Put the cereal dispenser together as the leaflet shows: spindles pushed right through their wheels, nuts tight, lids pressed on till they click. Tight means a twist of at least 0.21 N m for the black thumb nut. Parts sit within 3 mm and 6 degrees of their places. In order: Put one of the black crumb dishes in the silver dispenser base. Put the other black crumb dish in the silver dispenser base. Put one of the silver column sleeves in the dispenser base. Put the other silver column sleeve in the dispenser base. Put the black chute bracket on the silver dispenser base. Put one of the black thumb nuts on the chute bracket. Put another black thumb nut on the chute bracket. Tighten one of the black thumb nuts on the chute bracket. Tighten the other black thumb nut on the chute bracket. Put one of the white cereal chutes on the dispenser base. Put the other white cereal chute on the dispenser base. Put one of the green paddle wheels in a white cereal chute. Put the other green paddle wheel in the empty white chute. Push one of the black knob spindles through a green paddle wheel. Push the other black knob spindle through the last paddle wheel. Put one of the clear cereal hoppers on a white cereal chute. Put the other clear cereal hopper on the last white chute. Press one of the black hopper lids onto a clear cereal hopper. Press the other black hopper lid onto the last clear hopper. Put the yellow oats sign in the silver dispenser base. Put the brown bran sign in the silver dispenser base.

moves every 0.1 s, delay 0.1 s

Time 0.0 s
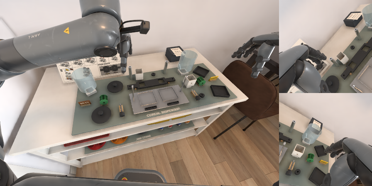C550 R599564337500600501505499600096t517487622i529606624m506607625r482607621e617514223 L487564342500600499494499400096t517513622i529394623m506393625r482393621e400545298

hold
R500497500 L500497500
R500491500e500491500 L500490500e500491500
R500484500e500482500 L500484500e500483500
R500482499e500480500 L500483499e499481500
R500488499e500487500 L500489499e500488500
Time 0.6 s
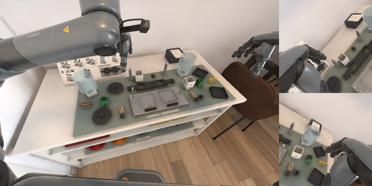C551 R599564337500600501505499600096t517487622i529606624m506607625r482607621e617515223 L487564342500600499494499400096t517513622i529394623m506393625r482393621e400546298

hold
hold
hold
hold
hold
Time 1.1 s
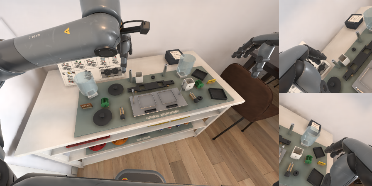C551 R599564337500600501505499600096t517487622i529606624m506607625r482607621e617514223 L487565342500600499494499400096t517513622i529394623m506393625r482393621e400545298

B500500499
B500500495
B499500487
B499500478
B498500470
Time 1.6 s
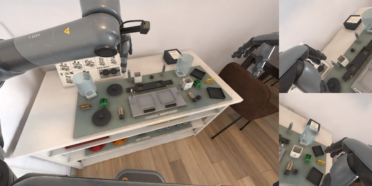C551 R600564337500600501505499600096t517487622i529606623m506607625r482607621e617514224 L487565342500600499494499400096t517513622i529394623m506393625r482393621e400545297

B498500464
R501500499 B497500457
L501500500 B497500451
B497500445
R501500499 L501499499 B497500440
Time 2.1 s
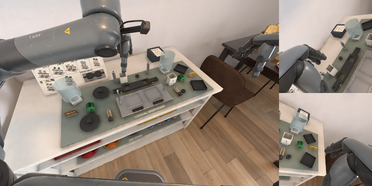C551 R600564337500600501505499600096t517487622i529606623m506607625r482607621e617514226 L487565342500600499494499400096t517513622i529394623m506393625r482393621e399545296

R501500499 B496500434
B495500429
B495500424
B495500421
L501500500 B495500418
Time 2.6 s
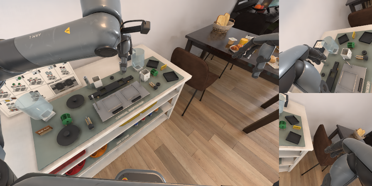C550 R600564337500600501505499600096t517487622i529606623m506607625r482607621e616514227 L487564342500600499494499400096t517513622i529394623m506393625r482393621e398545295

B495500416
B495500415
B495500414
R500499499 B495500414
B495500414
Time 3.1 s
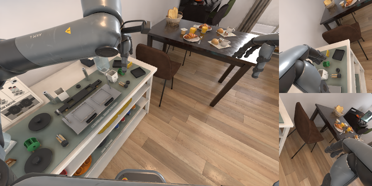C551 R600564337500600501505499600096t517487622i529606623m506607625r482607621e616514227 L488564342500600499494499400096t517513622i529394623m506393625r482393621e398545295

B494500415
B495500418
B495500420
B495500423
B495500427
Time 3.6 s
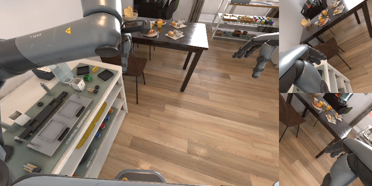C551 R600564336500600501505499600096t517487622i529606623m506607625r482607621e616514226 L488564342500600499494499400096t517513622i529394623m506393625r482393621e398545296

B496500433
B496500437
L499500500 B496500443
R499500500 B497500450
B497500457
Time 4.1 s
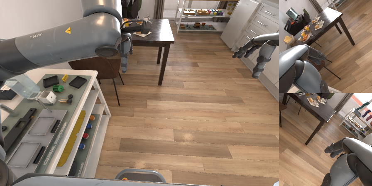C550 R600564336500600501505499600096t517487622i529606623m506607625r482607621e616514225 L487564342500600499495499400096t517513622i529394623m506393625r482393621e399545297

R499500501 L499500500 B498500464
L498500500 B498500471
R499500501 B498500478
B499500485
R498499500
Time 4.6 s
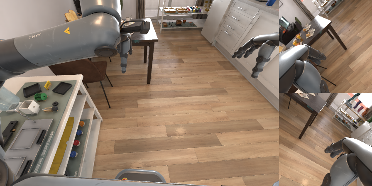C550 R600564337500600501505499600096t517487622i529606623m506607625r482607621e617514224 L487564342500600499494499400096t517513622i529394623m506393625r482393621e400545298

L499500500 B504500499
B512500501
B523500501
B534500502
B545500503
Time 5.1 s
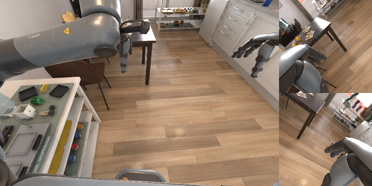C550 R599563337500600501505499600096t517487622i529606623m506607625r482607621e617514223 L487564342500600500494500400096t517513622i529394623m506393625r482393621e400546297

B553500502
B559500502
B564500501
L500500501 B566500501
B567500501
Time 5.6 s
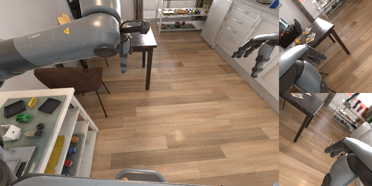C550 R599564337500600501505499600096t517487622i529606623m506607625r482607621e617514220 L487564342500600499495499400096t517513622i529394623m506393625r482393621e400545295

B566501501
B563500500
R500500500 B557500499
B550500499
B541500500
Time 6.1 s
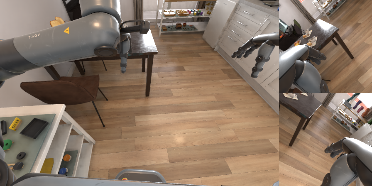C551 R599564337500600501505499600096t517487622i529606623m506607625r482607621e617514220 L487565342500600499494499400096t517513622i529394623m506393625r482393621e400545294

B531500499
B520500500
B509500500
B502500502
B499500507
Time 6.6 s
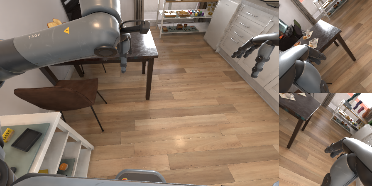C551 R599564337500600500505500600096t517487622i529606623m506607625r482607621e617514223 L487565342500600499494499400096t517513622i529394623m506393625r482393621e400545297

B499500515
B500500522
B500500529
R498500501 B500500535
L499499499 B500500541
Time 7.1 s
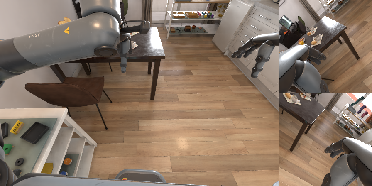C551 R599564337500600501505499600096t517487622i529606623m506607625r482607621e617514221 L487564342500600499494499400096t517513622i529394623m506393625r482393621e401545299

B500500546
L499500500 B500500551
B500500556
R499500501 L499500500 B500500562
B500500567
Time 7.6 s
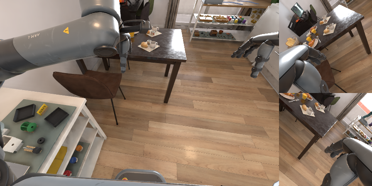C551 R599564337500600501505499600096t517487622i529606623m506607625r482607621e617514221 L487564342500600499495499400096t517513622i529394623m506393625r482393621e402545300

L499500499 B500500570
B500500574
B500500578
B500500581
L499500500 B500500583
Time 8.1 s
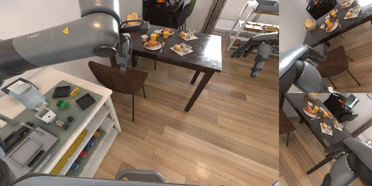C551 R599564337500600501505499600096t517487622i529606623m506607625r482607621e617514220 L487564342500600499494499400096t517513622i529394623m506393625r482393621e402545300

B500500585
B501500586
B501500587
B500500588
B500500588
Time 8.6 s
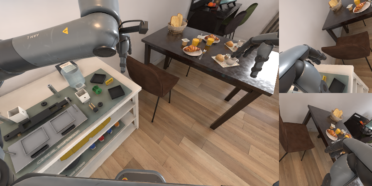C551 R599564337500600501505499600096t517487622i529606623m506607625r482607621e617514220 L486564342500600499494499400096t517513622i529394623m506393625r482393621e402545301

B500500587
B500500585
B500500583
R500500500 B500500582
B500500579
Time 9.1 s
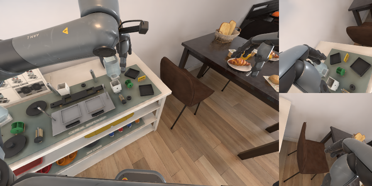C551 R599564337500600501505499600096t517487622i529606623m506607625r482607621e617514220 L486564342500600499494499400096t517513622i529394623m506393625r482393621e402545300

B500500575
B500500571
B500500567
B500500563
B500500558
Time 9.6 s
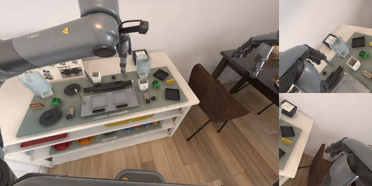C551 R599564337500600501505499600096t517487622i529606623m506607625r482607621e617514221 L486564342500600499494499400096t517513622i529394623m506393625r482393621e401545300

R501500499 B500500553
L501500500 B500500548
B500500541
B500500535
L501499499 B500500529
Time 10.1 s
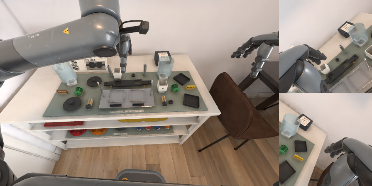C551 R599564337500600501505499600096t517487622i529606623m506607625r482607621e617514222 L487564342500600499494499400096t517513622i529394623m506393625r482393621e401545299

B500500523
R501499499 B501500517
L501500500 B501500510
R501500500
hold
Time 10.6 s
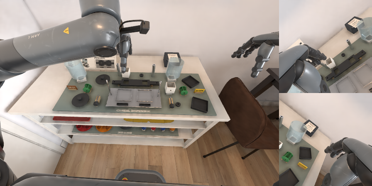C551 R599564337500600501505499600096t517487622i529606623m506607625r482607621e617514223 L487564342500600499494499400096t517513622i529394623m506393625r482393621e400545298

R501500499
hold
hold
hold
R499502508500499500500
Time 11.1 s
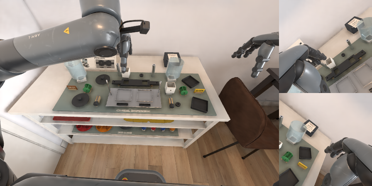C550 R599564337500600501505499600096t517487622i529606623m506607625r482607621e617514223 L487564342500600499494499400096t517513622i529394623m506393625r482393621e400545298

R498506518500497500500
R496517527500495500500
R495528532500493500500
R495535534501491500500
R495537535501489500500
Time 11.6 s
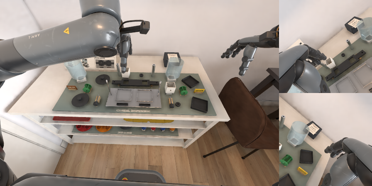C551 R598572349500600500497500600096t517487622i529606623m506607625r482607621e624526235 L487564342500600499494499400096t517513622i529394623m506393625r482393621e400545298

R495539534501488500500
R495539534501488500500
R495538534501487500500
R494538534501487499500
R494539534501487499500
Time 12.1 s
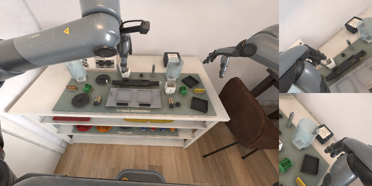C550 R595593367499600500474500597096t517487622i529606623m506607625r482607621e625549255 L487564342500600499495499400096t517513622i529394623m506393625r482393621e400545298

R495540534502487500500
R496540533502488500500e482523531
R496539532501489500500
R496538529501491500500
R496537526501493500500
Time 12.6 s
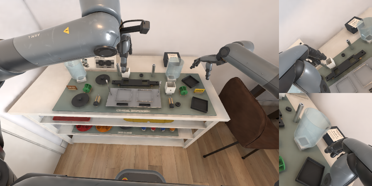C550 R592614385499600501453499588096t517487622i529606623m506607625r482607621e616564274 L487564342500600499495499400096t517513622i529394623m506393625r482393621e400545298

R498530519502495499500
R499522511502497499500
R500512504
hold
R500499500500500500500
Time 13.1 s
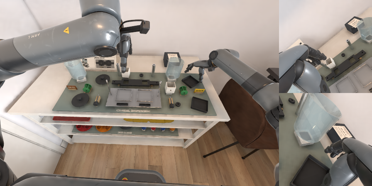C551 R591627392500600502447498585096t517487622i529606623m506607625r482607621e607571283 L487564342500600499494499400096t517513622i529394623m506393625r482393621e400545298

hold
hold
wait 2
R501499500
hold
R500499501
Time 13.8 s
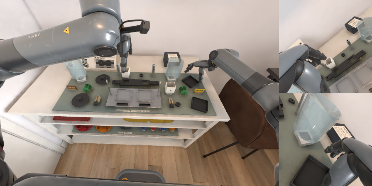C550 R591627392500600502447499585096t517487622i529606623m506607625r482607621e607571283 L487564342500600499494499400096t517513622i529394623m506393625r482393621e400545298

hold
hold
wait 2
Rr501492501
Rr503463497
Rr505438472
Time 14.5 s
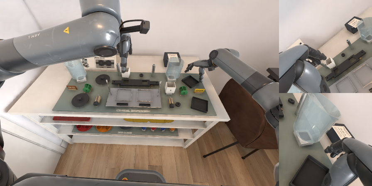C551 R591627392500600502447499585096t517487622i529606623m506607625r483601622e606571283 L487564342500600499494499400096t517513622i529394623m506393625r482393621e400545298

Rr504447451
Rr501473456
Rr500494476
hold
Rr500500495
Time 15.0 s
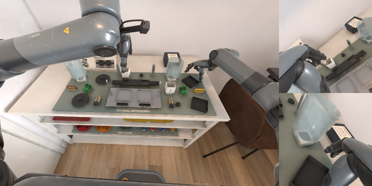C550 R591627392500600502447499585096t517487622i529606623m506607625r487540572e606571283 L487564342500600499494499400096t517513622i529394623m506393625r482393621e400545298

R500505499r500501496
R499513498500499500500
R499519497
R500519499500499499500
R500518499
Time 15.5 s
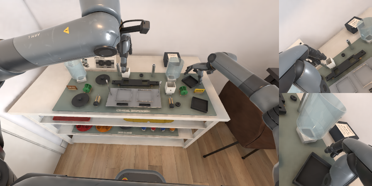C551 R591632392500600502447499585096t517487622i529606623m506607625r487540567e606573283 L487564342500600499494499400096t517513622i529394623m506393625r482393621e400545298

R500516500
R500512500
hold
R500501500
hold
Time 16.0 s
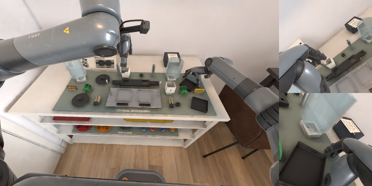C551 R591638392501600502446499584096t517487622i529606623m506607625r487540567e603576284 L487564342500600499494499400096t517513622i529394623m506393625r482393621e400545298

hold
hold
hold
R499500500
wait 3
R500488499
R500476499
R500472500
R500476500e506488499
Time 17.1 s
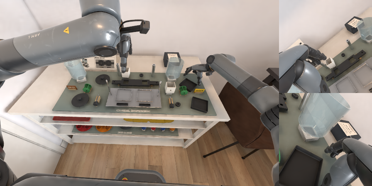C551 R591632391501600502446499584096t517487622i529606623m506607625r487540567e605574283 L487564342500600499494499400096t517513622i529394623m506393625r482393621e400545298

R500485500
hold
hold
hold
R499488500500499500500
R499474499500497500500
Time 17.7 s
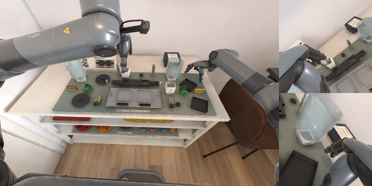C551 R591627391501600501446499584096t517487622i529606623m506607625r487540567e607571283 L487564342500600499494499400096t517513622i529394623m506393625r482393621e400545298

R498461497500494501500
R496455494500491501500
R491454488500490500500
R488460483500491500500
R488477483500494500500e511488490
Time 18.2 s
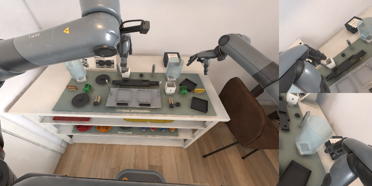C551 R589608389500600502437499577096t517487622i529606623m506607625r487540567e610564282 L487564342500600499494499400096t517513622i529394623m506393625r482393621e400545298

R490494487499496500500
R494502493
hold
hold
hold
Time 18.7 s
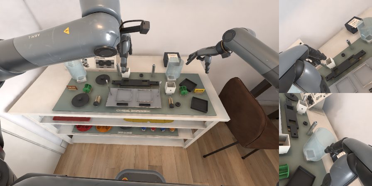C551 R585602383500600502432499573096t517487622i529606623m506607625r487540567e613561278 L487564342500600499494499400096t517513622i529394623m506393625r482393621e400545298

R500511500
R500524500
R500532500
R500532500
R500533500
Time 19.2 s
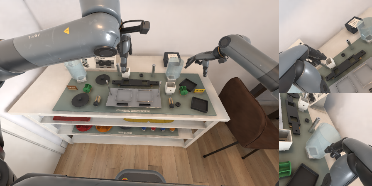C551 R585611383500600501432499573096t517487622i529606623m506607625r487540567e613564278 L487564342500600499494499400096t517513622i529394623m506393625r482393621e400545298

R500532500
R500532500
R500532500
R500530499
R500525500
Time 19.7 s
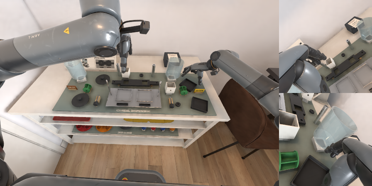C550 R584628383500600501432499573096t517487622i529606623m506607625r487540567e610572279 L487564342500600499494499400096t517513622i529394623m506393625r482393621e400545298

R500521500
R500518500
R499511500
hold
hold
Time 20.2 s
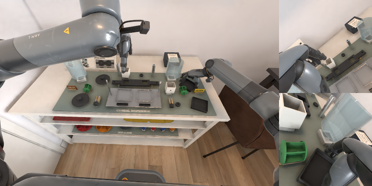C550 R584638384500600501432499573096t517486621i529606623m506607625r487540567e607576280 L487564342500600499494499400096t517513622i529394623m506393625r482393621e400545298

hold
Rt500506502i499495501m500494500 L497499509500501500500
Rt500512502i499489501m500489500 L493499520500502500500
Rt500512502i499493501m500488500 L489507530500504500500
R500500500i500501500m500495500 L487517538500506500500
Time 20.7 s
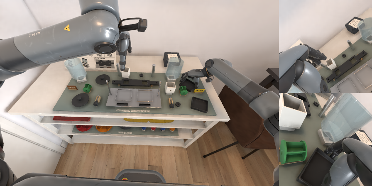C550 R585638384501600501432500573096t517487622i528600625m506601625r487540567e607576280 L485564346500600499493499400096t517513622i529394623m506393625r482393621e400546298

R500493501t500502501i500499500m500500501 L486524542500508500500
R500483500t500519503i499489501m500491500r500500498e506490498 L485526542501509500500
R500471500t501538501i498479502m500480499r500500497 L485528542501510500500
R500464499t503552496i498475501m500474497r500500497 L484528541501511500500
R500460500r500500497 L485528541501511500500
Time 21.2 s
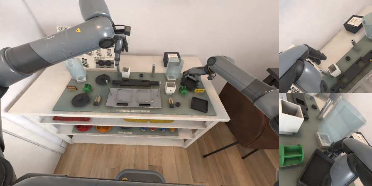C551 R585632383500600502432499573085t516496624i528596625m506597625r487540565e609573279 L478576367500600499478499402096t517513622i529394623m506393625r482393621e398552296

R500458500i498475500r500500497 L485529542501511500500
R499457500i498475500r500500497 L485529542501511500500e509507507
R500459500r500500497 L485529542501511500500
R500457500 L485529541501510500500
R499459499r500501497e503481501 L486531540501509500500
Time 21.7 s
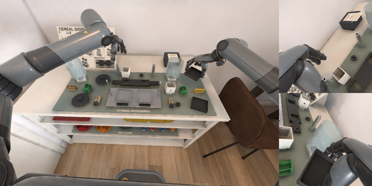C551 R584610383500600502432499573083t515496624i528596625m506597625r487540561e613565278 L470591390499600499459499409096t517513622i529394623m506393625r482393621e402557299

R490462498500499500500 L487530538501508500500
R480465496500497500500 L489529533501506500500
R466474492500495500500t506550496r500501498 L492526523501504500500
R455483490500493499500 L495521514501503500500
R448490489500492499500 L498512506
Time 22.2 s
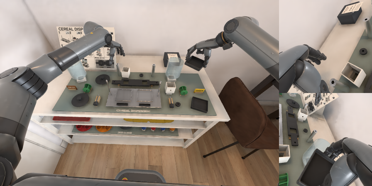C551 R576591381500600502429499570083t515496624i528596625m506597625r487542557e613558279 L464607408499600500447499415096t517513622i529394623m506393625r482393621e414562306

R447494488500491500500
R447499488500490500500
R447502488500489499500e488502513
R448505488500489499500e486502515
R448508489501489499500e485506514
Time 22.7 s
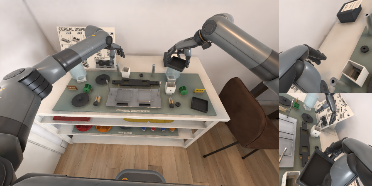C550 R548589375502600502418500557084t516496624i528596625m506596625r486542556e608559285 L463610410499600501446500416096t517513622i529394623m506393625r482393621e416563306

R448512489501488499500e482507516
R450514489500488499500
R451517489500488499500
R451520489501488499500
R452523489501488499500
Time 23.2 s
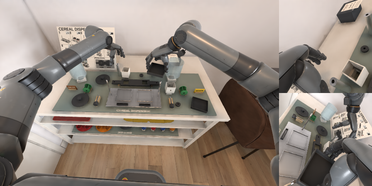C551 R521596369504600503407502538084t516496624i528596625m506596625r486542556e598563293 L463610410499600501446500416096t517513622i529394623m506393625r482393621e416563306

R453524490501488499500
R455526490501489499500
R456528490501490499500
R457531490500491500500
R458532491500491500500 L500500500
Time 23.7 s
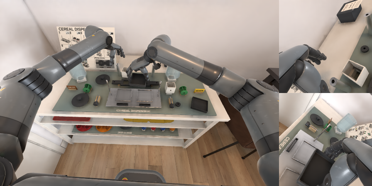C551 R496610364506600506402505517083t516496624i528596625m506596625r486542556e583569300 L463610409499600501446500416096t517513622i529394623m506393625r482393621e416563306

R462532492501492500500e471509506
R466531493501494500500
R476527494501496500500
R485522496501497500500
R494512498
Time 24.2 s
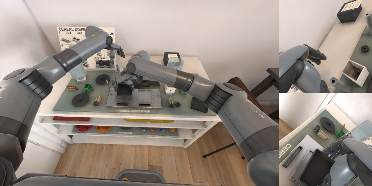C551 R477627360506600506400505504083t516496624i528596625m506596625r486542556e568575303 L463610410499600501446500416096t517513622i529394623m506393625r482393621e416563306

hold
R501500500500500500500
hold
hold
R499502500497501502500
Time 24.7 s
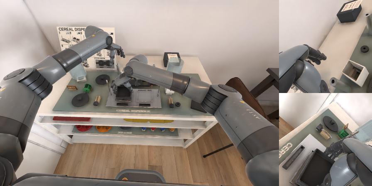C550 R475630360506600507400506503083t516496624i528596625m506596625r486542556e566576303 L463610410499600501446500416096t517513622i529394623m506393625r482393621e416563306

R499505501495502503500
R499507500496502502500
R500507500
R499504499
R498501498
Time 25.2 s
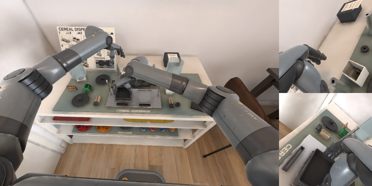C551 R475633360503600502400503505083t516496624i528596625m506596625r486542556e565578302 L463610410499600501446500416096t517513622i529394623m506393625r482393621e416563306

R498499497
R498500497
R498501499498500502500
R499502500496500504500
R499502500496499505500 L498500500
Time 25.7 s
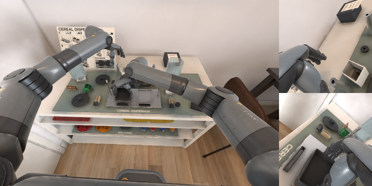C551 R474633359502600501400502505084t516496624i528596625m506596625r486542556e564578302 L463610410499600501446500416096t517513622i529394623m506393625r482393621e416563306

R499503500497499504500
R499503500498500503500
R500504501
hold
hold
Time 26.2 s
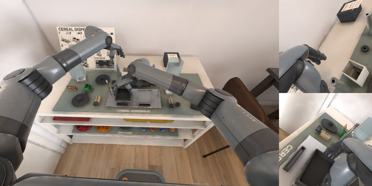C550 R475635360497600496400497504084t517496624i528596625m506596625r486542556e564580302 L463610410499600501446500416096t517513622i529394623m506393625r482393621e416563306

L500500500
R500502500 L501500500
hold
R500501500
R500496500
R500490500
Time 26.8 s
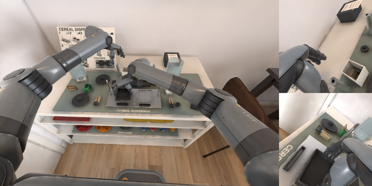C550 R475635360497600496400497504084t517496624i528596625m506596625r486542556e564580302 L463610410499600501446500416096t517513622i529394623m506393625r482393621e416563306

R499488500500500499500
R499490500502500497500
R499493500502500496500
R500495500502500497500 L500500500
R500497500
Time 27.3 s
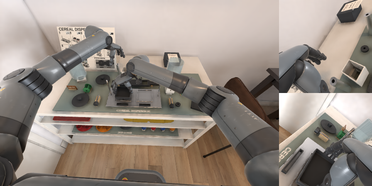C550 R475630360500600498400500504084t517496624i528596625m506596625r486542556e564578303 L463610410499600501446500416096t517513622i529394623m506393625r482393621e416563306

R500499500501500499500
hold
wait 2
Rt504549496i498475500m499475497r500501500
R501500500
R501500499
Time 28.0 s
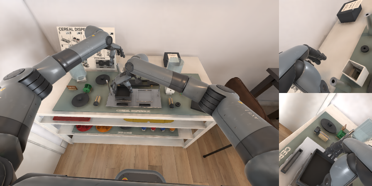C551 R475629360502600500400502504084t517496624i528596625m506596625r486542556e564577303 L463610410499600501446500416096t517513622i529394623m506393625r482393621e416563306

hold
hold
R500500500
hold
R500501501498500498500
R500504501496499496500
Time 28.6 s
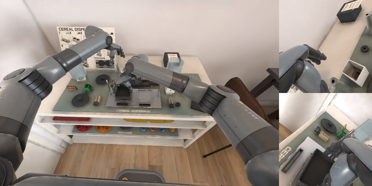C551 R475630360502600499400502504084t517496624i528596625m506596625r486543556e565577303 L463610410499600501446500416096t517513622i529394623m506393625r482393621e416563306

R499506501496499496500
R499507501
R499505500500500499500
R499502498
R498500497
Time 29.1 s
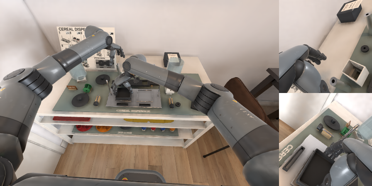C551 R475633360507600495400508503084t517496624i528596625m506596625r486543556e560576303 L463610410499600501446500416096t517513622i529394623m506393625r482393621e416563306

R498500498
R498500499499500501500
R499501500497500503500
R500502500496500504500
R500503500496500505500
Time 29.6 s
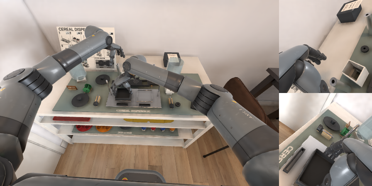C550 R474633360505600493400505504084t517496624i528595625m506596625r486543556e559577303 L463610410499600501446500416096t517513622i529394623m506393625r482393621e416563306

R500504501497499504500 L499500500
R501504501
R501503501
R500502501
hold
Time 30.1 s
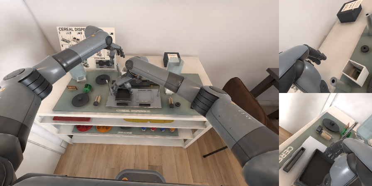C550 R475634360501599489400501503084t518495624i528595625m506596625r486543556e559578303 L463610410499600501446500416096t517513622i529394623m506393625r482393621e416563306

R501502500 L501500500
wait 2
Rt500525502i500487502m499488500
Rt500501500i500500501m500499500
Rt500499500i500501500m500501500
Rt500499500i500501500m500501500
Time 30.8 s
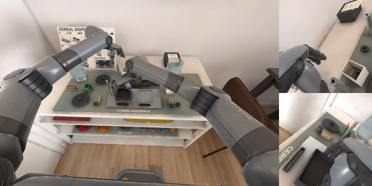C550 R475634360501599489400501503087t518494624i528597625m506597625r486543556e559578303 L463610410499600501446500416096t517513622i529394623m506393625r482393621e416563306

Rt500499500i500501500m500502500
Rt500499500i500502500m500502500
Rt500495498i501508498m500509500r500498504
R500500500m500508500r500497506
Rt500496499r500498507
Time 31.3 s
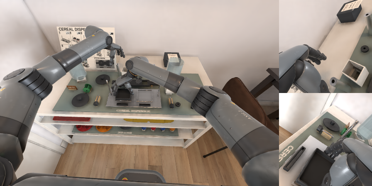C551 R475635360501599489400501503096t518490623i529603624m506604625r487542558e559578303 L463610410499600501446500416096t517513622i529394623m506393625r482393621e416563306

Rt500499500i500501500r500499506
Rr500500504 L500500500
Rt500501500
Rr500500501
Rr500500501
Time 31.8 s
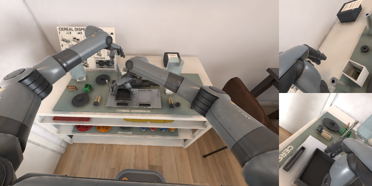C551 R475635360501599489400501503096t517488622i529606624m506607625r487540566e559578303 L463610410499600501446500416096t517513622i529394623m506393625r482393621e416563306

hold
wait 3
R500494500
R500484500
R501475500500501500500e509488504
R502469499500504500500
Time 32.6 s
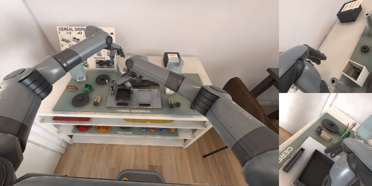C551 R475632360501599489400501503096t517488622i529606624m506607625r487540567e560577303 L463610410499600501446500416096t517513622i529394623m506393625r482393621e416563306

R510464499500507499500
R521461497500511499500
R531462495501515499500
R538467494501517499500
R540474493500517499500
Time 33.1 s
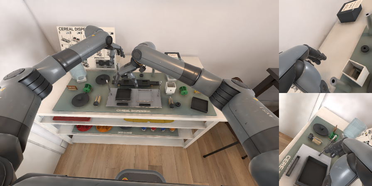C551 R483613359500600490402502519096t517488622i529606624m506607625r487540567e574571303 L463610410500600500446500416096t517513622i529394623m506393625r482393621e416563306

R540480494500518499500
R539486494500518499500e539492481
R538488494500518499500
R537491493500518499500
R536494494500518499500
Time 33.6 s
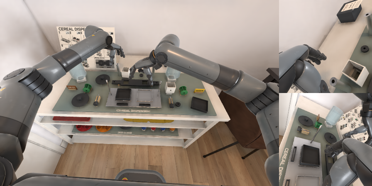C551 R504602356498600492414502551096t517488622i529606624m506607625r487540567e597567293 L463610410499600500446500416096t517513622i529394623m506393625r482393621e416563306

R536496494500517499500
R536497495501517499500
R535499494501518498500
R535500494500518498500
R534502494500518499500
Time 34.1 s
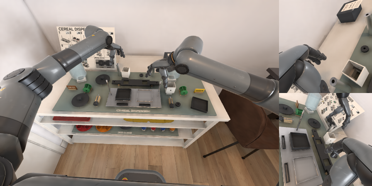C551 R523600353497600495435502576096t517488622i529606624m506607625r487540567e611564281 L463610410499600500446500416096t517513622i529394623m506393625r482393621e416563306

R534504495501518499500
R534505495501518499500
R534506494500518499500e514490477
R534507494500518498500
R535509495500518498500
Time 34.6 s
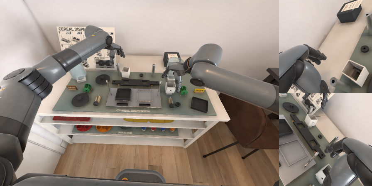C551 R542602350497600497465502594096t517488622i529606624m506607625r487540567e620561267 L463610410499600501446500416096t517513622i529394623m506393625r482393621e416563306

R536511495501518499500
R536513494501518499500
R537514493501518499500
R538515494500518498500
R540519494500518498500
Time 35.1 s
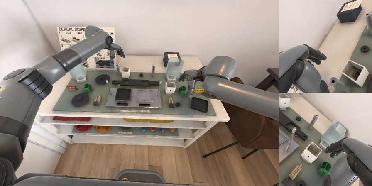C550 R561608347498600499498501600096t517488622i529606624m506607625r487540567e625557255 L463610410499600501446500416096t517513622i529394623m506393625r482393621e416563306

R542522494501518499500
R542525493501517499500
R540527493500515499500
R532526495500512499500e501500492
R522523497500508499500e501502496
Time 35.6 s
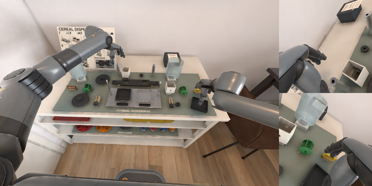C550 R583621344499600501530500596096t517488622i529606624m506607625r487540567e628555246 L463610410499600501446500416096t517513622i529394623m506393625r482393621e416563306

R512516498501504499500
hold
hold
hold
hold
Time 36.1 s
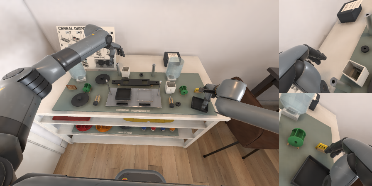C551 R590626343500600501537499593096t517488622i529606624m506607625r487540567e628554244 L463609410499600501446500416096t517513622i529394623m506393625r482393621e416563306

hold
hold
R500500501
hold
hold
hold
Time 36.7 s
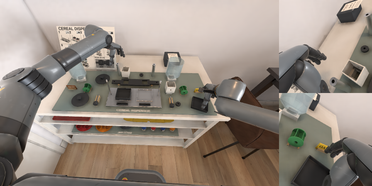C551 R590627343500600501537499593096t517488622i529606624m506607625r487540567e628555244 L463609410499600501446500416096t517513622i529394623m506393625r482393621e416563306

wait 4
R500502500t499502501i500498501m500497500
R500509499499501500500t500499500i500501500m500501500
R500517499t500499500m500501500
R500519499
R500518499
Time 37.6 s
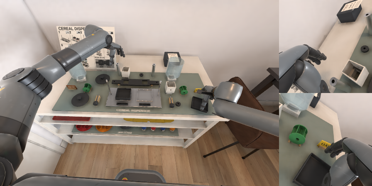C550 R590631343500600500538500593096t517487622i529606623m506607625r487540567e628557245 L463609410499600501446500416096t517513622i529394623m506393625r482393621e416563306

R500516500
R499515500
R500509500
hold
hold
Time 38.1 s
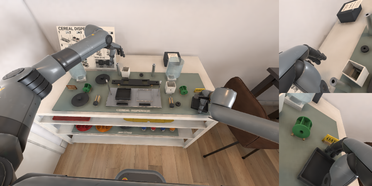C551 R590638343500600500538500593096t517487622i529606623m506607625r487540567e627563246 L463609410499600501446500416096t517513622i529394623m506393625r482393621e416563306

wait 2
Rt500503501i499493502m500497500
Rt500508502i499487502m500492500
Rt500512502i499487501m500488500
Rt500508501i500496500m500488500
Rt500499500i501505500m500495500
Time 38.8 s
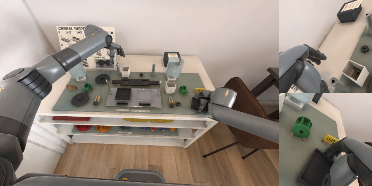C551 R590638343500600500538499593084t517496624i528595625m506597625r487540567e627563245 L463609410499600501446500416096t517513622i529394623m506393625r482393621e416563306

Rt499500500i500501500m500501500
Rt500519502i499489501m500492500r500500499
Rt501539500i498479501m500483499r500500497
Rt503551494i498474499m500475496
Rm500475496r500500497
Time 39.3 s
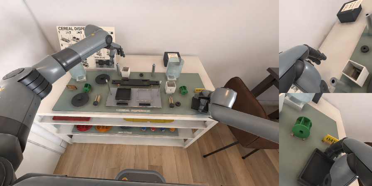C550 R590638343500600500538499593079t516499624i528594625m506595625r487540565e627563246 L463609410499600501446500416096t517513622i529394623m506393625r482393621e416563306

R499498500t504548494i498475499r500500497
R499491500r500500497
R498483502r500500497
R491475506
R484468511500498500500t505548494r500501497
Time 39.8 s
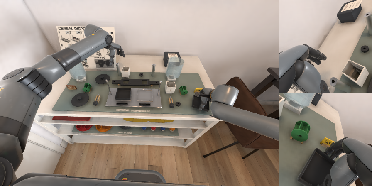C550 R589634343500600501538499593078t515499624i528594625m506595625r487540560e627561246 L463609410499600501446500416096t517513622i529394623m506393625r482393621e416563306

R477462516501497500500
R471460519501497500500
R467460520501496501500r500501498e493502525
R466462520500496501500e490502530
R464464518500496501500
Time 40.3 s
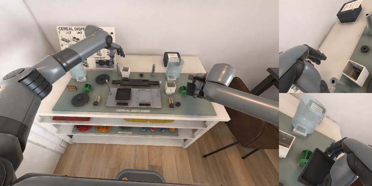C551 R575614353499600502532498595078t515499624i528594625m506595625r487542557e625562255 L463610410499600501446500416096t517513622i529394623m506393625r482393621e416563306

R462466517501495501500
R460467516502494500500
R457469514502495500500t506547495r500501500
R454473511501495501500
R452477508501494501500e477500533
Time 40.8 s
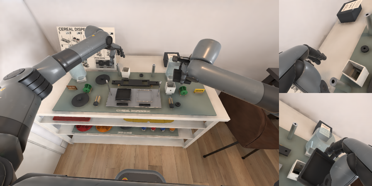C551 R553597361498600504524497597078t516499624i528594625m506594625r486543556e617564272 L463610410499600501446500416096t517513622i529394623m506393625r482393621e416563306

R449484505501494501500e475499532
R447491501501495501500
R447502498501495501500
R450513495502495501500
R457526494502495501500
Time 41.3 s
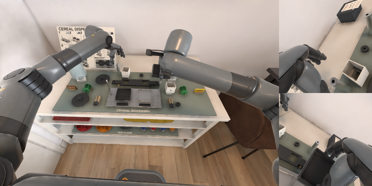C551 R525592362497600505514496599078t517499624i528594625m506594624r486543556e603566289 L463610410499600501446500416096t517513622i529394623m506393625r482393621e416563306

R464537493501495501500
R472545494501495501500
R480549495501496501500e490520498
R487549496501497501500e495518495
R493547497501497501500e497518493
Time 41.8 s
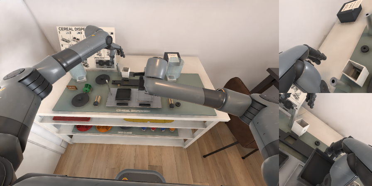C551 R509614359495600506506494600078t517499624i528594625m506594624r486543556e593576292 L463610410499600501446500416096t517513622i529394623m506393625r482393621e416563306

R497539498e498515493
R499528499500499501500
R499514499500499501500
hold
R500500500
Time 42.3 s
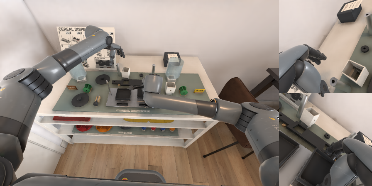C551 R507630359494600507503494600078t517499624i528594625m506594624r486543556e592583289 L463610410499600501446500416096t517513622i529394623m506393625r482393621e416563306

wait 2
Rt503547495 Lr500502500
Lr502520501
Lr504551488
Lr505562459
Lr503543450
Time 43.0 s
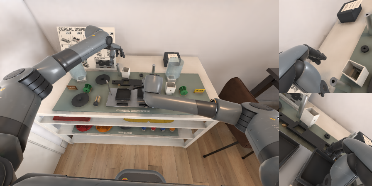C551 R508630359494600507503494600078t517499624i528594625m506594624r486543556e592583289 L463610410499600501446500416096t517513622i529394623m506393625r485432616e416563306

hold
hold
Lr500500494
Lt500497501i500502501m500503500r500499495
R501503500498501500500 L500501500t500492502i499508501m500508500
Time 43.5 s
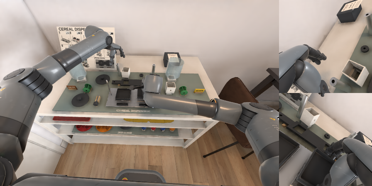C551 R508630359494600507503494600078t517499624i528594625m506594624r486543556e592583289 L463610410499600501446500416096t517513622i529394623m506393625r487461569e416563306

R501506500497501500500 L499502500t500488502i499511501m500512500
R501508500 L499503500t500490501i499511500m500512500
R501507500 L499503500t500489500i499511500m500512500
R501504499 L499503499t500491499i499512500m500512500
R502501497 L499502499t500490500i499512500m500512500
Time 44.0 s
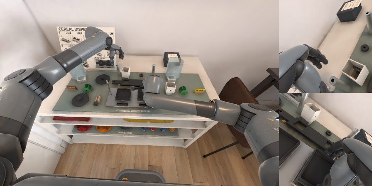C551 R508633359494600504504496600078t517499624i528594625m506594624r486543556e591584289 L463611410499600501446500416070t517497624i527411625m506410625r487460567e416564306

R502500497 L499502500t500489500i499510500m500511500
R502500498 L499502500t500494500i500502500m500502500
R501501499498500498500 L499503500t501480497i499508499m500508498r500499498
R501503499496500497500 L499504500t500499500i500502500m500502500r500499500
R500504499495500496500 L500510499t500496500i500504500m500504500
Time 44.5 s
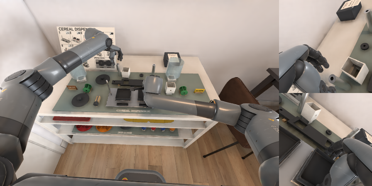C551 R509633358496600503504498600078t517499624i528594625m506594624r486543556e592584289 L462613410499600501446500416038t518479623i526424624m506424624r487459566e416564306

R500503500495500496500 L500516499t499506501i500498500m500498501r500500501
R499504500497500497500 L500519499
R499504500 L500518500
R500503500 L500511500
R500502500
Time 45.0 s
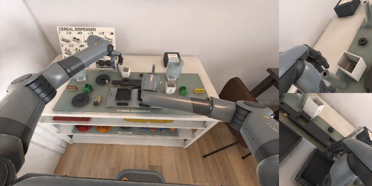C550 R508635359500600498504502600078t517499624i528594625m506594624r486543556e588584291 L462621410500600500446500416044t517483624i526423624m506423625r487459567e417568306

hold
L500500500
R500501500
R500494500
R500488499500500501500 L499500500500499500500
R501487499502499504500
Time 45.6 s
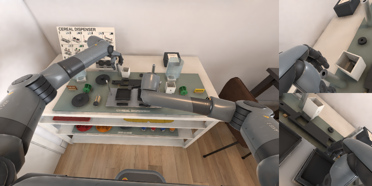C551 R508633359500600498504502600078t517499624i528594625m506594624r486543556e588584291 L462622410499600501446500416044t517484624i526423624m506423625r487459567e417568306

R502490499503499505500
R502493499503499505500
R502496500503500505500 L501500500
R502498500502500503500
hold
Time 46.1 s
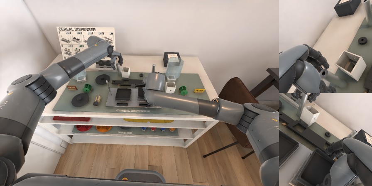C551 R509630359492600503503498600078t517499624i528594625m506594624r486543556e593584289 L462622410499600501447500415044t517484624i526423624m506423625r487459567e417568305

hold
hold
R497504500501501498500e496499504
R496508500501502497500
R497509501t502547495i498474500m500476497
R499507500
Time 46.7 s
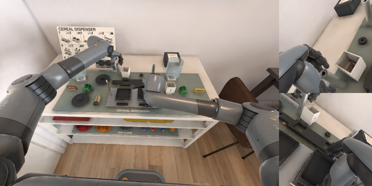C551 R508631359494600504504496600078t517499624i528594625m506594624r486543556e592583289 L462621410499600501447500415044t517484624i526423624m506423625r487459567e417568306

R501504499
R502501498
R502500497
R502500497499500499500
R502501499498500498500
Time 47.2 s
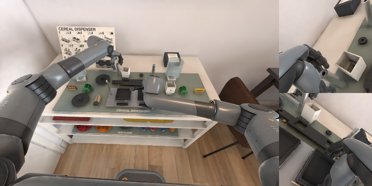C551 R508633358494600504504496600078t515499624i528594625m506595625r486543556e592584289 L462621410499600501447500415044t517484624i526423624m506423625r487459567e417568306

R501503500496500496500t505546495i498474499m500474497
R500503500496500496500
R500503499496500496500
R499504500
R499505501
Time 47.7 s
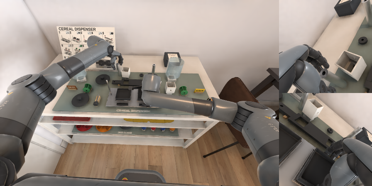C551 R508634358499600499504501600078t516500624i528594625m506595625r486543556e589583291 L462622410499600501447500415044t517484624i526423624m506423625r487459567e417568305

R499503500
R499502500499500500500
R500502500
R499502500
R499501499 L499500500
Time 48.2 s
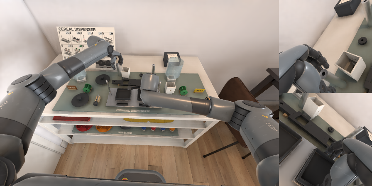C550 R508635359501600498504502600078t516499624i528594625m506594625r486543556e588584292 L462621410499600501447500415044t517484624i526423624m506423625r487459567e417568306

R499495499
R500489500
R500488500502500501500
R501492499504500502500
R502496499504500503500 L501499500
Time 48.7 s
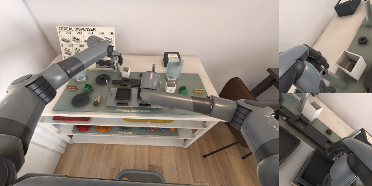C551 R508631359500600500504500600078t516499624i528594625m506594625r486543556e588583292 L461621410500600501447500415044t517484624i526423624m506423625r487459567e417568305

R502496500505500503500
R502497500505500503500 L501500500
R501498500504500502500
R500498500502500501500
hold
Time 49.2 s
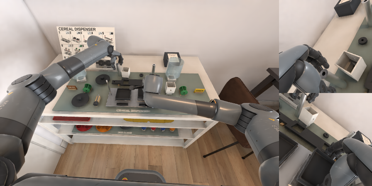C550 R508630359495600507504493600078t516499624i528594625m506594625r486543556e592584289 L462621410499600501447500415044t517484624i526423624m506423625r487459567e417568306

R500499500
hold
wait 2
R500503499498500500500e500497501
R500507499496500500500e499497502
R500508500
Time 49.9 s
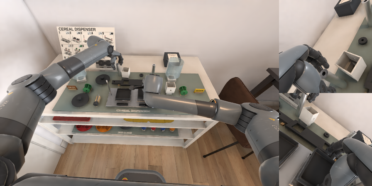C550 R508631359495600505504495600078t516499624i528594625m506594625r486543556e592584289 L462622410499600501447500415044t517484624i526423624m506423625r487459567e417569306

R500507500
R501504499
R502501497
R503500497t505546495m499475496
R503500498
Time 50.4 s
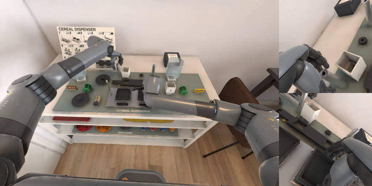C551 R509633358495600504504496600078t517499624i528594625m506594625r486543556e592584289 L462622410499600501447500415044t517484624i526423624m506423625r487459567e417568306

R502502498498500498500
R501503498496500496500
R501504499495500496500
R501504499495501496500
R500505500
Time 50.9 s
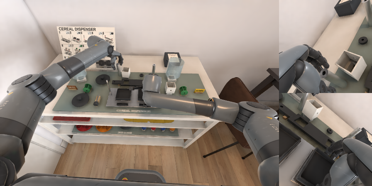C551 R509634358499600500503500600078t518500624i528594625m506594625r486543556e591583290 L462622410500600501447500415044t517484624i526423624m506423625r487459567e417568305

R500505500t503545495i498473500m499475497
R501503500
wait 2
Rt502535498i499480500m499481498 Lt500496500i500502500m500503500
Rt500512501i500493501m500494500 Lt500491500i499508500m500508500
Rt500499500i500501500m500501500 Lt500487500i499511500m500512500
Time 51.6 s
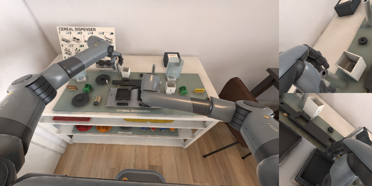C550 R508635359501600498504502600079t517499624i528594625m506594625r486543556e589584291 L462622410500600501447500415043t517483624i526423624m506423625r487459567e417568306

Ri500502500m500501500 Lt500488500i499511500m500512500
Rt500499500i500502500m500502500 Lt500490500i499511500m500511500
Rt500499500i500502500m500502500 Lt501490497i500505499m500505498r500500499
Rt500495499i501506500m500507500r500499502 Lt503475490i499512496m500510495r500500497
R499501500t500494499i501506499m500508500r500499505 L499500500t506462480i498519492m500515491
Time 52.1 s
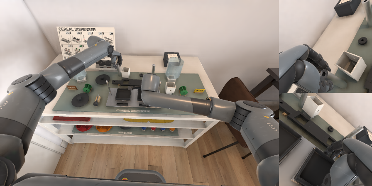C550 R509635359501600498504502600085t518496624i528597625m506597625r486543556e588584291 L462621410499600501447500415015t516469624i525436625m506440624r487459566e417568306

Rm500507500r500499505 Lt506464480i498523490m500515492r500500497
Rm500502500r500499505 Lt507468484i498527489m500509496r500500497
R500497499r500499505 Lt506478490i498528490m500500502
R500488499m500499500r500499504 Lt506481492i498526491m500497503r500500497
R500478501r500499503 L499498499t506482493i498520494m500496503
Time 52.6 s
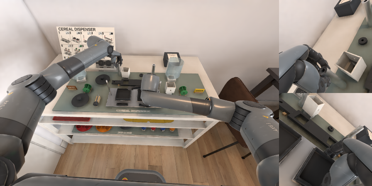C551 R508635358501600498505502600096t517490623i528600625m506605625r487541563e588584291 L462622410500600501447500415002t515460621i525432625m506451619r487459562e417568305

R501471506500501500500 L500492499t505485495i498518495m500495503r500499497
R505469514500504500500t499500500e498485509 L500485499t504488496i499517495m500494503
R510470528500508500500e493483512 L500479498500501500500t503491497i499516496m500494503r500499498
R514473540501512499500e487484514 L500477494500502500500t503493497i499514496m500496501r500499498
R515476546501515500500e482485515 L499472483500505500500t503491497i498518494m500499500
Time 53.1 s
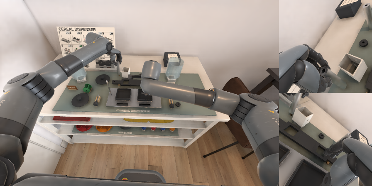C550 R511621365500600498511502599096t517490623i528599626m506605625r487540566e587577295 L461616409500600501446500416007t516462622i525432625m506445623r487458558e415567305

R516478549501516500500 L496469472500508500500t504488496i498518494m500501499
R516478550502517500500 L494467462500512500500t505480492i498521493m500505498e466486482
R516480549502517499500 L494468457499514500500t506474488i498522492m500507497e466484478
R516483548502515499500 L494468455499515500500t506472488i498523492m500507497
R515487546502512500500 L494470455499516500500t506474488i498524491m500504498
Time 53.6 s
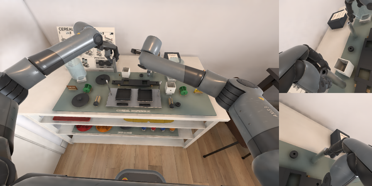C550 R519609391500600499540501592096t517490623i528599626m506605625r487540566e574569304 L459600394499600502433501426006t516464622i525434625m506447621r486457556e401560297

R512497536502508500500 L494470454499516500500t506476490m500501500
R507505524502505500500 L494470454498516500500t506479492i498520494m500499501
R504506511 L494472454498514500500t505483493i498518494m500498501
L495477457499511500500t505486495i498517494m500497501
R501501500 L496489466499508500500t504490497i499516495m500496502
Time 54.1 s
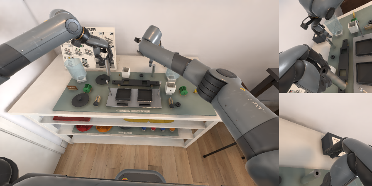C551 R524607407500600500552500586095t517490623i528599626m506605625r487540566e559564307 L456585370499600502416500446005t516462622i525433626m506447622r486457556e387553284

L498499477498505499500t504492498i499515496m500495502
L499503489498503499500m500497501
L499502497499501500500m500499500
Lt503490497i499515496m500501500
hold
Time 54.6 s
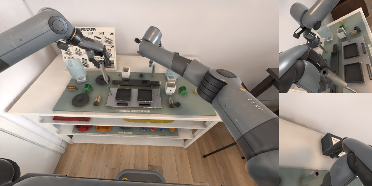C551 R525608408500600501552499586095t517490623i528599626m506605625r487540566e560564307 L455583359500600501411500454010t517466623i525435625m506443623r486457556e383550277

hold
Li499511496m500499500
Lt503491497
R500500499 Lt503492498i499510497m500498501
Lt503490497i499512496m500502499
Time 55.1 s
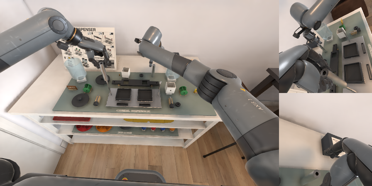C551 R525608408500600501552499586095t517490623i528599626m506605625r487540566e560564307 L455583359500600500411500454010t517466623i525435625m506443623r486457556e383550277

R500499499500501500500 Lt503484494i499514495m500505497
Lt503483494m500506497
Lt503481494i499516495
R500500500t500505501i500498499m500495500 L500501500t504478492i498519493m500503499
Rt500511501i499492499m500489500 L499504501499500501500
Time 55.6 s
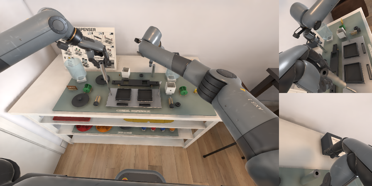C551 R525608407500600501552499585095t517490623i528599626m506605625r487540566e560564307 L455583359500600501411500454007t517466623i525435625m506447621r486457556e383550277

Rt500513500i499491499m500488500 L499507501t505480493i498518494e501499502
Rt500511500i499491499m500488500 L500509501t505482494i499517495m500500501
Rt500510500i499489500m500488500 L500509500t505485495i499516495m500499501
Rt500512500i499488500m500488500 L500510499t504488496i499515495m500498501
Rt500501500i500499500m500500499 L500507499t503491497i499513496m500497501
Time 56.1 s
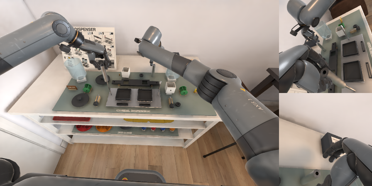C551 R524608407500600501552499585064t517506624i527586625m506588625r487540566e560564307 L454586360499600500411499454007t517465623i525434626m506448622r486457556e383551278

Rt501512499i500495500m500496499r500500499 Lt503493499i499511497m500496502
Rt500500499i500497500m500497500r500500501 Lt503493498
Rt500503500i500495500 Li499513496m500499500
Rt499500500i500499500r500500501 Lt502492498i499510497m500501499
R500505500t501518498i499492499m500493499r500500498 L500507500t501493498i499509497m500500499
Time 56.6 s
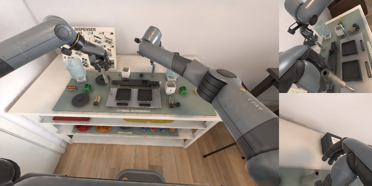C551 R525607407500600501552499585048t517514623i526578625m506580624r487540567e560564307 L454588359499600500411499454011t517467624i525436625m506444624r486457556e383551277

R500515501500500499500t500502500i500498500m500499500r500500499 L500521500t502489497i499511497m500501499
R500522501t501514498i499493499m500491499r500500498 L500532500499500499500t502487496m500502499
R500522501t500492501i500504501m500501501r500500501 L500534501t503484495i499512496m500503499
R500519500i500504500 L500535500499500499500i499513496
R500518499 L500534499499500499500
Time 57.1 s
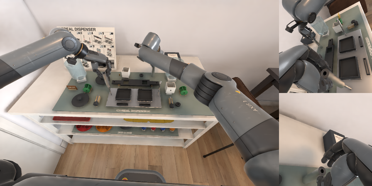C551 R525615408501600501552499585031t517526623i526572624m506573624r487540565e558567306 L454600360500600499411499454009t516467623i525436625m506446622r486457556e383556277

R500513500 L501534498499500499500t504486496
L501535498499500499500e502511501
R500500499e502497501 L500528498499500499500t505488497i499512497m500501500
L501516498t505489497
L501506498t505490497i499512496m500501500
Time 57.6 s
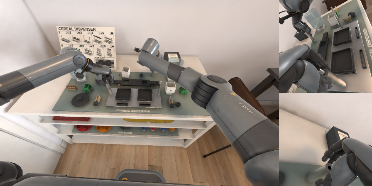C551 R524621408501600501552498585044t517517624i526577624m506577625r487540567e557569306 L454617360502600497412500453008t516466623i525435626m506446622r486457556e384562277

Lt504492498i499510497m500499501
L501503498t503494498i499508497m500498501
Lt503494499i499508498m500497501
Lr500500501
Rt500507500i500495500m500494500 Lt501497499i500504499m500499500
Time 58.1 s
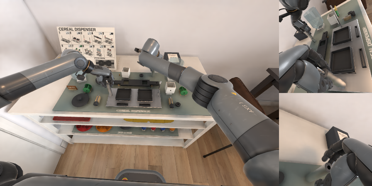C551 R525621408501600501552498585044t517517624i526577624m506577625r487540567e557569306 L454619360502600497412501453010t517467624i525436625m506444623r486457556e384562277

Rt500513500i499489500m500488500 Lt500499500i500501500m500501500r500500499
Rt500513500i499489501m500487500 Lt500501500i500499500r500500499
Rt500512500i499489500m500488499 Lt500501500i500498500m500499500
Rt500503500i499494500m500494500 Lt500502500i500498500m500498500
Rt500504500i499494500m500496500 Lt500503500i500497500m500496500
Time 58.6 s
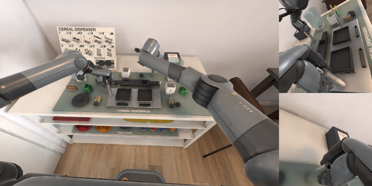C551 R524621408501600501552498585016t517531624i525564625m506562625r487540567e557569306 L454619360502600497412500453013t516469624i525434625m506444623r486457556e384563277

Rt501515495i499492497m500494497r500500499 Lt500508500i501493500m500487501r500501504
Rt504531487i499485494m500487493r500500497 Lt500510499i501492499m500481501r500501505
R500500500t505534484i499483493m500486492 Li500496499m500481500r500501505
Rt504528487i499484494m500488494r500500497 Lt500504500m500493501r500501506
Rt503527488i499483494r500500497 Lm500501501r500501505
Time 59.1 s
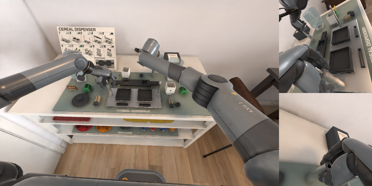C551 R524621408501600501552498585011t517534623i525563625m506559624r487540564e556569306 L454619360502600497412500453037t516479623i526426625m506423624r487459561e384563277

Rt503526489r500500497 Lm500504501r500501504
Rt503525489i499484494r500500497 L500494500
Rt503524490m500489495r500500497 L500484500r500500501
R500495500t503523491i499485495 L500476500
R500488499m500490495r500501498 L500473499
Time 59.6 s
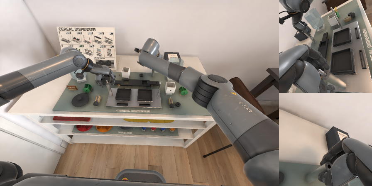C551 R524621408501600501552498585011t517534623i525563625m506559624r487540559e556569306 L454615360502600497412500453036t516480624i526427625m506427625r487460566e383561277

R500481498500499500500t503523491i499486495 L502471501
R501478496500498500500t503522491r500501499 L505469505500500501500
R502475489500496500500r500501499 L512469512501500501500
R503471478500494500500r500501499 L519470519502500501500
R503468468499491500500t503525490i499485495m500489495r500501499 L522475521502500501500
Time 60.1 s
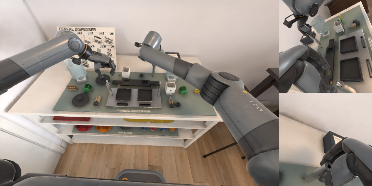C551 R525610404501600502549498587011t517533623i525563625m506559624r487542557e563566306 L458599364501600498411500453036t516480624i526427625m506427625r487460566e385557280

R504466460499488500500t503526489i499484494e547495489 L519480518502500501500
R504467456499485500500e547493486 L512488511
R503468454499484500500 L505495504
R502469454499484500500m500489494
R503470454499485500500
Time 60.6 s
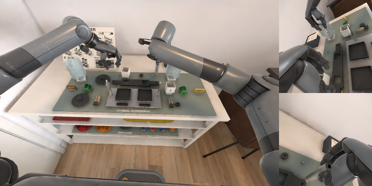C551 R526593383501600502526497597011t517534623i525563625m506559624r486543556e586564300 L465592370500600500411500454036t516480624i526427625m506427625r487460566e391557289

R503471455499486500500 L499500500
R504474456498487500500
R503483462498490500500e521493485
R502495472499494500500t504527488i499483494m500488494
R501502483499497500500 L500500500
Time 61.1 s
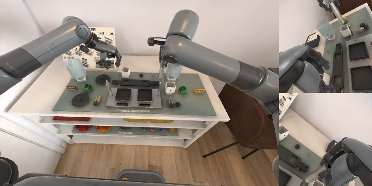C550 R528581361501600502504498600011t517534623i525563625m506559624r486543556e601562291 L464592370500600500411500454036t516480624i526427625m506427625r487460566e391557289

R500502493
R500501498
hold
hold
R500503498502500500500
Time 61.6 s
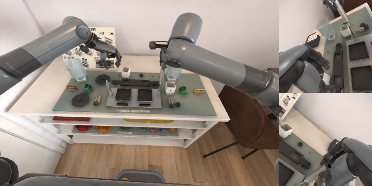C551 R528582358501600502502498600011t517534623i525563625m506559624r486543556e604562289 L464592370500600500411500454036t516480624i526427625m506427625r487460566e391557289

R500507497504500500500
R501510498t504526489
R500510499502500501500
R500510499
R500509499
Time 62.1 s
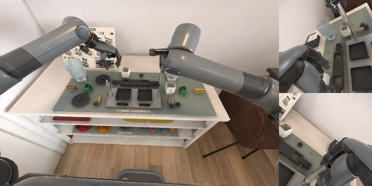C551 R528586357500600506502494600011t517534623i525563625m506559624r486543556e605564287 L464592370500600500411500454036t516480624i526427625m506427625r487460566e391557289

hold
R500501500
hold
hold
R500514500
R500528500
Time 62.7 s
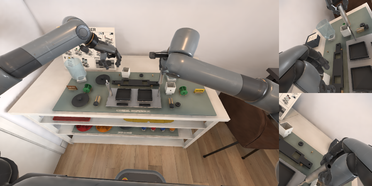C551 R528588357500600506502494600011t517534623i525563625m506559624r486543556e606565286 L464592370500600500411500454036t516480624i526427625m506427625r487460566e391557289

R500534500
R500534500
R500534500e500511495
R500533500e501509495
R500533500
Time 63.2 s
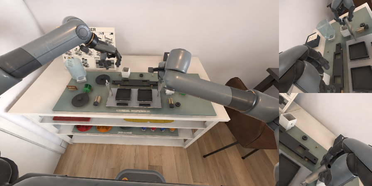C551 R528605357500600506502494600011t517534623i525563625m506559624r486543556e606572283 L464592370500600500411500454036t516480624i526427625m506427625r487460566e391557289

R500532499499500501500
R500522499
R500510500
hold
hold
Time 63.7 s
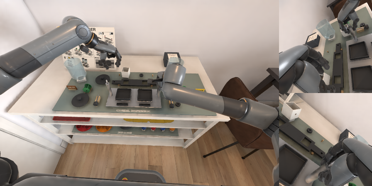C551 R528618357499600505502495600011t517534623i525563625m506559624r486543556e606577281 L464592370500600500411500454036t516480624i526427625m506427625r487460566e391557289

R500500499t502519493i499487496m500491496 L507500504500501500500
Rt501507498i500496499m500497499 L514502509500503500500
Rt500499500i500501500m500501500 L522514514500507500500
Rt500499500i500501500m500501500 L526526517501510500500
Rt500498500i500501500m500501500 L529534519501512499500
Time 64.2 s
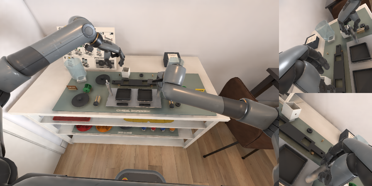C550 R529618357499600505502495600014t517533623i525565625m506560624r486543556e606577281 L470594374500600500409500458036t516480624i526427625m506427625r487460566e396559294

R499498500t500498500i500502500m500502500 L529537519501513499500
R500490500t500494500i500505500m500506500r500499502 L529538519500514499500
R500480500t500490500i501509499m500512499r500499505 L529538519501514500500
R500474500i501506500m500511500r500499505 L526538516501512500500
R502472500m500506500r500499506 L522535514501510500500
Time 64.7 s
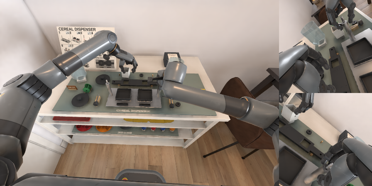C551 R528614357499600505502495600027t517526623i526571625m506568624r487542559e606576281 L485614384501600500402501482036t516480624i526427625m506427625r487460566e417568305

R507472503500501499500m500501501r500499505 L514530510501507500500
R516476507500503499500i500499500r500499504 L508523506501504500500e520501504
R530488509499505500500 L503513502e508500502
R542501508499506500500r500500501e519489482
R545515499499508500500r500500501
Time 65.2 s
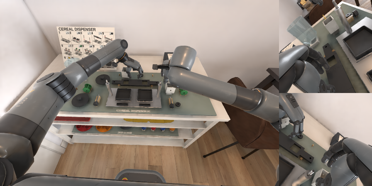C551 R535602360500600505506495600036t517521623i526573625m506573625r487540566e609570281 L492628389501600501400501493036t516480624i526427625m506427625r487460566e432570310

R540526488498509500500
R531533478498509500500
R522536472499508500500
R515537470499507500500
R510536472498507500500
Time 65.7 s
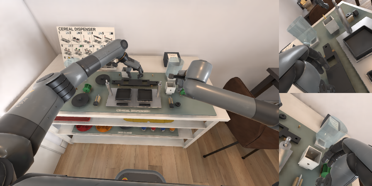C551 R554615352500600502521498598036t517521623i526573625m506573625r487540567e618570266 L492628389501600501400501493036t516480624i526427625m506427625r487460566e431570310

R506531480
R503524488499502500500
R501513495e500501498
R499504498500501500500
R500500500
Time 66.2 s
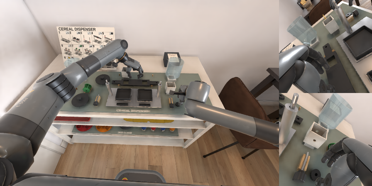C551 R558630343500600500528500596036t517521623i526573625m506573625r487540567e620574259 L492628389501600501400501493036t516480624i526427625m506427625r487460566e431570310

hold
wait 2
Lt500501500i500499501m500501499
Lt500508501i501491502m500510495
Lt500519501i502479502m500521480
Lt500528499i502474499m500527462
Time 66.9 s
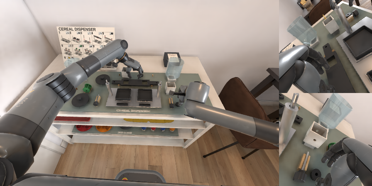C550 R558630343500600500529500596036t517521623i526573625m506573625r487540567e620574260 L492628389501600501400501493038t516482624i526424626m506430623r487460566e431570310

Lt501525497i502479497m500518458
Lm500507473
hold
Lm500500497
hold
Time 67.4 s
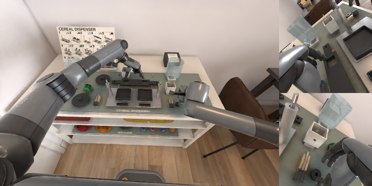C550 R558630343500600500529500596036t517521623i526573625m506573625r487540567e620574260 L492628389501600501400501493070t517512622i529396624m506456576r487460566e431570310

L500504500500501499500
L501512501
L501518501499501499500
L501518501
L500517501
L500515500
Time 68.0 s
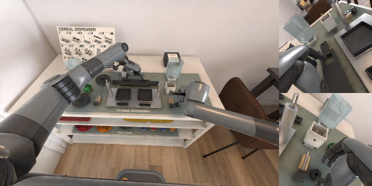C551 R558630343500600500529500596036t517521623i526573625m506573625r487540567e620574260 L493634389503600500400503494070t517513622i529396624m506456575r487460566e435572310

L499511500
L500505500
hold
L500500500
hold
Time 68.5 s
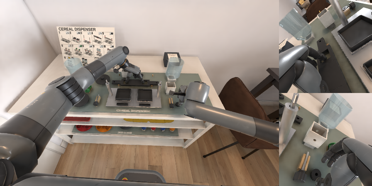C550 R558630343500600500529500596036t517521623i526573625m506573625r487540567e620574260 L493639389502600500400502494070t517513622i529396624m506456575r487460566e438574310

Lt500495502i500505501
Lt500490502
Lt500496501i500501500
Lt500488503i500509502m500500498r500500499
Lt500470504i498529502m500500497r500500497
Lt501452501i496547498m500500497
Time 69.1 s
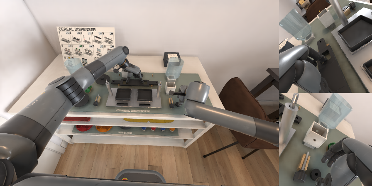C550 R558630343500600501529500596036t517521623i526573625m506573625r487540567e620574260 L493639389502600500400502494063t517509623i528402626m506456574r487460566e438574310

Lt502451500m500500497r500500497
Lt505448500i496546496m500500497r500500497
L500496499t507448499i496547495m500500497r500500497
L500488499t508449499m500500497r500500497
L500476496
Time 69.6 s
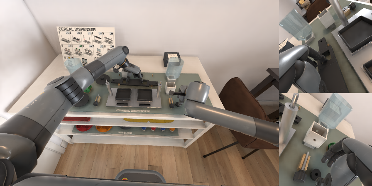C551 R558630343500600500529500596036t517521623i526573625m506573625r487540567e620574260 L493638389502600500400502494060t512507623i528404627m506456569r487460561e437574309

L500465490t510449499m500500497r500499497
L499457483e465488495
L499452477m500500497r500499498
L499452471
L499454467
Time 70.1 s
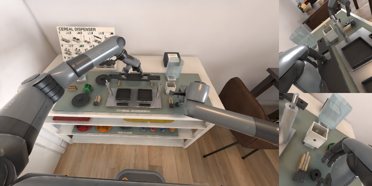C551 R558630343500600500529500596036t517521623i526573625m506573625r487540567e620574260 L493617381502600501400502494060t515507623i528404626m506456565r487458557e423569307

L499458464t508450499m500499499r500499499
L499465461
L499478464
L499496473
L500506485
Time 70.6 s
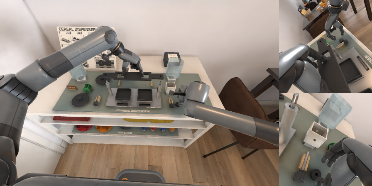C550 R558630343500600501529500596036t517521623i526573625m506573625r487540567e620574260 L492600363502600501400502494061t516507624i528404626m506455564r486457556e406565301

L500505494
R500500500 L500501499
L500499500499500500500
Le500496501
hold
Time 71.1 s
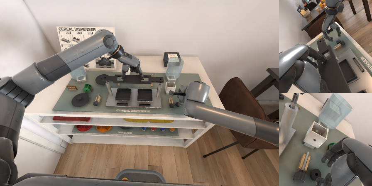C551 R558630343500600500529500596036t517521623i526573625m506573625r487540567e620574260 L492602360502600499400502494061t516507624i528404626m506455564r486457556e404566299

hold
Lt508449499
Rt500496501i500503500m500503500 L500501499
L502503499500499501500
L502503499
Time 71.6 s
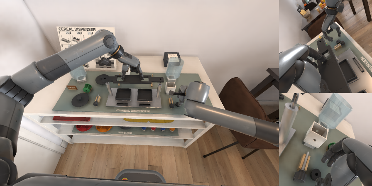C551 R558630343500600500529500596039t517519623i526575625m506575625r487540567e620574260 L492603360502600499400502494061t517507624i528404626m506455564r486457556e404565299

hold
hold
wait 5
L500501499500500501500
L500503499500500502500
L500505500
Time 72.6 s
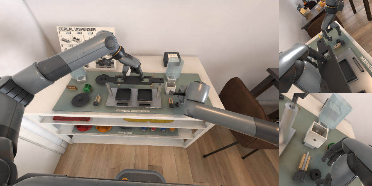C551 R558630343500600500529500596043t517517624i526576625m506576625r487540567e620574260 L492604359501600499400501493061t517507624i528404626m506455564r486457556e404565299

L500505500
L500505500
hold
hold
hold
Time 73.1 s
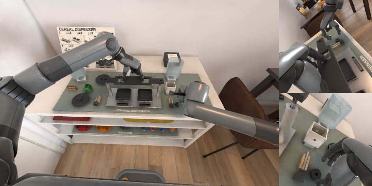C550 R558630343500600501529499596043t517517624i526576625m506576625r487540567e620574260 L492604360500600500400500493061t517507624i528404626m506455564r486457556e404565300

hold
R501501502
hold
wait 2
L500499500
L500493500
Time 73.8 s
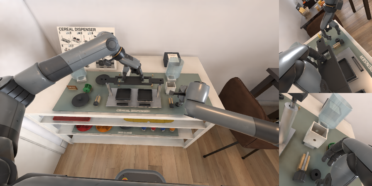C550 R558630344500600501529499596043t517517624i526576625m506576625r487540567e620574260 L492604360500600500400500493061t517507624i528404626m506455564r486457556e404565300

L500490500499500501500
L500490499
L501494499500500501500
Lt505449499
hold
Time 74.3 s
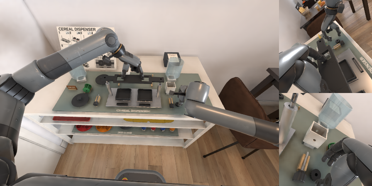C550 R558630344500600501529500596043t517517624i526576625m506576625r487540567e620574260 L492601359499600499400499493061t517507624i528404626m506455564r486457556e405564300

hold
L501503500
L501506500501500499500
L501505500
hold
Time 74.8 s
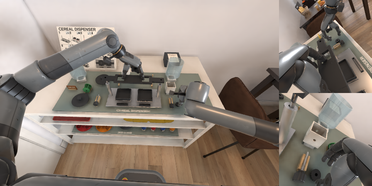C550 R558630343500600500529500596043t517517624i526576625m506576625r487540567e620574260 L493603359499600499400499493061t516507624i528404626m506455564r486457556e405564300

hold
L500499500
hold
hold
R499499499
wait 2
Lt508449499
hold
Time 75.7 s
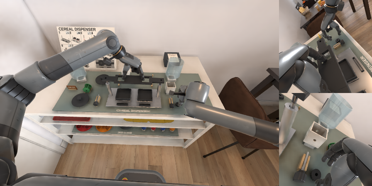C551 R558630343500600500529500596043t517517624i526576625m506576625r487540567e620574260 L493603360500600500400499493061t516507624i528404626m506455564r486457556e405565300

hold
L500502500499500499500
L501504500499499499500
L501506499
L500506499
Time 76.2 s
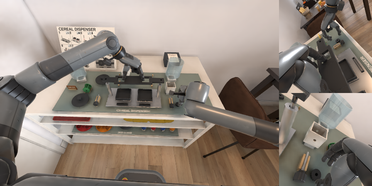C551 R558630343500600500529500596043t517517624i526576625m506576625r487540567e620574260 L493604360500600499400500493061t518507624i528404626m506455564r486457556e405565300

hold
hold
L500502500
hold
R500501500 L500502499
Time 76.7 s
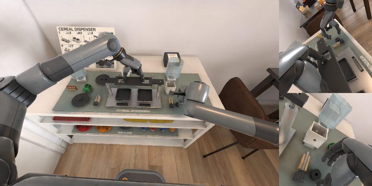C551 R558630343500600500529500596043t517517624i526576625m506576625r487540567e620574260 L493605360499600499400499492061t517507624i528404626m506455564r486457556e405566300

R500511500500500499500 L500508500500501498500
R499522499 L500514500499502497500
R500525499 L500514500
R501522501 L502515499t501450498i497540492
R501514502
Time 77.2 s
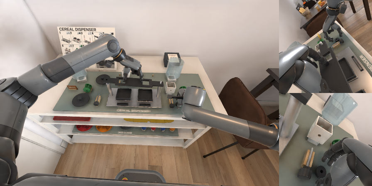C550 R558637343501600501529499596043t517517624i526576625m506576625r487540567e619578260 L493607361501600499400501494054t518505624i527413628m506455564r486457556e406567300

hold
hold
R500502502500499500500
hold
L501513500
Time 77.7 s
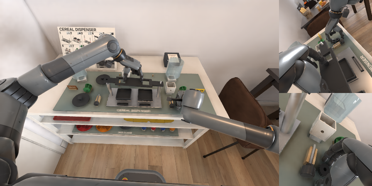C550 R558640344501600501528499596043t517517624i526576625m506576625r487540567e619579260 L493607361502600499400502493055t517506624i527414627m506455564r486457556e406567300

L501505500
R501502502t500500499 L501497500
L501489500
Ri500502500 L504486499t504450494i498528488
L506490500500500498500t501514497i503467503m500501508r500502507
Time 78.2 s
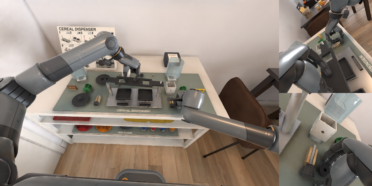C550 R558640343501600501528499596042t517517623i526575625m506576625r487540567e620579259 L493604360501600498400501493009t516478626i524448622m506455564r486457556e406566300

Rt500500501 L502494501500499497500t499535500i504458506
Ri500502500 L498498501t499538500i504459504
Rm500501500 L497500501t499521499i502481500m500500505r500500505
R500502501
Rt500499500 Lr500500503
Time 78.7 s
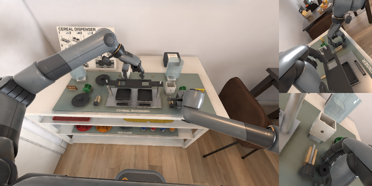C550 R558640343501600501528499596043t517518624i526577625m506576625r487540567e619579259 L493601360504600498400504493051t517499624i528407625m506456572r487460564e405566299

R500502500i500499500
hold
R500500500
hold
hold
hold
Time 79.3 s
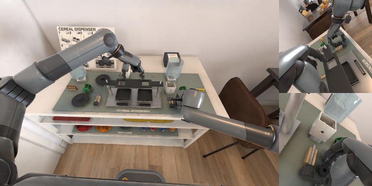C550 R557640343501600501528499596044t516517624i526576625m506577625r487540567e619579259 L493601360504600498400504493056t517503623i528405625m506456575r487460567e404566299

hold
L491501493501498500500
Rt501501500 L481501485502495500500
L470502477503493499500
L464502472504491499500
L460504469505490499500
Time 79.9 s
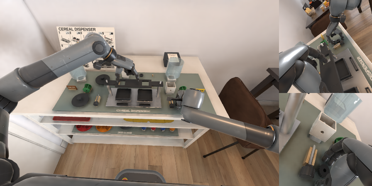C551 R557640343501600501528499596044t517517624i526576625m506577625r487540567e619579259 L484602353505600502401505485056t517503623i528405625m506456575r487460567e395565292

L461507469505489499500
L467515473506487499500
L476523478506486499500
L486531485506485499500
L493535491506485498500
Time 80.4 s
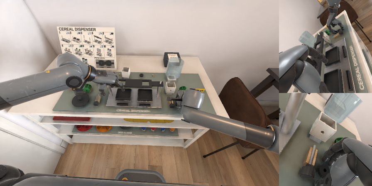C550 R558640344501600501528499596043t517517624i526576625m506577625r487540567e619579259 L466609340505599515408510463056t517503623i528405625m506456575r487460567e377556266

L497536494507486498500
Rt499500500 L498536495507487499500
L498534498506489499500
L498530501504492499500
L498526503
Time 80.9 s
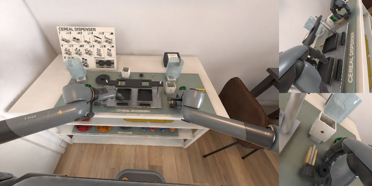C550 R558640343501600501528499596043t517517624i526576625m506577625r487540567e619579259 L465628337503597526419517444056t517503623i528405625m506456575r487460567e376568255

L499520505
L500512503
L500504501
hold
hold
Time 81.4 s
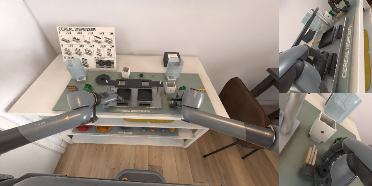C550 R557640343501600501528499596043t516517624i526576625m506577625r487540567e619579259 L464635338502596527420518442056t517503623i528405625m506456575r487460567e378576254

hold
Rt501500500
L501500501
hold
hold
L500499500
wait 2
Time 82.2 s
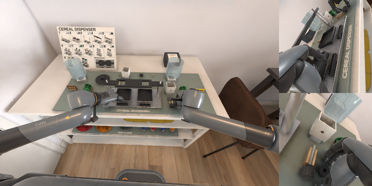C550 R557640343501600501528499596043t517517624i526576625m506577625r487540567e619579259 L464635339502596527420518442056t517503623i528405625m506456575r487460567e378577254

L500502503
Rt500500499 L500503506
L500503506
L500502504
Rt500500501 L500501503
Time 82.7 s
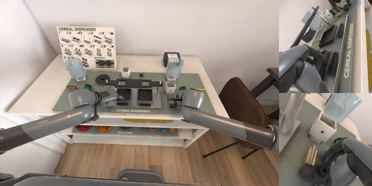C551 R557640343501600501528499596043t517517623i526576625m506577625r487540567e619579259 L464636341502596527420518442056t517503623i528405625m506456575r487460567e379577255

Rt500500501i500501500
L500500501
L500500500
L500499498
L500498496
L500493493
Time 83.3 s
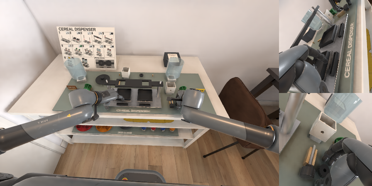C550 R557640343501600501528499596043t517517624i526577625m506577625r487540567e619579259 L465635341502596527420518442055t517503623i528405625m506456575r487460567e379578255

L500487492
L500481493
L500479494
L500486496
hold
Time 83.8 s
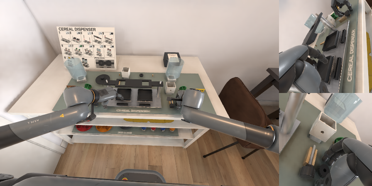C550 R557640344501600501528499596043t517517624i526577625m506577625r487540567e619579259 L464627337502596527420518442055t517503623i528405625m506456575r487460567e376571254

Rt499500499 L500499500
hold
Rt500503500i500497500m500497500 L500498500
Rt500509500i499491500m500491500 L501491501499503501500
Rt500511501i499488500m500488500 L502482503497507501500
Rt500511500i499488500m500488500 L502472505494512501500
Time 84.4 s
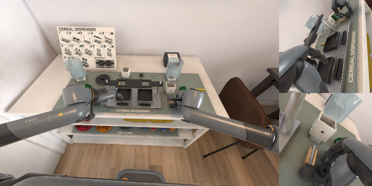C550 R558640344501600501528499596037t517520623i526574625m506574625r487540567e619579259 L465625337502596526419517443055t517503623i528405625m506456575r487460567e376569255

R501499500t500503500i499494500m500494500 L502465507493514502500
R500493500500498500500t501506498i500496499m500496498 L504461509493515502500
R500485500500496500500t503524491i499489496m500489494r500500498 L509462511492516502500
R500478502500492500500t505538483i499483493m500484491r500500497 L518466517491517501500
R499476504500487500500t505541480i498480492m500481490 L528474524491517501500
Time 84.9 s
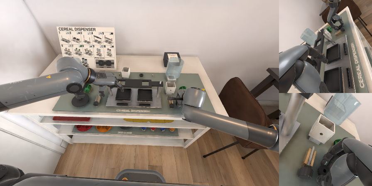C550 R557637344501600501525499597021t517527623i525564625m506565624r487540566e619577259 L467608341504599515407509464056t517503623i528405625m506456575r487460567e377553266

R499476507500484500500t505541480i498478491m500478490r500500497 L536483531493515501500
R499478508499483500500r500500497 L541490534494512501500
R499479509500482500500r500500497 L539495536495507501500
R497481509500481501500t507538482i498479492m500479490r500500497 L533498538496501501500
R496483510500482500500t506535485i498481493m500480491r500500497 L523503537498492501500e531500525
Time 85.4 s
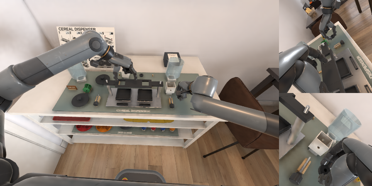C551 R557625347501600501497499600019t515529623i525564624m506566625r487540561e623567258 L485599357504600500401504487056t517503623i528405625m506456575r487460567e397563293

R496485511500482500500t506533487i499483494m500481492 L514508534500485500500e519499514
R495486511500482500500t506531487m500482492r500501498 L508510531502481500500
R495486511500482500500t506530488i499484494m500483492 L507511528502480500500
R495487511500482500500t505529489i499485495m500484493r500501499 L506511525501480500500
R495489511500482500500r500501499e496489512 L506511523501481500500
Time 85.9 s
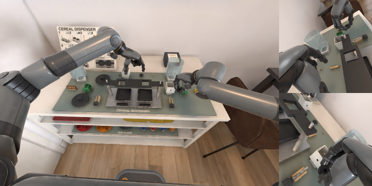C550 R555616353501600501463499593019t516529623i525564624m506565625r487541558e623560261 L494603374503600499407502464056t517503623i528405625m506456575r487460567e409563303

R494489511500482500500i499484495r500501499 L507510523501481501500
R493489511500482500500 L506510523501481500500
R492489510500482501500 L506511523501481500500
R491489509500482500500 L506511523502481500500
R489489508500482500500 L506510523502481500500
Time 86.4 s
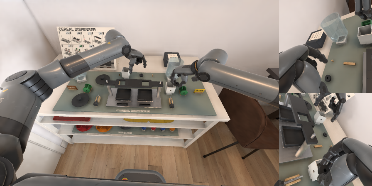C550 R551611358501600501434500575020t517529623i525564625m506565624r487542557e620557268 L498609387502600499424501435056t517503623i528405625m506456575r487460567e417565306

R488489507500482500500 L505511523501481500500
R487489505500482500500 L506512524501480501500
R486489503500481500500 L506515525501481501500
R485489501500481500500 L507516526501482500500
R483489499500482500500 L507519526501483500500
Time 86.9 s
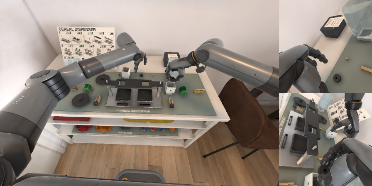C551 R544605362501600502413500549020t517529623i525564625m506565624r487542557e615558276 L502615399500600500451500413056t517503623i528405625m506456575r487460567e429568310

R482489498500482500500 L505520520501486500500
R481489496500482500500 L502519513501490500500
R479491494500483500500 L500512506
R477494492500484500500 L499505502501498500500
R481500493500487500500
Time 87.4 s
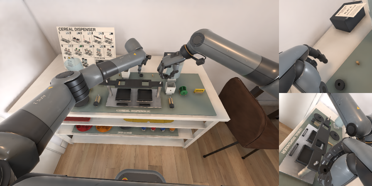C551 R534600360500600502402500517020t517529623i525564625m506565624r487542557e608559285 L504624408500600499470499405055t517503623i528405625m506456575r487460567e444570311

R487505494500491500500
R495505497499495500500e496500504
Re499496502
R500500500500500500500 Le498497501
L500499500
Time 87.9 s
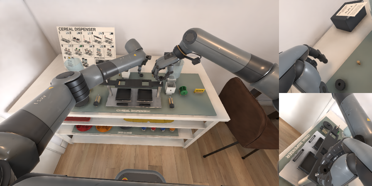C551 R529601358500600501400500502020t517529623i525564625m506565624r487542557e605559288 L504624408500600500470500404055t517503623i528405625m506456575r487460567e443570311

hold
hold
Lt500501500i500498500m500500504
Lt500504500i501495500m500496522
Lt500507499i501491499m500475542
Lt501508498i501492498m500451542
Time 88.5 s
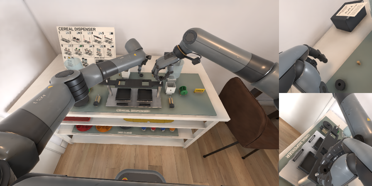C551 R529601358500600501400500503020t517529623i525564625m506565624r487542557e605559288 L504624408500600500471500404058t516504623i528402625m506457582r487460567e443569312

Lm500443526
Lt500504499m500464507
Lm500481500
Li500499500
hold
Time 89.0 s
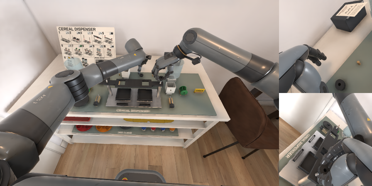C551 R529601358500600501400500503020t517529623i525564625m506565624r487542557e605559288 L504624408500600500471500404096t517513622i529394623m506397625r487460567e443569312

R500501500 Lt500490502i499508502m500504500
R500504499 Lt500484502i499512502m500510500
R500506499 Lt500483502i499511501m500512500
R500507499 Lt500488500i499510500m500512500
R500507499 Lt500489500i499510500m500512500
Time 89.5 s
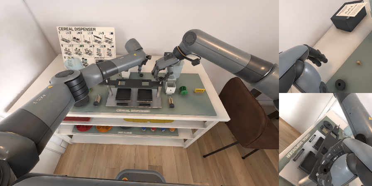C551 R529602358500600501400500503020t517529623i525564625m506565624r487542557e605559288 L504624408500600500471500404078t517499624i528405625m506402625r487460567e443569312

R500507499 Lt500488500i499510500m500512500
R500506500 Lt500493500i499509500m500512500
Lt500496500i499509500m500505500
Lt500498500i500504500m500505500
Lt500498500i500504500m500504500
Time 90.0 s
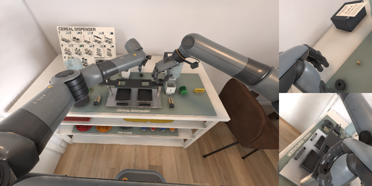C551 R529605357500600501400500503020t517529623i525564625m506565624r487542557e605561288 L504624408500600500471500404049t517485624i527420625m506420625r487460567e443569312

Lt500495499i500503499m500504499r500500499
R500500500t503529489r500501500 L500503500t500499500i500502500m500502500r500501500
R500503500 L500514500
R500506500500505500500 L500525499i500499500
R500505500500524500500 L501529498500501499500
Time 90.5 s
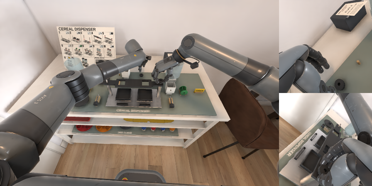C550 R529606358500600502400500503020t516529623i525564625m506565624r486543557e605561288 L504626409500600500471500404042t517483624i526424625m506424625r487460567e444570311

R500502500500542500500 L500528499r500499500
R500502500500549500500 L500523500
R501502500500549500500e511511484 L500520500
R501502500500549500500 L500512501
R501502500501549501500
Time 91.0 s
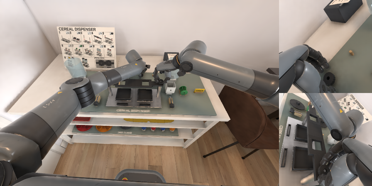C550 R529606358501600501424500565020t515528623i525564625m506565624r486543557e612561280 L504639408501600500470500405043t517483624i526423625m506424625r487460567e449576310

R501502500501533501500 L501500500
R502502499500514500500t505528490i499486495m500485494 Lt500499500
hold
hold
Ri499485495 Lt500497500i500502500m500503500
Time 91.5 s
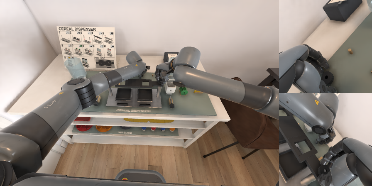C550 R529606358500600502462499593020t516529623i525564625m506565625r486543557e611566280 L504640408501600500470500405044t517484624i526423625m506424625r487459567e449576309

Rt505528489m500484493 Lt500491500i499508500m500508500
Rt505529489i499484494 Lt500487500i499512500m500512500
Lt500487500i499512500m500511500
R501501500t504531488i499483494m500483493 L500501500t500494500i499506500m500506500
Rt505531487m500482492 Lt501494498i500503499m500503499
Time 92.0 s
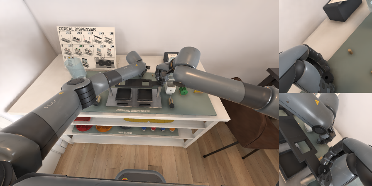C550 R529606358500600502462498593020t516529623i525564625m506565625r486543557e611566280 L504640408501600500470500405024t516475624i525434625m506435625r487459567e449576309

Rt505532487i499482494 Lt503477492i499511496m500510495r500500498
R501501500500500500500 Lt505463484i499518493m500516492r500500497
Lt505458481i498521492m500518491r500500497
Lt506459480i498522491m500519490r500500497
L499499500r500500497
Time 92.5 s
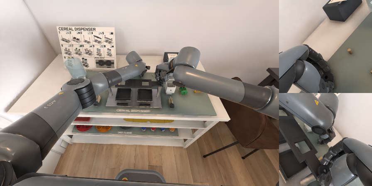C550 R528606358500600502462498593019t516529623i525564625m506565625r486543557e611566280 L504640408501600500470500405019t516472623i525435625m506437624r487459564e449576309

Rt505531488i499483494m500483493 L498493499t506465484i498520493m500517492r500500497
L497484498t505472489i499516494m500514494r500500497
L492475492500501500500t504478493i499513496m500511496r500500497
Rt504530488i499484494m500484493 L485469485500502500500t503479493i499512496m500509496
L478466479500504500500t503477493i499513496m500510496r500499498e450489496
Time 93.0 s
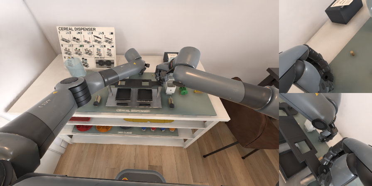C551 R528606358500600502462498593019t517529623i525564625m506565625r486543557e611566280 L502634406501600500469501405019t517472623i525435625m506437624r487459559e442575310

L474464474500505500500t503475491i499514495m500511495r500499498e447486492
L471466471499505500500t504469488i499517494m500514493
L470468469499506500500t504467487i499518494m500515493r500499499
Rt504531487i499483494m500483492 L469470469499506501500t505465485i498520493m500516492
L469472468499506501500t505464484m500517492
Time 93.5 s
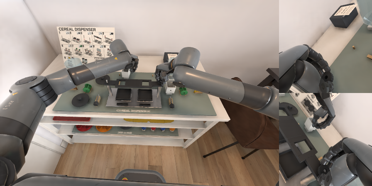C550 R528607358500600502462498593020t516529623i525564624m506565624r486543557e611566280 L489617393501600502461502408019t516472623i525435625m506437624r487458557e415569304

L468474467499507500500m500516492r500499500
R501501499 L466476466499507500500t505465485
L465480465498506500500t505467486i498519493m500516493e462479469
L465483464498505500500e464475466
Rt505532487 L466487465499505500500t504469488i499518494m500514494e468478463
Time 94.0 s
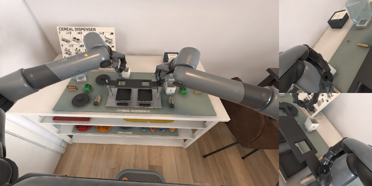C551 R529607358500600502462499593019t516529623i525564624m506565624r486543557e611566280 L471603375501600501451502413019t516472623i525435625m506437624r486457557e393561290

L468492467499504500500t504470489i499517494e473478463
L475501474498503500500t504471489m500513494e481482470
L484508483t504472489e489490481
L492508492499501500500t504474491i499515495m500512495e495496490
L497503497t503481494i499512496m500509496e498500497
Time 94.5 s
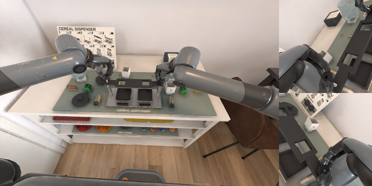C550 R529606358500600502462498593019t516529623i525564624m506565624r486543557e611566280 L456601360501600500446501416019t516472623i525435625m506437624r486457557e381551274

Lt503480494
Rt504531488
Lt503477493i499513496m500510496
L501502500t503474491i499514495
L501505500m500511495
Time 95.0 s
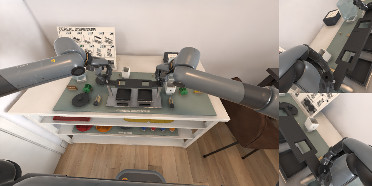C551 R529607358500600502462498593019t516529623i525564624m506565624r486543557e611566280 L455602360501600500446501416020t516473623i525435624m506437624r486457557e380551272

L500507500t504473490i499515495
L500507500m500512495
L501506500t504472490
L501506500
hold
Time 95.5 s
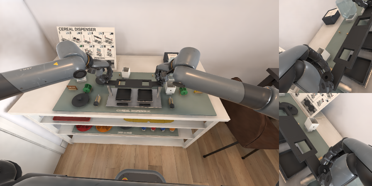C551 R529607358500600502462498593019t516529623i525564624m506565624r486543557e611566280 L456606360501600500446501416019t516472623i525435624m506437624r486457557e380553273

Lt504473490
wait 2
L500503500
L500506499500503500500
L500505499499517500500e501494503
L500502499499533501500
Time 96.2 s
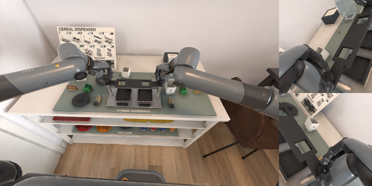C551 R529607358500600502462498593019t516529623i525564624m506565624r486543557e611566280 L455607360501600500444501417019t516472623i525435624m506437624r486457557e380554273

L500502499500542501500t504469488i499518494m500514494
L500502499500546500500t505465485i498520492m500516492
L500502499499549500500t505464484i498521492m500517492
L500502500499551500500
L500501499500542500500
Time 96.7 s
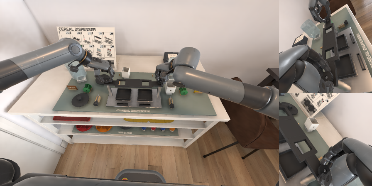C550 R528607358500600502462498593019t516529623i525564624m506565624r486543557e611566280 L455607360501600501403501476019t517472623i525435624m506437624r486457557e385555281

L501501499500523500500
Lt505466485i498520492m500515493
Lt504467486i498519493
Lt504468487m500514494
Rt502517495i499491498m500490497 Lt502481495i499510497m500508497
Rt500502500i500499500m500499500 Lt500498500i500501500m500501500
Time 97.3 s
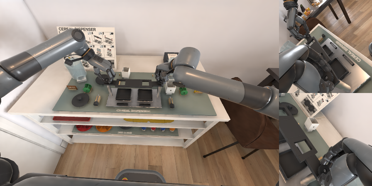C550 R529607358500600502462498593019t516529623i525564624m506565624r486543557e611566280 L456607360501600501401501515019t516472623i525435624m506437624r486457557e391559288

Rt500499500i500501500m500501500 Lt500501500i500499500m500499500
Rt500499500i500501500m500501500 Lt500501500i500498500m500498500
R501502500t500498499i500501499m500501499 Li500498500m500498500
Rt500498500i500502500m500502500 Lt500501500i500497500m500498500
Rt500492500i501507500m500508500r500499503 Lt501507499i501492500m500491500r500501503
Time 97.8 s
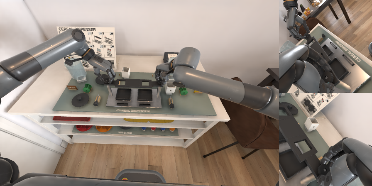C550 R529607358500600502462499593025t516527623i525567625m506568625r486543557e611566280 L456608360501600500401501515024t516475624i525433624m506435624r486457557e391559288

Rt500490501i501512500m500511500r500498506 Lt501511499i501490500m500487500r500501505
Ri501509500m500507500r500497507 L500500500t500508500i501493500m500490500r500501505
R499499500i500504500r500499506 L499500500t500503500m500496500r500501505
Rt501499500i500499500 Lr500501505
Rr500500502 Lt500499500r500501504
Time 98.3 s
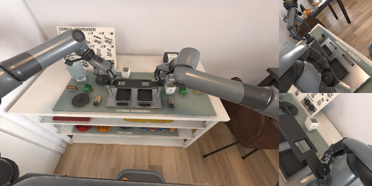C550 R529607358500600501462499593045t516516624i526578625m506578625r487540564e611566280 L455608360501600500401501515045t517485623i526423625m506423624r487458562e391559288

R500499500 L500499500
R500498500r500500501 L500498500
R500497500500491500500r500500501 L500497500500491500500
R500498499500474499500 L500498500500472500500
R500499499500461499500 L500500499500457500500e477483471
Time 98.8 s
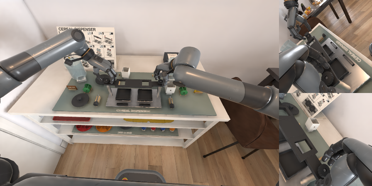C551 R528606357500600501458499591044t517517624i526577625m506578625r487540566e611565279 L455607360501600500401501510044t517484623i526423625m506423624r487459566e390559287

R500499499500456500500 L500500499500452500500
R499498501501463502500 L500499499500452500500
R496498504503481506500 L502500500500454499500
R491498503504495507500 L503499501502461498500e493500488
R484499496e500505499 L505498503505478496500e496509491
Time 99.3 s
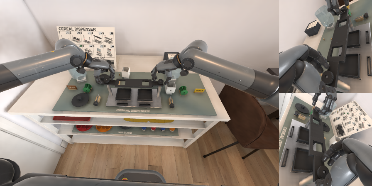C551 R528606358497600504413496550044t517517624i526577625m506578625r487540567e612561280 L455607360500600499426499433044t517484623i526423625m506423624r487459566e381550275

R478499493 L504498508506493495500e499510497
R475500502 L497499517504499496500
R478501514t500505500 L494501523502500499500
R491502523 L503501525501500500500t499496500
R506501525t498504499 L516501519t499494500
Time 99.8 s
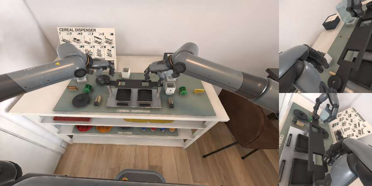C550 R518606360494600506413492550046t519515624i526577625m506578625r487540567e607565286 L455607366505600505441508420048t517488623i526423625m506423624r487459566e381555275

R520501517 L526500507
R526500505 L527499493t502493500
R524500490t499497500 L519499479t505495500
R516500479t499494501 L505500473t505500501
R501500474t501492501 L489500478t503503501
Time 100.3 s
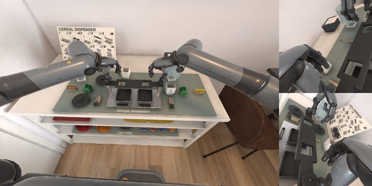C551 R525606365494600506414492550038t515523622i526577625m506578625r487540567e608564283 L464607367505600505440508420039t516479623i526423625m506423624r487459566e384559279

R487500477t503494501 L479500487t500504500
R477500488 L474501501t498505500
R474500501t502500500 L478501514t497504500
R481501515t501502500 L489501524t495502500
R491502523t500503500 L503501526
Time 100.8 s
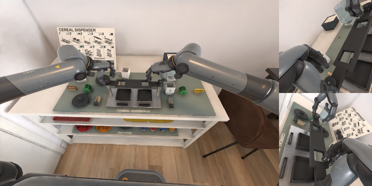C550 R519606358494600506414492550048t517513624i526577625m506578625r487540567e609565283 L456607364505600506441508420046t520486624i526423625m506423624r487459566e380555273

R506501524t498504500 L516500520
R520501519t496503500 L525500508t500494500
R528501505t495500500 L526499493t502494500
R527501491 L520499481
R518501479t498493500 L508499473t507500500
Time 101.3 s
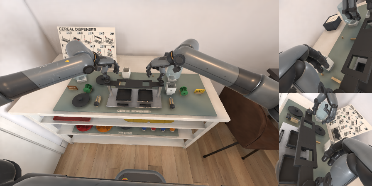C551 R523606366494600505414492550038t517523623i526577625m506578625r487540567e607565285 L462608369505600506440508420041t510481623i526423625m506423624r487459566e385560279

R504500474t500492500 L492500475t506506501e487488481
R487500477t502494500e507498493 L478501486t504507501
R476500487t502497500 L473501500t501505500
R475500503t502500500 L478501515t498504500
R481501515t502502500 L489501524t496502500
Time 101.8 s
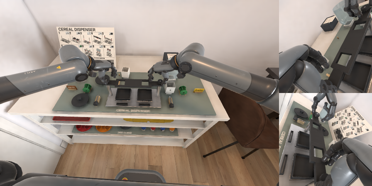C550 R522606357494600506414492550049t515512623i526577625m506578625r487540567e611564282 L458607362505600506441508420044t521483624i526423625m506423624r487459566e380554273

R493501523t501503500 L504500526t496499500
R506501524t499505500 L517500520t497496500
R520501518t496503500 L525500507t499495500
R528501506t495500500 L527500493t502494500
R528501491t495496501 L521500480t505494500
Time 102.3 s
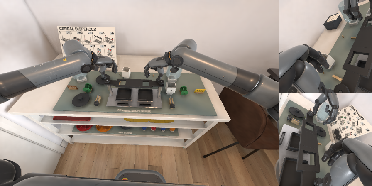C551 R520606365494600505414492550041t520520623i526577625m506578625r487540567e606565286 L460607370505600506441508420047t512487623i526423625m506423624r487459566e385558279

R520501479t497493501 L509500473t508499500
R504501474t500492501 L491501476t506505501
R488500477t502494501 L478501485t503506501
R476500489500500500500t502498500 L473501501t500505501
R475501502t502501500 L478501514t498504500
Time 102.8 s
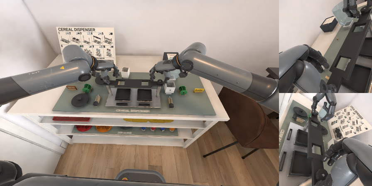C550 R524606358494600506414492550047t514514624i526577625m506578625r487540567e611564281 L460607361505600506441508420041t520481623i526423625m506423624r487459566e380556274

R482501516 L491501524t495502500
R493501524t501504499e485500516 L504500526
R506501525t498505499e492497509 L517500519t497496500
R519501519t496503499 L524500508t499494500
R527501505 L527499493t502494500
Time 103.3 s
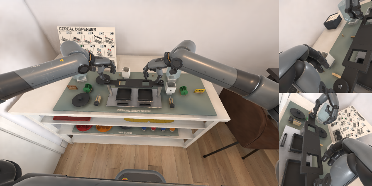C551 R518606364494600505414492550043t520518623i526577625m506578625r487540567e606565287 L458607370505600505441508420048t514488624i526423625m506423624r487459566e384558278

R528501492t496497500 L521499481
R518501479t498493501 L508499473t507500500e492494488
R509501474499500499500t500491501 L492500475t506505500e488488482
R504502480497500496500t503493501 L478501486t504507500
R503503492496500493500t503497501 L474502495499500500500t501506500
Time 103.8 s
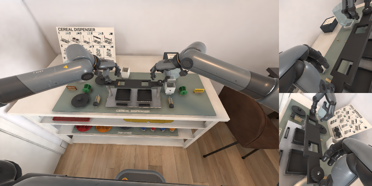C550 R526607360494600505414492550044t514517623i526577625m506578625r487540567e610563281 L463607362505600506440508420039t518479623i526423625m506423624r487459566e381557276

Rt502500500 L480503498495500503500t498506501
R501502501t501502500 L490503498493500505500t497504501
L498501497t498500500
Lt498498500
hold
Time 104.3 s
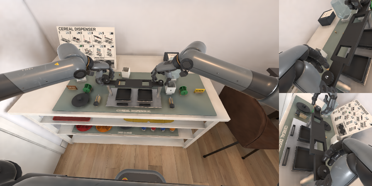C551 R528608358500600502413499550045t517516624i526577625m506578625r487540567e611562281 L455608360501600499440500420046t518486624i526423625m506423624r487459566e380553273

R500500500 L500500501
hold
R501500500 L501500500
hold
R501500499
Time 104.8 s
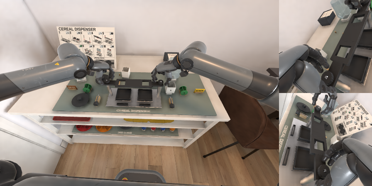C551 R528608358500600502413499550045t517516624i526577625m506578625r487540567e611562281 L455608360501600499440500420044t517484624i526423625m506423624r487459566e380553273

L500500500
hold
hold
R497497502502500503500 L502498503503500497500
R493495503504500506500 L503496507506500495500
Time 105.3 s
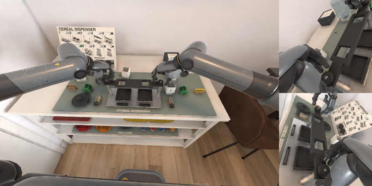C551 R529607358500600502413499550045t517516624i526577625m506578625r487540567e611562281 L456608360501600500440501420044t517484624i526423625m506423624r487459566e380553273

R486497497503500505500 L499497515505500497500
R480499493 L495499521
R476500500 L502500524
R479501512t500502500 L514501521t500495499
R489501521 L523500510t501493499
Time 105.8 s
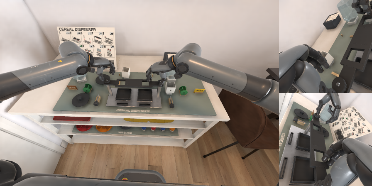C550 R518606359494600505414492550047t518514624i526577625m506578625r487540567e608565284 L457607370505600506441507420048t514488624i526423625m506423624r487459566e384557279

R502500525t498504500 L526500496t503492500
R517500520 L520500482
R525500509t496499500e507496494 L509501473t505500501
R526501495t496496500e514494487 L493501476t504504501
R520501484t498493500e517495483 L481502484t502507501
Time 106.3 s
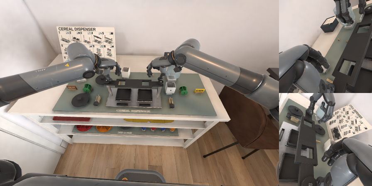C551 R523606366494600506414492550038t516523623i526577625m506578625r487540567e606565286 L464607364505600506440508420037t518476623i526423625m506423624r487459566e383559278

R507501477t500492500e515496484 L476501498t500506500
R494501476t502493501 L476501511t497507500
R482501485 L484501522t493506500
R476501497t502499500 L498501527
R479501510t502502500 L514501521t494495500
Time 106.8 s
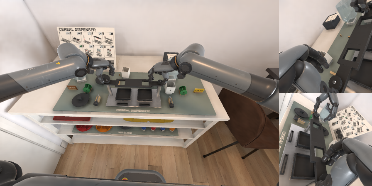C550 R522606357494600506414492550048t516513624i526577625m506578625r487540567e611563281 L455607367505600506441508420051t518490624i526423625m506423624r487459566e381556275

R487501519t501504500 L524501509t497493500e511507517
R500500523t499506500 L525500493t500494500
R513500522t496505499 L520500481t504494500
R523500513t495501499 L508501475t508499500
R528500503t495497500 L496502474t507505501
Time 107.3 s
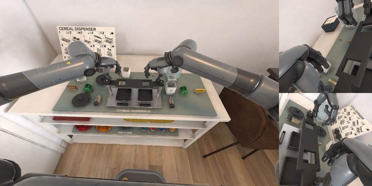C551 R520606365494600505414492550039t519522623i526577625m506578625r487540567e605565286 L465607366505600506440508420036t513476622i526423625m506423624r487459566e385558279

R522500502t496494501 L494501478t504509501
R514500503t498492501 L497500483t501511502
R511500497t501497500 L492500490t499505500
R511501486t502499500 L484501496499500500500t498501500
R504502478498500497500 L482502502496500502500
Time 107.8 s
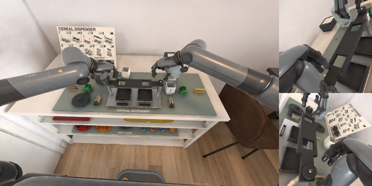C551 R529607365494600505414492550044t515516623i526577625m506578625r487540567e609564283 L461607358505600506441508420045t518484624i526423625m506423624r487459566e380555272

R497503476496500493500 L484503506494500504500
R496503486 L490503506495500504500
R498502496
hold
hold
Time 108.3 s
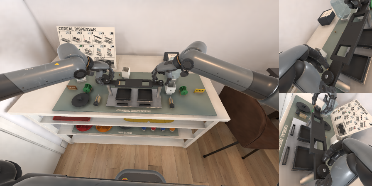C551 R529607358500600502413499550044t516516623i526577625m506578625r487540567e612562280 L455609360501600499440500420044t517484623i526423625m506423624r487459566e381553273

L501499500
hold
R499501501
hold
R499501500i500501500
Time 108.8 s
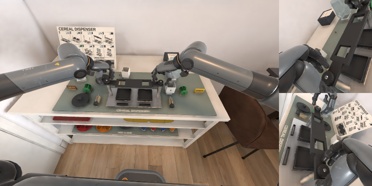C550 R529608358500600502413499550044t516516623i526576625m506578625r487540567e611563281 L455608360500600499440500420044t517484623i526423625m506423624r487459566e380553273

Ri500502500
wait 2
R497499502502500503500 L503499503503500497500
R494497503504500506500i500502500 L504497507506500495500
R487497498503500505500e501502498 L499498514505500496500
R480498493i500499500e497499504 L494499519
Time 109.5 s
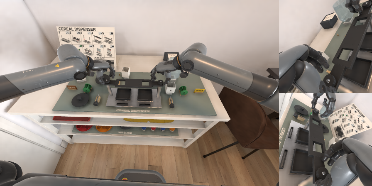C551 R527607359495600505414493550045t516516623i526578625m506578625r487540567e612564280 L456608362505600505441506420044t517484623i526423625m506423624r487459566e380554273

R476500500i500499500e490503511 L501500522
R478500511t501504500 L511501522t500495500
R489500521t500505500 L520501513t501494500
R502500525 L525500501t503492500
R516501520t496503500 L522500488
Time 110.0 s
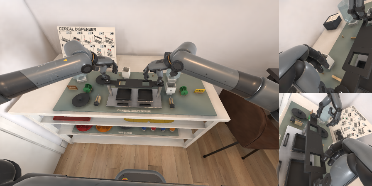C551 R518607363494600505414492550042t520519624i526577624m506578625r487540567e606565286 L461608371505600506440508420043t512483623i526423625m506423624r487459566e386559280

R523501513t496499500 L518501479t506497500
R520500510t496496500 L513500482t504502500
R512499509t498494500 L511499490t501504500
R511499503t500496500 L502500489t499504500
R515500494t501498500 L492501483
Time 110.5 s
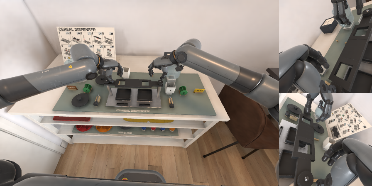C550 R525607369494600506414492550043t515518623i526577624m506578625r487540567e605565287 L468607364505600506441508420042t518481623i526423625m506423624r487459566e385560280

R514500484 L483500482
R509499478 L479499487e489481482
R502502478498500497500 L477501498497500503500e495486492
R496505482496500493500 L478504507493500505500e501493503
R495504490 L487504507
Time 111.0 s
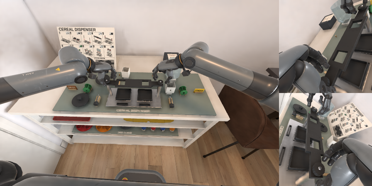C550 R529607360497600504413495550044t516517623i526577624m506578625r487540567e611564281 L457608359503600503441504420044t517483623i526423625m506423624r487459566e380554272

L495502503
R500501498499500499500
hold
R501501500 L501500500
Rt500503500i500498500m500497500e500495501 Lt500497500i500503500m500502500
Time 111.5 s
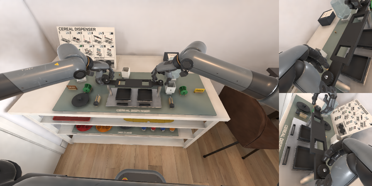C550 R529607358501600502413499550044t516517623i526577624m506578625r487540567e611562281 L455608360501600500440500420044t517483623i526423625m506423624r487459566e380553273

Rt500509500i499492500m500491500 L501500501t500492500i499508500m500508500
Rt500512500i499489500m500488500 Lt500489500i499512500m500512500
Rt500511500i499489500m500488500 L501500500t500489500i500499500m500512500
R501502500t500508500i499490500m500494500 Lt500491500i500498499m500505500
Rt500497500i500495500m500495500 Lt500503500i500498499m500505500
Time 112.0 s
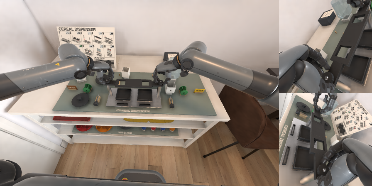C550 R529608358500600502413499550023t516526624i525567625m506565625r487540567e611561281 L455608360501600500441500420027t517475624i526426625m506435625r487459566e380553273

Rt501508498i500496499m500495498 Lt501486496i499512498m500507497r500500499
Rt503525491i499489496m500488494r500500497 Lt503470489i498521496m500516493r500500497
Rt506541482i499482493m500482491 Lt504463484i498522494m500518491
Rt507544478i498479492m500480489r500500497 Lt505461482i499516495m500520490r500500497
Ri498478491m500479489r500500497 Lt504465485i499513496m500518491r500500497
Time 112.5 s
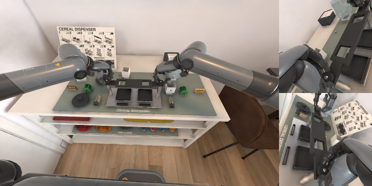C550 R529608358500600502413499550019t515528623i525565624m506563624r487540564e611561281 L455609360501600500441500420019t517472623i525436623m506436624r487459564e381553273

Rr500500497 Lt505462482i499516494m500519490
Rr500500497 Lt505461481i499517494m500520490r500500497
Rt507540481i498479492m500480490r500500497
Rt507538483i498481493m500481491 Lr500499497
Rt507536485i499482494m500482492r500501497
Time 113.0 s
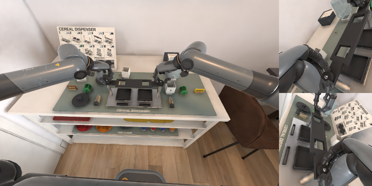C550 R529608358500600502413499550019t515529623i525565624m506563624r487540560e612561281 L455609360501600500441500420019t517471623i525435624m506436624r487459559e381553273

Rt506534486i499483494m500483492
Rt506532487i499484495m500484493 Lr500499498
Rt506531488m500485493r500501499
R500502500500503500500t506530488i499485495 L501499501500504500500
R500502500500518500500r500501499e500519494 L501500501499519501500
R500502500499534500500e499531491 L501500501500535501500
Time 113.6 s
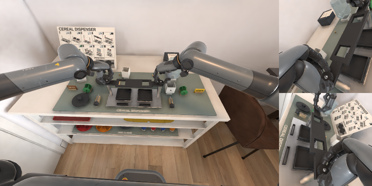C550 R529608358500600502414499551019t516528623i525565624m506563624r487542557e612561281 L455609360501600500439500421019t517471623i525435624m506436624r486457556e381553273

R500502500500544501500t505532488i499484495m500484493 L501500501500544500500
R500502500500549500500t505533486i499483494 L501500500500548499500
R500502500500543500500 L502500500500543499500
R500502500501525500500 L502500500500526499500
R500501501 L501499499
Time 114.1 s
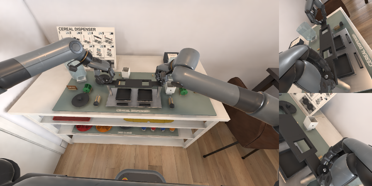C550 R529608358500600502471498596019t516528623i525565624m506562624r486543556e609573279 L455609360501600500402501481018t522471623i525435624m506437624r486457556e386556282

R500501501500501500500 Lt498462481i499518493
hold
R500501500500509500500 L501500499500509501500
R500502500499530500500 L501500499500530501500t496462481
R500502501500539501500 L501500499499540500500
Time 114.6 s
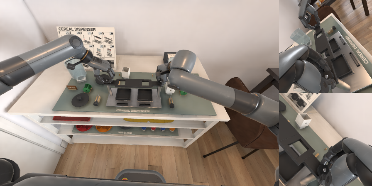C550 R529608358500600502482498598019t515528623i525565624m506563625r486543556e608575280 L455609360501600501400501493017t523470623i525435624m506437624r486457556e387558284

R500501501500525500500 L501500499499526500500
R500501500500509500500t508534486m500484492 L501499499500509500500
Lt495463481
R501501500m500483492
R501501500500508500500t507535485i499483494 L501500500500510501500t494463481
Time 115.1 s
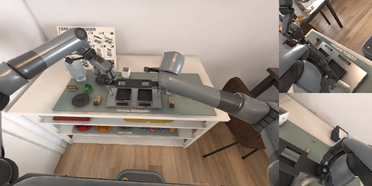C550 R529608358500600502518498598019t515528623i525565624m506562624r486543556e601578285 L455608360501600500404501528017t523470623i525435624m506437624r486457556e394560291

R500502501500530501500 L501500500500531501500
R500501501500539501500 L501499500500540500500
R500501501500525500500 L501499501500526500500t493463482
L502499500500510501500
R501501500
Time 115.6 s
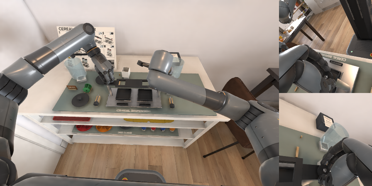C551 R529608358500600502554498584019t514528623i525564624m506562624r486543556e592582290 L455609360502600500422501563017t524470622i525434624m506437624r486457556e402562298

R501501500500501500500t510534486 Lt491463482
hold
L502499500500507500500t490463482
L502499501500520500500
L502499501500525500500
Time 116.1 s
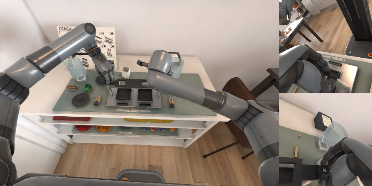C550 R529608358500600503555498583019t515528623i525564624m506563624r486543556e592582290 L455609360501600500425501566017t523470623i525435623m506437624r486457556e403562299

L502499501500517500500t488464481i499516494m500521489e513494510
Lm500520490
hold
L503499501
Rt506521494i499490497m500490496 Lt495477492i500510497m500513495
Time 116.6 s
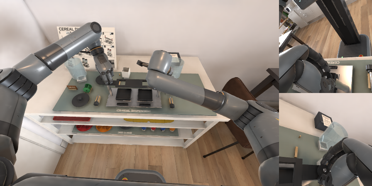C550 R529608358500600502555498583019t515528623i525564624m506563624r486543556e592582290 L455609360501600500440501580017t523469622i525436623m506436624r486457556e408561302

Rt501504499i500498499m500498499 Lt498496499i500502499m500503499
Rt500499500i500501500m500501500 Lt500501500i500499500m500499500
Rt500499500i500501500m500501500 Lt498501500i500499500m500498500
Rt500499500i500502500m500502500 Lt497501500i500499500m500497500
Rt500498500i500502500m500503500 Lt497502500i500498500m500497500
Rt501493500i501508500m500509500r500499503 L501500501t495508500i501491501m500492500r500501503
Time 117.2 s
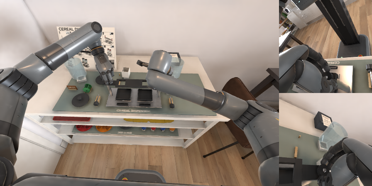C550 R529608358500600503555498583024t514525623i525567624m506564624r486543556e592582290 L456609360501600500442501581022t526473623i525434623m506434624r486457556e408561303

R500501500t502490500i501510500m500514500r500499505 L500500500t493511500i501487501m500491500r500501505
Rt502494500i501507500m500515500r500499505 Lt493510500i501490501r500501505
Rm500505500r500499506 Lt496504500i500497500r500501506
Rm500499500r500499505 Lt498500500i500502500r500501505
Rr500499504 Lr500501504
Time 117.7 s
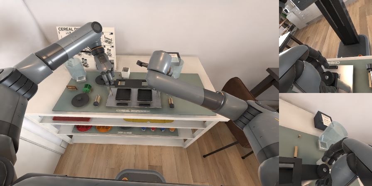C551 R529608358500600502556498583044t516517623i526576624m506579624r487541562e591583290 L455609360501600500442501582045t517484623i526421625m506424624r487459562e408560302

R500496501 L500496500
R500487500r500500501 L500486500r500500501
R501479500500499500500r500500501 L500478501501498500500r500500501e498486502
R504475502500497500500 L502476503501495500500e497482500
R510477505500493500500 L504479507500490500500e500487501
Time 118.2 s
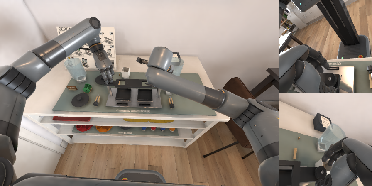C551 R529603358500600502555498583043t516517623i526576624m506577624r487540566e591581291 L455604360501600500441501581042t517483623i526424625m506424624r487460566e407558302

R520485510500488500500 L506485513499485500500e503491502
R526497513499486500500 L509490516499482500500
R526507514499484500500 L509493517500482500500
R522515511500483500500e524497480 L508496516501482500500
R519520509500483500500e521497481 L506498515501481500500
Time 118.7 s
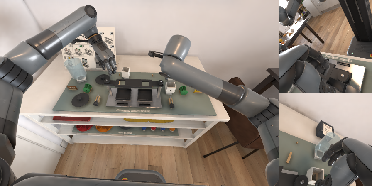C551 R538598363500600501536499593043t516517623i526576624m506577624r487540567e600576286 L459596366501600500422501563042t517483623i526424625m506424624r487460567e409553304

R516523508500484500500 L506498514500481500500
R514525508500485500500 L506499514500481500500
R512525507500487500500 L507500513500482500500
R509524504500490501500 L506501512501481500500
R505519502500494501500 L505501512501481500500
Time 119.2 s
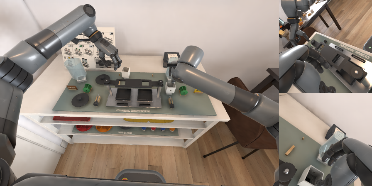C551 R547610368501600501508499600043t516517623i526576624m506577624r487540567e608577278 L462595374500600500405500532042t517483623i526424625m506424624r487460567e409553304

L504502512501482500500
R500502500 L505503511500482500500
L506503511500481500500
L506503511500481499500
L505503511501481499500
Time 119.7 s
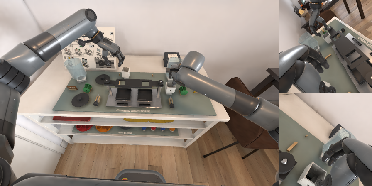C551 R548615369500600501503499600043t516517623i526576624m506577624r487540567e609578276 L465596381500600500400500497042t517483623i526424625m506424624r487460567e407554302

L505503511501482500500
L505504511501482500500
L506505510500481500500
L505505510500481500500
L505505511501482500500
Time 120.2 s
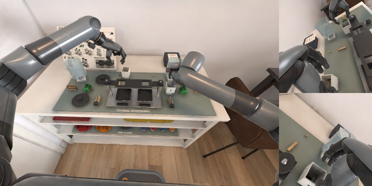C551 R548615369500600501503499600043t516517623i526576624m506577624r487540567e609578276 L468599387500600500407500463042t517483623i526424625m506424624r487460567e405554301

L505505511501482500500
L505506510500481500500
L505506510500481500500
L506507511500481500500
L506508511501481500500e505498504
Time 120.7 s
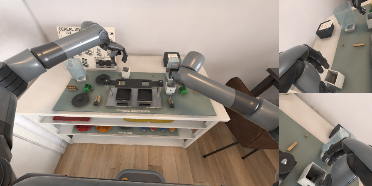C551 R548615369500600501503499600043t516517623i526576624m506577624r487540567e609578276 L471602393500600499425499433042t517483623i526424625m506424624r487460567e405555302

L505508511501482500500
L505509511500482500500
L506510511500481500500
L506511512501481500500
L506513512501481500500
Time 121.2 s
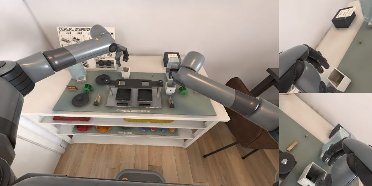C550 R548615369500600501503499600043t516517623i526576624m506577624r487540567e609578276 L474607399500600499453499412042t517483623i526424625m506424624r487460567e409556304

L505515511500482500500
L505516510500484500500
L503515507500488500500
L502511504501492500500
L501506501
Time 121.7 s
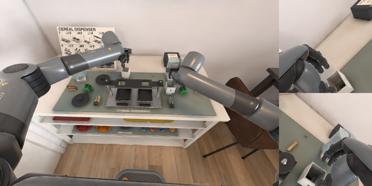C551 R548615369500600501503499600043t516517623i526576624m506577624r487540567e609578276 L476614404501600499481499402042t517483623i526424625m506424624r487460567e417560307

L500502500
hold
hold
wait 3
R501499500
hold
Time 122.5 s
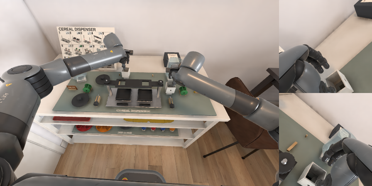C550 R548615369500600501503499600043t516517623i526576624m506577624r487540567e609578276 L477616405501600500484500401042t517483623i526424625m506424624r487460567e418561308

hold
hold
R499506499500499499500t500495500i500505500m500505500
R499513499t500489500i501511500m500511500
R499518499i501511500
R499518499
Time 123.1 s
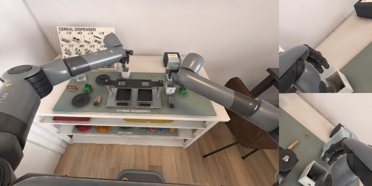C550 R548618368501600500502499600052t516512623i527581625m506582624r487540567e609579276 L477616405501600500484500401042t517483623i526424625m506424624r487460567e418561308

R499519499
R500517500
R500510500
hold
hold
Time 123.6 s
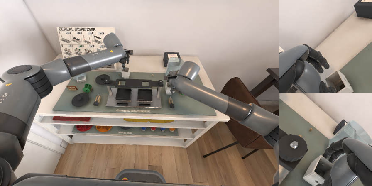C551 R548626368501600501502499600065t516506623i527588624m506587624r487540567e608582274 L476616405500600500484500401042t517483623i526424625m506424624r487460567e418561307

hold
Rt501507500i499493500m500494500
Rt501513500i499488500m500489500
Rt500513500i499487500m500488500
Rt500504500i500498500m500499500
Rt501517497i499493499m500494499r500500498
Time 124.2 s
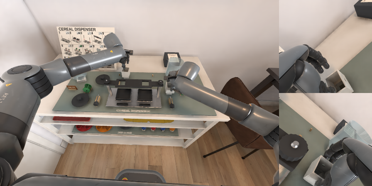C551 R548626368501600501502499600045t517516624i526577625m506578624r487540567e608583274 L476616405501600500484500401042t517483623i526424625m506424624r487460567e418561308

Rt503534490i499484497m500486496r500500497
Rt505543484i498477495m500479493
Rt505540485r500500497
Rt505542484i498474494m500476492r500500497
Rr500500497
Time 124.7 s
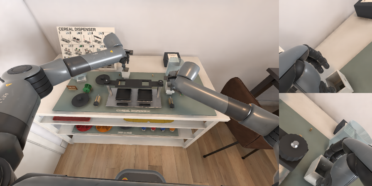C551 R548626368501600501502499600042t516520623i526578624m506578624r487540563e608583274 L477616405500600500484500401042t517483623i526424625m506424624r487460567e418561307

R500495500t505538487i498477495m500479494r500500497
R499487501t505533489i499482496m500483495r500500497
R494477503501500500500t504527493i499485498m500486497e500490507
R486468507502500501500t504522495i499488498m500489497r500501498
R477462510502500502500t503519496i499489498m500490498
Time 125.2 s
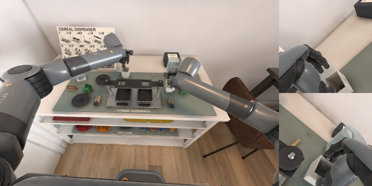C551 R546620369500600502502498600042t516519623i526577625m506578624r487540559e608581276 L476616405500600500484500401042t517483623i526424625m506424624r487460567e418561308

R470460511503500503500t502516497i499490498m500491498r500501499
R465459509503500503500t502518496i499489498m500490498r500501499
R462459505504500503500t503526494i499486498m500487497r500501499
R460461496504500504500t504533491i499483497m500484496r500501499
R460465485504500504500t504537489i498480496m500482495e486493515
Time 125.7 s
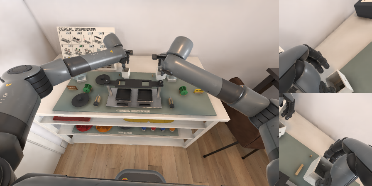C551 R529598373495600507502493600042t517518623i526577625m506577624r487542557e600577287 L477616405500600500484500401042t517483623i526424625m506424624r487460567e418561307

R463473475504500503500
R466482467503500503500t504535489i498481496m500483495
R473492467502500503500t504532490i499483496m500485495
R482504474t503529492i499485497m500487496
R491509485t503526493i499486497m500488496
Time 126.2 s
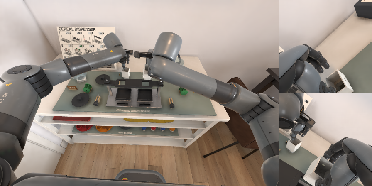C550 R511588359489598514503487599042t517518624i526577625m506576624r486542556e594576292 L477616405501600500484500401042t517483623i526424625m506424624r487460567e418561308

R497506494t503525494i499487498m500488497
Rt503524495m500489497
Ri499488498
hold
R500502500t502523495m500490497 Lt500506500i501494500m500494500
R500506501t503525494i499487498m500489497 Lt500511500i501488500m500488500
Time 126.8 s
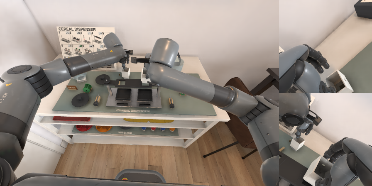C550 R509590357489599513503487599042t517518624i526577625m506576624r486542556e593578291 L477616405501600500484500401042t517483623i526424625m506424624r487460567e418561308

R500508501500499501500t503528493i499486497m500488496 Lt500513500i501487500m500487500
R500508500t503530492i499484497m500486496 Lm500491500
R501505499500500500500t503531491
R502502497
R503500496
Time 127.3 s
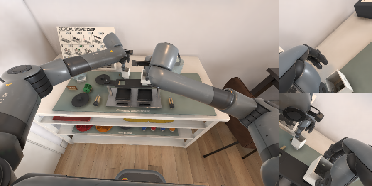C551 R509594357488598513502487599042t517518624i526576625m506576624r486542556e594580290 L476616405500600500484500401070t517496623i528410625m506410624r487460567e418561307

R503500497
R501500499498500498500t503529492
R497500502495500495500t503528493i499485497m500487496
R494501505492500493500t503526493i499486497
R493502506491500492500t502525494m500488497
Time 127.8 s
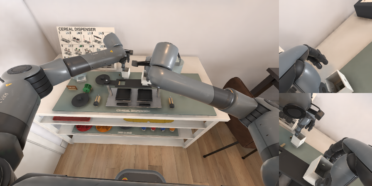C551 R510594356491599510502490600042t517518624i526577625m506577624r486542556e593579291 L476616405500600500484500401070t517497623i528410625m506410624r487460567e417561308

R495503505493500494500t502524494i499487498
R497504503497500497500m500489497
R499504501499500499500
hold
Rt503526493i499486497m500487496
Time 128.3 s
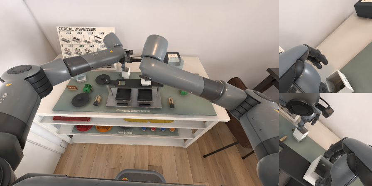C551 R508596358500600500502500600042t517518623i526577625m506577624r486542556e587576296 L477616405500600500484500401070t517497623i528410625m506410624r487460567e418561308

hold
Rt503527493i499485497
Rt503529492m500487496
Ri499485497m500486496
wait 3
R500505501 L499509499499499500500
R500510501 L498518499
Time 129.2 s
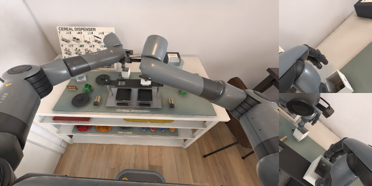C550 R508596358500600500502500600042t517518623i526577624m506576624r486542556e587576296 L476616405501600500484500401071t517497623i528410625m506410624r487460567e418561308

R499510500500500499500 L499521499500499501500
R499506500 L500518500
R500502500 L500516499e502504500
L500514499
L500508500
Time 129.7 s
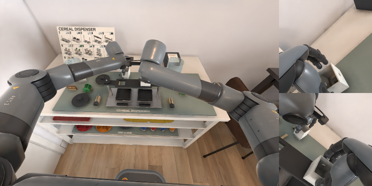C551 R508600358501600500502500600042t517518623i526577624m506576624r486542556e587577295 L476626404500600499486499401071t517497623i528410625m506410624r487460567e419565307

hold
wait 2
Rt501515497i499492499m500493498 Lt500492500i499506500m500506500
Rt500499500i500499500m500499500 Lt500486500i499512500m500511500
Ri500501500m500501500 Lt500487500i499512500m500512500
Rt500499500i500502500m500502500 Lt500495500i500502500m500502500
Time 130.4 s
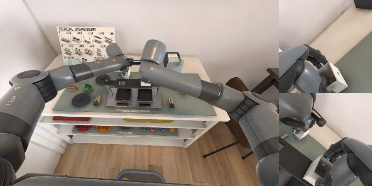C551 R508600358501600500502500600044t517517623i526577625m506577624r486542556e587577295 L476627404500600499486499401058t517490623i527416625m506415624r487460567e419566307

Rt500499500i500503500m500502500 Lt501482498i499507500m500507499r500500498
Rt500498500i500503500m500503500 Lt503465491i499516497m500515496r500500497
Rt500491500i501508500m500508500r500499504 Lt505456485i498523495m500521493
Rt500492500i501506500m500507500r500498506 Lt505458485i498523495m500521493r500500497
Rt500495500i500503500m500504500r500498507 Lt505456484i498526495m500524493r500500497
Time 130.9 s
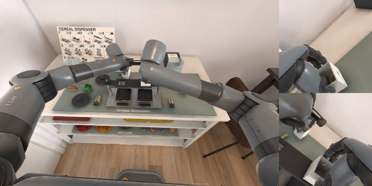C551 R508600358501600500502500600053t517512624i527582625m506582624r487542557e587577295 L476627404500600499486499401046t516483623i527420625m506419624r487460564e419566307

Rr500499506 Lt505459486i498524495m500522494r500500497
R500495500r500500504e501495502 Lt505464489i498520496m500519495r500500497
R500486500e500491504 Lt504470492i499516497m500515496r500500497
R504480500r500500501 L500495499500501500500t504478496i499512499m500512498
R511479501r500500501 L500487499500502500500t503482497i499510499m500509499r500499498
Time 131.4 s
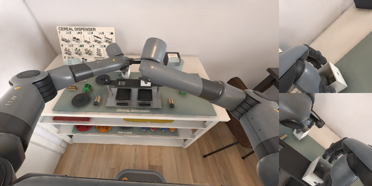C551 R508597359501600500502500600062t517507624i527585625m506586624r487540566e587575296 L476627404500600499486499401046t516483624i527420625m506420624r487460559e419566307

R523489503 L500478495501505500500t502485498i499509499m500508499
R536502505 L500473489502510500500t502485498
R544513505 L500473485502515500500t502479496i499512499m500510498r500499499
R546518506 L500474483502518499500t503469492i499516497m500515496
R546520506e530502473 L499476482502519499500t503465490i499518497m500517495r500499499
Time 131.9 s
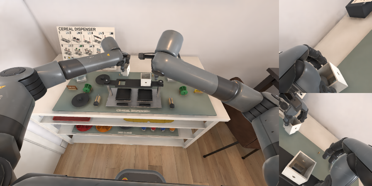C551 R522594361501600500502500600062t517507624i527585625m506586624r487540567e597575290 L476616401500600502472502404048t517485624i527420625m506420625r487459557e412561305

R546521506501501500500e529501471 L499478482502519500500t504464490i499518497
R546521506e525500472 L499480482502519500500t504465490r500499500
R546522506e522499473 L500482482501519500500t504467491m500516496
R545522507 L499483482501519500500t504470492i499516497m500514496
R545522507 L499484483502519499500t503473494i499514498m500513497
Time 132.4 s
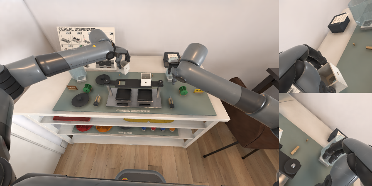C550 R547606364501600501502499600062t517507624i527585625m506586624r487540567e611575276 L475605391501600506440506420046t516484624i527421625m506420624r486457557e402555300

R543524506 L499485483502519499500t503475494i499513498m500512497
R539525505 L499486482502519500500t503477495i499512498m500511497
R531524504 L499486481502520500500t503478496m500510498
R520521503 L499486481502520500500t502477496
R510515501 L499487480501519500500t502475495m500511498
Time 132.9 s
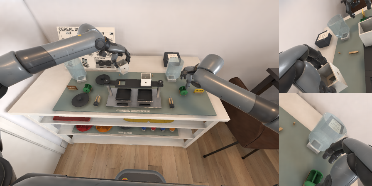C550 R568619367501600501502499600062t517507624i527585625m506586624r487540567e617576265 L475597382505599510416509446047t517484624i527421625m506420624r486457557e396551295

L498487479501519499500e493495494
L498488477502519499500t503472493i499514498m500513497e492495494
L499488475502519500500t503470493i499515498m500514497
L499491473501519500500t503469492i499516498m500515496
R500500500 L499494471501518500500t503468492
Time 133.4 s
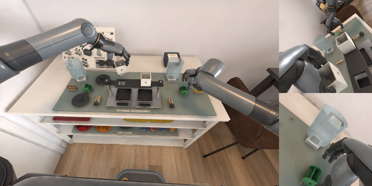C550 R571622368501600501502499600062t517507624i527585625m506586624r487540567e617577264 L475590370509599513403512479047t517484624i527421625m506420625r486457557e393549291

L499499472501516500500t503469492
L499507477501512500500
L499509486500508500500t504471493i499515498m500514497
Lt503472494m500513497
Lt503473494i499514498
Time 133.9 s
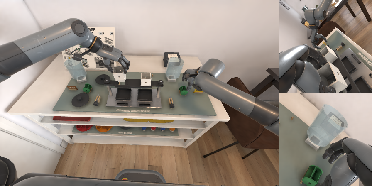C550 R571622368501600501502499600062t517507624i527585625m506586624r487540567e617577264 L474591358512598513401512504047t516484624i527421625m506420625r486457557e389550287

Lt503474494m500512497
L500500499t503475494i499513498
Rt500501500 L500502499t503475495
Rt501513500i500494500m500494500r500500499 L499506500501499499500
Rt500503500i500498500m500498500r500499500 L499509500
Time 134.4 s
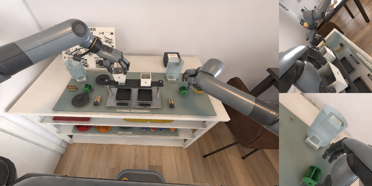C550 R571622368501600501502499600062t517507624i527585625m506586624r487540567e617577264 L474591358512599512401512505047t517484624i527420625m506420625r486457557e389550287

Rt500510500i500495500m500495500r500500499 L500508499
Rt500497500i500501500m500499500r500500501 L500505499t503473494i499514498
Rt500497500i500501500 L498503498
Ri500501500m500501500 L496501497
L496499497t503472494m500513497
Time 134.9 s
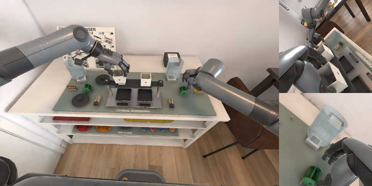C551 R571623368501600501502499600052t517514624i527582625m506581624r487540567e617577264 L474595357513598513401513504047t517484624i527421625m506420625r486457557e388552286

L499499499498499502500
L503501502495499505500
L505502505493500508500
L506502506492501509500
R499500501 L504502505494500507500e513496515
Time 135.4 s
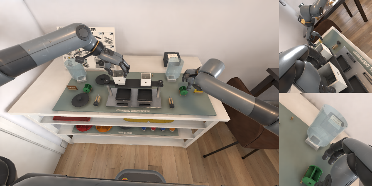C550 R571622368501600501502499600054t517512624i527582625m506582624r487540567e617577264 L474595357507600507400507503047t517484624i527420625m506420624r486457557e391551289

L502504503e507497507
L501504501499500501500
R500499499
hold
hold
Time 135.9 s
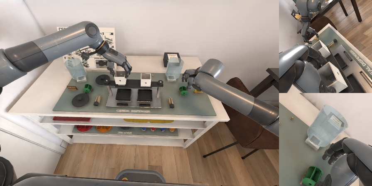C550 R571623368501600501502499600054t517512624i527582625m506582624r487540567e617577264 L475598359501600501400501503047t517484624i527421625m506420625r486457557e395551294

L501499500
hold
hold
L500500500
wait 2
R501511499500500501500 L500505500
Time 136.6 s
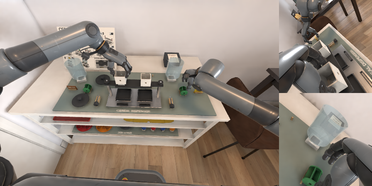C551 R571623368501600501502499600054t517512624i527582625m506582624r487540567e617577264 L475597359500600501400500503047t517484624i527421625m506420625r486457557e395551294

R501521499 L501510500499500501500
R500525499 L501510501
R500521501 L501505501
R500513500 L500502500
hold
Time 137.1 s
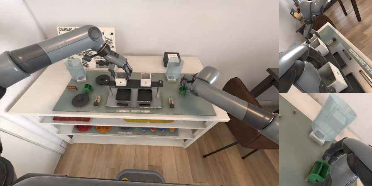C551 R571633368500600501502499600054t517511624i527582625m506582624r487540567e616581263 L476601359500600500400500503047t517484624i527421625m506420625r486457557e396553294

hold
hold
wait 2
Rt500506500i499494500m500495500 Lt501486498i500507499m500506499
Rt500512500i499489500m500489500 Lt501500500i500501500m500501500
Rt500504500i500495500m500495500 Lt500501500i500499500m500499500
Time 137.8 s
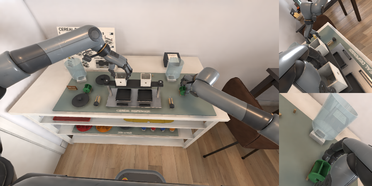C550 R571633368500600501502499600048t517514624i526579625m506579624r487540567e616581263 L476601359500600500400500503048t517485624i527420625m506420625r486457557e396553294

Rt501512498i500495499m500495499r500500498 Lt500501500i500498500m500498500
Rt502527493i499488497m500488496r500500497 Lt500501500i500498500m500498500
Rt504541484i498479494m500480493 Lt500502500i500497500m500497500
Rt504541483i498477494m500479492r500500497 Lt500510500i501492500m500492500r500501504
Rt505541482i498476493m500477491r500500497 Lt500508500i501494500m500494500r500501505
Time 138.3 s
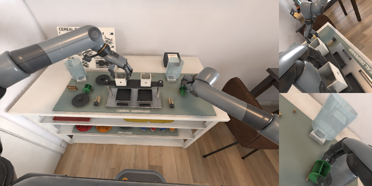C551 R571633368500600501502499600034t516523623i526573624m506574624r487540564e616581263 L476601359500600500400500503055t517488624i527417625m506417625r486457557e396553294

Rr500500497 Li500497500m500497500r500501505
Rt506539484i498478494m500478492r500500497 Lt500501500r500501505
Rt505534487i498481495m500482494r500500497 L500494500r500501504
Rt505528491i499484497m500485496 L500483500r500501504
R499495500t504523493i499487497m500487496r500501498 L495476501500498500500
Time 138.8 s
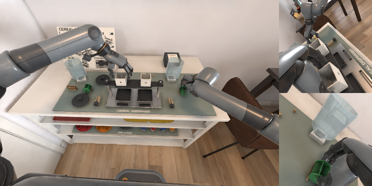C551 R571633368500600501502499600034t516523623i526573624m506573624r487540559e616581263 L476599359500600500400500503066t517495624i527412625m506412625r487459565e396552294

R499487500t503520495i499489498m500489497r500501498 L486477502500493500500
R494478499501500500500t502517496i499490498m500491497e504490503 L475483504500488500500
R486470497t502516496r500501499 L467493506500484500500e483490481
R477465496501500500500t502520495i499488498m500489497 L465501507500482499500e483491480
R469461496501500500500t503528491i499484496m500486495r500501499 L466506507500481499500e484491479
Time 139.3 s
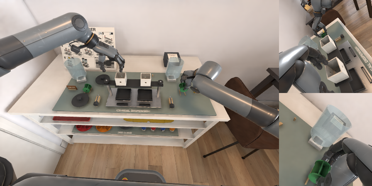C550 R567622367500600502502498600035t517522623i526573625m506573624r487542557e617578264 L464591362500600500401500484066t517495624i527412625m506412625r487460567e391547289

R464461495502500500500t504534488i499482495m500483494 L470508506500481500500e486494480
R463461494502500500500 L474508506500481500500
R462463493502500500500t504535487i498481495m500482494 L475508506500481500500
R460464494502500499500t504535488 L476509505500480500500
R458467494502500499500t504533489i499482496m500483495 L477511505500481500500
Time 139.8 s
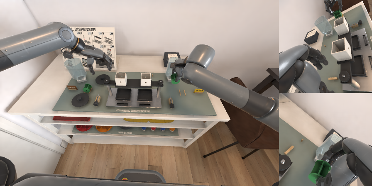C550 R548602364500600506503494600034t517522623i526572624m506572624r486542556e613575273 L449595365500600500413500450066t517495624i527412625m506412625r487460567e383544278

R457468493502499500500t504531490i499484496m500485495 L477511505500481500500
R456471493502499500500t503527492i499486497m500487496 L478511505500481500500
R454473493502500500500t503523494i499488497m500489497 L479512504501481501500
R453476493502500500500t502520495i499490498m500490497e470491529 L479513504501481501500
R454482493t502518496i499491498m500491498 L478514504500481500500
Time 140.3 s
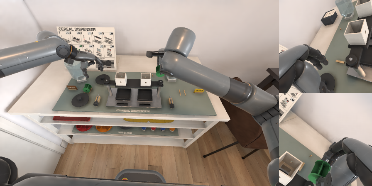C550 R524586360500599510502490599034t517522623i526572625m506572624r486542556e600573288 L437601368500600500437500422066t517495624i527412625m506412625r487460567e380542271

R461490494501500500500 L478514505500481500500
R472501495t503522495i499489498m500489497 L478516504500481500500
R484506497t503526493i499487497m500487496 L478517504501481500500
R494504499t503528492i499486497 L478519505501481500500
L477521505500481500500
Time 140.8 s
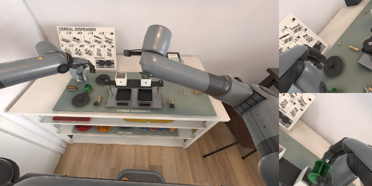C551 R508584358501599511502489599034t517522624i526572625m506572625r486542556e588572297 L425610370501600500468500405066t517495624i527412625m506412625r487460567e378543268

Rt503527493 L476524505500482500500
L479525505501484500500
Rt503526493 L485525503500488500500
Rt502524493i499487497m500488496 L491518501500493500500
Rt502523494i499488497m500489496 L496508501
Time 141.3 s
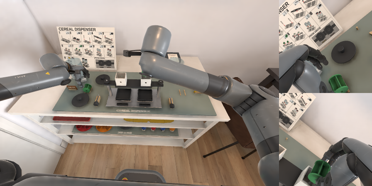C551 R508584358501599511502489599034t517522624i526572625m506572625r486542556e588572297 L415623372501600499496499400066t517495624i527412625m506412625r487460567e378549268

Rt502522494 L500501500501499501500
Le501496501
Rt502523494 L500499500500500500500
Rt503525493i499488497m500488496
Rt503527492i499487497
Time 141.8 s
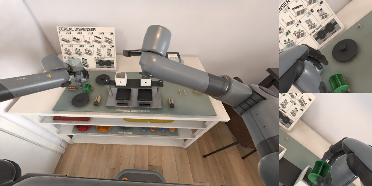C550 R508584358500599511502489599034t517521624i526572625m506572624r486542556e588572297 L414623373501600500497500400066t517495624i527412625m506412625r487460567e378549268

hold
R500502499 Lt500496500i500504500m500505500
R500505499501499500500
R500508500 Lt500496500i500504500m500505500
R500508500 Lt500496500i500503500
R500505499 Lt500496500m500502500
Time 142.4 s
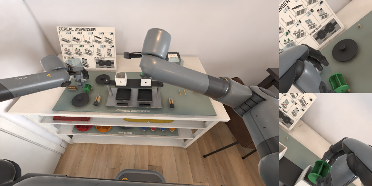C550 R508586358500599512501488599034t517522624i526572625m506572624r486542556e588573296 L414623373501600500497500400058t517491624i527416625m506417625r487460567e378549268

R499502498 Lt501484498i499508499m500508498r500500498
R500501497 Lt500499500i500501500m500501500r500501500
R500500497t502526493 Lt500503500m500498500r500500501
R501500499498500500500 Lr500500501
R500500501495500500500
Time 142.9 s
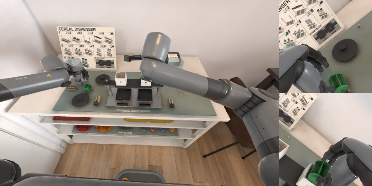C550 R508587357500599512501488599034t517522624i526572625m506572624r486542556e589574296 L414623373501600500497500400049t517485624i527420625m506420624r487460566e378549268

R500501503493500500500
R500501504493500500500t503524493i499488497m500489496
R500502503495500500500
R500504502
R500504501t503526493i499487497m500488496
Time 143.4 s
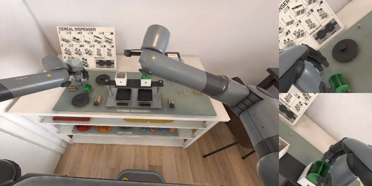C551 R508588358500600502501498600034t517521624i526572625m506572624r486542556e586573297 L414623372501600500497500400053t517488624i527419625m506418624r487460567e378549268

R500502500t503528492i499486497m500487496
hold
hold
R500504500 L500511499500501500500
R500508500t503527492 L500522499
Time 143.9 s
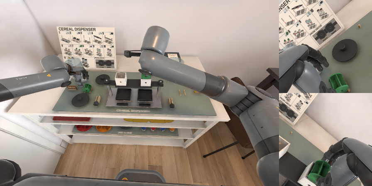C550 R508589358500600502501498600034t517522624i526572625m506572624r486542556e586573297 L414624373501600500497500400053t517488624i527419625m506418624r487460567e378549268

R500510501499500500500e501501499 L500526499500501501500
R500510501e502500499 L500521501
R501508500 L500512500500500500500
R501505500
R500502500
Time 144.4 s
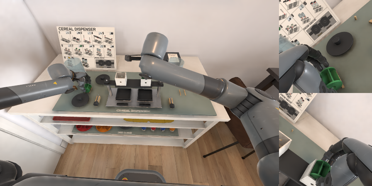C551 R508594358501600501501499600034t517522623i526572625m506572624r486542556e587574296 L414634372500600500496500400053t517488624i527419625m506418624r487460567e379554270

hold
hold
hold
Rt501514497i500493498m500494498 Lt500493500i499505500m500505500
Rt500501500i500499500m500499500 Lt500488500i499511500m500511500
Rt500499500i500501500m500501500 Lt500493500i499508500m500508500
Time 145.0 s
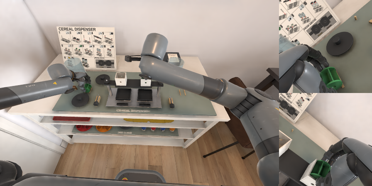C550 R508595359501600501501499600035t517521624i526572624m506573624r486542556e587575296 L414634372500600500496500400047t517485624i526421625m506421624r487460567e379554270

Rt500499500i500502500m500501500 Lt501489498i500505499m500505499r500500499
Rt500499500i500502500m500502500 Lt502474493i499511497m500510497r500500497
Rt500498500i500503500m500503500 Lt504459484i498519494m500517493
Rt500492500i501507500m500508500r500499504 Lt505459483i498522494m500520492r500500497
Rt500493500i501506500m500506500r500498506 Lt506458482i498524493m500522491r500500497
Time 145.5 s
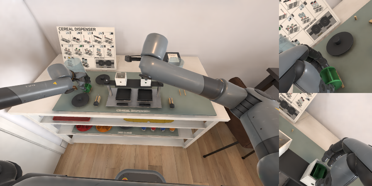C550 R508595359500600501501499600042t517518624i526576625m506576625r486542556e587575296 L414634372500600500496500400033t516477623i526427624m506426624r487460564e379554270

Rt500496500r500498508 Lm500522492r500500497
Ri500501500 Lt506461484i498522494m500521493r500500497
R500494499r500500504 Lt505465487i498519495m500518494r500500497
R500484499 Lt505471491i499515497m500515496
R505475498 L501496500t504476493i499513497m500512496r500499498
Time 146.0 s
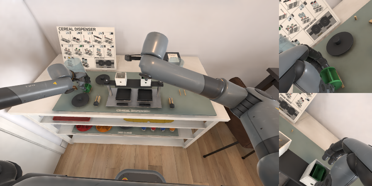C551 R508593358500600501501499600052t517512624i527581625m506581625r487540566e587574297 L414634372500600500496500400033t516477623i526427624m506427624r487460559e379554270

R514471495r500500501 L501488500t503479495i499511498m500510497r500499498
R527472490 L506478499t502482496i499510498m500509497
R540476486 L514470496501500500500t502483496r500499499
R547479483 L523464494t503479495i499511498m500510497
R549481482500500500500e537494473 L530461493501500500500t503472492i499515497m500513496r500499499
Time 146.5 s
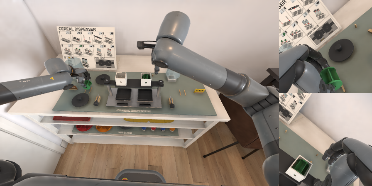C551 R521579354500600501501499600052t517512624i527581625m506581625r487540567e594570294 L418624371500600501496501400034t517478623i526427624m506427624r487458557e378550268

R548483483 L534460492502500500500t504467489i499518496m500516495
R546485484 L536461491502500500500t504466488m500516494
R539488485 L537463491502500500500i498519495m500517494
R529492489500500499500 L538465490502500500500t504467489i499518496m500516495
R518496494 L539467490502499500500t504469490i499517496
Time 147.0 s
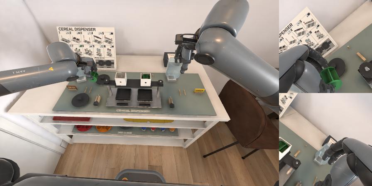C550 R544571345500600502501498600052t517512624i527581625m506581625r487540567e611568279 L437603367500600504496504400033t517477623i526427625m506427624r486458556e378545269

R508498498 L541468491502499500500t503471491i499516496m500514496e507498516
L544471490502500500500t503474493i499513497m500512497e510497520
R500500500 L545473490502500500500t503477494i499512497m500511497
R501501499 L546477489502500500500t502480495i499511498m500510497
L546481489t502481495i499510498
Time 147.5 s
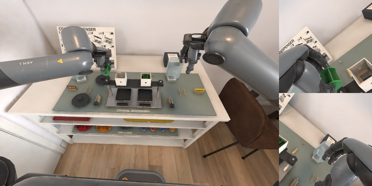C551 R548571344501600502501498600052t517512624i527581625m506581625r487540567e614568275 L460587362500600509497509400034t517478624i526427625m506427625r486458556e383544278

L539490491
L528501494501500500500t503477494i499512497m500511496
L516506497t503474493i499514497m500513496
L506504498t503471491i499515496m500514495
L501501499500501499500t503470491i499516496
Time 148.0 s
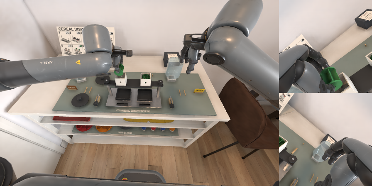C551 R548571344501600501501499600052t517512624i527581625m506581625r487540567e614568274 L475585358500599510497510401034t517478623i526427625m506427624r486458556e391548289

hold
hold
L500503500500499500500t504471491i499515496
L500507501
L500509501t504473492i499514497m500513496
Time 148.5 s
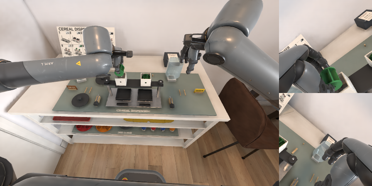C550 R548571344501600502501498600052t517512624i527581625m506581625r487540567e614568275 L475586358500599510497510401034t516478624i526428625m506427624r486458556e391548289

L500507500
L500504498
L500501497t503473492
L500500497
Lm500512496
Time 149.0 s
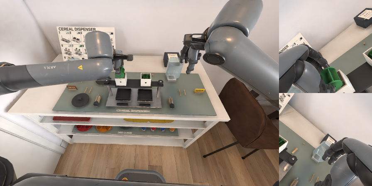C550 R548571344501600502501498600052t517512624i527581625m506581625r487540567e614568275 L476589358500599510497510401034t517478624i526427625m506427624r486458556e391550289

L500500500497500500500t503474492
L500501502494500500500
L500501504493500500500
L500501504493500500500
L501502502
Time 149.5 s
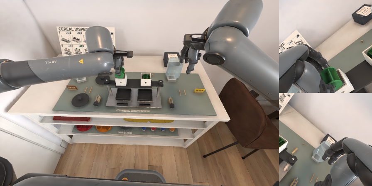C551 R548571344501600502501498600052t517512624i527581625m506581625r487540567e614568275 L475589358500600502497502400034t517478623i526427625m506427624r486458556e392549290

L500504501
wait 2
L500500500
hold
L500501500
L500504500
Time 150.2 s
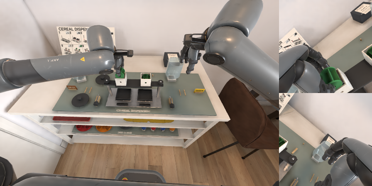C551 R548571344501600502501498600052t517512624i527581625m506581625r487540567e614568275 L476590359500600500497500400034t517478623i526427625m506427624r486458556e393550291

L500508500e499498500
L500510501499501500500
L500509501
L500508500
L500505500
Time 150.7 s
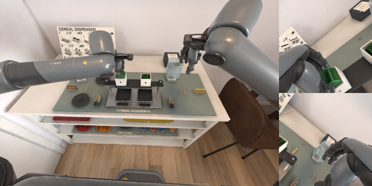C551 R548571344501600502501498600052t517512624i527581625m506581625r487540567e614568274 L476595359500600499497499400034t517478623i526427625m506427624r486458556e393550291

L500502500
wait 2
Lt501486497i499507498m500507498
Lt500501500i500501500m500501500
Li500499500m500499500
Lt500501500i500498500m500498500
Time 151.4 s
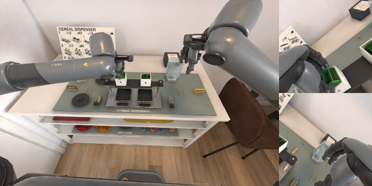C550 R548571344501600502501498600052t517512624i527581625m506581625r487540567e614568275 L476596359500600499497499400036t517480624i526427625m506427624r486458556e393551291

Lt500501500i500497500m500497500
L500500500t500502500i500497500m500497500
Lt500508500i501493500m500493500r500501504
Lt500507500i500495500m500495500r500502506
Lt500504500r500502508
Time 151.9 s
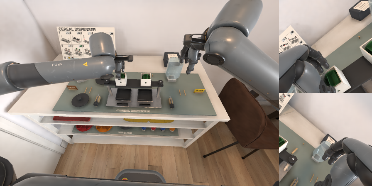C550 R548571344501600502501498600052t517512624i527581625m506581625r487540567e614568274 L476596359500600499497499400044t517483624i526422625m506422624r487458557e393551291

hold
L500494500r500500504
L500484500
L497474503
L492467508r500500501
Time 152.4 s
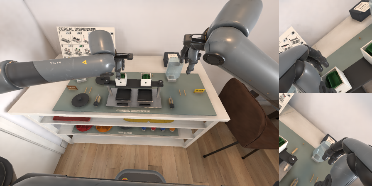C551 R548571344501600501501499600052t517512624i527581625m506581625r487540567e614568274 L476593359500600499496499400051t517487624i527419625m506419624r487460566e393550291

L485464515
L480465521
L479470522
L482477518
L489485512501500501500
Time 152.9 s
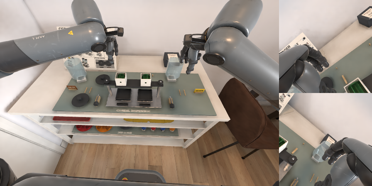C550 R548571344501600502501498600052t517512624i527581625m506581625r487540567e614568274 L468575367500600499496499400051t517487624i527419625m506419624r487460567e392543290

L496494505
hold
hold
hold
hold
L500501499
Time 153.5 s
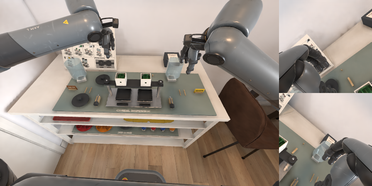C550 R548571344501600502501498600052t517512624i527581625m506581625r487540567e614568274 L465572371500600500496500400051t517487624i527419625m506419624r487460567e393542290

hold
hold
hold
R500498500 L500498500
R500492500e500492500 L500492500e500491499
R500485500e500484500 L500485500e499482499
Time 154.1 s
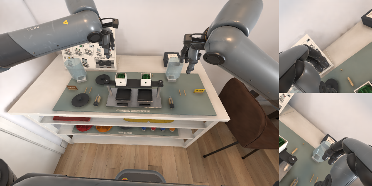C551 R548570344501600501501499600052t517512624i527581625m506581625r487540567e614568275 L465572370500600500496500400051t517487624i527419625m506419624r487460567e393542290

R500478500e500478500 L500478500e500477499
R500474499e499477502 L500474499e500477500
R500474500e499477502 L500474500e500478500
R500477500e500478501 L500477500e500479500
R500480500e500480500 L500480500e500481500
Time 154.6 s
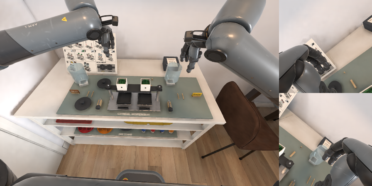C550 R548569344501600502501498600052t517512624i527581625m506581625r487540567e614568275 L465570370500600500496500400051t517487624i527419625m506419624r487460567e393542290

R500480500e500480500 L500480500e500480500
R500481500e500480499 L500481500e500480500
R500480500e500479499 L500479499e499479499
R500479499e500478499 L500479499e499478499
R500482499e501479498 L500483500e499479499
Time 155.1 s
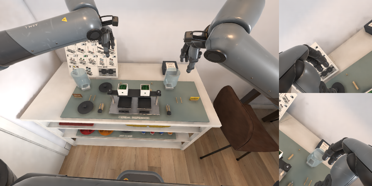C551 R548569344501600502501498600052t517512624i527581625m506581625r487540567e614568275 L465570370500600500496500400051t517487624i527419625m506419624r487460567e393542290

R500489500e501486498 L500490500e499486499
hold
hold
hold
hold
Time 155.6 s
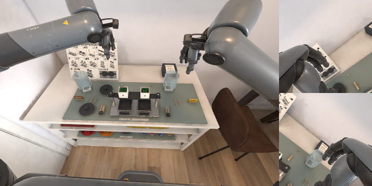C551 R548571344501600501501499600052t517512624i527581625m506581625r487540567e614567274 L465572370500600500496500400051t517487624i527419625m506419624r487460567e392541290

hold
hold
R499501499499499499500
R498503498499496498500
R496506497498492496500
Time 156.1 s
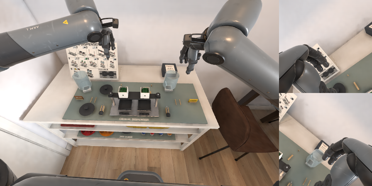C550 R547571344502600501500499600052t517512624i527581625m506581625r487540567e614567275 L465572370500600500496500400051t517487624i527419625m506419624r487460567e392541290

R495508496496489493500
R494510495495486491500
R493512494494483490500
R492515493493479488500
R492516492493475487500
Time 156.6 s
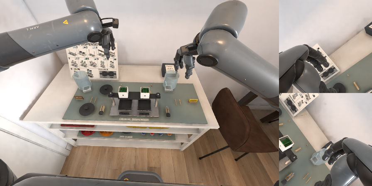C550 R545576341518598495475510596052t517512624i527581625m506581625r487540567e613566277 L465572370500600500496500400051t517487624i527419625m506419624r487460567e393541290

R492517490492472486500
R492518489491470485500e497492507
R492519489490467485500e496491508
R493519489489465485500e493492510
R493520489489463485500e493493510
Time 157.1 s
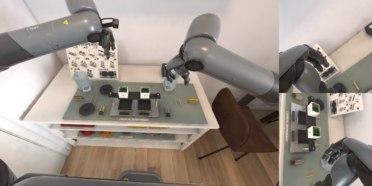C550 R542586336547588498435536566052t517512624i527581625m506581625r487540567e611563281 L465572370500600500496500400051t517487624i527419625m506419624r487460567e392541290

R494520489488460486500e493491510
R496520489487458486500e494491509
R497519490487458487500e492491510
R497520490486457489500e493489509
R497520490484457491500e494489508
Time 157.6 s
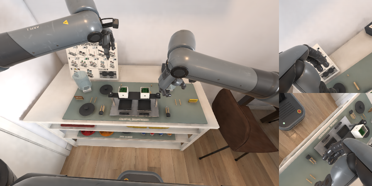C550 R540597331562575522424564497052t517512624i527581625m506581625r487540567e607559286 L465572370500600500496500400051t517487624i527419625m506419624r487460567e393541290

R498520490484457492500e493491508
R499520489483457493500e491490509
R499519489482458494500e493489508
R500518489482460496500e494487507
R500518489482462498500e493487507
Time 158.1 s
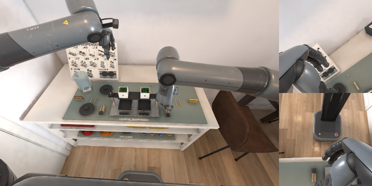C550 R539608326546578543465561429052t517512624i527581625m506581625r487540567e603554290 L465572370500600500496500400051t517487624i527419625m506419624r487460567e392541290

R501518488481464499500e493488507
R502516488481466501500e493490506
R503515488481469502500e494491504
R504514487482472502500e493491505
R504512487483474502500e494489504
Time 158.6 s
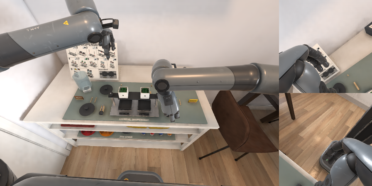C550 R539617320520592535519531407052t517512624i527581625m506581625r487540567e600548294 L465572370500600500496500400051t517487624i527419625m506419624r487460567e392541290

R504510488484477503500e494491504
R504509489485481504500e495494503
R504508490486483504500e495493503
R504507491488485503500e495494503
R504504492490488503500e498495501
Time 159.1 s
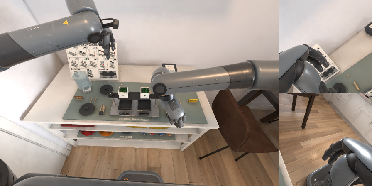C550 R540623313505599512553508416052t517512624i527581625m506581625r487540567e597543295 L465572370500600500496500400051t517487624i527419625m506419624r487460567e392541290

R503503493492491502500e498496501
R503502495494494502500e497495501
R502501497496496501500
hold
hold
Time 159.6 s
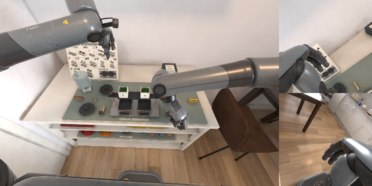C550 R542624310501600501564500423052t517512624i527581625m506581625r487540567e596540296 L465572370500600500496500400051t517487624i527419625m506419624r487460567e393541290

R500500500500500500500
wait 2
R501499507502497500500
R503501514504494499500
R504510520506491497500
R504519522508488497500
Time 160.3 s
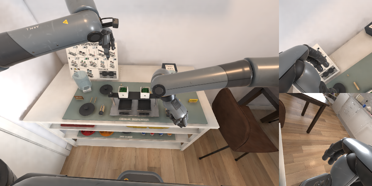C550 R543625314502600505568502427052t517512624i527581625m506581625r487540567e595540296 L465572370500600500496500400051t517487624i527419625m506419624r487460567e393541290

R503523521509486497500
R504523520510486496500
R504523518511485496500
R503523517511485497500
R503523517510485497500e492507505 Le500500500
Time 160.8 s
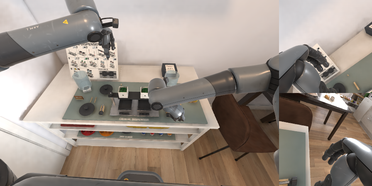C551 R545637326505597523585507448052t517512624i527581625m506581625r487540567e591546299 L465572370500600500496500400051t517487624i527419625m506419624r487460567e393541290

R503524518510486496500
R504526518510486497500
R504529516509487497500
R503527512507490498500
R501523507505493499500
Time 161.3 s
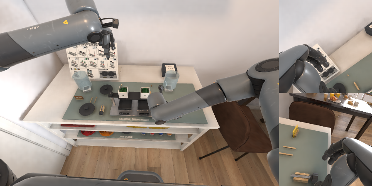C551 R547650336504592539596508472052t517512624i527581625m506581625r487540567e587552302 L465572370500600500496500400051t517487624i527419625m506419624r487460567e393541290

R500513503503496500500
hold
hold
hold
Rt500499500i500501500m500499500
Rt500494500i501507501m500490497
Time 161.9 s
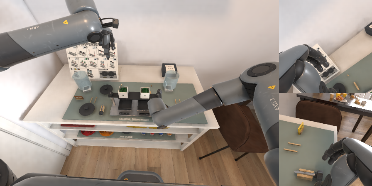C550 R547655337502591542597508477052t517512624i527581625m506581625r487540567e585555302 L465572370500600500496500400051t517487624i527419625m506419624r487460567e393541290

Rt500485500i501516501m500471480
Rt501479499i502518500m500466461
Rt501481498i502516498m500476458
Rt500489498m500491475
hold
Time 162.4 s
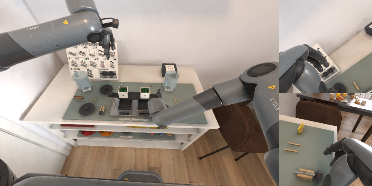C550 R547655337502591542597508477065t517492623i529601625m506545587r487540567e585555302 L465572370500600500496500400051t517487624i527419625m506419624r487460567e393541290

Rm500500495
hold
R500501500t500505501i499495501
R500502500t500510501i499489501
R501503500500500499500t500510501i499489501
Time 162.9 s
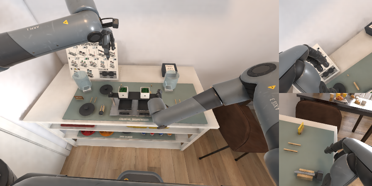C550 R547655337502590542597508477069t517489622i529604624m506544575r487540567e585555302 L465572370500600500496500400051t517487624i527419625m506419624r487460567e393541290

R501503500t500512501i499488500
R500503499t500513500i499489500
R500503499t500513500i499489500
R500503500t500511500i499489500
R501503500t500504500i500497500
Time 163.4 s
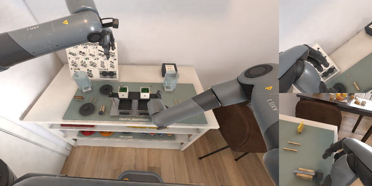C551 R547657337503590542597508477040t517508624i527584625m506544575r487540567e585557302 L465572370500600500496500400051t517487624i527419625m506419624r487460567e393541290

R501503500t501518498i499483497m500500498r500500498
R501503500t500501500i500496500m500499500r500500501
R500507500t500501500m500500501r500500501
R500513500501500500500t499496501m500500501r500500501
R500518500
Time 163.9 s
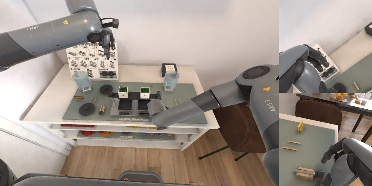C550 R547659337503590542597508477024t517518623i526573625m506543575r487540567e584558302 L465572370500600500496500400051t517487624i527419625m506419624r487460567e393541290

R500519500
R500515500t500501500
hold
hold
hold
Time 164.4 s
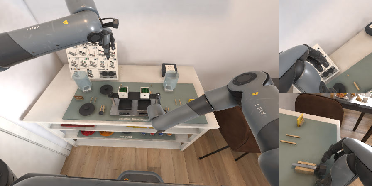C551 R547667337503590543597508477025t517517624i526575625m506544575r487540567e582563302 L465572370500600500496500400051t517487624i527419625m506419624r487460567e393541290

Rt500507500i499494500
Rt500512500i499488500
Rt501511498i499489498m500500499r500500499
Rt500501500i500498500m500500501
R500500499t501507498i499491497m500500499
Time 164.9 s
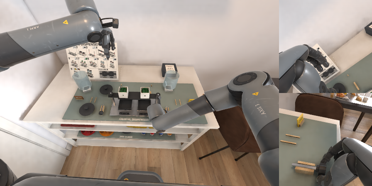C551 R547667337503590543597508477012t517526623i525566625m506544574r487540567e582563302 L465572370500600500496500400051t517487624i527419625m506419624r487460567e393541290

Rt503525492i498474490m500500497r500500498
Rt505540482i497462479r500500497
Rt506542479i497460476m500500497r500500497
Ri497461477m500500497r500500497
Rt508539481m500500497r500500497
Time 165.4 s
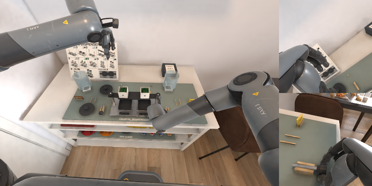C551 R547667337503590543597508476008t515529622i525564624m506544571r487540563e582563302 L465572370500600500496500400051t517487624i527419625m506419624r487460567e392541290

R499496500t508536484i497463480m500500497r500500497
R499489500t507532487i497467484m500500497r500500497 L499500499
R498481500500499500500t506528490i497471487m500500497
R498475500500499501500t506523492i498475490m500500497r500501498
R497469499500499503500t508519494i498479492m500500497r500501498
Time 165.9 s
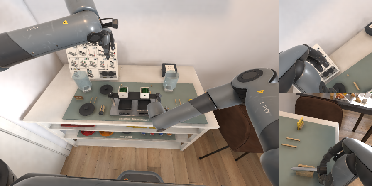C551 R547661337503590543597508477008t513529623i525563624m506544566r487540559e583561302 L465572370500600500496500400051t517487624i527419625m506419624r487460567e392541290

R494462498499500505500t508516496i499483494m500501498 L501499500
R488457497499500506500t507514496i499484494r500501499
R481455495499500508500m500501499
R473458493499500509500t505518495i499482494r500501499
R466464491499501510500t505524492i498477491
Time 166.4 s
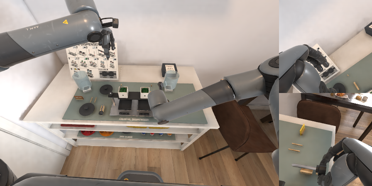C551 R540640335492590542595519477011t516527623i525563625m506545563r487542557e590547300 L465572370500600500496500400051t517487624i527419625m506419624r487460567e392541290

R460471490499501510500t505530489i498472487
R456478489499500510500
R455487490499500509500t506528490i498473488
R455496492499500508500t507527491i498474489
R462504496500500506500t508525492i498476490e477508510
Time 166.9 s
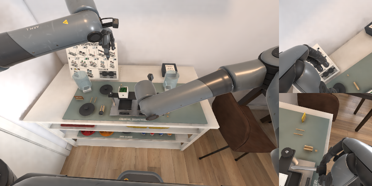C550 R517628330477588541590535476010t514528623i525563625m506545563r486542556e585543302 L465572370500600500496500400051t517487624i527419625m506419624r487460567e392541290

R476511502500500504500t507523493i498478491e482508507
R488511504t507520494i498480492
Rt506519495i498481493
R500501500t506518495i499482493
Rt505518495i499483494
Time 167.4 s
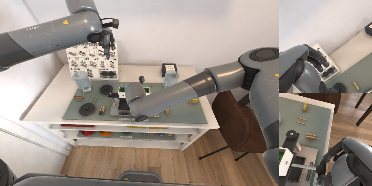C551 R508632330473587541589539476011t516527623i525563625m506545563r486542556e577547305 L465572370500600500496500400051t517487624i527419625m506419624r487460567e393541290

Rt505517495i499484494
R500501502t504520494i498482493
R501502506500500501500t504521493i498480492
R501502508500501501500t504523493i498478491
R501501509t505524492i498477490 L500500500
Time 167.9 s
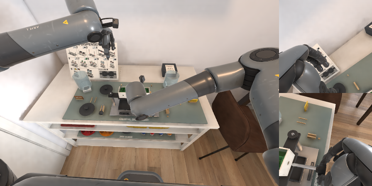C551 R508632332472587541588540476010t516527623i525563625m506545563r486542556e578547305 L465572370500600500496500400051t517487624i527419625m506419624r487460567e393541290

R500500510
R500500510
R500500508
hold
hold
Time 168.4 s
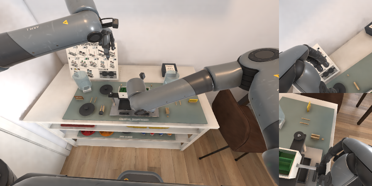C551 R508632336472587541588540475010t516527623i525563625m506545563r486542556e577547306 L465572370500600500496500400051t517487624i527419625m506419624r487460567e393541290

hold
R500499507t505523493i498478491
R500500513
R500500516
R500500516500501500500t505522493i498479492
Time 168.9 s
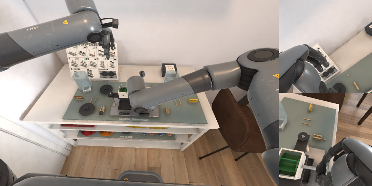C550 R508632340472587541588540475010t516527623i525563625m506545563r486542556e577548306 L465572370500600500496500400051t517487624i527419625m506419624r487460567e392541290

R500499515t505521494i498480492
R500500514501501500500
R500500510t505520494i498481492
R500500506t506520494
R500499503
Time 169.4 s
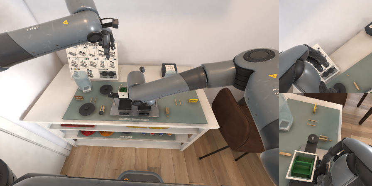C551 R508632347473587542588540474010t516527623i525563625m506545563r486542556e575548306 L465572370500600500496500400051t517487624i527419625m506419624r487460567e393541290

Rt505523493i498479492
Rt505526491i498476490
Ri498475489
Ri498476489
Rt506525492i498476490 L500501499500501500500
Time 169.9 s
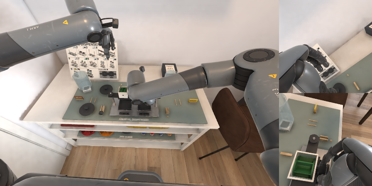C551 R508632348473587542588540474010t516528623i525563625m506545563r486542556e575548306 L465572370500600500496500400051t517487624i527419625m506419624r487460567e392541290

L500502498499503502500
L498504496498505504500
Rt506523493i498478491 L497507494496507506500
L497510492495510508500
Rt505521493i498479492 L496511490494513510500
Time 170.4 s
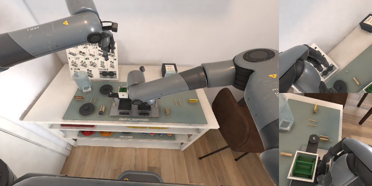C550 R508632348473587542588540474010t516528623i525563625m506545563r486542556e575548306 L464574368493600496488495401051t517487624i527419625m506419624r487460567e392541290

L494513487493516511500
Ri498480492 L493514485492519512500e499495498
Ri498479491 L492515484491521514500e500494499
Rt505522493 L491515483490524514500e501495500
L490516482488526514500e500495499
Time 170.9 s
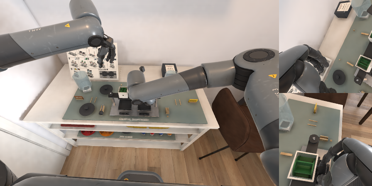C550 R508632348473587542588540474010t516528623i525563625m506545563r486542556e575548306 L459582361468594489459476412051t517487624i527419625m506419624r487460567e392540290

Rt505524492i498477490 L488516481487529514500e500496499
Rt506525492i498476490 L488515480486531514500e501495500
Rt506525491 L487515479485533513500e500495499
L487514479484534511500e500496499
L487514479483536509500e500497499
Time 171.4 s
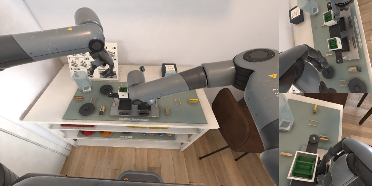C551 R508632348473587542588540474010t516528623i525563625m506545563r486542556e575548306 L452590350441580494429445456051t517487624i527419625m506419624r487460567e392537289

L487513480482537508500e500496499
Rt505524492 L488512480482538506500e500496499
L489511480481538503500e500496499
Rt505523492i498477490 L490512480481538501500e501494499
L492511480481537499500e501494499
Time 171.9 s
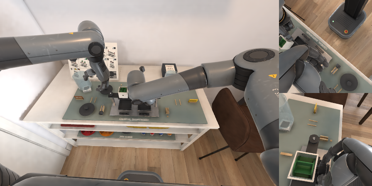C551 R508632348473587542588540474010t516528623i525563625m506545563r486542556e575548306 L445596340435575514430434528051t517487624i527419625m506419624r487460567e392535288

Rt506522493i498478491 L493510481481536497500e500497499
L494510481481534495500e500497499
L496509482482533493500e500497499
L497508482482531492500e500497499
L498508481483528491500e500497499
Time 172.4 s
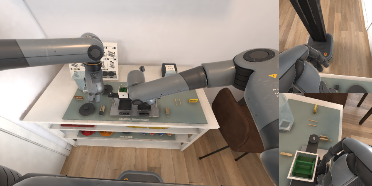C551 R508632348473587542588540474010t517528623i525564625m506545563r486542556e575548306 L443602330456587524464459584051t517487624i527419625m506419624r487460567e391533287

L499507482484526490500e500497499
Rt505521493i498479491 L500506483485524489500e500497499
Ri498479492 L501505484486521490500e500497499
L501504486488518490500e500498499
Rt505523493i498477491 L501503488490515491500e500498499
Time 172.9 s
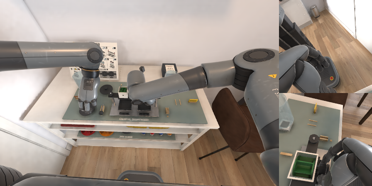C550 R508632348473587542588540474010t517528623i525564625m506545563r486542556e575548306 L443606320482598512501488599051t517487624i527419625m506419624r487460567e391531286

Rt505523492 L501502489491513492500e500500500
L501501490492510493500e500499500
L501501493494507495500e500499500
Rt505522493i498478491 L500501495497505497500e500498499
L500500497499503498500e500499499
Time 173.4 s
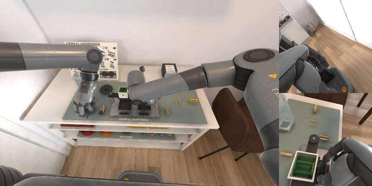C550 R508632348473587542588540474010t517528623i525564625m506545563r486542556e575548306 L444607315497600500520500598051t517487624i527419625m506419624r487460567e391531286

hold
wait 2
Rt503513497i499486496
Rt501502500i500498500
Rt500499500i500501500
Rt500499500i500501500
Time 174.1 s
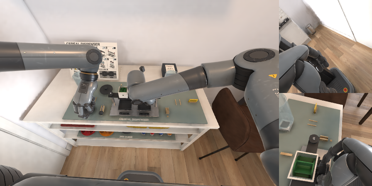C551 R508632348473587542588540474011t516527623i525564625m506545563r486542556e575548306 L444607314498600500521501598051t517487624i527419625m506419624r487460567e391530285

Rt500499499i500501499
Rt500498500i500502500
Rt501493500i501507500m500499503r500499503
Ri501508500m500498507r500498506
Ri500505500m500498507r500498508
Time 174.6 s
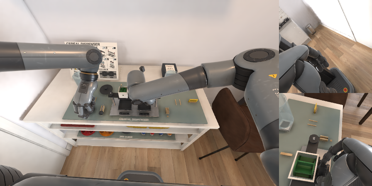C551 R508632348473587542588540474017t516523623i525569625m506545564r487542557e575548306 L444607314498600500521501598051t517487624i527419625m506419624r487460567e391530285

Rm500500507
Rm500501505r500500504 L500501502500501500500
L498503508501505501500
Rm500500502r500500502 L496509513503509502500
L495518515504513503500
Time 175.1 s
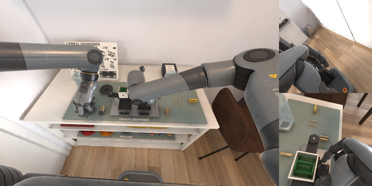C550 R508632348473587542588540474024t517519623i526574625m506544574r487540566e575548306 L444607316497600501525500597051t517487624i527419625m506419624r487460567e392531286

R500497498 L495524515505516503500
R500488493 L495525514506517503500
R501480490500502501500 L496524512506517504500
R503479493499505502500 L496523510506517504500
R507482500499510502500 L496522510507517503500
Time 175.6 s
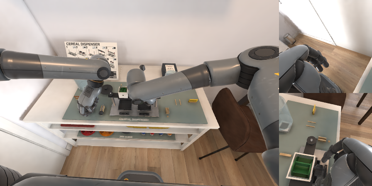C551 R508627345473586542587541473024t517518623i526574625m506544575r487540567e576546306 L441619324493599510551495586051t517487624i527419625m506419624r487460567e395536292

R510488507498514503500 L496522510507518503500
R512493513498517504500 L496521510506518504500e504506505
R513496514498518505500 L496521510506518504500
R513497513498519505500 L497521511506517503500
R511497512498519505500e503500499 L497522509506517503500
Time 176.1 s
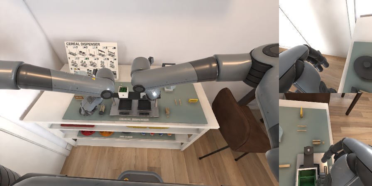C551 R513621349478586546574545451024t517518623i526574625m506544575r487540567e580544304 L439631330492597523576490564051t517487624i527419625m506419624r487460567e397541294

R510498511498518504500e502498499 L496523510506518503500
R509498511498518504500 L495524510506518504500
R508498511498519505500 L495526510506517504500
R509499511499519505500 L496528510506517503500
R509500510499518505500 L496528510506515502500
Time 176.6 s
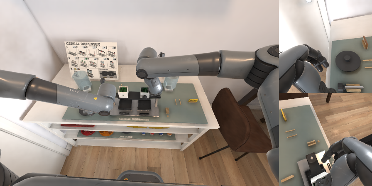C550 R519620355487586549548549427024t517518623i526574625m506544575r487540567e582545304 L437643336496594535593491536051t517487624i527419625m506419624r487460567e398547296

R509499510498518505500 L497526507504512502500
R508498510498518505500 L498520504503508501500
R508499510498518505500 L499510501
R508500509498518504500
R508499509499519504500 L500500499
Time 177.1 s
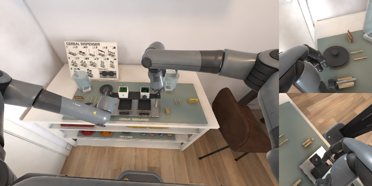C551 R524619361496587549516549414024t517518623i526574625m506544575r487540567e584547303 L436655340500591541598492517051t517487624i527419625m506419624r487460567e399553297

R507499509499519505500
R507499510498518505500e501501499
R507500509498518505500e502500500
R507500509499518505500e503501498
R508500509499518505500
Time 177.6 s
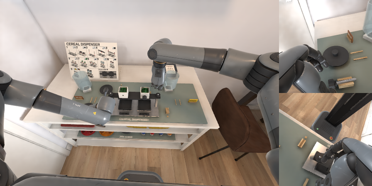C550 R528620366505589546482546413024t517518623i526574625m506544575r487540567e584548303 L435655340500591541598492517051t517487624i527419625m506419624r487460567e399553297

R507498509498518505500
R508499510498519505500
R507500510498518505500
R507500509498518504500
R507499509499518504500
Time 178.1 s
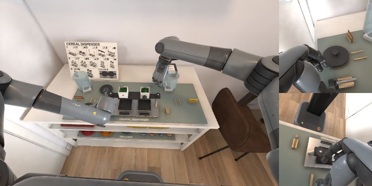C550 R532619371512591540449540424024t517518623i526574625m506544575r487540567e586550302 L435655340500591541598492517051t517487624i527419625m506419624r487460567e399553297

R508499509499519505500
R508499509498519505500e505499497
R508499509498518505500e504498498
R507499510499518505500
R507499510499518505500
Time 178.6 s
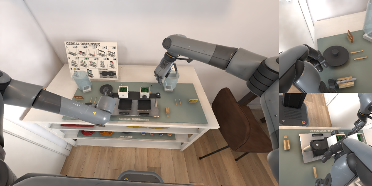C550 R536618376516593532423532445024t517518623i526574625m506544575r487540567e588550301 L435654340500591541598492517051t517487624i527419625m506419624r487460567e399553297

R508499510498518505500
R509500509498518505500
R508500510499519505500
R508499510499519504500
R508499510498518504500
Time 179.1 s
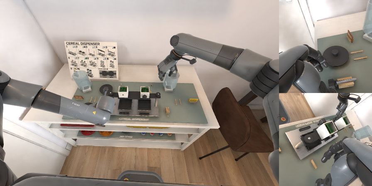C551 R541618381517596524406523474024t517518623i526574625m506544575r487540567e590551300 L435654340500591541598492517051t517487624i527419625m506419624r487460567e399553297

R508500510498518505500e503500498
R509500510499518505500e504497498
R510500510499518505500
R510500510498518505500
R509500511498519505500
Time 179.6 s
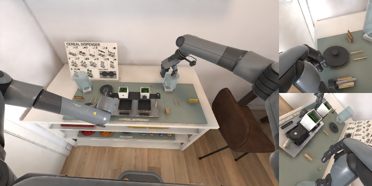C550 R545619386515598515401514507024t517518623i526574625m506544575r487540567e592553299 L435655340500591541598492518051t517487624i527419625m506419624r487460567e399554297

R509500512499518504500
R510501512499518504500
R511501512499518505500
R512501512499518505500
R512501513499519505500
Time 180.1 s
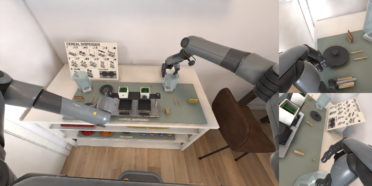C551 R550620392510599507408506540024t517518623i526574625m506544575r487540567e593554298 L435655340500591541598492518051t517487624i527419625m506419624r487460567e399554297

R513503514498518505500
R513505515498517504500e495500502
R512507514499516503500
R509508510500513503500
R506508505500508502500
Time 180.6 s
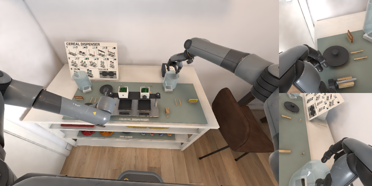C551 R557621399503600502426501567024t517518623i526574625m506544575r487540567e592554299 L435655340500591541598492517051t517487624i527419625m506419624r487460567e399553297

R502505502500504501500
hold
hold
hold
Li500499500
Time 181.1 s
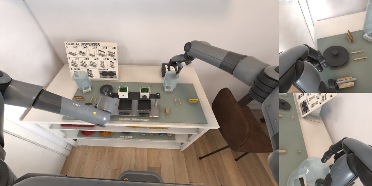C551 R558624401501600501431499573024t517518623i526574625m506544575r487540567e591555299 L435655340500591541598492518051t517487624i527419625m506419624r487460567e399553297

Lt500505501i500494501m500508497
Lt500513501i501486501m500522485
Lt500520499i502480499m500532467
Lt501520497i502482498m500527457
Lm500514472
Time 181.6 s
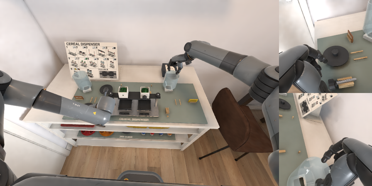C551 R558623401501600501431499573024t517518623i526574625m506544575r487540567e591555299 L435655340500591541598492518062t517503624i528402625m506448599r487460567e399553297

Lm500504488
Lm500501494
Lm500500495
hold
L500501500t499487502i499505501
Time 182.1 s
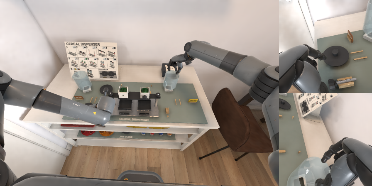C551 R558623401501600502431499573024t517518623i526574625m506544575r487540567e591555299 L435655340500591541598492517071t517513622i529394624m506456575r487460567e399553297

L500502500t500482502i499511501
L500503500t500483501i499512501
L500504500t500487500i499513500
L500504500500499501500t500487500i499512500
L500504500i499512500
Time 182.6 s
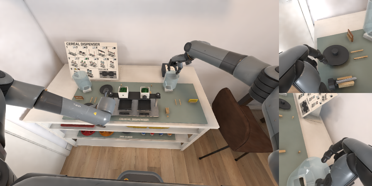C550 R558623401501600502431500573024t517518623i526574625m506544575r487540567e591555299 L435656340500591541598492518042t517492623i527411625m506456575r487460567e399554297

L501504500t500493500i499512500
L501504500t500489499m500500499r500500499
L500507500t500502500i500501500m500500501r500500501
L500513500t500501500i500504500m500500501r500500501
L500518500t501486498i499520496m500500498r500500498
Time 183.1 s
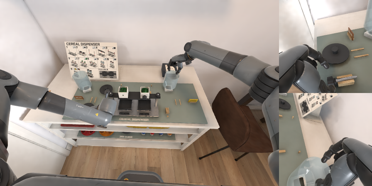C550 R558623401501600502431499573024t517518623i526574625m506544575r487540567e591555299 L435660340499591541598493518025t517482623i526423625m506456575r487460567e401556298

L500519500t500499500i500501500m500500499r500500499
L500514500
L500507500t499508501m500500501r500500501
hold
hold
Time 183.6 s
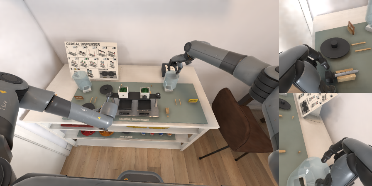C551 R558623401501600502431500573024t517518623i526574625m506544575r487540567e591555299 L436667340499591541598493518025t517482624i526425625m506456575r487460566e403561299

hold
hold
hold
L500499500
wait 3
Lt500493500i499506500
Lt500488500i499511500
Lt500494500i499507500
Lt501488497i499511497m500500499r500500499
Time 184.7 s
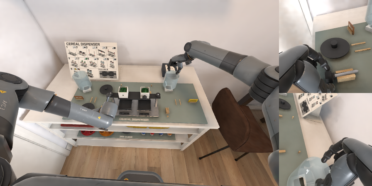C551 R558623401501600501431500573024t517518623i526574625m506544575r487540567e591555299 L436666340499591541598493518013t517474624i525432625m506456575r487460566e403561299

Lt503473491i498525490m500500497r500500497
Lt505460481i497537480
Lt507459480i497539478m500500497r500500497
Li497540477m500500497r500500497
L501495500m500500497r500500497
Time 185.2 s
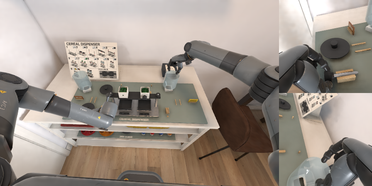C551 R558623401501600501431500573024t517518623i526574625m506544575r487540567e591555299 L435667340499591541598493519007t514469622i525434624m506456571r487460563e403561299

L501488500i497539479m500500497r500500497
L501481500501500500500t508465483i497536481m500500497r500500497
L502477499t509468486i497534484m500500497
L503470498500500500500t511471488i497531486m500500497r500499498
L507462498t512473490i498528488m500500497
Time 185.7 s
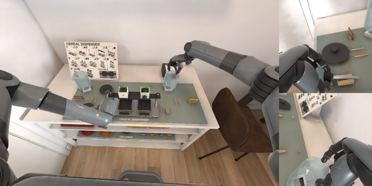C550 R558623401501600501431499573024t517518623i526574625m506544575r487540567e591555299 L436658340499591542598493519007t511469622i525435624m506456566r487460559e401557298

L514456495t511476491i498526489m500499498r500499499
L521456493t510477492i498524490r500499499
L528459491t508478493i498523491m500499499r500499499
L535464489r500499499e514486511
L540472487499500500500e522489516
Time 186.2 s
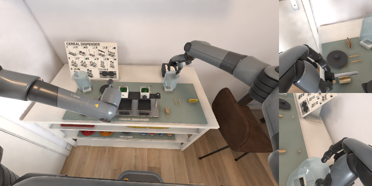C550 R558623401501600501431500573024t517518623i526574625m506544575r487540567e591555299 L447636336499591542598492519009t516471623i525435624m506455563r486458557e400546298

L545479486t506476491i498524490e532489521
L546488486t507474490i498526489e540490523
L546497488t507472489i498528488e547490523
L538505493t507469488i497531486e542497518
L525511500t507469487i497531485
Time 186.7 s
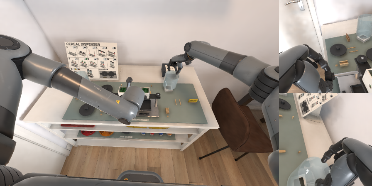C551 R558624401501600502431500573024t517518623i526574625m506544575r487540567e591556299 L470629330499591541598493519009t516471623i525435624m506455563r486457556e418541308

L512512503
Lt508470488i498529487
R498499500 Lt508471489i498528488
hold
Lt508473490i498526489
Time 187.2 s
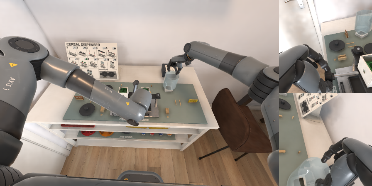C551 R558624401501600501431500573024t517518623i526574625m506544575r487540567e591556299 L475633330499591541598493519009t515471623i525435624m506455563r486457556e426544311

R502500500 L501500500t508474490
Lt507475491i498525490
Rt499494501i501509500m500501505r500500501
Rt499476500i503528496m500511522r500502515
Rt500457492i504541490m500546539r499526541
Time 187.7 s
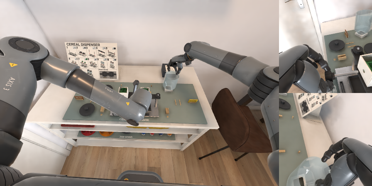C551 R558624401501600502431499573030t516515624i526579625m506544578r487540568e591556299 L475633330499591541598493519009t517471623i525435625m506455563r486457556e426544311

Rt501456485i505544483m500578528r495562545
Rt501468484i503529485m500575507r493586518
Ri502515490m500545492r494565496
hold
Rt500497496r499510494
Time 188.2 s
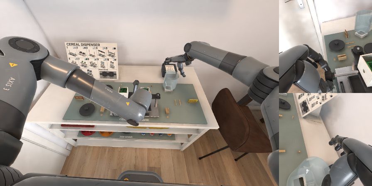C551 R558624401501600501431500573096t517465609i532629607m506629608r480625607e591556299 L475633330499591541598493519009t517471623i525435625m506455563r486457556e426544311

hold
Rt500504505i500496504m500497504r500497503 L500500501
Rt500512509i499490508m500491508r501490509 L500499504500499500500
Rt500510508i499488510m500488510r501488510 L501499507501498500500
Rt500507504i499488509m500488509r501488509 L501499510
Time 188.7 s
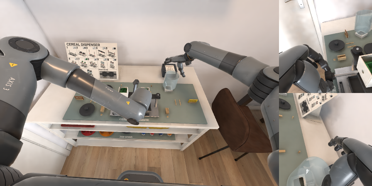C550 R558624401501600502431499573096t517471614i531623612m506625613r480624610e591556299 L475633331499591541598493520009t517471623i525435625m506455563r486457556e426544311

Ri499495504m500494504r501494504 L500500511
Ri500496502m500496502r500496502 L500500510
L500500509
Rt500501500
Rt500503500
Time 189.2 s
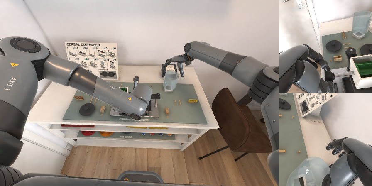C551 R558624401501600501431500573096t517476617i530614619m506616620r481615616e591556299 L475633337498591542598492520009t516471623i525435625m506455563r486457556e426544312

Rt499503501i500498501m500498500
Rt499499499i500501500m500499500r500501500 L500499500
R499503499t500504502i500499501r500500501 L500499502
R499512499t500513504i500494502m500496501 L500500508
R500520499t500501500i500500499m500501500r500499500 L500500513
R501522500499500500500i500502499 L501500515499501500500
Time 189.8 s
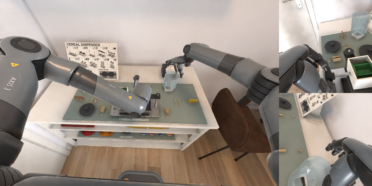C550 R558628401501600501431500573096t517485620i530610620m506613620r481615617e591557299 L475633339498591542598492520009t516471623i525435625m506455563r486457556e427544312

R500520501 L501500515
R499518500 L500500515
R500514499 L500499513
R500507500 L500499509
L500499505
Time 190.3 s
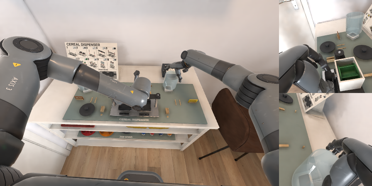C551 R558637401501600500431500573096t517480617i530614619m506615620r481614616e587563300 L476633347499591541598493520009t516471623i525435625m506455563r486457556e428544312

L500500502
hold
hold
Rt500497499i500496502m500497503
Rt500499501i498482505m500483504
Rt501509505i498481505m500481503
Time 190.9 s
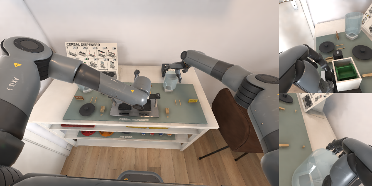C551 R558637401501600501431500573096t517479617i530613619m506615620r481614616e586563300 L476633348499591541598492520009t516471623i525435625m506455563r486457556e428544312

Rt502515506i498481504m500482502
Rt503520505i500495502m500485502
R501501499t504531506i499492501m500486502
Rt504535506i498482501m500485501
Rt502531506i498480501m500484501
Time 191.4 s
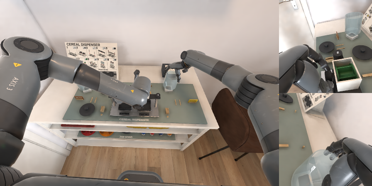C551 R558637401501600501431500573093t519488621i528598624m506598625r481614616e586563300 L476633348499591541598492520009t516471623i525435625m506455563r486457556e428544312

Rt501530505m500483500
hold
Rt501534505
hold
R499501500 Lt505481494i499519493
R498496500501500502500 Lt501494498i499507498
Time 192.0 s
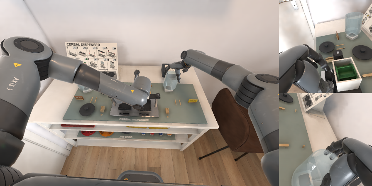C550 R558637401502600500431501573096t519487622i528598624m506599625r481614616e586563301 L476633348499591541598492520009t516471623i525435625m506455563r486457556e428544312

R498488500 Lt500501500i500499500
R497475499501500502500 Lt500501500i500499500
R495465495501500501500e518478493 Lt500501500i500498500
R490458489502500501500e523473491 Lt500502500i500498500
R486455484502500502500e525471486 L499498499t501507500i501495500m500501502r500501502
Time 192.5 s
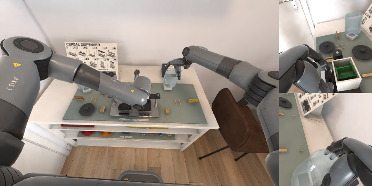C551 R557628400500600502431498573096t519487622i528598624m506599625r481614616e591558298 L475632347499591541598493520013t516473623i525432625m506455563r486457556e428544312

R482456480502500503500e522472485 L500489495t501508500i501493500m500501505r500501505
R479459476502500502500e520474485 L499482490i501496500m500500506r500502506
R475463472502499502500e518476483 L496479491500497499500i500499500m500500506r500502506
R473464471502499503500e516477482 L492479496501492498500m500500506r500501505
R471468470502500503500 L487483503502487497500m500501505r500500504
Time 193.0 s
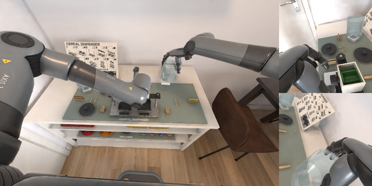C551 R547605389496600506431493572096t519487622i528598624m506599625r481614616e603542290 L475626345499591541597492521024t517481623i526426625m506456569r487460563e425540311

R470472469502500503500 L483488508502484496500
R469475467502500503500 L482491511501482496500m500500502e491495496
R469478466502500502500 L483492511501481496500
R468480465502500502500 L484494510502482497500
R467483465502499503500 L485495510503482497500t500499500
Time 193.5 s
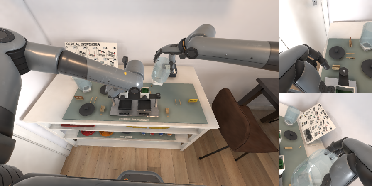C551 R531591372491599511432486572096t519487622i528598624m506599625r481614616e610534282 L466619349492590543586484548023t517482623i526426625m506456575r487460566e419537308

R467488466 L486495510503482496500
R470495469501500502500 L486496509502482496500
R476504476 L486497509502482496500
R485509484 L487497510502481496500
R493507492 L488497510502481496500
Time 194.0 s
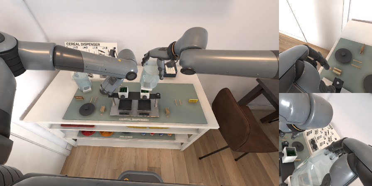C550 R515586355488598514432482571096t519487622i528598624m506599625r481614616e611533280 L458617354484589543564477573023t517481623i526426625m506456575r487460567e416538307

L489497509502482496500
L489498508502482496500e497498498
L488498508502482496500
L488497508502482496500
L489497508503482496500
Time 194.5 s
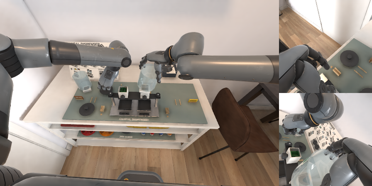C551 R513588353488598513432482571096t519487622i528598624m506599625r481614616e611535281 L452615359476589539533470589023t517481623i526426625m506456575r487460567e414538306

L489498508503482496500
L489499508502482496500
L489499508502482496500
L489498508502482496500
L489498508502482496500
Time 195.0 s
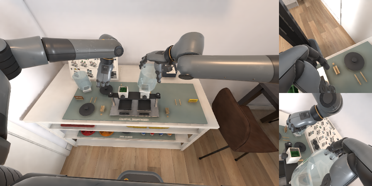C551 R513588353488598513432482571096t519487622i528598624m506599625r481614616e611535281 L446614363470589533499465594023t517481623i526426625m506456575r487460567e411539305

L489499508502482496500e497499498
L489499508502482496500
L489498508503482496500
L489499508503482497500
L490499508502482496500
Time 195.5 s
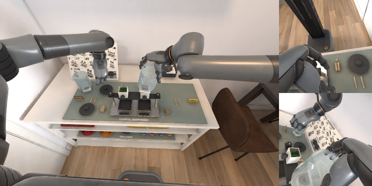C551 R513588353488598514432482571096t519487622i528598624m506599625r481614616e611535281 L440614367467591526465462586023t517481623i526426625m506456575r487460567e409540304

L490500508502482496500
L489500508502482496500
L489499508503482496500
L489499507503482496500
L489500507502482496500e496499497
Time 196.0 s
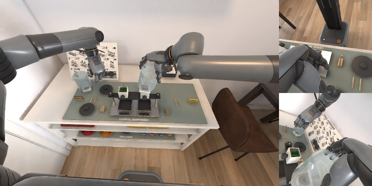C551 R513588353488598513432482571096t519487622i528598624m506599625r481614616e611535281 L434614372465592518436463568023t517481623i526426625m506456575r487460567e407541302

Re500497499 L489500508502482496500e496498497
L489500508503482496500
L489500508503482496500
L488500508502482496500
L489500508502482496500
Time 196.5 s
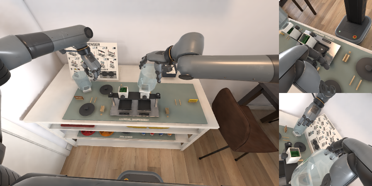C551 R513588353488598514432482571096t519487622i528598624m506599625r481614616e611534281 L428614376467594510415466540023t517481623i526426625m506456575r487460567e404542301

L489500508503482496500
L488501507503482496500
L488501508502482496500
L488501508502482496500e496499497
L488501508503482496500
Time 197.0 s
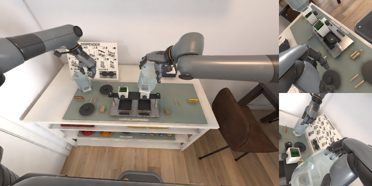C551 R513588353488598513432482571096t519487622i528598624m506599625r481614616e611534281 L422614380472596504404472508023t517481623i526426625m506456575r487460567e401543298

L488500508503482496500
L488501508502482496500
L487502508502482496500
L487502508503482496500
L487502509503482496500
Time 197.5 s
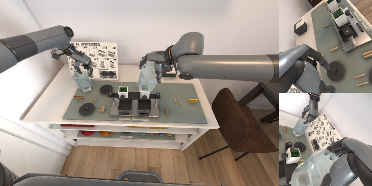C551 R513588353488598513432482571096t519487622i528598624m506599625r481614616e611534281 L416615384479598499406479474023t517481623i526426625m506456575r487460567e398543296

L486502509503482496500
L486502509502482496500e497498495
L486503509502482496500
L487503509503483497500
L491503505502489498500
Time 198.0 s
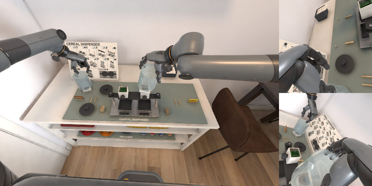C551 R513588353488598514432482571096t519487622i528598624m506599625r481614616e611534281 L409616389487599497419488443023t517481623i526426625m506456575r487460567e396544294

hold
hold
hold
hold
L493501504501493499500
L486504509502485497500
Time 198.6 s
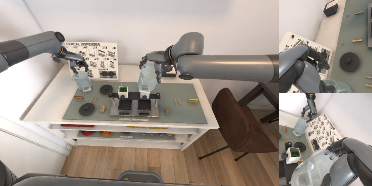C551 R513588353488598513432482571096t519487622i528598624m506599625r481614616e611534281 L406617391489599497424490435023t517481623i526426625m506456575r487460567e395544293

L483506511502482496500
L482507511502481496500
L482509511502482496500
L483510511503484497500
L487511509502487498500
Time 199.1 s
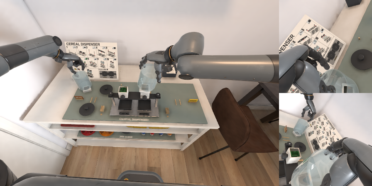C551 R513588353488598513432482571096t519487622i528598624m506599625r481614616e611534281 L398621396497600498448497415023t517481623i526426625m506456575r487460567e395547293

L491511506502490498500
Re500501500 L496507503e502500502
Le501499501
hold
hold
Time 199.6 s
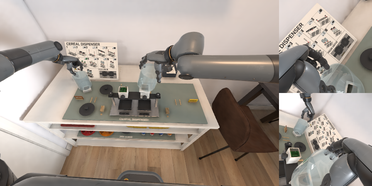C551 R513588353488598513432482571096t519487622i528598624m506599625r481614616e611534281 L394625399500600500461500408023t517481623i526426625m506456575r487460567e396548295

hold
hold
Lt500502501i500497500m500500501
Lt499515502i502482499m500497511r500500506
Lt499534497i503466494m500473534r500490529
Lt500545488i505453484m500435536r497452547
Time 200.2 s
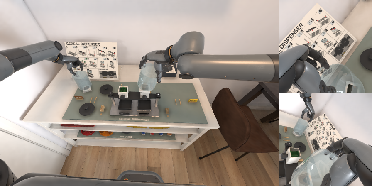C551 R513588353488598513432482571096t519487622i528598624m506599625r481614616e611534280 L394624399500600500460500408030t516485624i526421625m506456578r487460568e396548295

Lt501540483m500421519r494425535
Lt501524486i502478487m500444500r494427509
Li501491494m500475494
Lm500490495r498483493
Lt500502497r499490494
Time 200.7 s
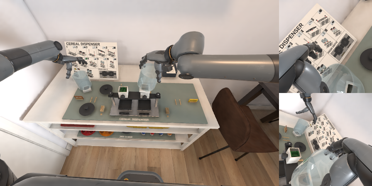C551 R513588353488598513432482571096t519487622i528598624m506599625r481614616e611534280 L394624399500600500460500408096t517535609i532372607m506375611r481379610e396548295

Lt500500499i500500501m500498500r500496498
R500500499501500498500 Lt500493507i499506505m500507506r501505505
R500502499501501496500 Lt500488509i499512509m500512509r501511509
R499504499500501496500 Lt500491507i498514510m500513509r501511509
R499506500 Lt500494503i499508506m500505504r501505504
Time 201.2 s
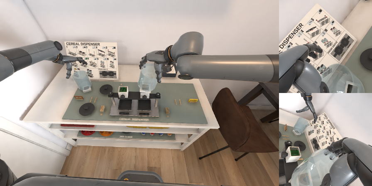C551 R513588353491599514432483571096t519487622i528598624m506599625r481614616e610534281 L394624399500600500460500408096t517530613i531376612m506376614r480377611e396548295

R499505501500500499500 Lt500498501i500504503m500504503r500504503
R498502503 Li500502502
R496500504 Lt500499500
R495499504 Lt500497501m500501501
R493500506498500498500e491494509 Li500503501m500502501
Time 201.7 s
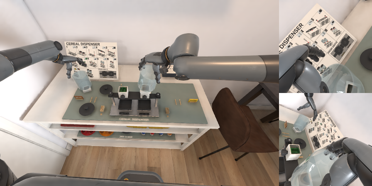C551 R512591354493599514432485572096t519487622i528598624m506599626r481614616e609535283 L394624399500600500460500408096t517524616i530385619m506384620r481385617e396548295

R491500510495500495500 Lt500491504i500506502m500504501
R488501513493500493500 L499501500t499500500i500501500m500501500
R487502513493500493500 Lt500496502i500502501m500501501
R491502508495500495500 L499500500t500491503i500505502m500502501
R498503502 Lt500484505i500509503m500505501
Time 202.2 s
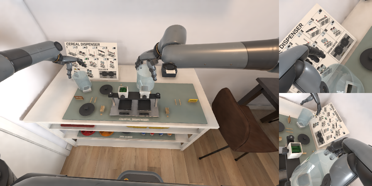C551 R508592359503600503431500573096t519486622i528598624m506599626r481614616e599531292 L394625399500600500460500408096t517519619i530389620m506387621r481385617e396549295

R502503498 Lt500505497i500495498m500497499
R503501498501500501500
Li501492497
hold
L500501501t500501500
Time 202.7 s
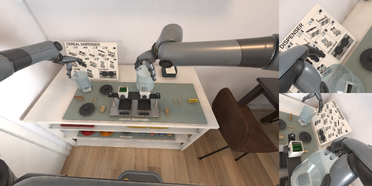C550 R507593359505600501431502573096t519487622i528598624m506599626r481614616e597532293 L394625399500600500460500408096t517520618i530386619m506385620r481385617e396548295

hold
L501502499
R500502499 L501511499500499500500
R500503498501500500500 L501520499
R500503499 L501522500
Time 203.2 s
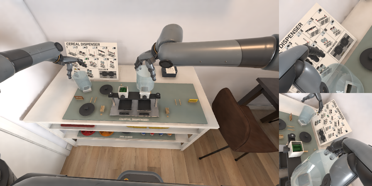C550 R507593359505600502431502573096t519487622i528598624m506599626r481614616e598532293 L394627399500600500461500408096t517521618i530386619m506385620r481385617e396550295

L500519500
L500518499
L500516499
L500509500
hold
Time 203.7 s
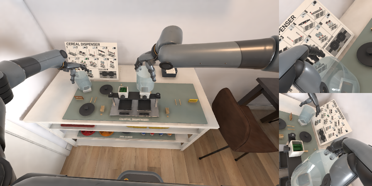C550 R507594359505600502431502573096t519487622i528598624m506599626r481614616e598532293 L395637399500600500461500408096t517521618i530386619m506385620r481385617e399556297

hold
Lt500501500i500502501m500501502
L500500500t500499502i498518506m500517504
Lt501489505i498519505m500519503
Lt502482505i498519504m500519502
Lt503475506i500503501m500515502
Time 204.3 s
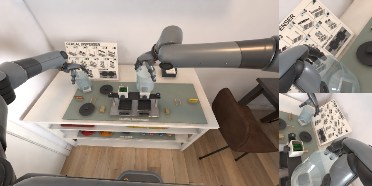C550 R507594359505600502431502573096t519487622i528598624m506599626r481614616e598532293 L394638399500600500461500408096t517520619i529399624m506398624r481385617e399557297

Lt505464507i498516502m500515502
Lt504462506i498519502m500517501
Lt503464505i498521502m500518500
Li498520502
hold
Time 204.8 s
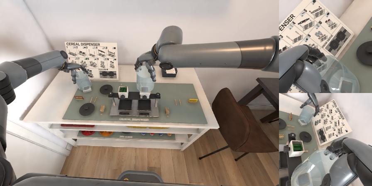C550 R507594359505600502431502573096t519487622i528598624m506599626r481614616e598532293 L394638399499600500461500408096t519513622i529399623m506400625r481385617e399556297

hold
Rt500517504i499490501m500491500 L502494500t502462505
Rt500499500i500499500m500499500 L505486500501500499500
Ri500501500m500501500r500501499e500500500 L511478496502501498500e488479491
Rt500499499i500501500m500502500r500502499 L517471490502503499500
Rt500500499i500502500m500502500r500503498 L525465483501504499500
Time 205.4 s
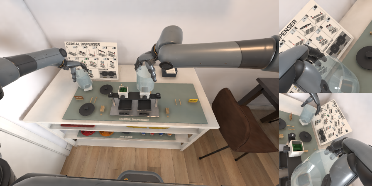C551 R507594359505600502431502573096t519484621i529600623m506600625r481615616e598532292 L398631397501600501460501408096t520512622i529400623m506400625r481385617e397552294

R501498499t500498498i500502500m500503500r500504498 L532464479501505498500
R501489499t499492496i501511498m500510497r499509494 L535466478502506498500
R500479500i502515495m500511496 L536468478502506498500
R502473500t498497498i501509496m500509496r500504497 L536469478502506498500e491478481
R509474500500502501500t499501500i500502498r500499500 L537469477502507498500e493480482
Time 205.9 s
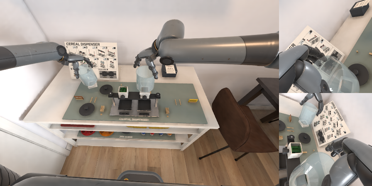C551 R507588359505600502431502573096t518478617i530613620m506611622r480624610e598530292 L415613387503600504451505413096t520512622i529400623m506400625r481385617e388536283

R525483502499505503500t499503501i500502498r500497502 L539470477502508498500
R542494504498508504500r500496503e523497477 L541472476502508498500
R552505505498512505500r500496503e528502472 L542474476502508498500
R554511504498514506500r500495503e527505471 L542475476502508498500
R553517505497515507500r500495503e524507472 L541477476502508498500
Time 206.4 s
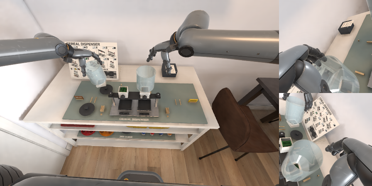C551 R526584360498600500443499582096t517480618i530611621m506614621r481620613e607528283 L436599374507599508440511421096t520512622i529400623m506400625r481385617e384528274

R549520505497516508500r500495503e520507474 L541479475502507498500
R545523504497516508500r500497503 L541481475502507498500
R542524504497516507500 L542483475502506498500
R540525504497517507500 L541487475502505498500
R538526503498517508500 L539492477501505498500
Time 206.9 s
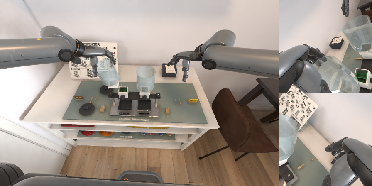C550 R550595363483599497469498595096t517481618i530611621m506614621r481614617e618532269 L459588361511599511431516429096t520512622i529400623m506400625r481385617e383525269

R536527502498517508500 L530500482
R534528503497516508500 L520506488500502499500
R533529503497516508500 L509506494
R533530503498517507500 L502502498
R532532502498517507500
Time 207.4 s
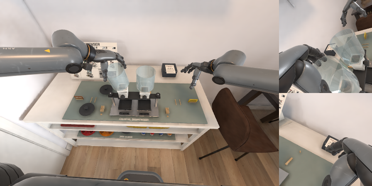C551 R569610365468595500500500600096t517481618i530611621m506614621r481614617e622537262 L470589354513598511428517433096t520512622i529400623m506400625r481385617e384526271

R532534501497516508500
R533536502497516508500e502512499
R534538503498517508500e501514501
R534541503498516507500e501520502 Le501497500
R533543502498515507500
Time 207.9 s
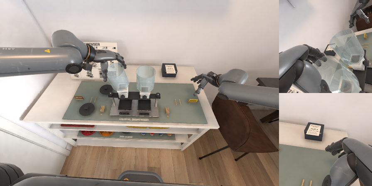C551 R586629366455589507530508595096t517481618i530611621m506614621r481614617e623544261 L470589354513598511428517433096t520512622i529400623m506400625r481385617e384525271

R531542502498514506500 L501499500
R527540501498511505500
R520534501499508504500
R512525501500505502500
R506513501500503500500
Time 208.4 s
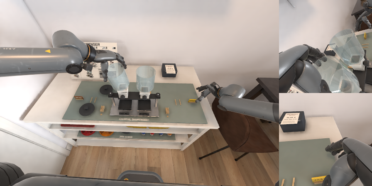C551 R599650367448584513547515587096t517481618i530611621m506614621r481614617e622557264 L470589354513598511428517433096t520512622i529400623m506400625r481385617e384525271

R502503500
hold
hold
R500500500 L499500499500500502500
L499502499500500505500
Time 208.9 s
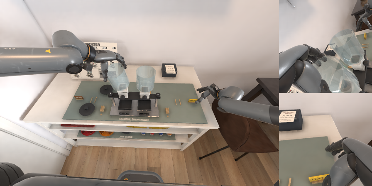C550 R600652368449585514548515586096t517481618i530611621m506614621r481614617e622560264 L470589354513599511428517433096t520512622i529400623m506400625r481385617e384525271

L499504499
L500506500
L502504501
L504501503
L504500505
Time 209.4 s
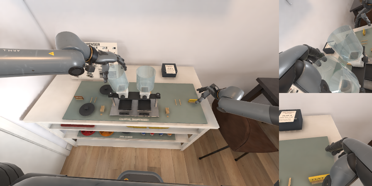C551 R600652368449585514548515586096t517481618i530611621m506614621r481614617e622560264 L471592354509599511427514433096t520512622i529400623m506400625r481385617e385525273

L505500505499500501500
L508500507497500503500
L511500510494500506500
L512501512493500508500
L512502511494500508500
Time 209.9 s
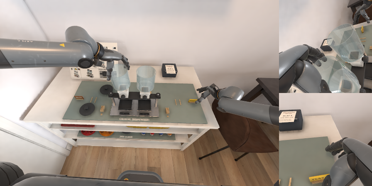C550 R600652368449585514548515586096t517481618i530611621m506614621r481614617e622560264 L474592358502600504427504432096t520512622i528400623m506400625r481385617e389524280

L507503505496500505500
L500503500
L497502498
hold
L500500499501500499500
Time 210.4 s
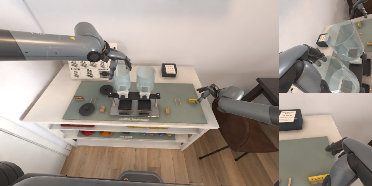C550 R600652368449585514548515586096t517481618i530611621m506614621r481614617e622560264 L476594360496600499427496432096t520512622i529400623m506400625r481385617e394523286

hold
R500500500 L500499500
L499499500
L499501499
L500504499
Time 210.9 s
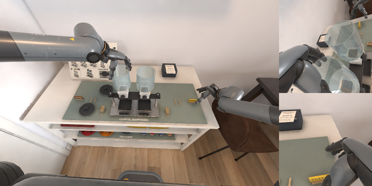C551 R600652368449585514548515586096t517481618i530611621m506614621r481614617e622560264 L476594359497600499427497432096t520512622i529400623m506400625r481385617e394523285

hold
L500501500
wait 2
R500500500 Lt501482504i499510501m500509500
Lt500501500i500501500m500501500
Li500499500m500499500r500499499
Lt500501499i500499500m500499500r500498499
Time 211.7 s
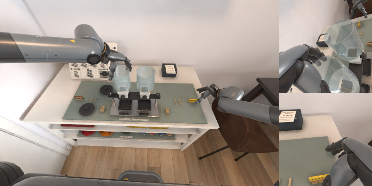C550 R600652368449585514548515586096t517481618i530611621m506614621r481614617e622560264 L476595359496600499427497432096t520515621i529399623m506399625r481385617e394524286

Lt500501499i500498500m500498500r500497498
Lt500502498i500498500m500497500r500496498
Lt499509496i501490498m500490497r499492494
Lt498507496i501488495m500490496r499494495
L500500500500500501500t498504498i501493497r500498498
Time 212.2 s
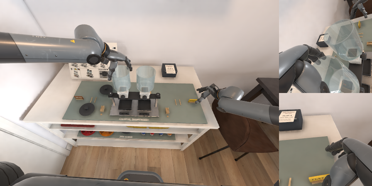C550 R600652368449585514548515586096t517481618i530611621m506614621r481614617e622560264 L476595359497600499427497432096t519520619i529390622m506392624r480378612e393524286

Lt498499500m500496498r500502501
L500494500t499498501i500499499r500504503
L500484499i500497498r500504503e500493496
L499476500i500497497r500504503e500490494
L497473501i500497497r500504503e499491493
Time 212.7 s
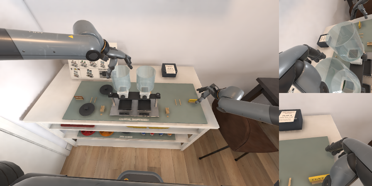C551 R600652368449585514548515586096t517481618i530611621m506614621r481614617e622560264 L476591359496600500427497432096t517520618i530390622m506386621r481381614e394522285

L486478505500499500500i500499498r500505503e496495492
L471490511500498499500e491501489
L458504515500498499500e489505488
L453515514500497500500
L453522511500496500500
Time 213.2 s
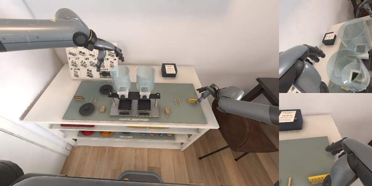C550 R600652368449585514548515586096t517481618i530611621m506614621r481614617e622560264 L462585364497600500428498430096t517520618i530387619m506386621r481386617e390521280

L455528506500496499500
L458531502500496499500
L460535499500496500500
L463538496500496500500
L465540493501495500500
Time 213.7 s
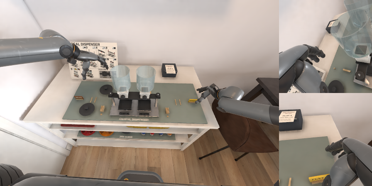C550 R600652368449585514548515586096t517481618i530611621m506614621r481614617e622560264 L439602366498600500434498425096t517520618i530387619m506386621r481386617e384527273

L468542490501495499500e494507491
L470542488500496499500
L471542488500496500500
L473544487500495500500
L474545486501495499500
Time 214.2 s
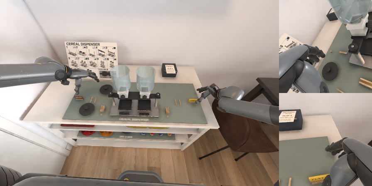C550 R600652368449585514548515586096t517481618i530611621m506614621r481614617e622560264 L422624361499600500440499420096t517520618i530387619m506386621r481386617e381532269

L475545485501496499500
L478545485500497500500
L480543486500497500500e501512508
L484538488
L489530492
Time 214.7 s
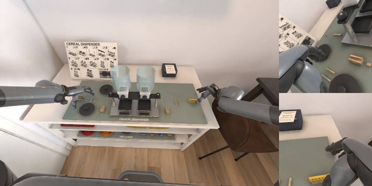C550 R600652368449585514548515586096t517481618i530611621m506614621r481614617e622560264 L411648353500600500446500416096t517520618i530387619m506386621r481386617e380538270

L494519496500499500500
L497507499
L499501500
hold
hold
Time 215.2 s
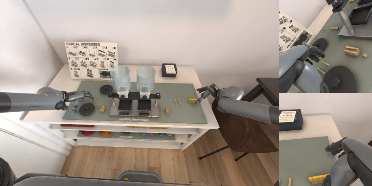C550 R600652368449585514548515586096t517481618i530611621m506614621r481614617e622560264 L408655351500600500447500415096t517520618i530387619m506386621r481386617e380542272

hold
Lt500499501i500501502m500501501r501509502
Lt500496502i500504503m500503502r503535501
Lt500494503i499506504m500506503r505564479
Lt500494503i499506503m500506503r505561455
Lr502535455
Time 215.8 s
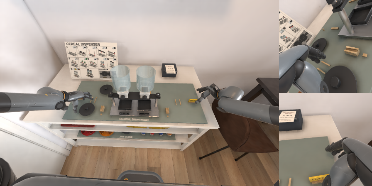C550 R600652368449585514548515586096t517481618i530611621m506614621r481614617e622560264 L408655351500600500447500415096t517516620i529391622m506390623r486440608e380542272

hold
hold
Lr500500494
Lt500495502i499509501m500506500
L500502500t500489502i499515501m500511500
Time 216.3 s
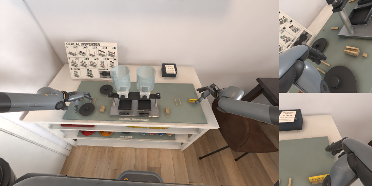C550 R600652368449585514548515586096t517481618i530611621m506614621r481614617e622560264 L408655351500600500447500415096t517513622i529395624m506393625r487460569e380542272

L500503500t500489501i499514500m500512500
L500503500t499489500i499511500m500512500
L500503500t499489500i499512500m500512500
L500503500t500488500i499512500m500512500
L500503500t500487500i500505500m500512500
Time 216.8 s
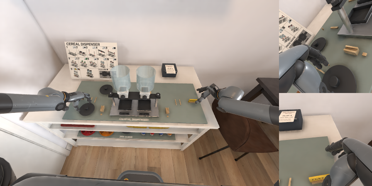C550 R600652368449585514548515586096t517481618i530611621m506614621r481614617e622560264 L408657351500600500447500415064t517495624i527417625m506412625r487460567e380543272

L500503500t500490500i500504500m500505500
L499503500t500497500m500505500
L499503500t500497500
L500506500t501492499i500505499m500506499r500500499
Re499500500 L500512500t500499500i500501500m500501500r500499500e498515497
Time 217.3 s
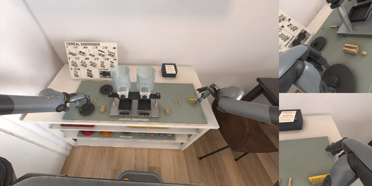C550 R600652368449585514548515586096t517481618i530611621m506614621r481614617e622560264 L408659351500600500447500415045t517484624i526423625m506422625r487460567e380545273

L500516500t500501500i500499500
L499518499r500500501
L500512501
L500507500
hold
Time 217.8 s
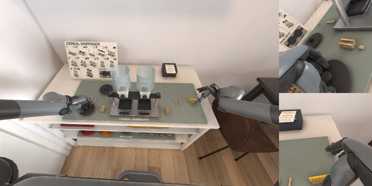C550 R600652368449585514548515586096t517481618i530611621m506614621r481614617e622560264 L409665351500600500447500415044t517484624i526423624m506423625r487460567e380551273

hold
Lt500499500
Lt500494500i500505500m500506500
Lt500488500i499511500m500511500
Li499511500m500512500
Lt500488500i499512500m500512500
Lt500488500i500505500m500505500
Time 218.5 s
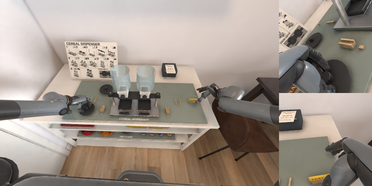C550 R600652368449585514548515586096t517481618i530611621m506614621r481614617e622560264 L408665352500600500447500415029t517478624i525432625m506433625r487460567e380552273

Lt500491500i500501500
Lt502485495i499507497m500507496r500500498
Lt504470487i499516494m500515493r500500497
Lt506461480i498521491m500519489r500500497
Lt505462480i498521491r500500497
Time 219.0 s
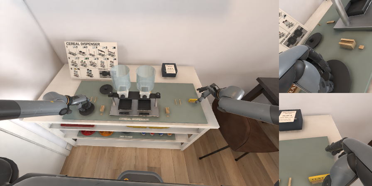C550 R600652368449585514548515586096t517481618i530611621m506614621r481614617e622560264 L408665352500600500447500415015t517470623i525437624m506439624r487460565e380552273

Lt506460480i498524491m500521490r500500497
Lm500521490r500500497
L500496500r500500497
L500488500t506461481i498522491m500519490r500500497
L503476500t505465484i498520492m500517491
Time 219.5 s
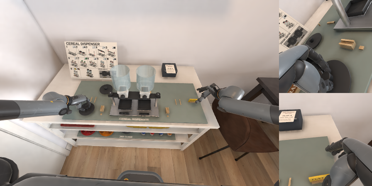C551 R600652368449585514548515586096t517481618i530611621m506614621r481614617e622560264 L409664351500600500447500415014t516470623i525438625m506440624r487460560e380552272

L508464500t504468486i499518493m500516492r500499498
L514456501t504470488i499517494m500515493r500499498
R500500500 L518451501t504472489i499516494m500514494e497475486
L519449502t504473490m500513494r500499499e498475486
L520449502t504474490i499515494
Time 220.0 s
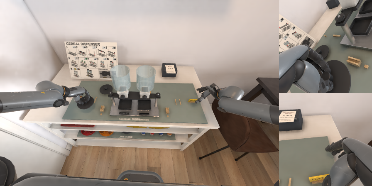C550 R600652368449585514548515586096t517481618i530611621m506614621r481614617e622560264 L414643352500600501447501415014t516470623i525438625m506440624r487459557e378542266

L522450502t503475491r500499499
L522449502t503474490
L523450503t504471488i499516494m500514493
L525451503t504469487i499517493m500515492
L526451503t504468486i499518493m500516492
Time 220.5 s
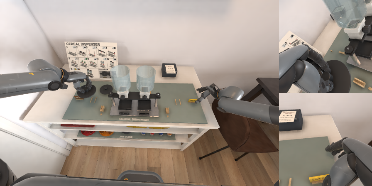C550 R600652368449585514548515586096t517481618i530611621m506614621r481614617e622560264 L426616353500600501447501415014t516470623i525438624m506440624r486458556e377533259

L526452503t505467486
L528453503t505466485i498519493
L531455504
L534457504
R501500500 L537460504t504468486i499518492e508491518
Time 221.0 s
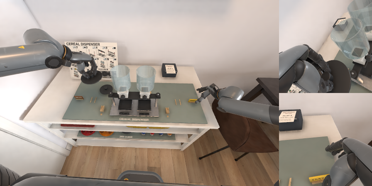C550 R600652368449585514548515586096t517481618i530611621m506614621r481614617e622560264 L442591355500600500447500415014t516470623i525438625m506440624r486457556e379529260

L541466505
L547472506t504470487i499517493m500515493
L549484506
L548496506t505468486i499518493m500515492
L539507504t505466486m500516492
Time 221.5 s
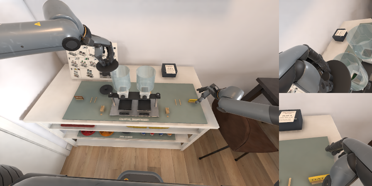C550 R600652368449585514548515586096t517481618i530611621m506614621r481614617e622560264 L465577358500600500447500415014t516470623i525439624m506440624r486457556e385526273

L527514502t505466485i498519493
R499499499 L514514501
hold
R499499500 Lt505467486
hold
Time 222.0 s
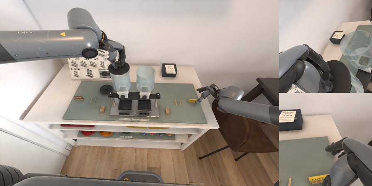C551 R600652368449585514548515586096t517481618i530611621m506614621r481614617e622560264 L475582359500600500447500415014t516470623i525439625m506440624r486457556e390528283

Lt505469487i499518493m500515493
R501500499 L501502500500500499500i499517493
L501504501500501497500t504470488m500514493
L500506501
L499508501499500499500
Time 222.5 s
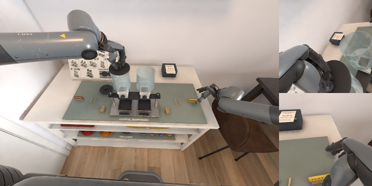C551 R600652368449585514548515586096t517481618i530611621m506614621r481614617e622560264 L476583359503600500446501416014t516471623i525439624m506441624r486457556e389528283

L500509500
L501509500
L501507499
R500500500 L500504499
hold
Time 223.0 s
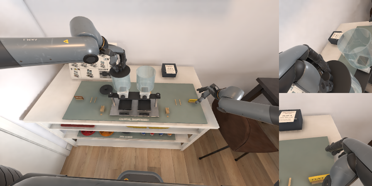C550 R600652368449585514548515586096t517481618i530611621m506614621r481614617e622560264 L476587359503600499446501416014t516471623i525439624m506441624r486457556e389530283

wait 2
L500506500
L499510500
L499513500t505469488i499518493m500515493
L500516500
L499517500t505467486i499517493
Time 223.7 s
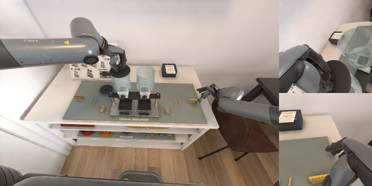C550 R600652368449585514548514586096t517481618i530611621m506614621r481614617e622560265 L476587360503600500446502416014t516471623i525439624m506441624r486457556e389531284

L499518500
hold
hold
L500514501
L500509500
L499505500
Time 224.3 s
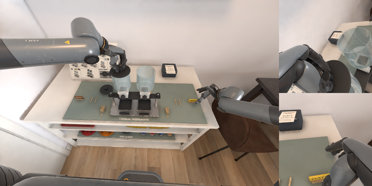C550 R600652368449585514548514586096t517481618i530611621m506614621r481614617e622560265 L476588360503600499446501416014t516470623i525438624m506440624r486457556e390531285

L499502500
L500501500
hold
R499500500 L499501500
hold
hold
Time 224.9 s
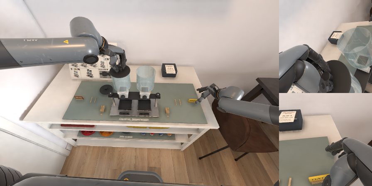C550 R600652368449585514548515586096t517481618i530611621m506614621r481614617e622560264 L476587359503600499446501416014t516470623i525438624m506440624r486457556e389531283

Lt503478492i499512496m500511495
Lt501495499i500503499m500503499
Lt500501500i500499500m500499500
Lt500501500i500498500m500498500
Lt500501500i500498500m500498500
Lt500502500i500498500m500498500
Lt500507500i501494500m500492500r500501503
Lt500514500i501487500m500484500r500501505
Lt500515500m500486500r500501505
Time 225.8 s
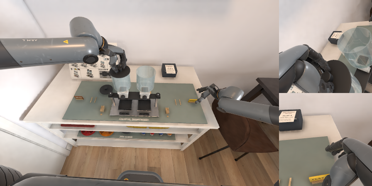C550 R600652368449585514548515586096t517481618i530611621m506614621r481614617e622560264 L476587359503600499446501416025t517475623i525432625m506433624r487458558e389531283

R501500500 Lt500513500i501491500m500489500r500501506
Lt500508500i500498500m500494500r500501505
Lr500501504
L500498500t500498501i500502500m500500501
L500488500t501488500i500504500m500504500
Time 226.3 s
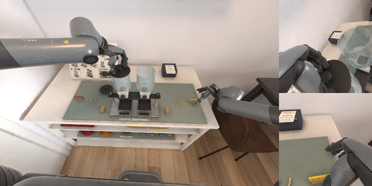C550 R600652368449585514548515586096t517481618i530611621m506614621r481614617e622560264 L476587359503600499446501416051t517489623i526422625m506420624r487460566e389531283

L499479502t502473496i499510498m500511498r500499498
L493478507t503461489i499517496m500517495r500500497
L484486514t499506501i500497501m500499501r500500501
L475502523i501491502e499499498
L468519529
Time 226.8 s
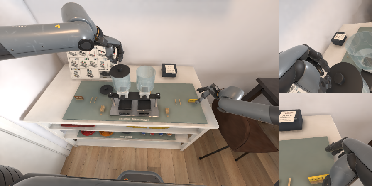C550 R600652368449585514548515586096t517481618i530611621m506614621r481614617e622560264 L471580364503600499446501416020t518467621i526430624m506430623r487460565e389528282

L467530529
L469536527m500499500
L473538524501500501500
L476541522
L477543520
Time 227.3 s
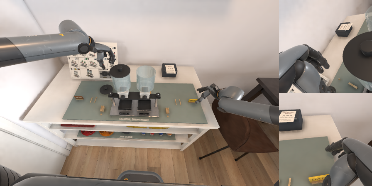C551 R600652368449585514548515586096t517481618i530611621m506614621r481614617e622560264 L455597378502600499446501416042t516483624i526424625m506424625r487460567e389534284

L478545519e505516510
L479546519e508516513
L480546518501499501500
L482547516
L483547515501500501500
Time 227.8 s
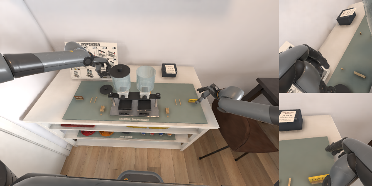C551 R600652368449585514548515586096t517481618i530611621m506614621r481614617e622560264 L444622388501600499446500416042t516483624i526424625m506424625r487460567e393544291

L483548515
L484547515
L486546513
L488542511
L492534507501499501500
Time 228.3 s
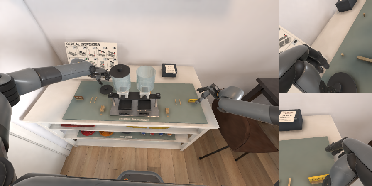C551 R600652368449585514548515586096t517481618i530611621m506614621r481614617e622560264 L435647396501600500446500416042t516483624i526424625m506424625r487460567e400559297

L496523504e512513506
L498511502
hold
hold
L500508500i500499500m500499500
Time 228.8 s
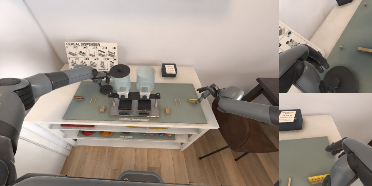C550 R600652368449585514548515586096t517481618i530611621m506614621r481614617e622560264 L433655397500600501447501415042t516483624i526424625m506424625r487460567e405566299

L500516500500501501500
L500519500
L500517500
L500515500
L500513500
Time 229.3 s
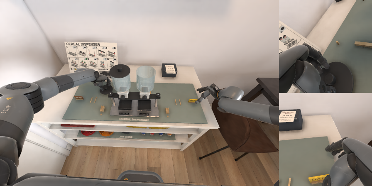C551 R600652368449585514548515586096t517481618i530611621m506614621r481614617e622560264 L433663397500600500446500416043t516483624i526423625m506423625r487460567e409572300

L500509500
hold
hold
Lt500497500i500503500m500503500
Lt500491500i499509500m500509500
Lt500487500i499512500m500512500
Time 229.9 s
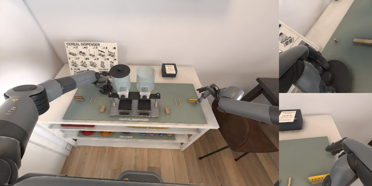C550 R600652368449585514548515586096t517481618i530611621m506614621r481614617e622560264 L434666398500600501446500416042t516483624i526424625m506425625r487460567e411575301

Lt500487500i499513500m500512500
Lt501488500i499506500
Lt501494500i499506500m500506500
Lt501496499i500501499
Lt502481494i499510497m500507497r500500499
Lt504466486i499517494m500513493r500500497
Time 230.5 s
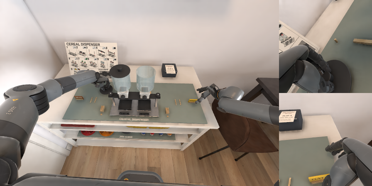C550 R600652368449585514548515586096t517481618i530611621m506614621r481614617e622560264 L433666398499600501446500416018t516472624i525437625m506439625r487460567e411574301

Lt505461482i498520492m500516491
L500500500r500500497
L500491500i498521492m500517492r500500497
L500480499t506467486i498520493m500515493r500500497
L501466499500502500500t505474490i499516494m500512494r500500497e483475498
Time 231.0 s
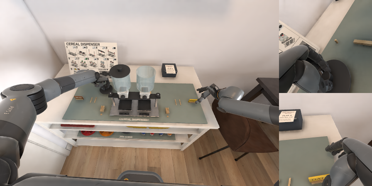C551 R600652368449585514548515586096t517481618i530611621m506614621r481614617e622560264 L433663397499600500446500416014t515469623i525437625m506440624r487460562e410573300

L502457498500503500500t504478492i499514495m500510495r500500497e482470497
R499499500 L504449497500503500500t504478493e480468493
L507445496499504500500r500499498e482468491
L510444495499505499500t504475491i499515495m500511495r500499498e485470491
L512443494500505499500t504471489i499516495m500512495e487472492
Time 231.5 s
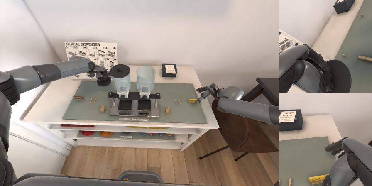C551 R600652368449585514548515586096t517481618i530611621m506614621r481614617e622560264 L436638396499600501441500419015t516470624i525438625m506440624r487459558e400558298

L515445492500506500500t505470488i499517494r500499499e491473492
L517445491499507500500m500513494r500498499
R501500499 L520446490499507500500
L522447490499507500500t505471489m500512494
L524448488499507499500
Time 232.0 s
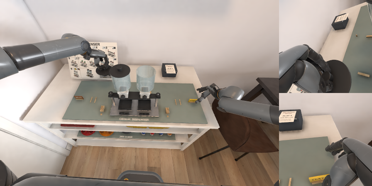C551 R600652368449585514548515586096t517481618i530611621m506614621r481614617e622560264 L445609392499600501432500426014t516470624i525437625m506440624r486457556e395544293

L525450486499507499500t504473490i499516495e500478496
L528452485500507500500
L531454485500507500500t504474490m500511495
L534457483499507500500i499515494m500510495
L536460481499507500500t504475491
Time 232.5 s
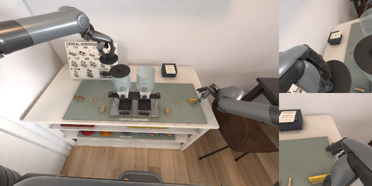C550 R600652368449585514548515586096t517481618i530611621m506614621r481614617e622560264 L459584384500600501424500435014t516470624i525437625m506440624r486457556e395534292

L540466479500507500500t504476492i499514495m500510496
L543472477500506500500t504475491
L546481476500506500500t504473490i499516495m500511495e511489506
L548490475499506500500e513490508
L550501474499505499500e514495510
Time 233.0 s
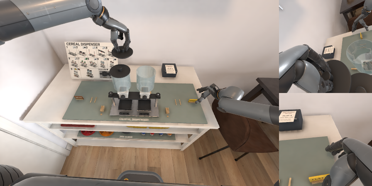C550 R600652368449585514548515586096t517481618i530611621m506614621r481614617e622560264 L482569372499600500416500445014t516470624i525437625m506440624r486457556e400528294

L548510475500504499500t504474491e514499511
L544519477500504500500e514502511
L538524479500504500500t504476491i499515494m500510495
L528525485500503499500
L517522491500502499500
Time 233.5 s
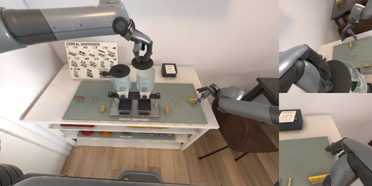C550 R600652368449585514548515586096t517481618i530611621m506614621r481614617e622560264 L505577359499600500412499452014t516470624i525438625m506440624r486457556e407528300

L507512496t505473490i499515494m500511495
L501504498t505469488i499517494m500513494
L499500499t505468487i498518493
Lt505467486
Ri500502498 Lt505468487
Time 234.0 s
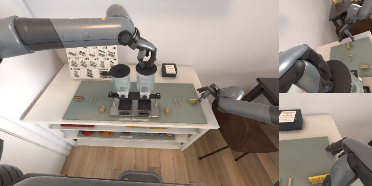C550 R600652368449585514548515586096t517481618i530611621m506614621r481614617e622560264 L508582358500600500412500453014t516470624i525438625m506440624r486457556e409530302

Ri500501499m500493501r500498500
Rt500502502i500499501m500469499r502479502
Rt500505503i500497501m500440478r505442489
Rt500506503i500496501m500443463r505434465
Rm500466459r503453450
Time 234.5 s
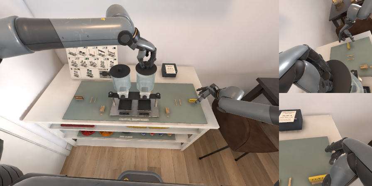C551 R600652368449585514548515586087t517483620i529608623m506565610r485571614e622560264 L508582358500600500412500453014t516470624i525438625m506440624r486457556e409530301

Ri500499501m500489479r501483461
Rm500497493r500497482
Rm500499495r500500494
Rm500499495
Rt499511502i499491501 L500500500t506469488
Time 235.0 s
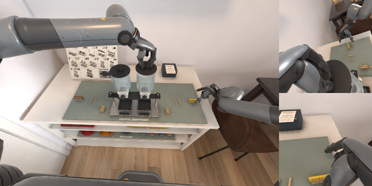C551 R600652368449585514548515586072t517487621i529606624m506544577r487540567e622560264 L508582358500600500412500453014t516470624i525438625m506440624r486457556e409530301

Rt499517502i498486501 L500503501499500500500
Rt500518502i499486501 L500506501t505471488m500512494
Rt500514500i499488500 L500508500
Rt500513500i499488500 L500509499
Rt500513500i499488500 L500509499
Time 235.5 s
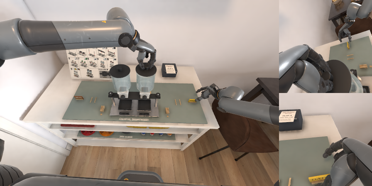C551 R600652368449585514548515586041t517508624i527587625m506544575r487540566e622560264 L508585358500600499412499453014t516470624i525437625m506440624r486457556e409531302

Rt500513500i499488500 L500508500
Ri499488500
Rt500507500i499489500 Lt505470488
Rt500506500i500495500
Rt500502500i500496500
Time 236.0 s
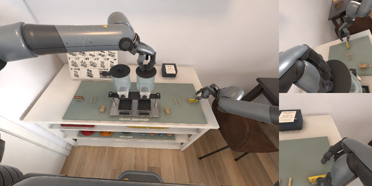C550 R600652368449585514548515586017t517523624i525568625m506544575r487540566e622560264 L508587358500600499412500453014t516470623i525438625m506440624r486457556e409532302

hold
R500504500t501509498i499488497m500500498r500500499 L499503500
R499513500500501501500t500501500i500498500m500500499r500500501 L499507500
R499519501t500500501i500503500m500500501r500500501 L500510500
R500519501500501500500t499497501m500500501 L500514500
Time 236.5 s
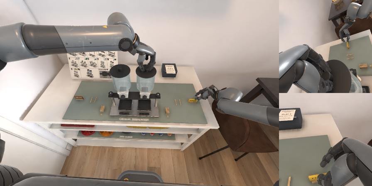C550 R600656368448584515549515586008t517528623i525562624m506544574r487540567e622562265 L508587359501600499412500453014t516470623i525438625m506440624r486457556e409533303

R500518502t500499500 L499516500
R501518501 L499517500t504469487i499517494m500513494
R501514502
L499517500
L499515500t505468487
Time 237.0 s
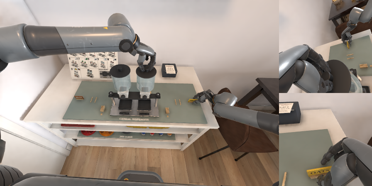C550 R600664368448584515549515586012t517526623i525567625m506544575r487540567e619570266 L509587359501600500412501453014t516470623i525438625m506440624r486457556e409533303

L499511500e500500500
L499507501e500496499
L499503501e501498500
L499501500
L499500500
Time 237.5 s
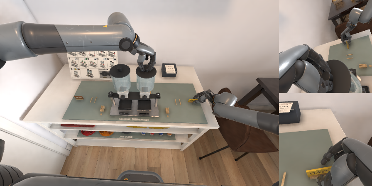C550 R600664368448584515549515586012t517526623i525567625m506544575r487540567e619570265 L508587358500600499412500453014t516470623i525438625m506440624r486457556e409532302

hold
R499500501
L499500500
hold
hold
Rt500502500i500499500 Lt504475491i499514495m500511495
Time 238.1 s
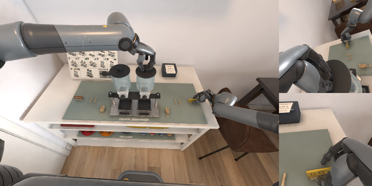C550 R600664368448584515549515586012t517526623i525567625m506544575r487540567e619570265 L508587358500600499412500453014t516470623i525438625m506440624r486457556e409532302

Rt500505500i500497500 Lt501490498i500505499m500504499
Ri500497500 Lt500501500i500499500m500499500
Rt500504500i500496500 Lt500501500
Rt500504500i500496500 Lt500501500i500498500m500498500
Rt500504500i500496500 Lt500501500i500498500m500498500
R500500499t500504500i500496500 Lt500504500i500495500m500494500r500501501
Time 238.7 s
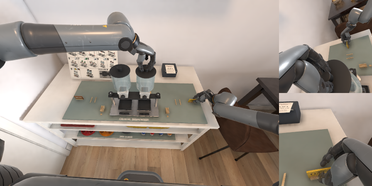C550 R600664368448584515549515586003t517533624i525561625m506544575r487540567e619570265 L508587358500600499412500453019t515472624i525435625m506437625r486457556e409532302

Rt500504500i500496500 L500501500t501510499i501489499m500488499r500501505
Rt500504500i500496500 Lt501512500i501485500m500487500r500503506
Rt500504500i500496500 Li501487499m500492500r500502507
Rt500504500i500496500 Lt501503500i501491499r500501505
R501500500t500504500i500495500 Li500498500r500500504
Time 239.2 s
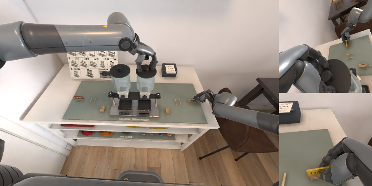C550 R600664368448584515549515586000t517538624i524556625m506544575r487540567e619570265 L508587358500600499412500453045t516484624i527420624m506424624r487460563e409532302

Rt500503499i500497499r500500499 Lt500499500i500504501
Rt501506497i500494497m500500497r500500497 Lm500499500
Rt501508497i499494497 L501499500t500499500i500500501
Rt501509497i499492497m500500497r500500497 L500491500t500495500i500501500m500502500
Rm500500497r500500497 L499480500t500499500i500503500m500500501
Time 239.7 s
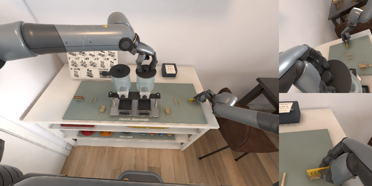C550 R600664368448584515549515586000t516540623i524554624m506544572r487540564e619570265 L508587358500600499412499453044t517483624i527421625m506423624r487460566e409532302

Rm500500497r500500497 L492474501499498500500t500501500
R499499500t502508498m500500497r500500497 L482474502499496499500i500502500m500499500
R499493500 L467479504499494498500
R498485499m500500497r500500497 L454484505499491498500e472493476
R493481496 L446491506498489497500e470495472
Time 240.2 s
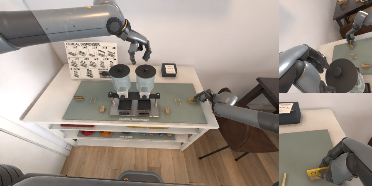C551 R600662368448584515549515586000t516540623i524554625m506544568r487541560e619569265 L498575360502600498415501447043t517483624i526424625m506424625r487460566e404528298

R484482490 L445496506498488497500e471498470
R473486481499500499500m500500497r500501498 L445502506498486497500
R463489475 L447505506497485496500
R457491472500500499500 L447510507497484496500
R454492472500500498500m500501499r500502499e504504483 L448515507497484496500
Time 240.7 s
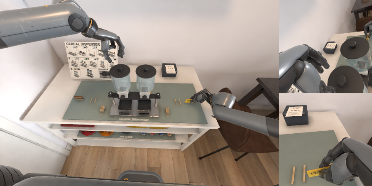C550 R587654359450585515550515585000t516540623i524554625m506544564r487541557e623567256 L469575363510599495432503427043t517483624i526424625m506424625r487460566e389528282

R451494472500500498500e501505491 L449519506498483496500
R451495474500500498500 L451521506498483496500
R450496474500499498500 L453525506497482496500
R450496476500499498500 L456527505497482496500
R450497478500500498500 L458530505497482495500
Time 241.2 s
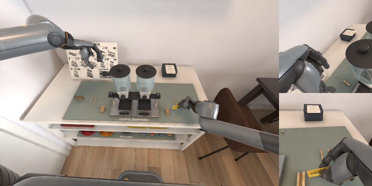C550 R561651345454587515550512586000t516540623i524554625m506545563r486543556e624571251 L443586366520598495459504409043t517483624i526424625m506424625r487460566e381530269

R448496479500500498500e489522511 L459531505498482495500
R448497481499499497500 L460533504498482496500
R447496483499499497500 L462534504497483496500
R446497484500500497500 L462537504497482496500
R446497486500500497500e470531523 L463538504498482496500
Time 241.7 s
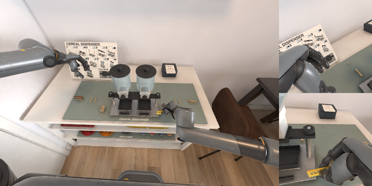C550 R533649334458590515551510586000t516540623i524554625m506545563r486543556e617584256 L422603369530596498491501400043t517483624i526424625m506424625r487460566e378533263

R445497490500500497500e465528527 L463540504498483495500
R445497492500500497500e460527527 L464541504498483495500
R444498495e456525526 L465542504498484496500e501511508
R444499498499499498500e452522525 L466542504498485497500
R445501502499499498500e449517524 L467542504498486497500
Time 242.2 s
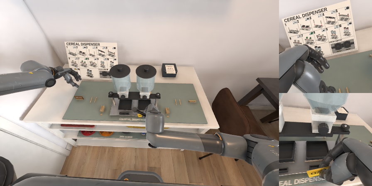C550 R504648330462591515551507586000t516540623i524554625m506545563r486543556e597600270 L403625371537593504522496403043t517483624i526424625m506424625r487460566e378538265

R447503507500500498500e448512523 L468544503498487497500
R452507515500500498500e451506520 L470543503499488497500
R460511522e456502517 L473542503499490498500
R474512524500500499500e470498512 L480534503499493499500
R489512522t503508497 L487525502500495499500
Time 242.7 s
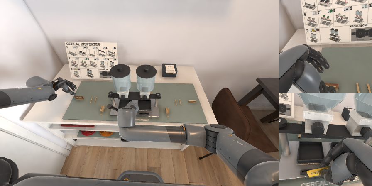C551 R479652337466593514551506586000t516540623i524554625m506545563r486543556e571605281 L388648373541591509542491410043t517483624i526424625m506424625r487460566e380549271

R498507514 L494513501
hold
L500499501
R501500500
L500500500
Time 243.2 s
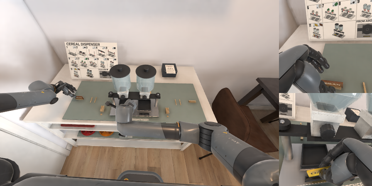C550 R477654341466593515551505586000t517540623i524554625m506545563r486543556e566605283 L385653373541591511544491411043t517483624i526424625m506424625r487460566e381554274

hold
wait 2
Lt500503501i500496501m500503499
Lt500511501i501489501m500516490
Lt500519500i502478500m500530471
Lt501521499i502478498m500527462
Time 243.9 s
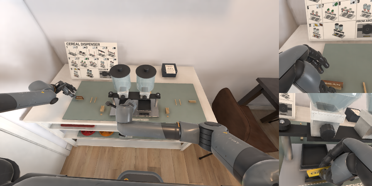C550 R477654342466593515551505586000t517540623i524554625m506545563r486543556e566605283 L385653373541591511544491411046t517487624i527419626m506429622r487460566e381554273

Lt501515499m500513467
Lt500509498i500495499m500502481
Lt500507498m500501490
L500500500i500499500m500501495
Li500498500
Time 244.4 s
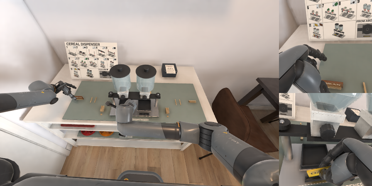C550 R477654342466593515551505586000t517540623i524554625m506545563r486543556e566605283 L385653373541591511544491411067t517510623i529397624m506455578r487460566e381554273

Lt500491502i500506501
R500501499500501500500 Lt500485502i499513501
R500501498499502501500 Lt500483501i499514500
R500502498 Lt500488500i499510500
R500503499 Lt500490500i499511500
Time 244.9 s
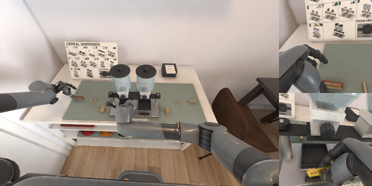C551 R477654341466593514552506585000t517540623i524554625m506545563r486543556e566605283 L385653373541591511544491411050t517499624i528409625m506456575r487460566e381554273

Lt500488500i499512500
Lt500487500i499511500
Li499512500
Lt500493500i499511500
Lt499493500i499506500
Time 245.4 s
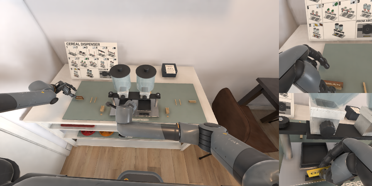C551 R477655341466593514553506585000t517540623i524554625m506545563r486543556e566606282 L385653373541591511544491411024t517482624i526426625m506456575r487460566e381554273

Lt500501500i500503500
R500500500 Lt500501500i500501500
R500502500 Lt500496500i500502500
R500504500 Lt500495499i500504499m500500499
R500505500 Lt500498500i500501500
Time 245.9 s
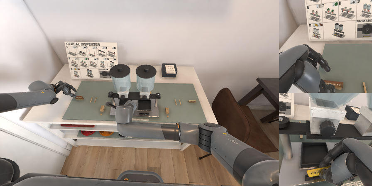C550 R477656341466593514553506585000t517540623i524554625m506545563r486543556e565606282 L385653373541591511544491411017t517478624i525433625m506456575r487460566e381554273

R500504500 Lt500498500
hold
R500501500 Lm500500501
hold
hold
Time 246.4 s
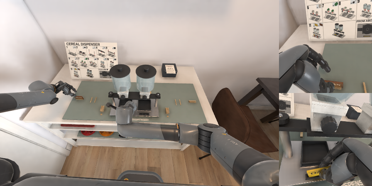C550 R477657341466593514553506585000t517540623i524554625m506545563r486543556e565606282 L385653373541591511544491411012t517474624i525434625m506456575r487460566e381554273

R498500500500501500500 L499509499
R497500500500501501500t503507498 L498517499
R498502500500501504500 L498520499
R501503500500500508500 L499517500
R504503499500500510500 L500516499
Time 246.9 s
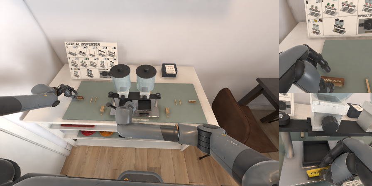C551 R476658341462591515554509584000t517540623i524554625m506545563r486543556e565606281 L385660373541591511544490411012t517474624i525434625m506456575r487460566e382558275

R504503499501500510500e515502494 L500513500
R503504500501500510500 L500509500
R502504500500500508500
R502503500500500505500
R502502500
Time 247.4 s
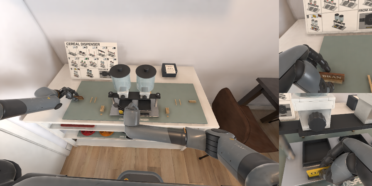C551 R477660341448584515551517584000t517540623i524554625m506545563r486543556e572608278 L384665373541591511544491411012t517474624i525434625m506456575r487460566e383563276

R501502500
R501502500
hold
hold
hold
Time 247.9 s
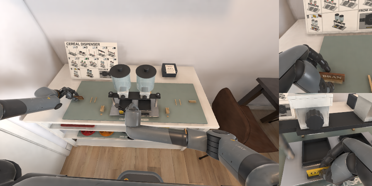C551 R477660341447583515551517584000t517540623i524554625m506545563r486543556e573608277 L384664373541591511544491411012t517474624i525434625m506456575r487460566e383563276

Rt502504499i500496499 Lt500495500i500506500
Rt500501500i500499500
Rt500499500i500501500 Lt500495500i500506500
Rt500498500i500502500 Lt500495500i500506500
Rt500498500i500502500 Lt500495500i500506500
Rt500497500i500503500 Lt500495500i500507500
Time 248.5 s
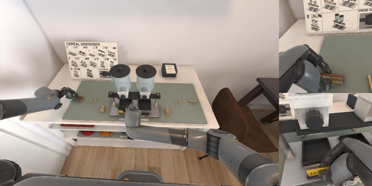C550 R477660341447583515551517584000t517537624i524556625m506545563r486543556e573608277 L384664373541591511544491411001t517467624i524442626m506456575r487460566e383563276

Rt500493500i500507500m500499504r500498504 Lt500495500i500501499
Rm500500506r500499505 Lt500495500
Rt500495500m500500506r500499505 Lt500495500i500500499
Rm500500506r500499506 Lt500498499i499507499m500500499
Rm500500505 Lt500496497i499511497m500500497r500500498
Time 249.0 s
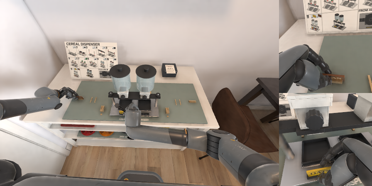C551 R477660341447583515551517584007t516530624i525563625m506544569r487542561e573608277 L384665373541591511544491411000t517460624i524442625m506456575r487460566e383563276

Rm500500504r500499504 Lt500498499i499508498r500500497
R500494498 Lm500500497
R500485496 L499500498m500500497r500500497
R502478488r500500501 Lt501496498i499507497m500500497r500500497
R506476476e514498496 Lt501496498i499508497m500500497
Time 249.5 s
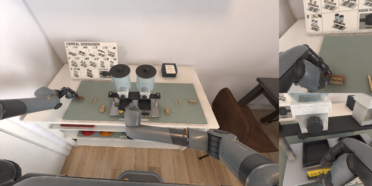C551 R477656340447583515551517584007t516530624i525563625m506544574r487540566e573608277 L384664373541591511544491411000t516460623i524445626m506456571r487460562e383563276

R516475472 L500496499t501495498i499509497m500500497r500499498
R530473477 L500488498i499510496m500500497r500499498
R541473488e540488488 L504482495m500500497r500499497
R548476500e543482489 L511481490i500508497m500500497
R550481508e543478487 L522484483499500501500t502496499i499506498r500499499
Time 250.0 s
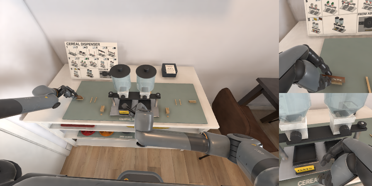C550 R492643330447583515551517584007t516530624i525563625m506544574r487540567e587605272 L385660372541591511544491411000t516460623i524447625m506456566r487458558e381560274

R552486513e541476485 L533487477499501501500t502495499
R552490515e539473483 L541489472500501501500t502494498i499508497
R553493515e536472481 L545491470501500502500t502493498r500500499
R553496515e532471480 L547492470501500502500
R553500515e529471480 L548495470500500502500m500499499
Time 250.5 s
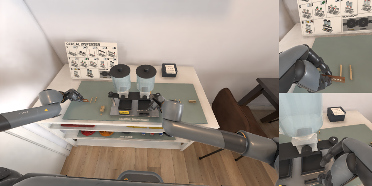C550 R519636337447583515551517584007t516530624i525563625m506544574r487540567e609592264 L404653358537592510545492411000t516460623i524446625m506456564r487458557e375560259

R552503515e524471481 L549496471500501502500r500499499
R550505513e520473482 L549497472500501502500
R542505511 L549496474500500502500
R533504507 L550496475499500502500
R521502504 L550496477499500502500
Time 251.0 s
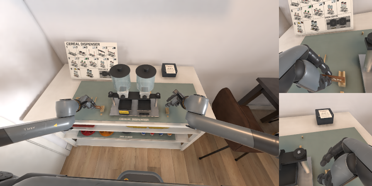C550 R545638344447583515551517584007t516530624i525563625m506544574r487540567e621578254 L430651343533594511545494411000t516460623i524446625m506455563r486457556e374562253

R509501501 L551497479500500503500e508525510
L552497481500500503500
L553497483500500503500t503495498i500507497
L554497485500500503500t503496499m500500501r500501501
L555497487500500503500i499506498m500501501e527539523
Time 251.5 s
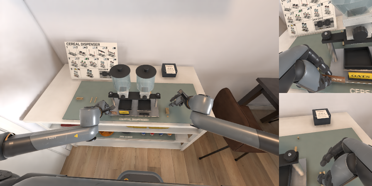C550 R548639344447584515551517584007t516530624i525563625m506544574r487540567e623575252 L458649333528595511546497411000t516461623i524446625m506455563r486457556e380578258

L554498491500500503500t502498500i500505499m500501503r500501502e533537526
L555499494m500501503r500501503e539536527
L556500497500501502500t501497499m500500503e544533527
L555502502500501503500m500500502e548528528
L551506509r500500501e549521526
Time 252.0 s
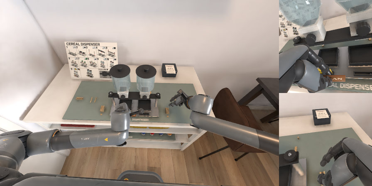C551 R548639344447584515551517584007t516530624i525563625m506544574r487540567e622575252 L488648329523597511545499411000t517462623i524447625m506456567r487459560e399598272

L545510517499500501500t501496499e546515523
L533512522500500501500t501495499i499505498e536508518
L519512523t502494498i500506497m500500499e523502512
L507509517t502493498m500500498r500500499e511499506
R499500500 L500504508t502493498i499507497r500499498e503499502
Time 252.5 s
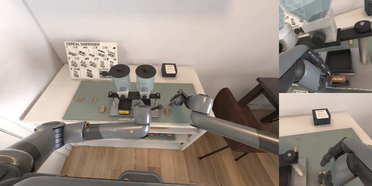C551 R548639344447583515551517584007t516530624i525563625m506544574r487540567e622575252 L506654339520597511545500411000t517461623i524447625m506456568r487458560e420605283

Lt502494498m500500498
Lt501497499i499505498m500500499r500500499
L500500500t501498499m500500501r500501501
L500501500499500500500m500500502
L500501500498501501500m500500502r500501502
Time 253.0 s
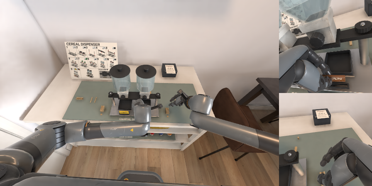C550 R548639345447583515551517584007t516530624i525563625m506544574r487540567e622575252 L506655340521597511545500411000t517462623i524447625m506456566r487458559e420604284

L500500500497501502500
L500500500497502502500
L500500500497502502500
L499500500496502502500
L499501500
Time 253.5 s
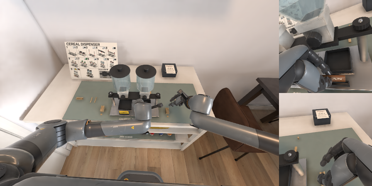C550 R548639345447583515551517584007t516530624i525563625m506544574r487540567e622575252 L506655340518598505542497410000t517462623i524447625m506456568r487459561e421604285

L499502499
L500503499
hold
hold
hold
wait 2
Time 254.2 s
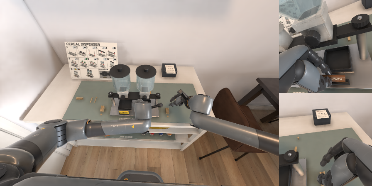C550 R548639345447583515551517584007t516530624i525563625m506544574r487540567e622575252 L506656339517598503542495409000t517462623i524447625m506456568r487459561e422604285

L500501500
L500503500
L500505500
L499505500
hold
L500501500
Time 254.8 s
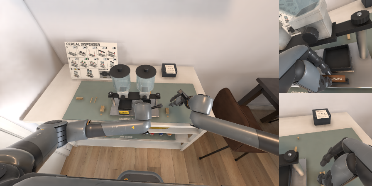C551 R548639345447583515551517584007t516530624i525563625m506544574r487540567e622575252 L505658339517598503542495409000t517462623i524447625m506456568r487459561e422604284

hold
hold
L502500500499500501500
L503500500498500500500
L502501500499500496500
L499502500499500492500
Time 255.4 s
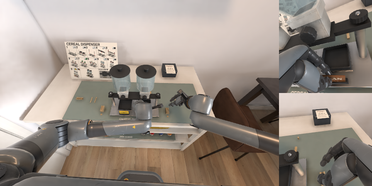C550 R548639345447584515551517584007t516530624i525563625m506544574r487540567e622575252 L506658339517599502542494409000t517462623i524447625m506456568r487459561e423604285

L496503500499500490500
L495504500500500490500e484499492
L497504500500500491500
R501500500 L498504500500500492500
L498503500500500495500
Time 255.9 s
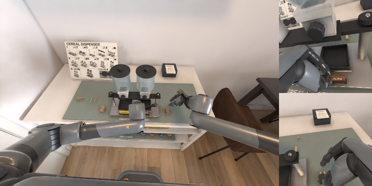C550 R548639345447584515551517584007t516530624i525563625m506544574r487540567e623575252 L506660339533594501540487409000t517462623i524447625m506456568r487459561e416605281

L498502500
L498502500
hold
hold
hold
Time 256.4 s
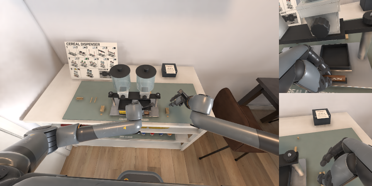C551 R548639345447584515551517584007t516530624i525563625m506544574r487540567e622575252 L505661339537593501540485410000t517462623i524447625m506456568r487459561e414605279

L500500500t501498500i500502500
Lt500499500i500501500
Lt500501500i500499500
L500500500t500502500i500499500
Lt500503500i500498500
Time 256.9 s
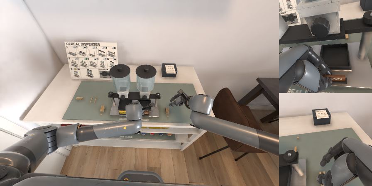C550 R548639345447584515551517584007t516530624i525563625m506544574r487540567e622575252 L505661340537593501540485410000t516463623i524445625m506456568r487459561e414605279

Lt500503500i500497500
Lt501506500i501492500m500500503r500500502
Lm500500505r500501504
Lt500504500m500500505r500501504
Lm500500504r500500503
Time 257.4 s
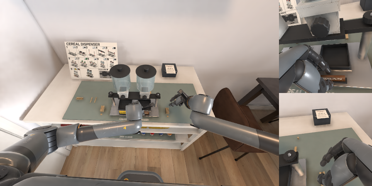C550 R548639345447583515551517584007t516530624i525563625m506544574r487540567e622575252 L505661340537593501540485410005t517469623i525438625m506456571r487460564e414605279

Lr500500502
hold
L500495498m500500501r500500501
L499485496
L495479488
L490478477e483495492
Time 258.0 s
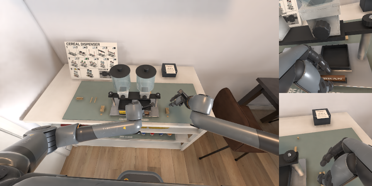C551 R548639344447583515551517584007t516530624i525563625m506544574r487540567e622575252 L505658339537593501540485410007t517470623i525437625m506456575r487460566e414604279

L478480474e473491486
L462482481e463484481
L451485493e457476479
L448489504e459470480
L448491511e463467481
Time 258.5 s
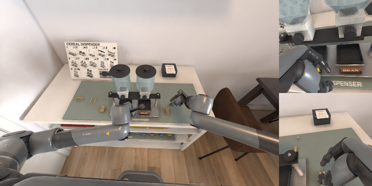C550 R548639345447583515551517584007t516530624i525563625m506544574r487540567e622575252 L490648330537593501540485410007t517470623i525437625m506456575r487460566e398598271

L448492514e467464482
L448493516e471463483
L448493517e475462484
L448493517e480462485
L448493518e484462487
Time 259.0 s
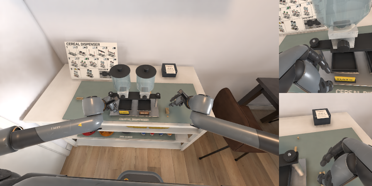C550 R548639345447583515551517584007t516530624i525563625m506544574r487540567e622575252 L461644337537593501540485410007t517470623i525437625m506456575r487460566e381578261

L449494517
L448494517
L449494516
L451495515
L457497512
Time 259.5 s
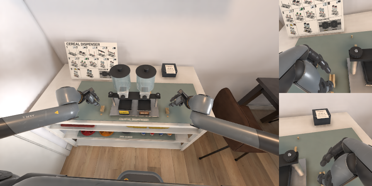C550 R548639345447583515551517584007t516530624i525563625m506544574r487540567e622575252 L433640346537593501540485410007t517470623i525437625m506456575r487460566e374560255

L467498509
L479499505
hold
L498500500
hold
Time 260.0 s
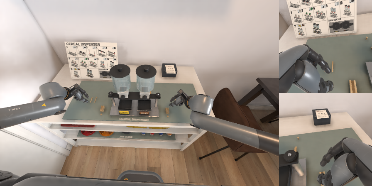C550 R548639345447584515551517584007t516530624i525563625m506544574r487540567e623575252 L418639350537593501540485410007t517470623i525437625m506456575r487460566e374553253

hold
hold
hold
L501501500
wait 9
L500500499
hold
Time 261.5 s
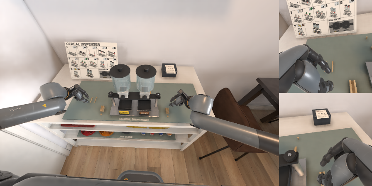C550 R548639345447584515551517584007t516530624i525563625m506544574r487540567e622575252 L419640350537593501540485410007t517470623i525437625m506456575r487460566e374554253

hold
hold
hold
hold
hold
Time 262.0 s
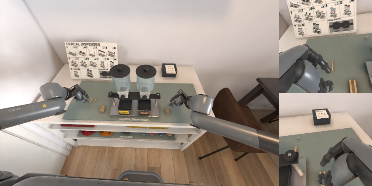C550 R548639345447584515551517584007t516530624i525563625m506544574r487540567e622575252 L419640350537593501540485410007t517470623i525437625m506456575r487460566e374554253

done
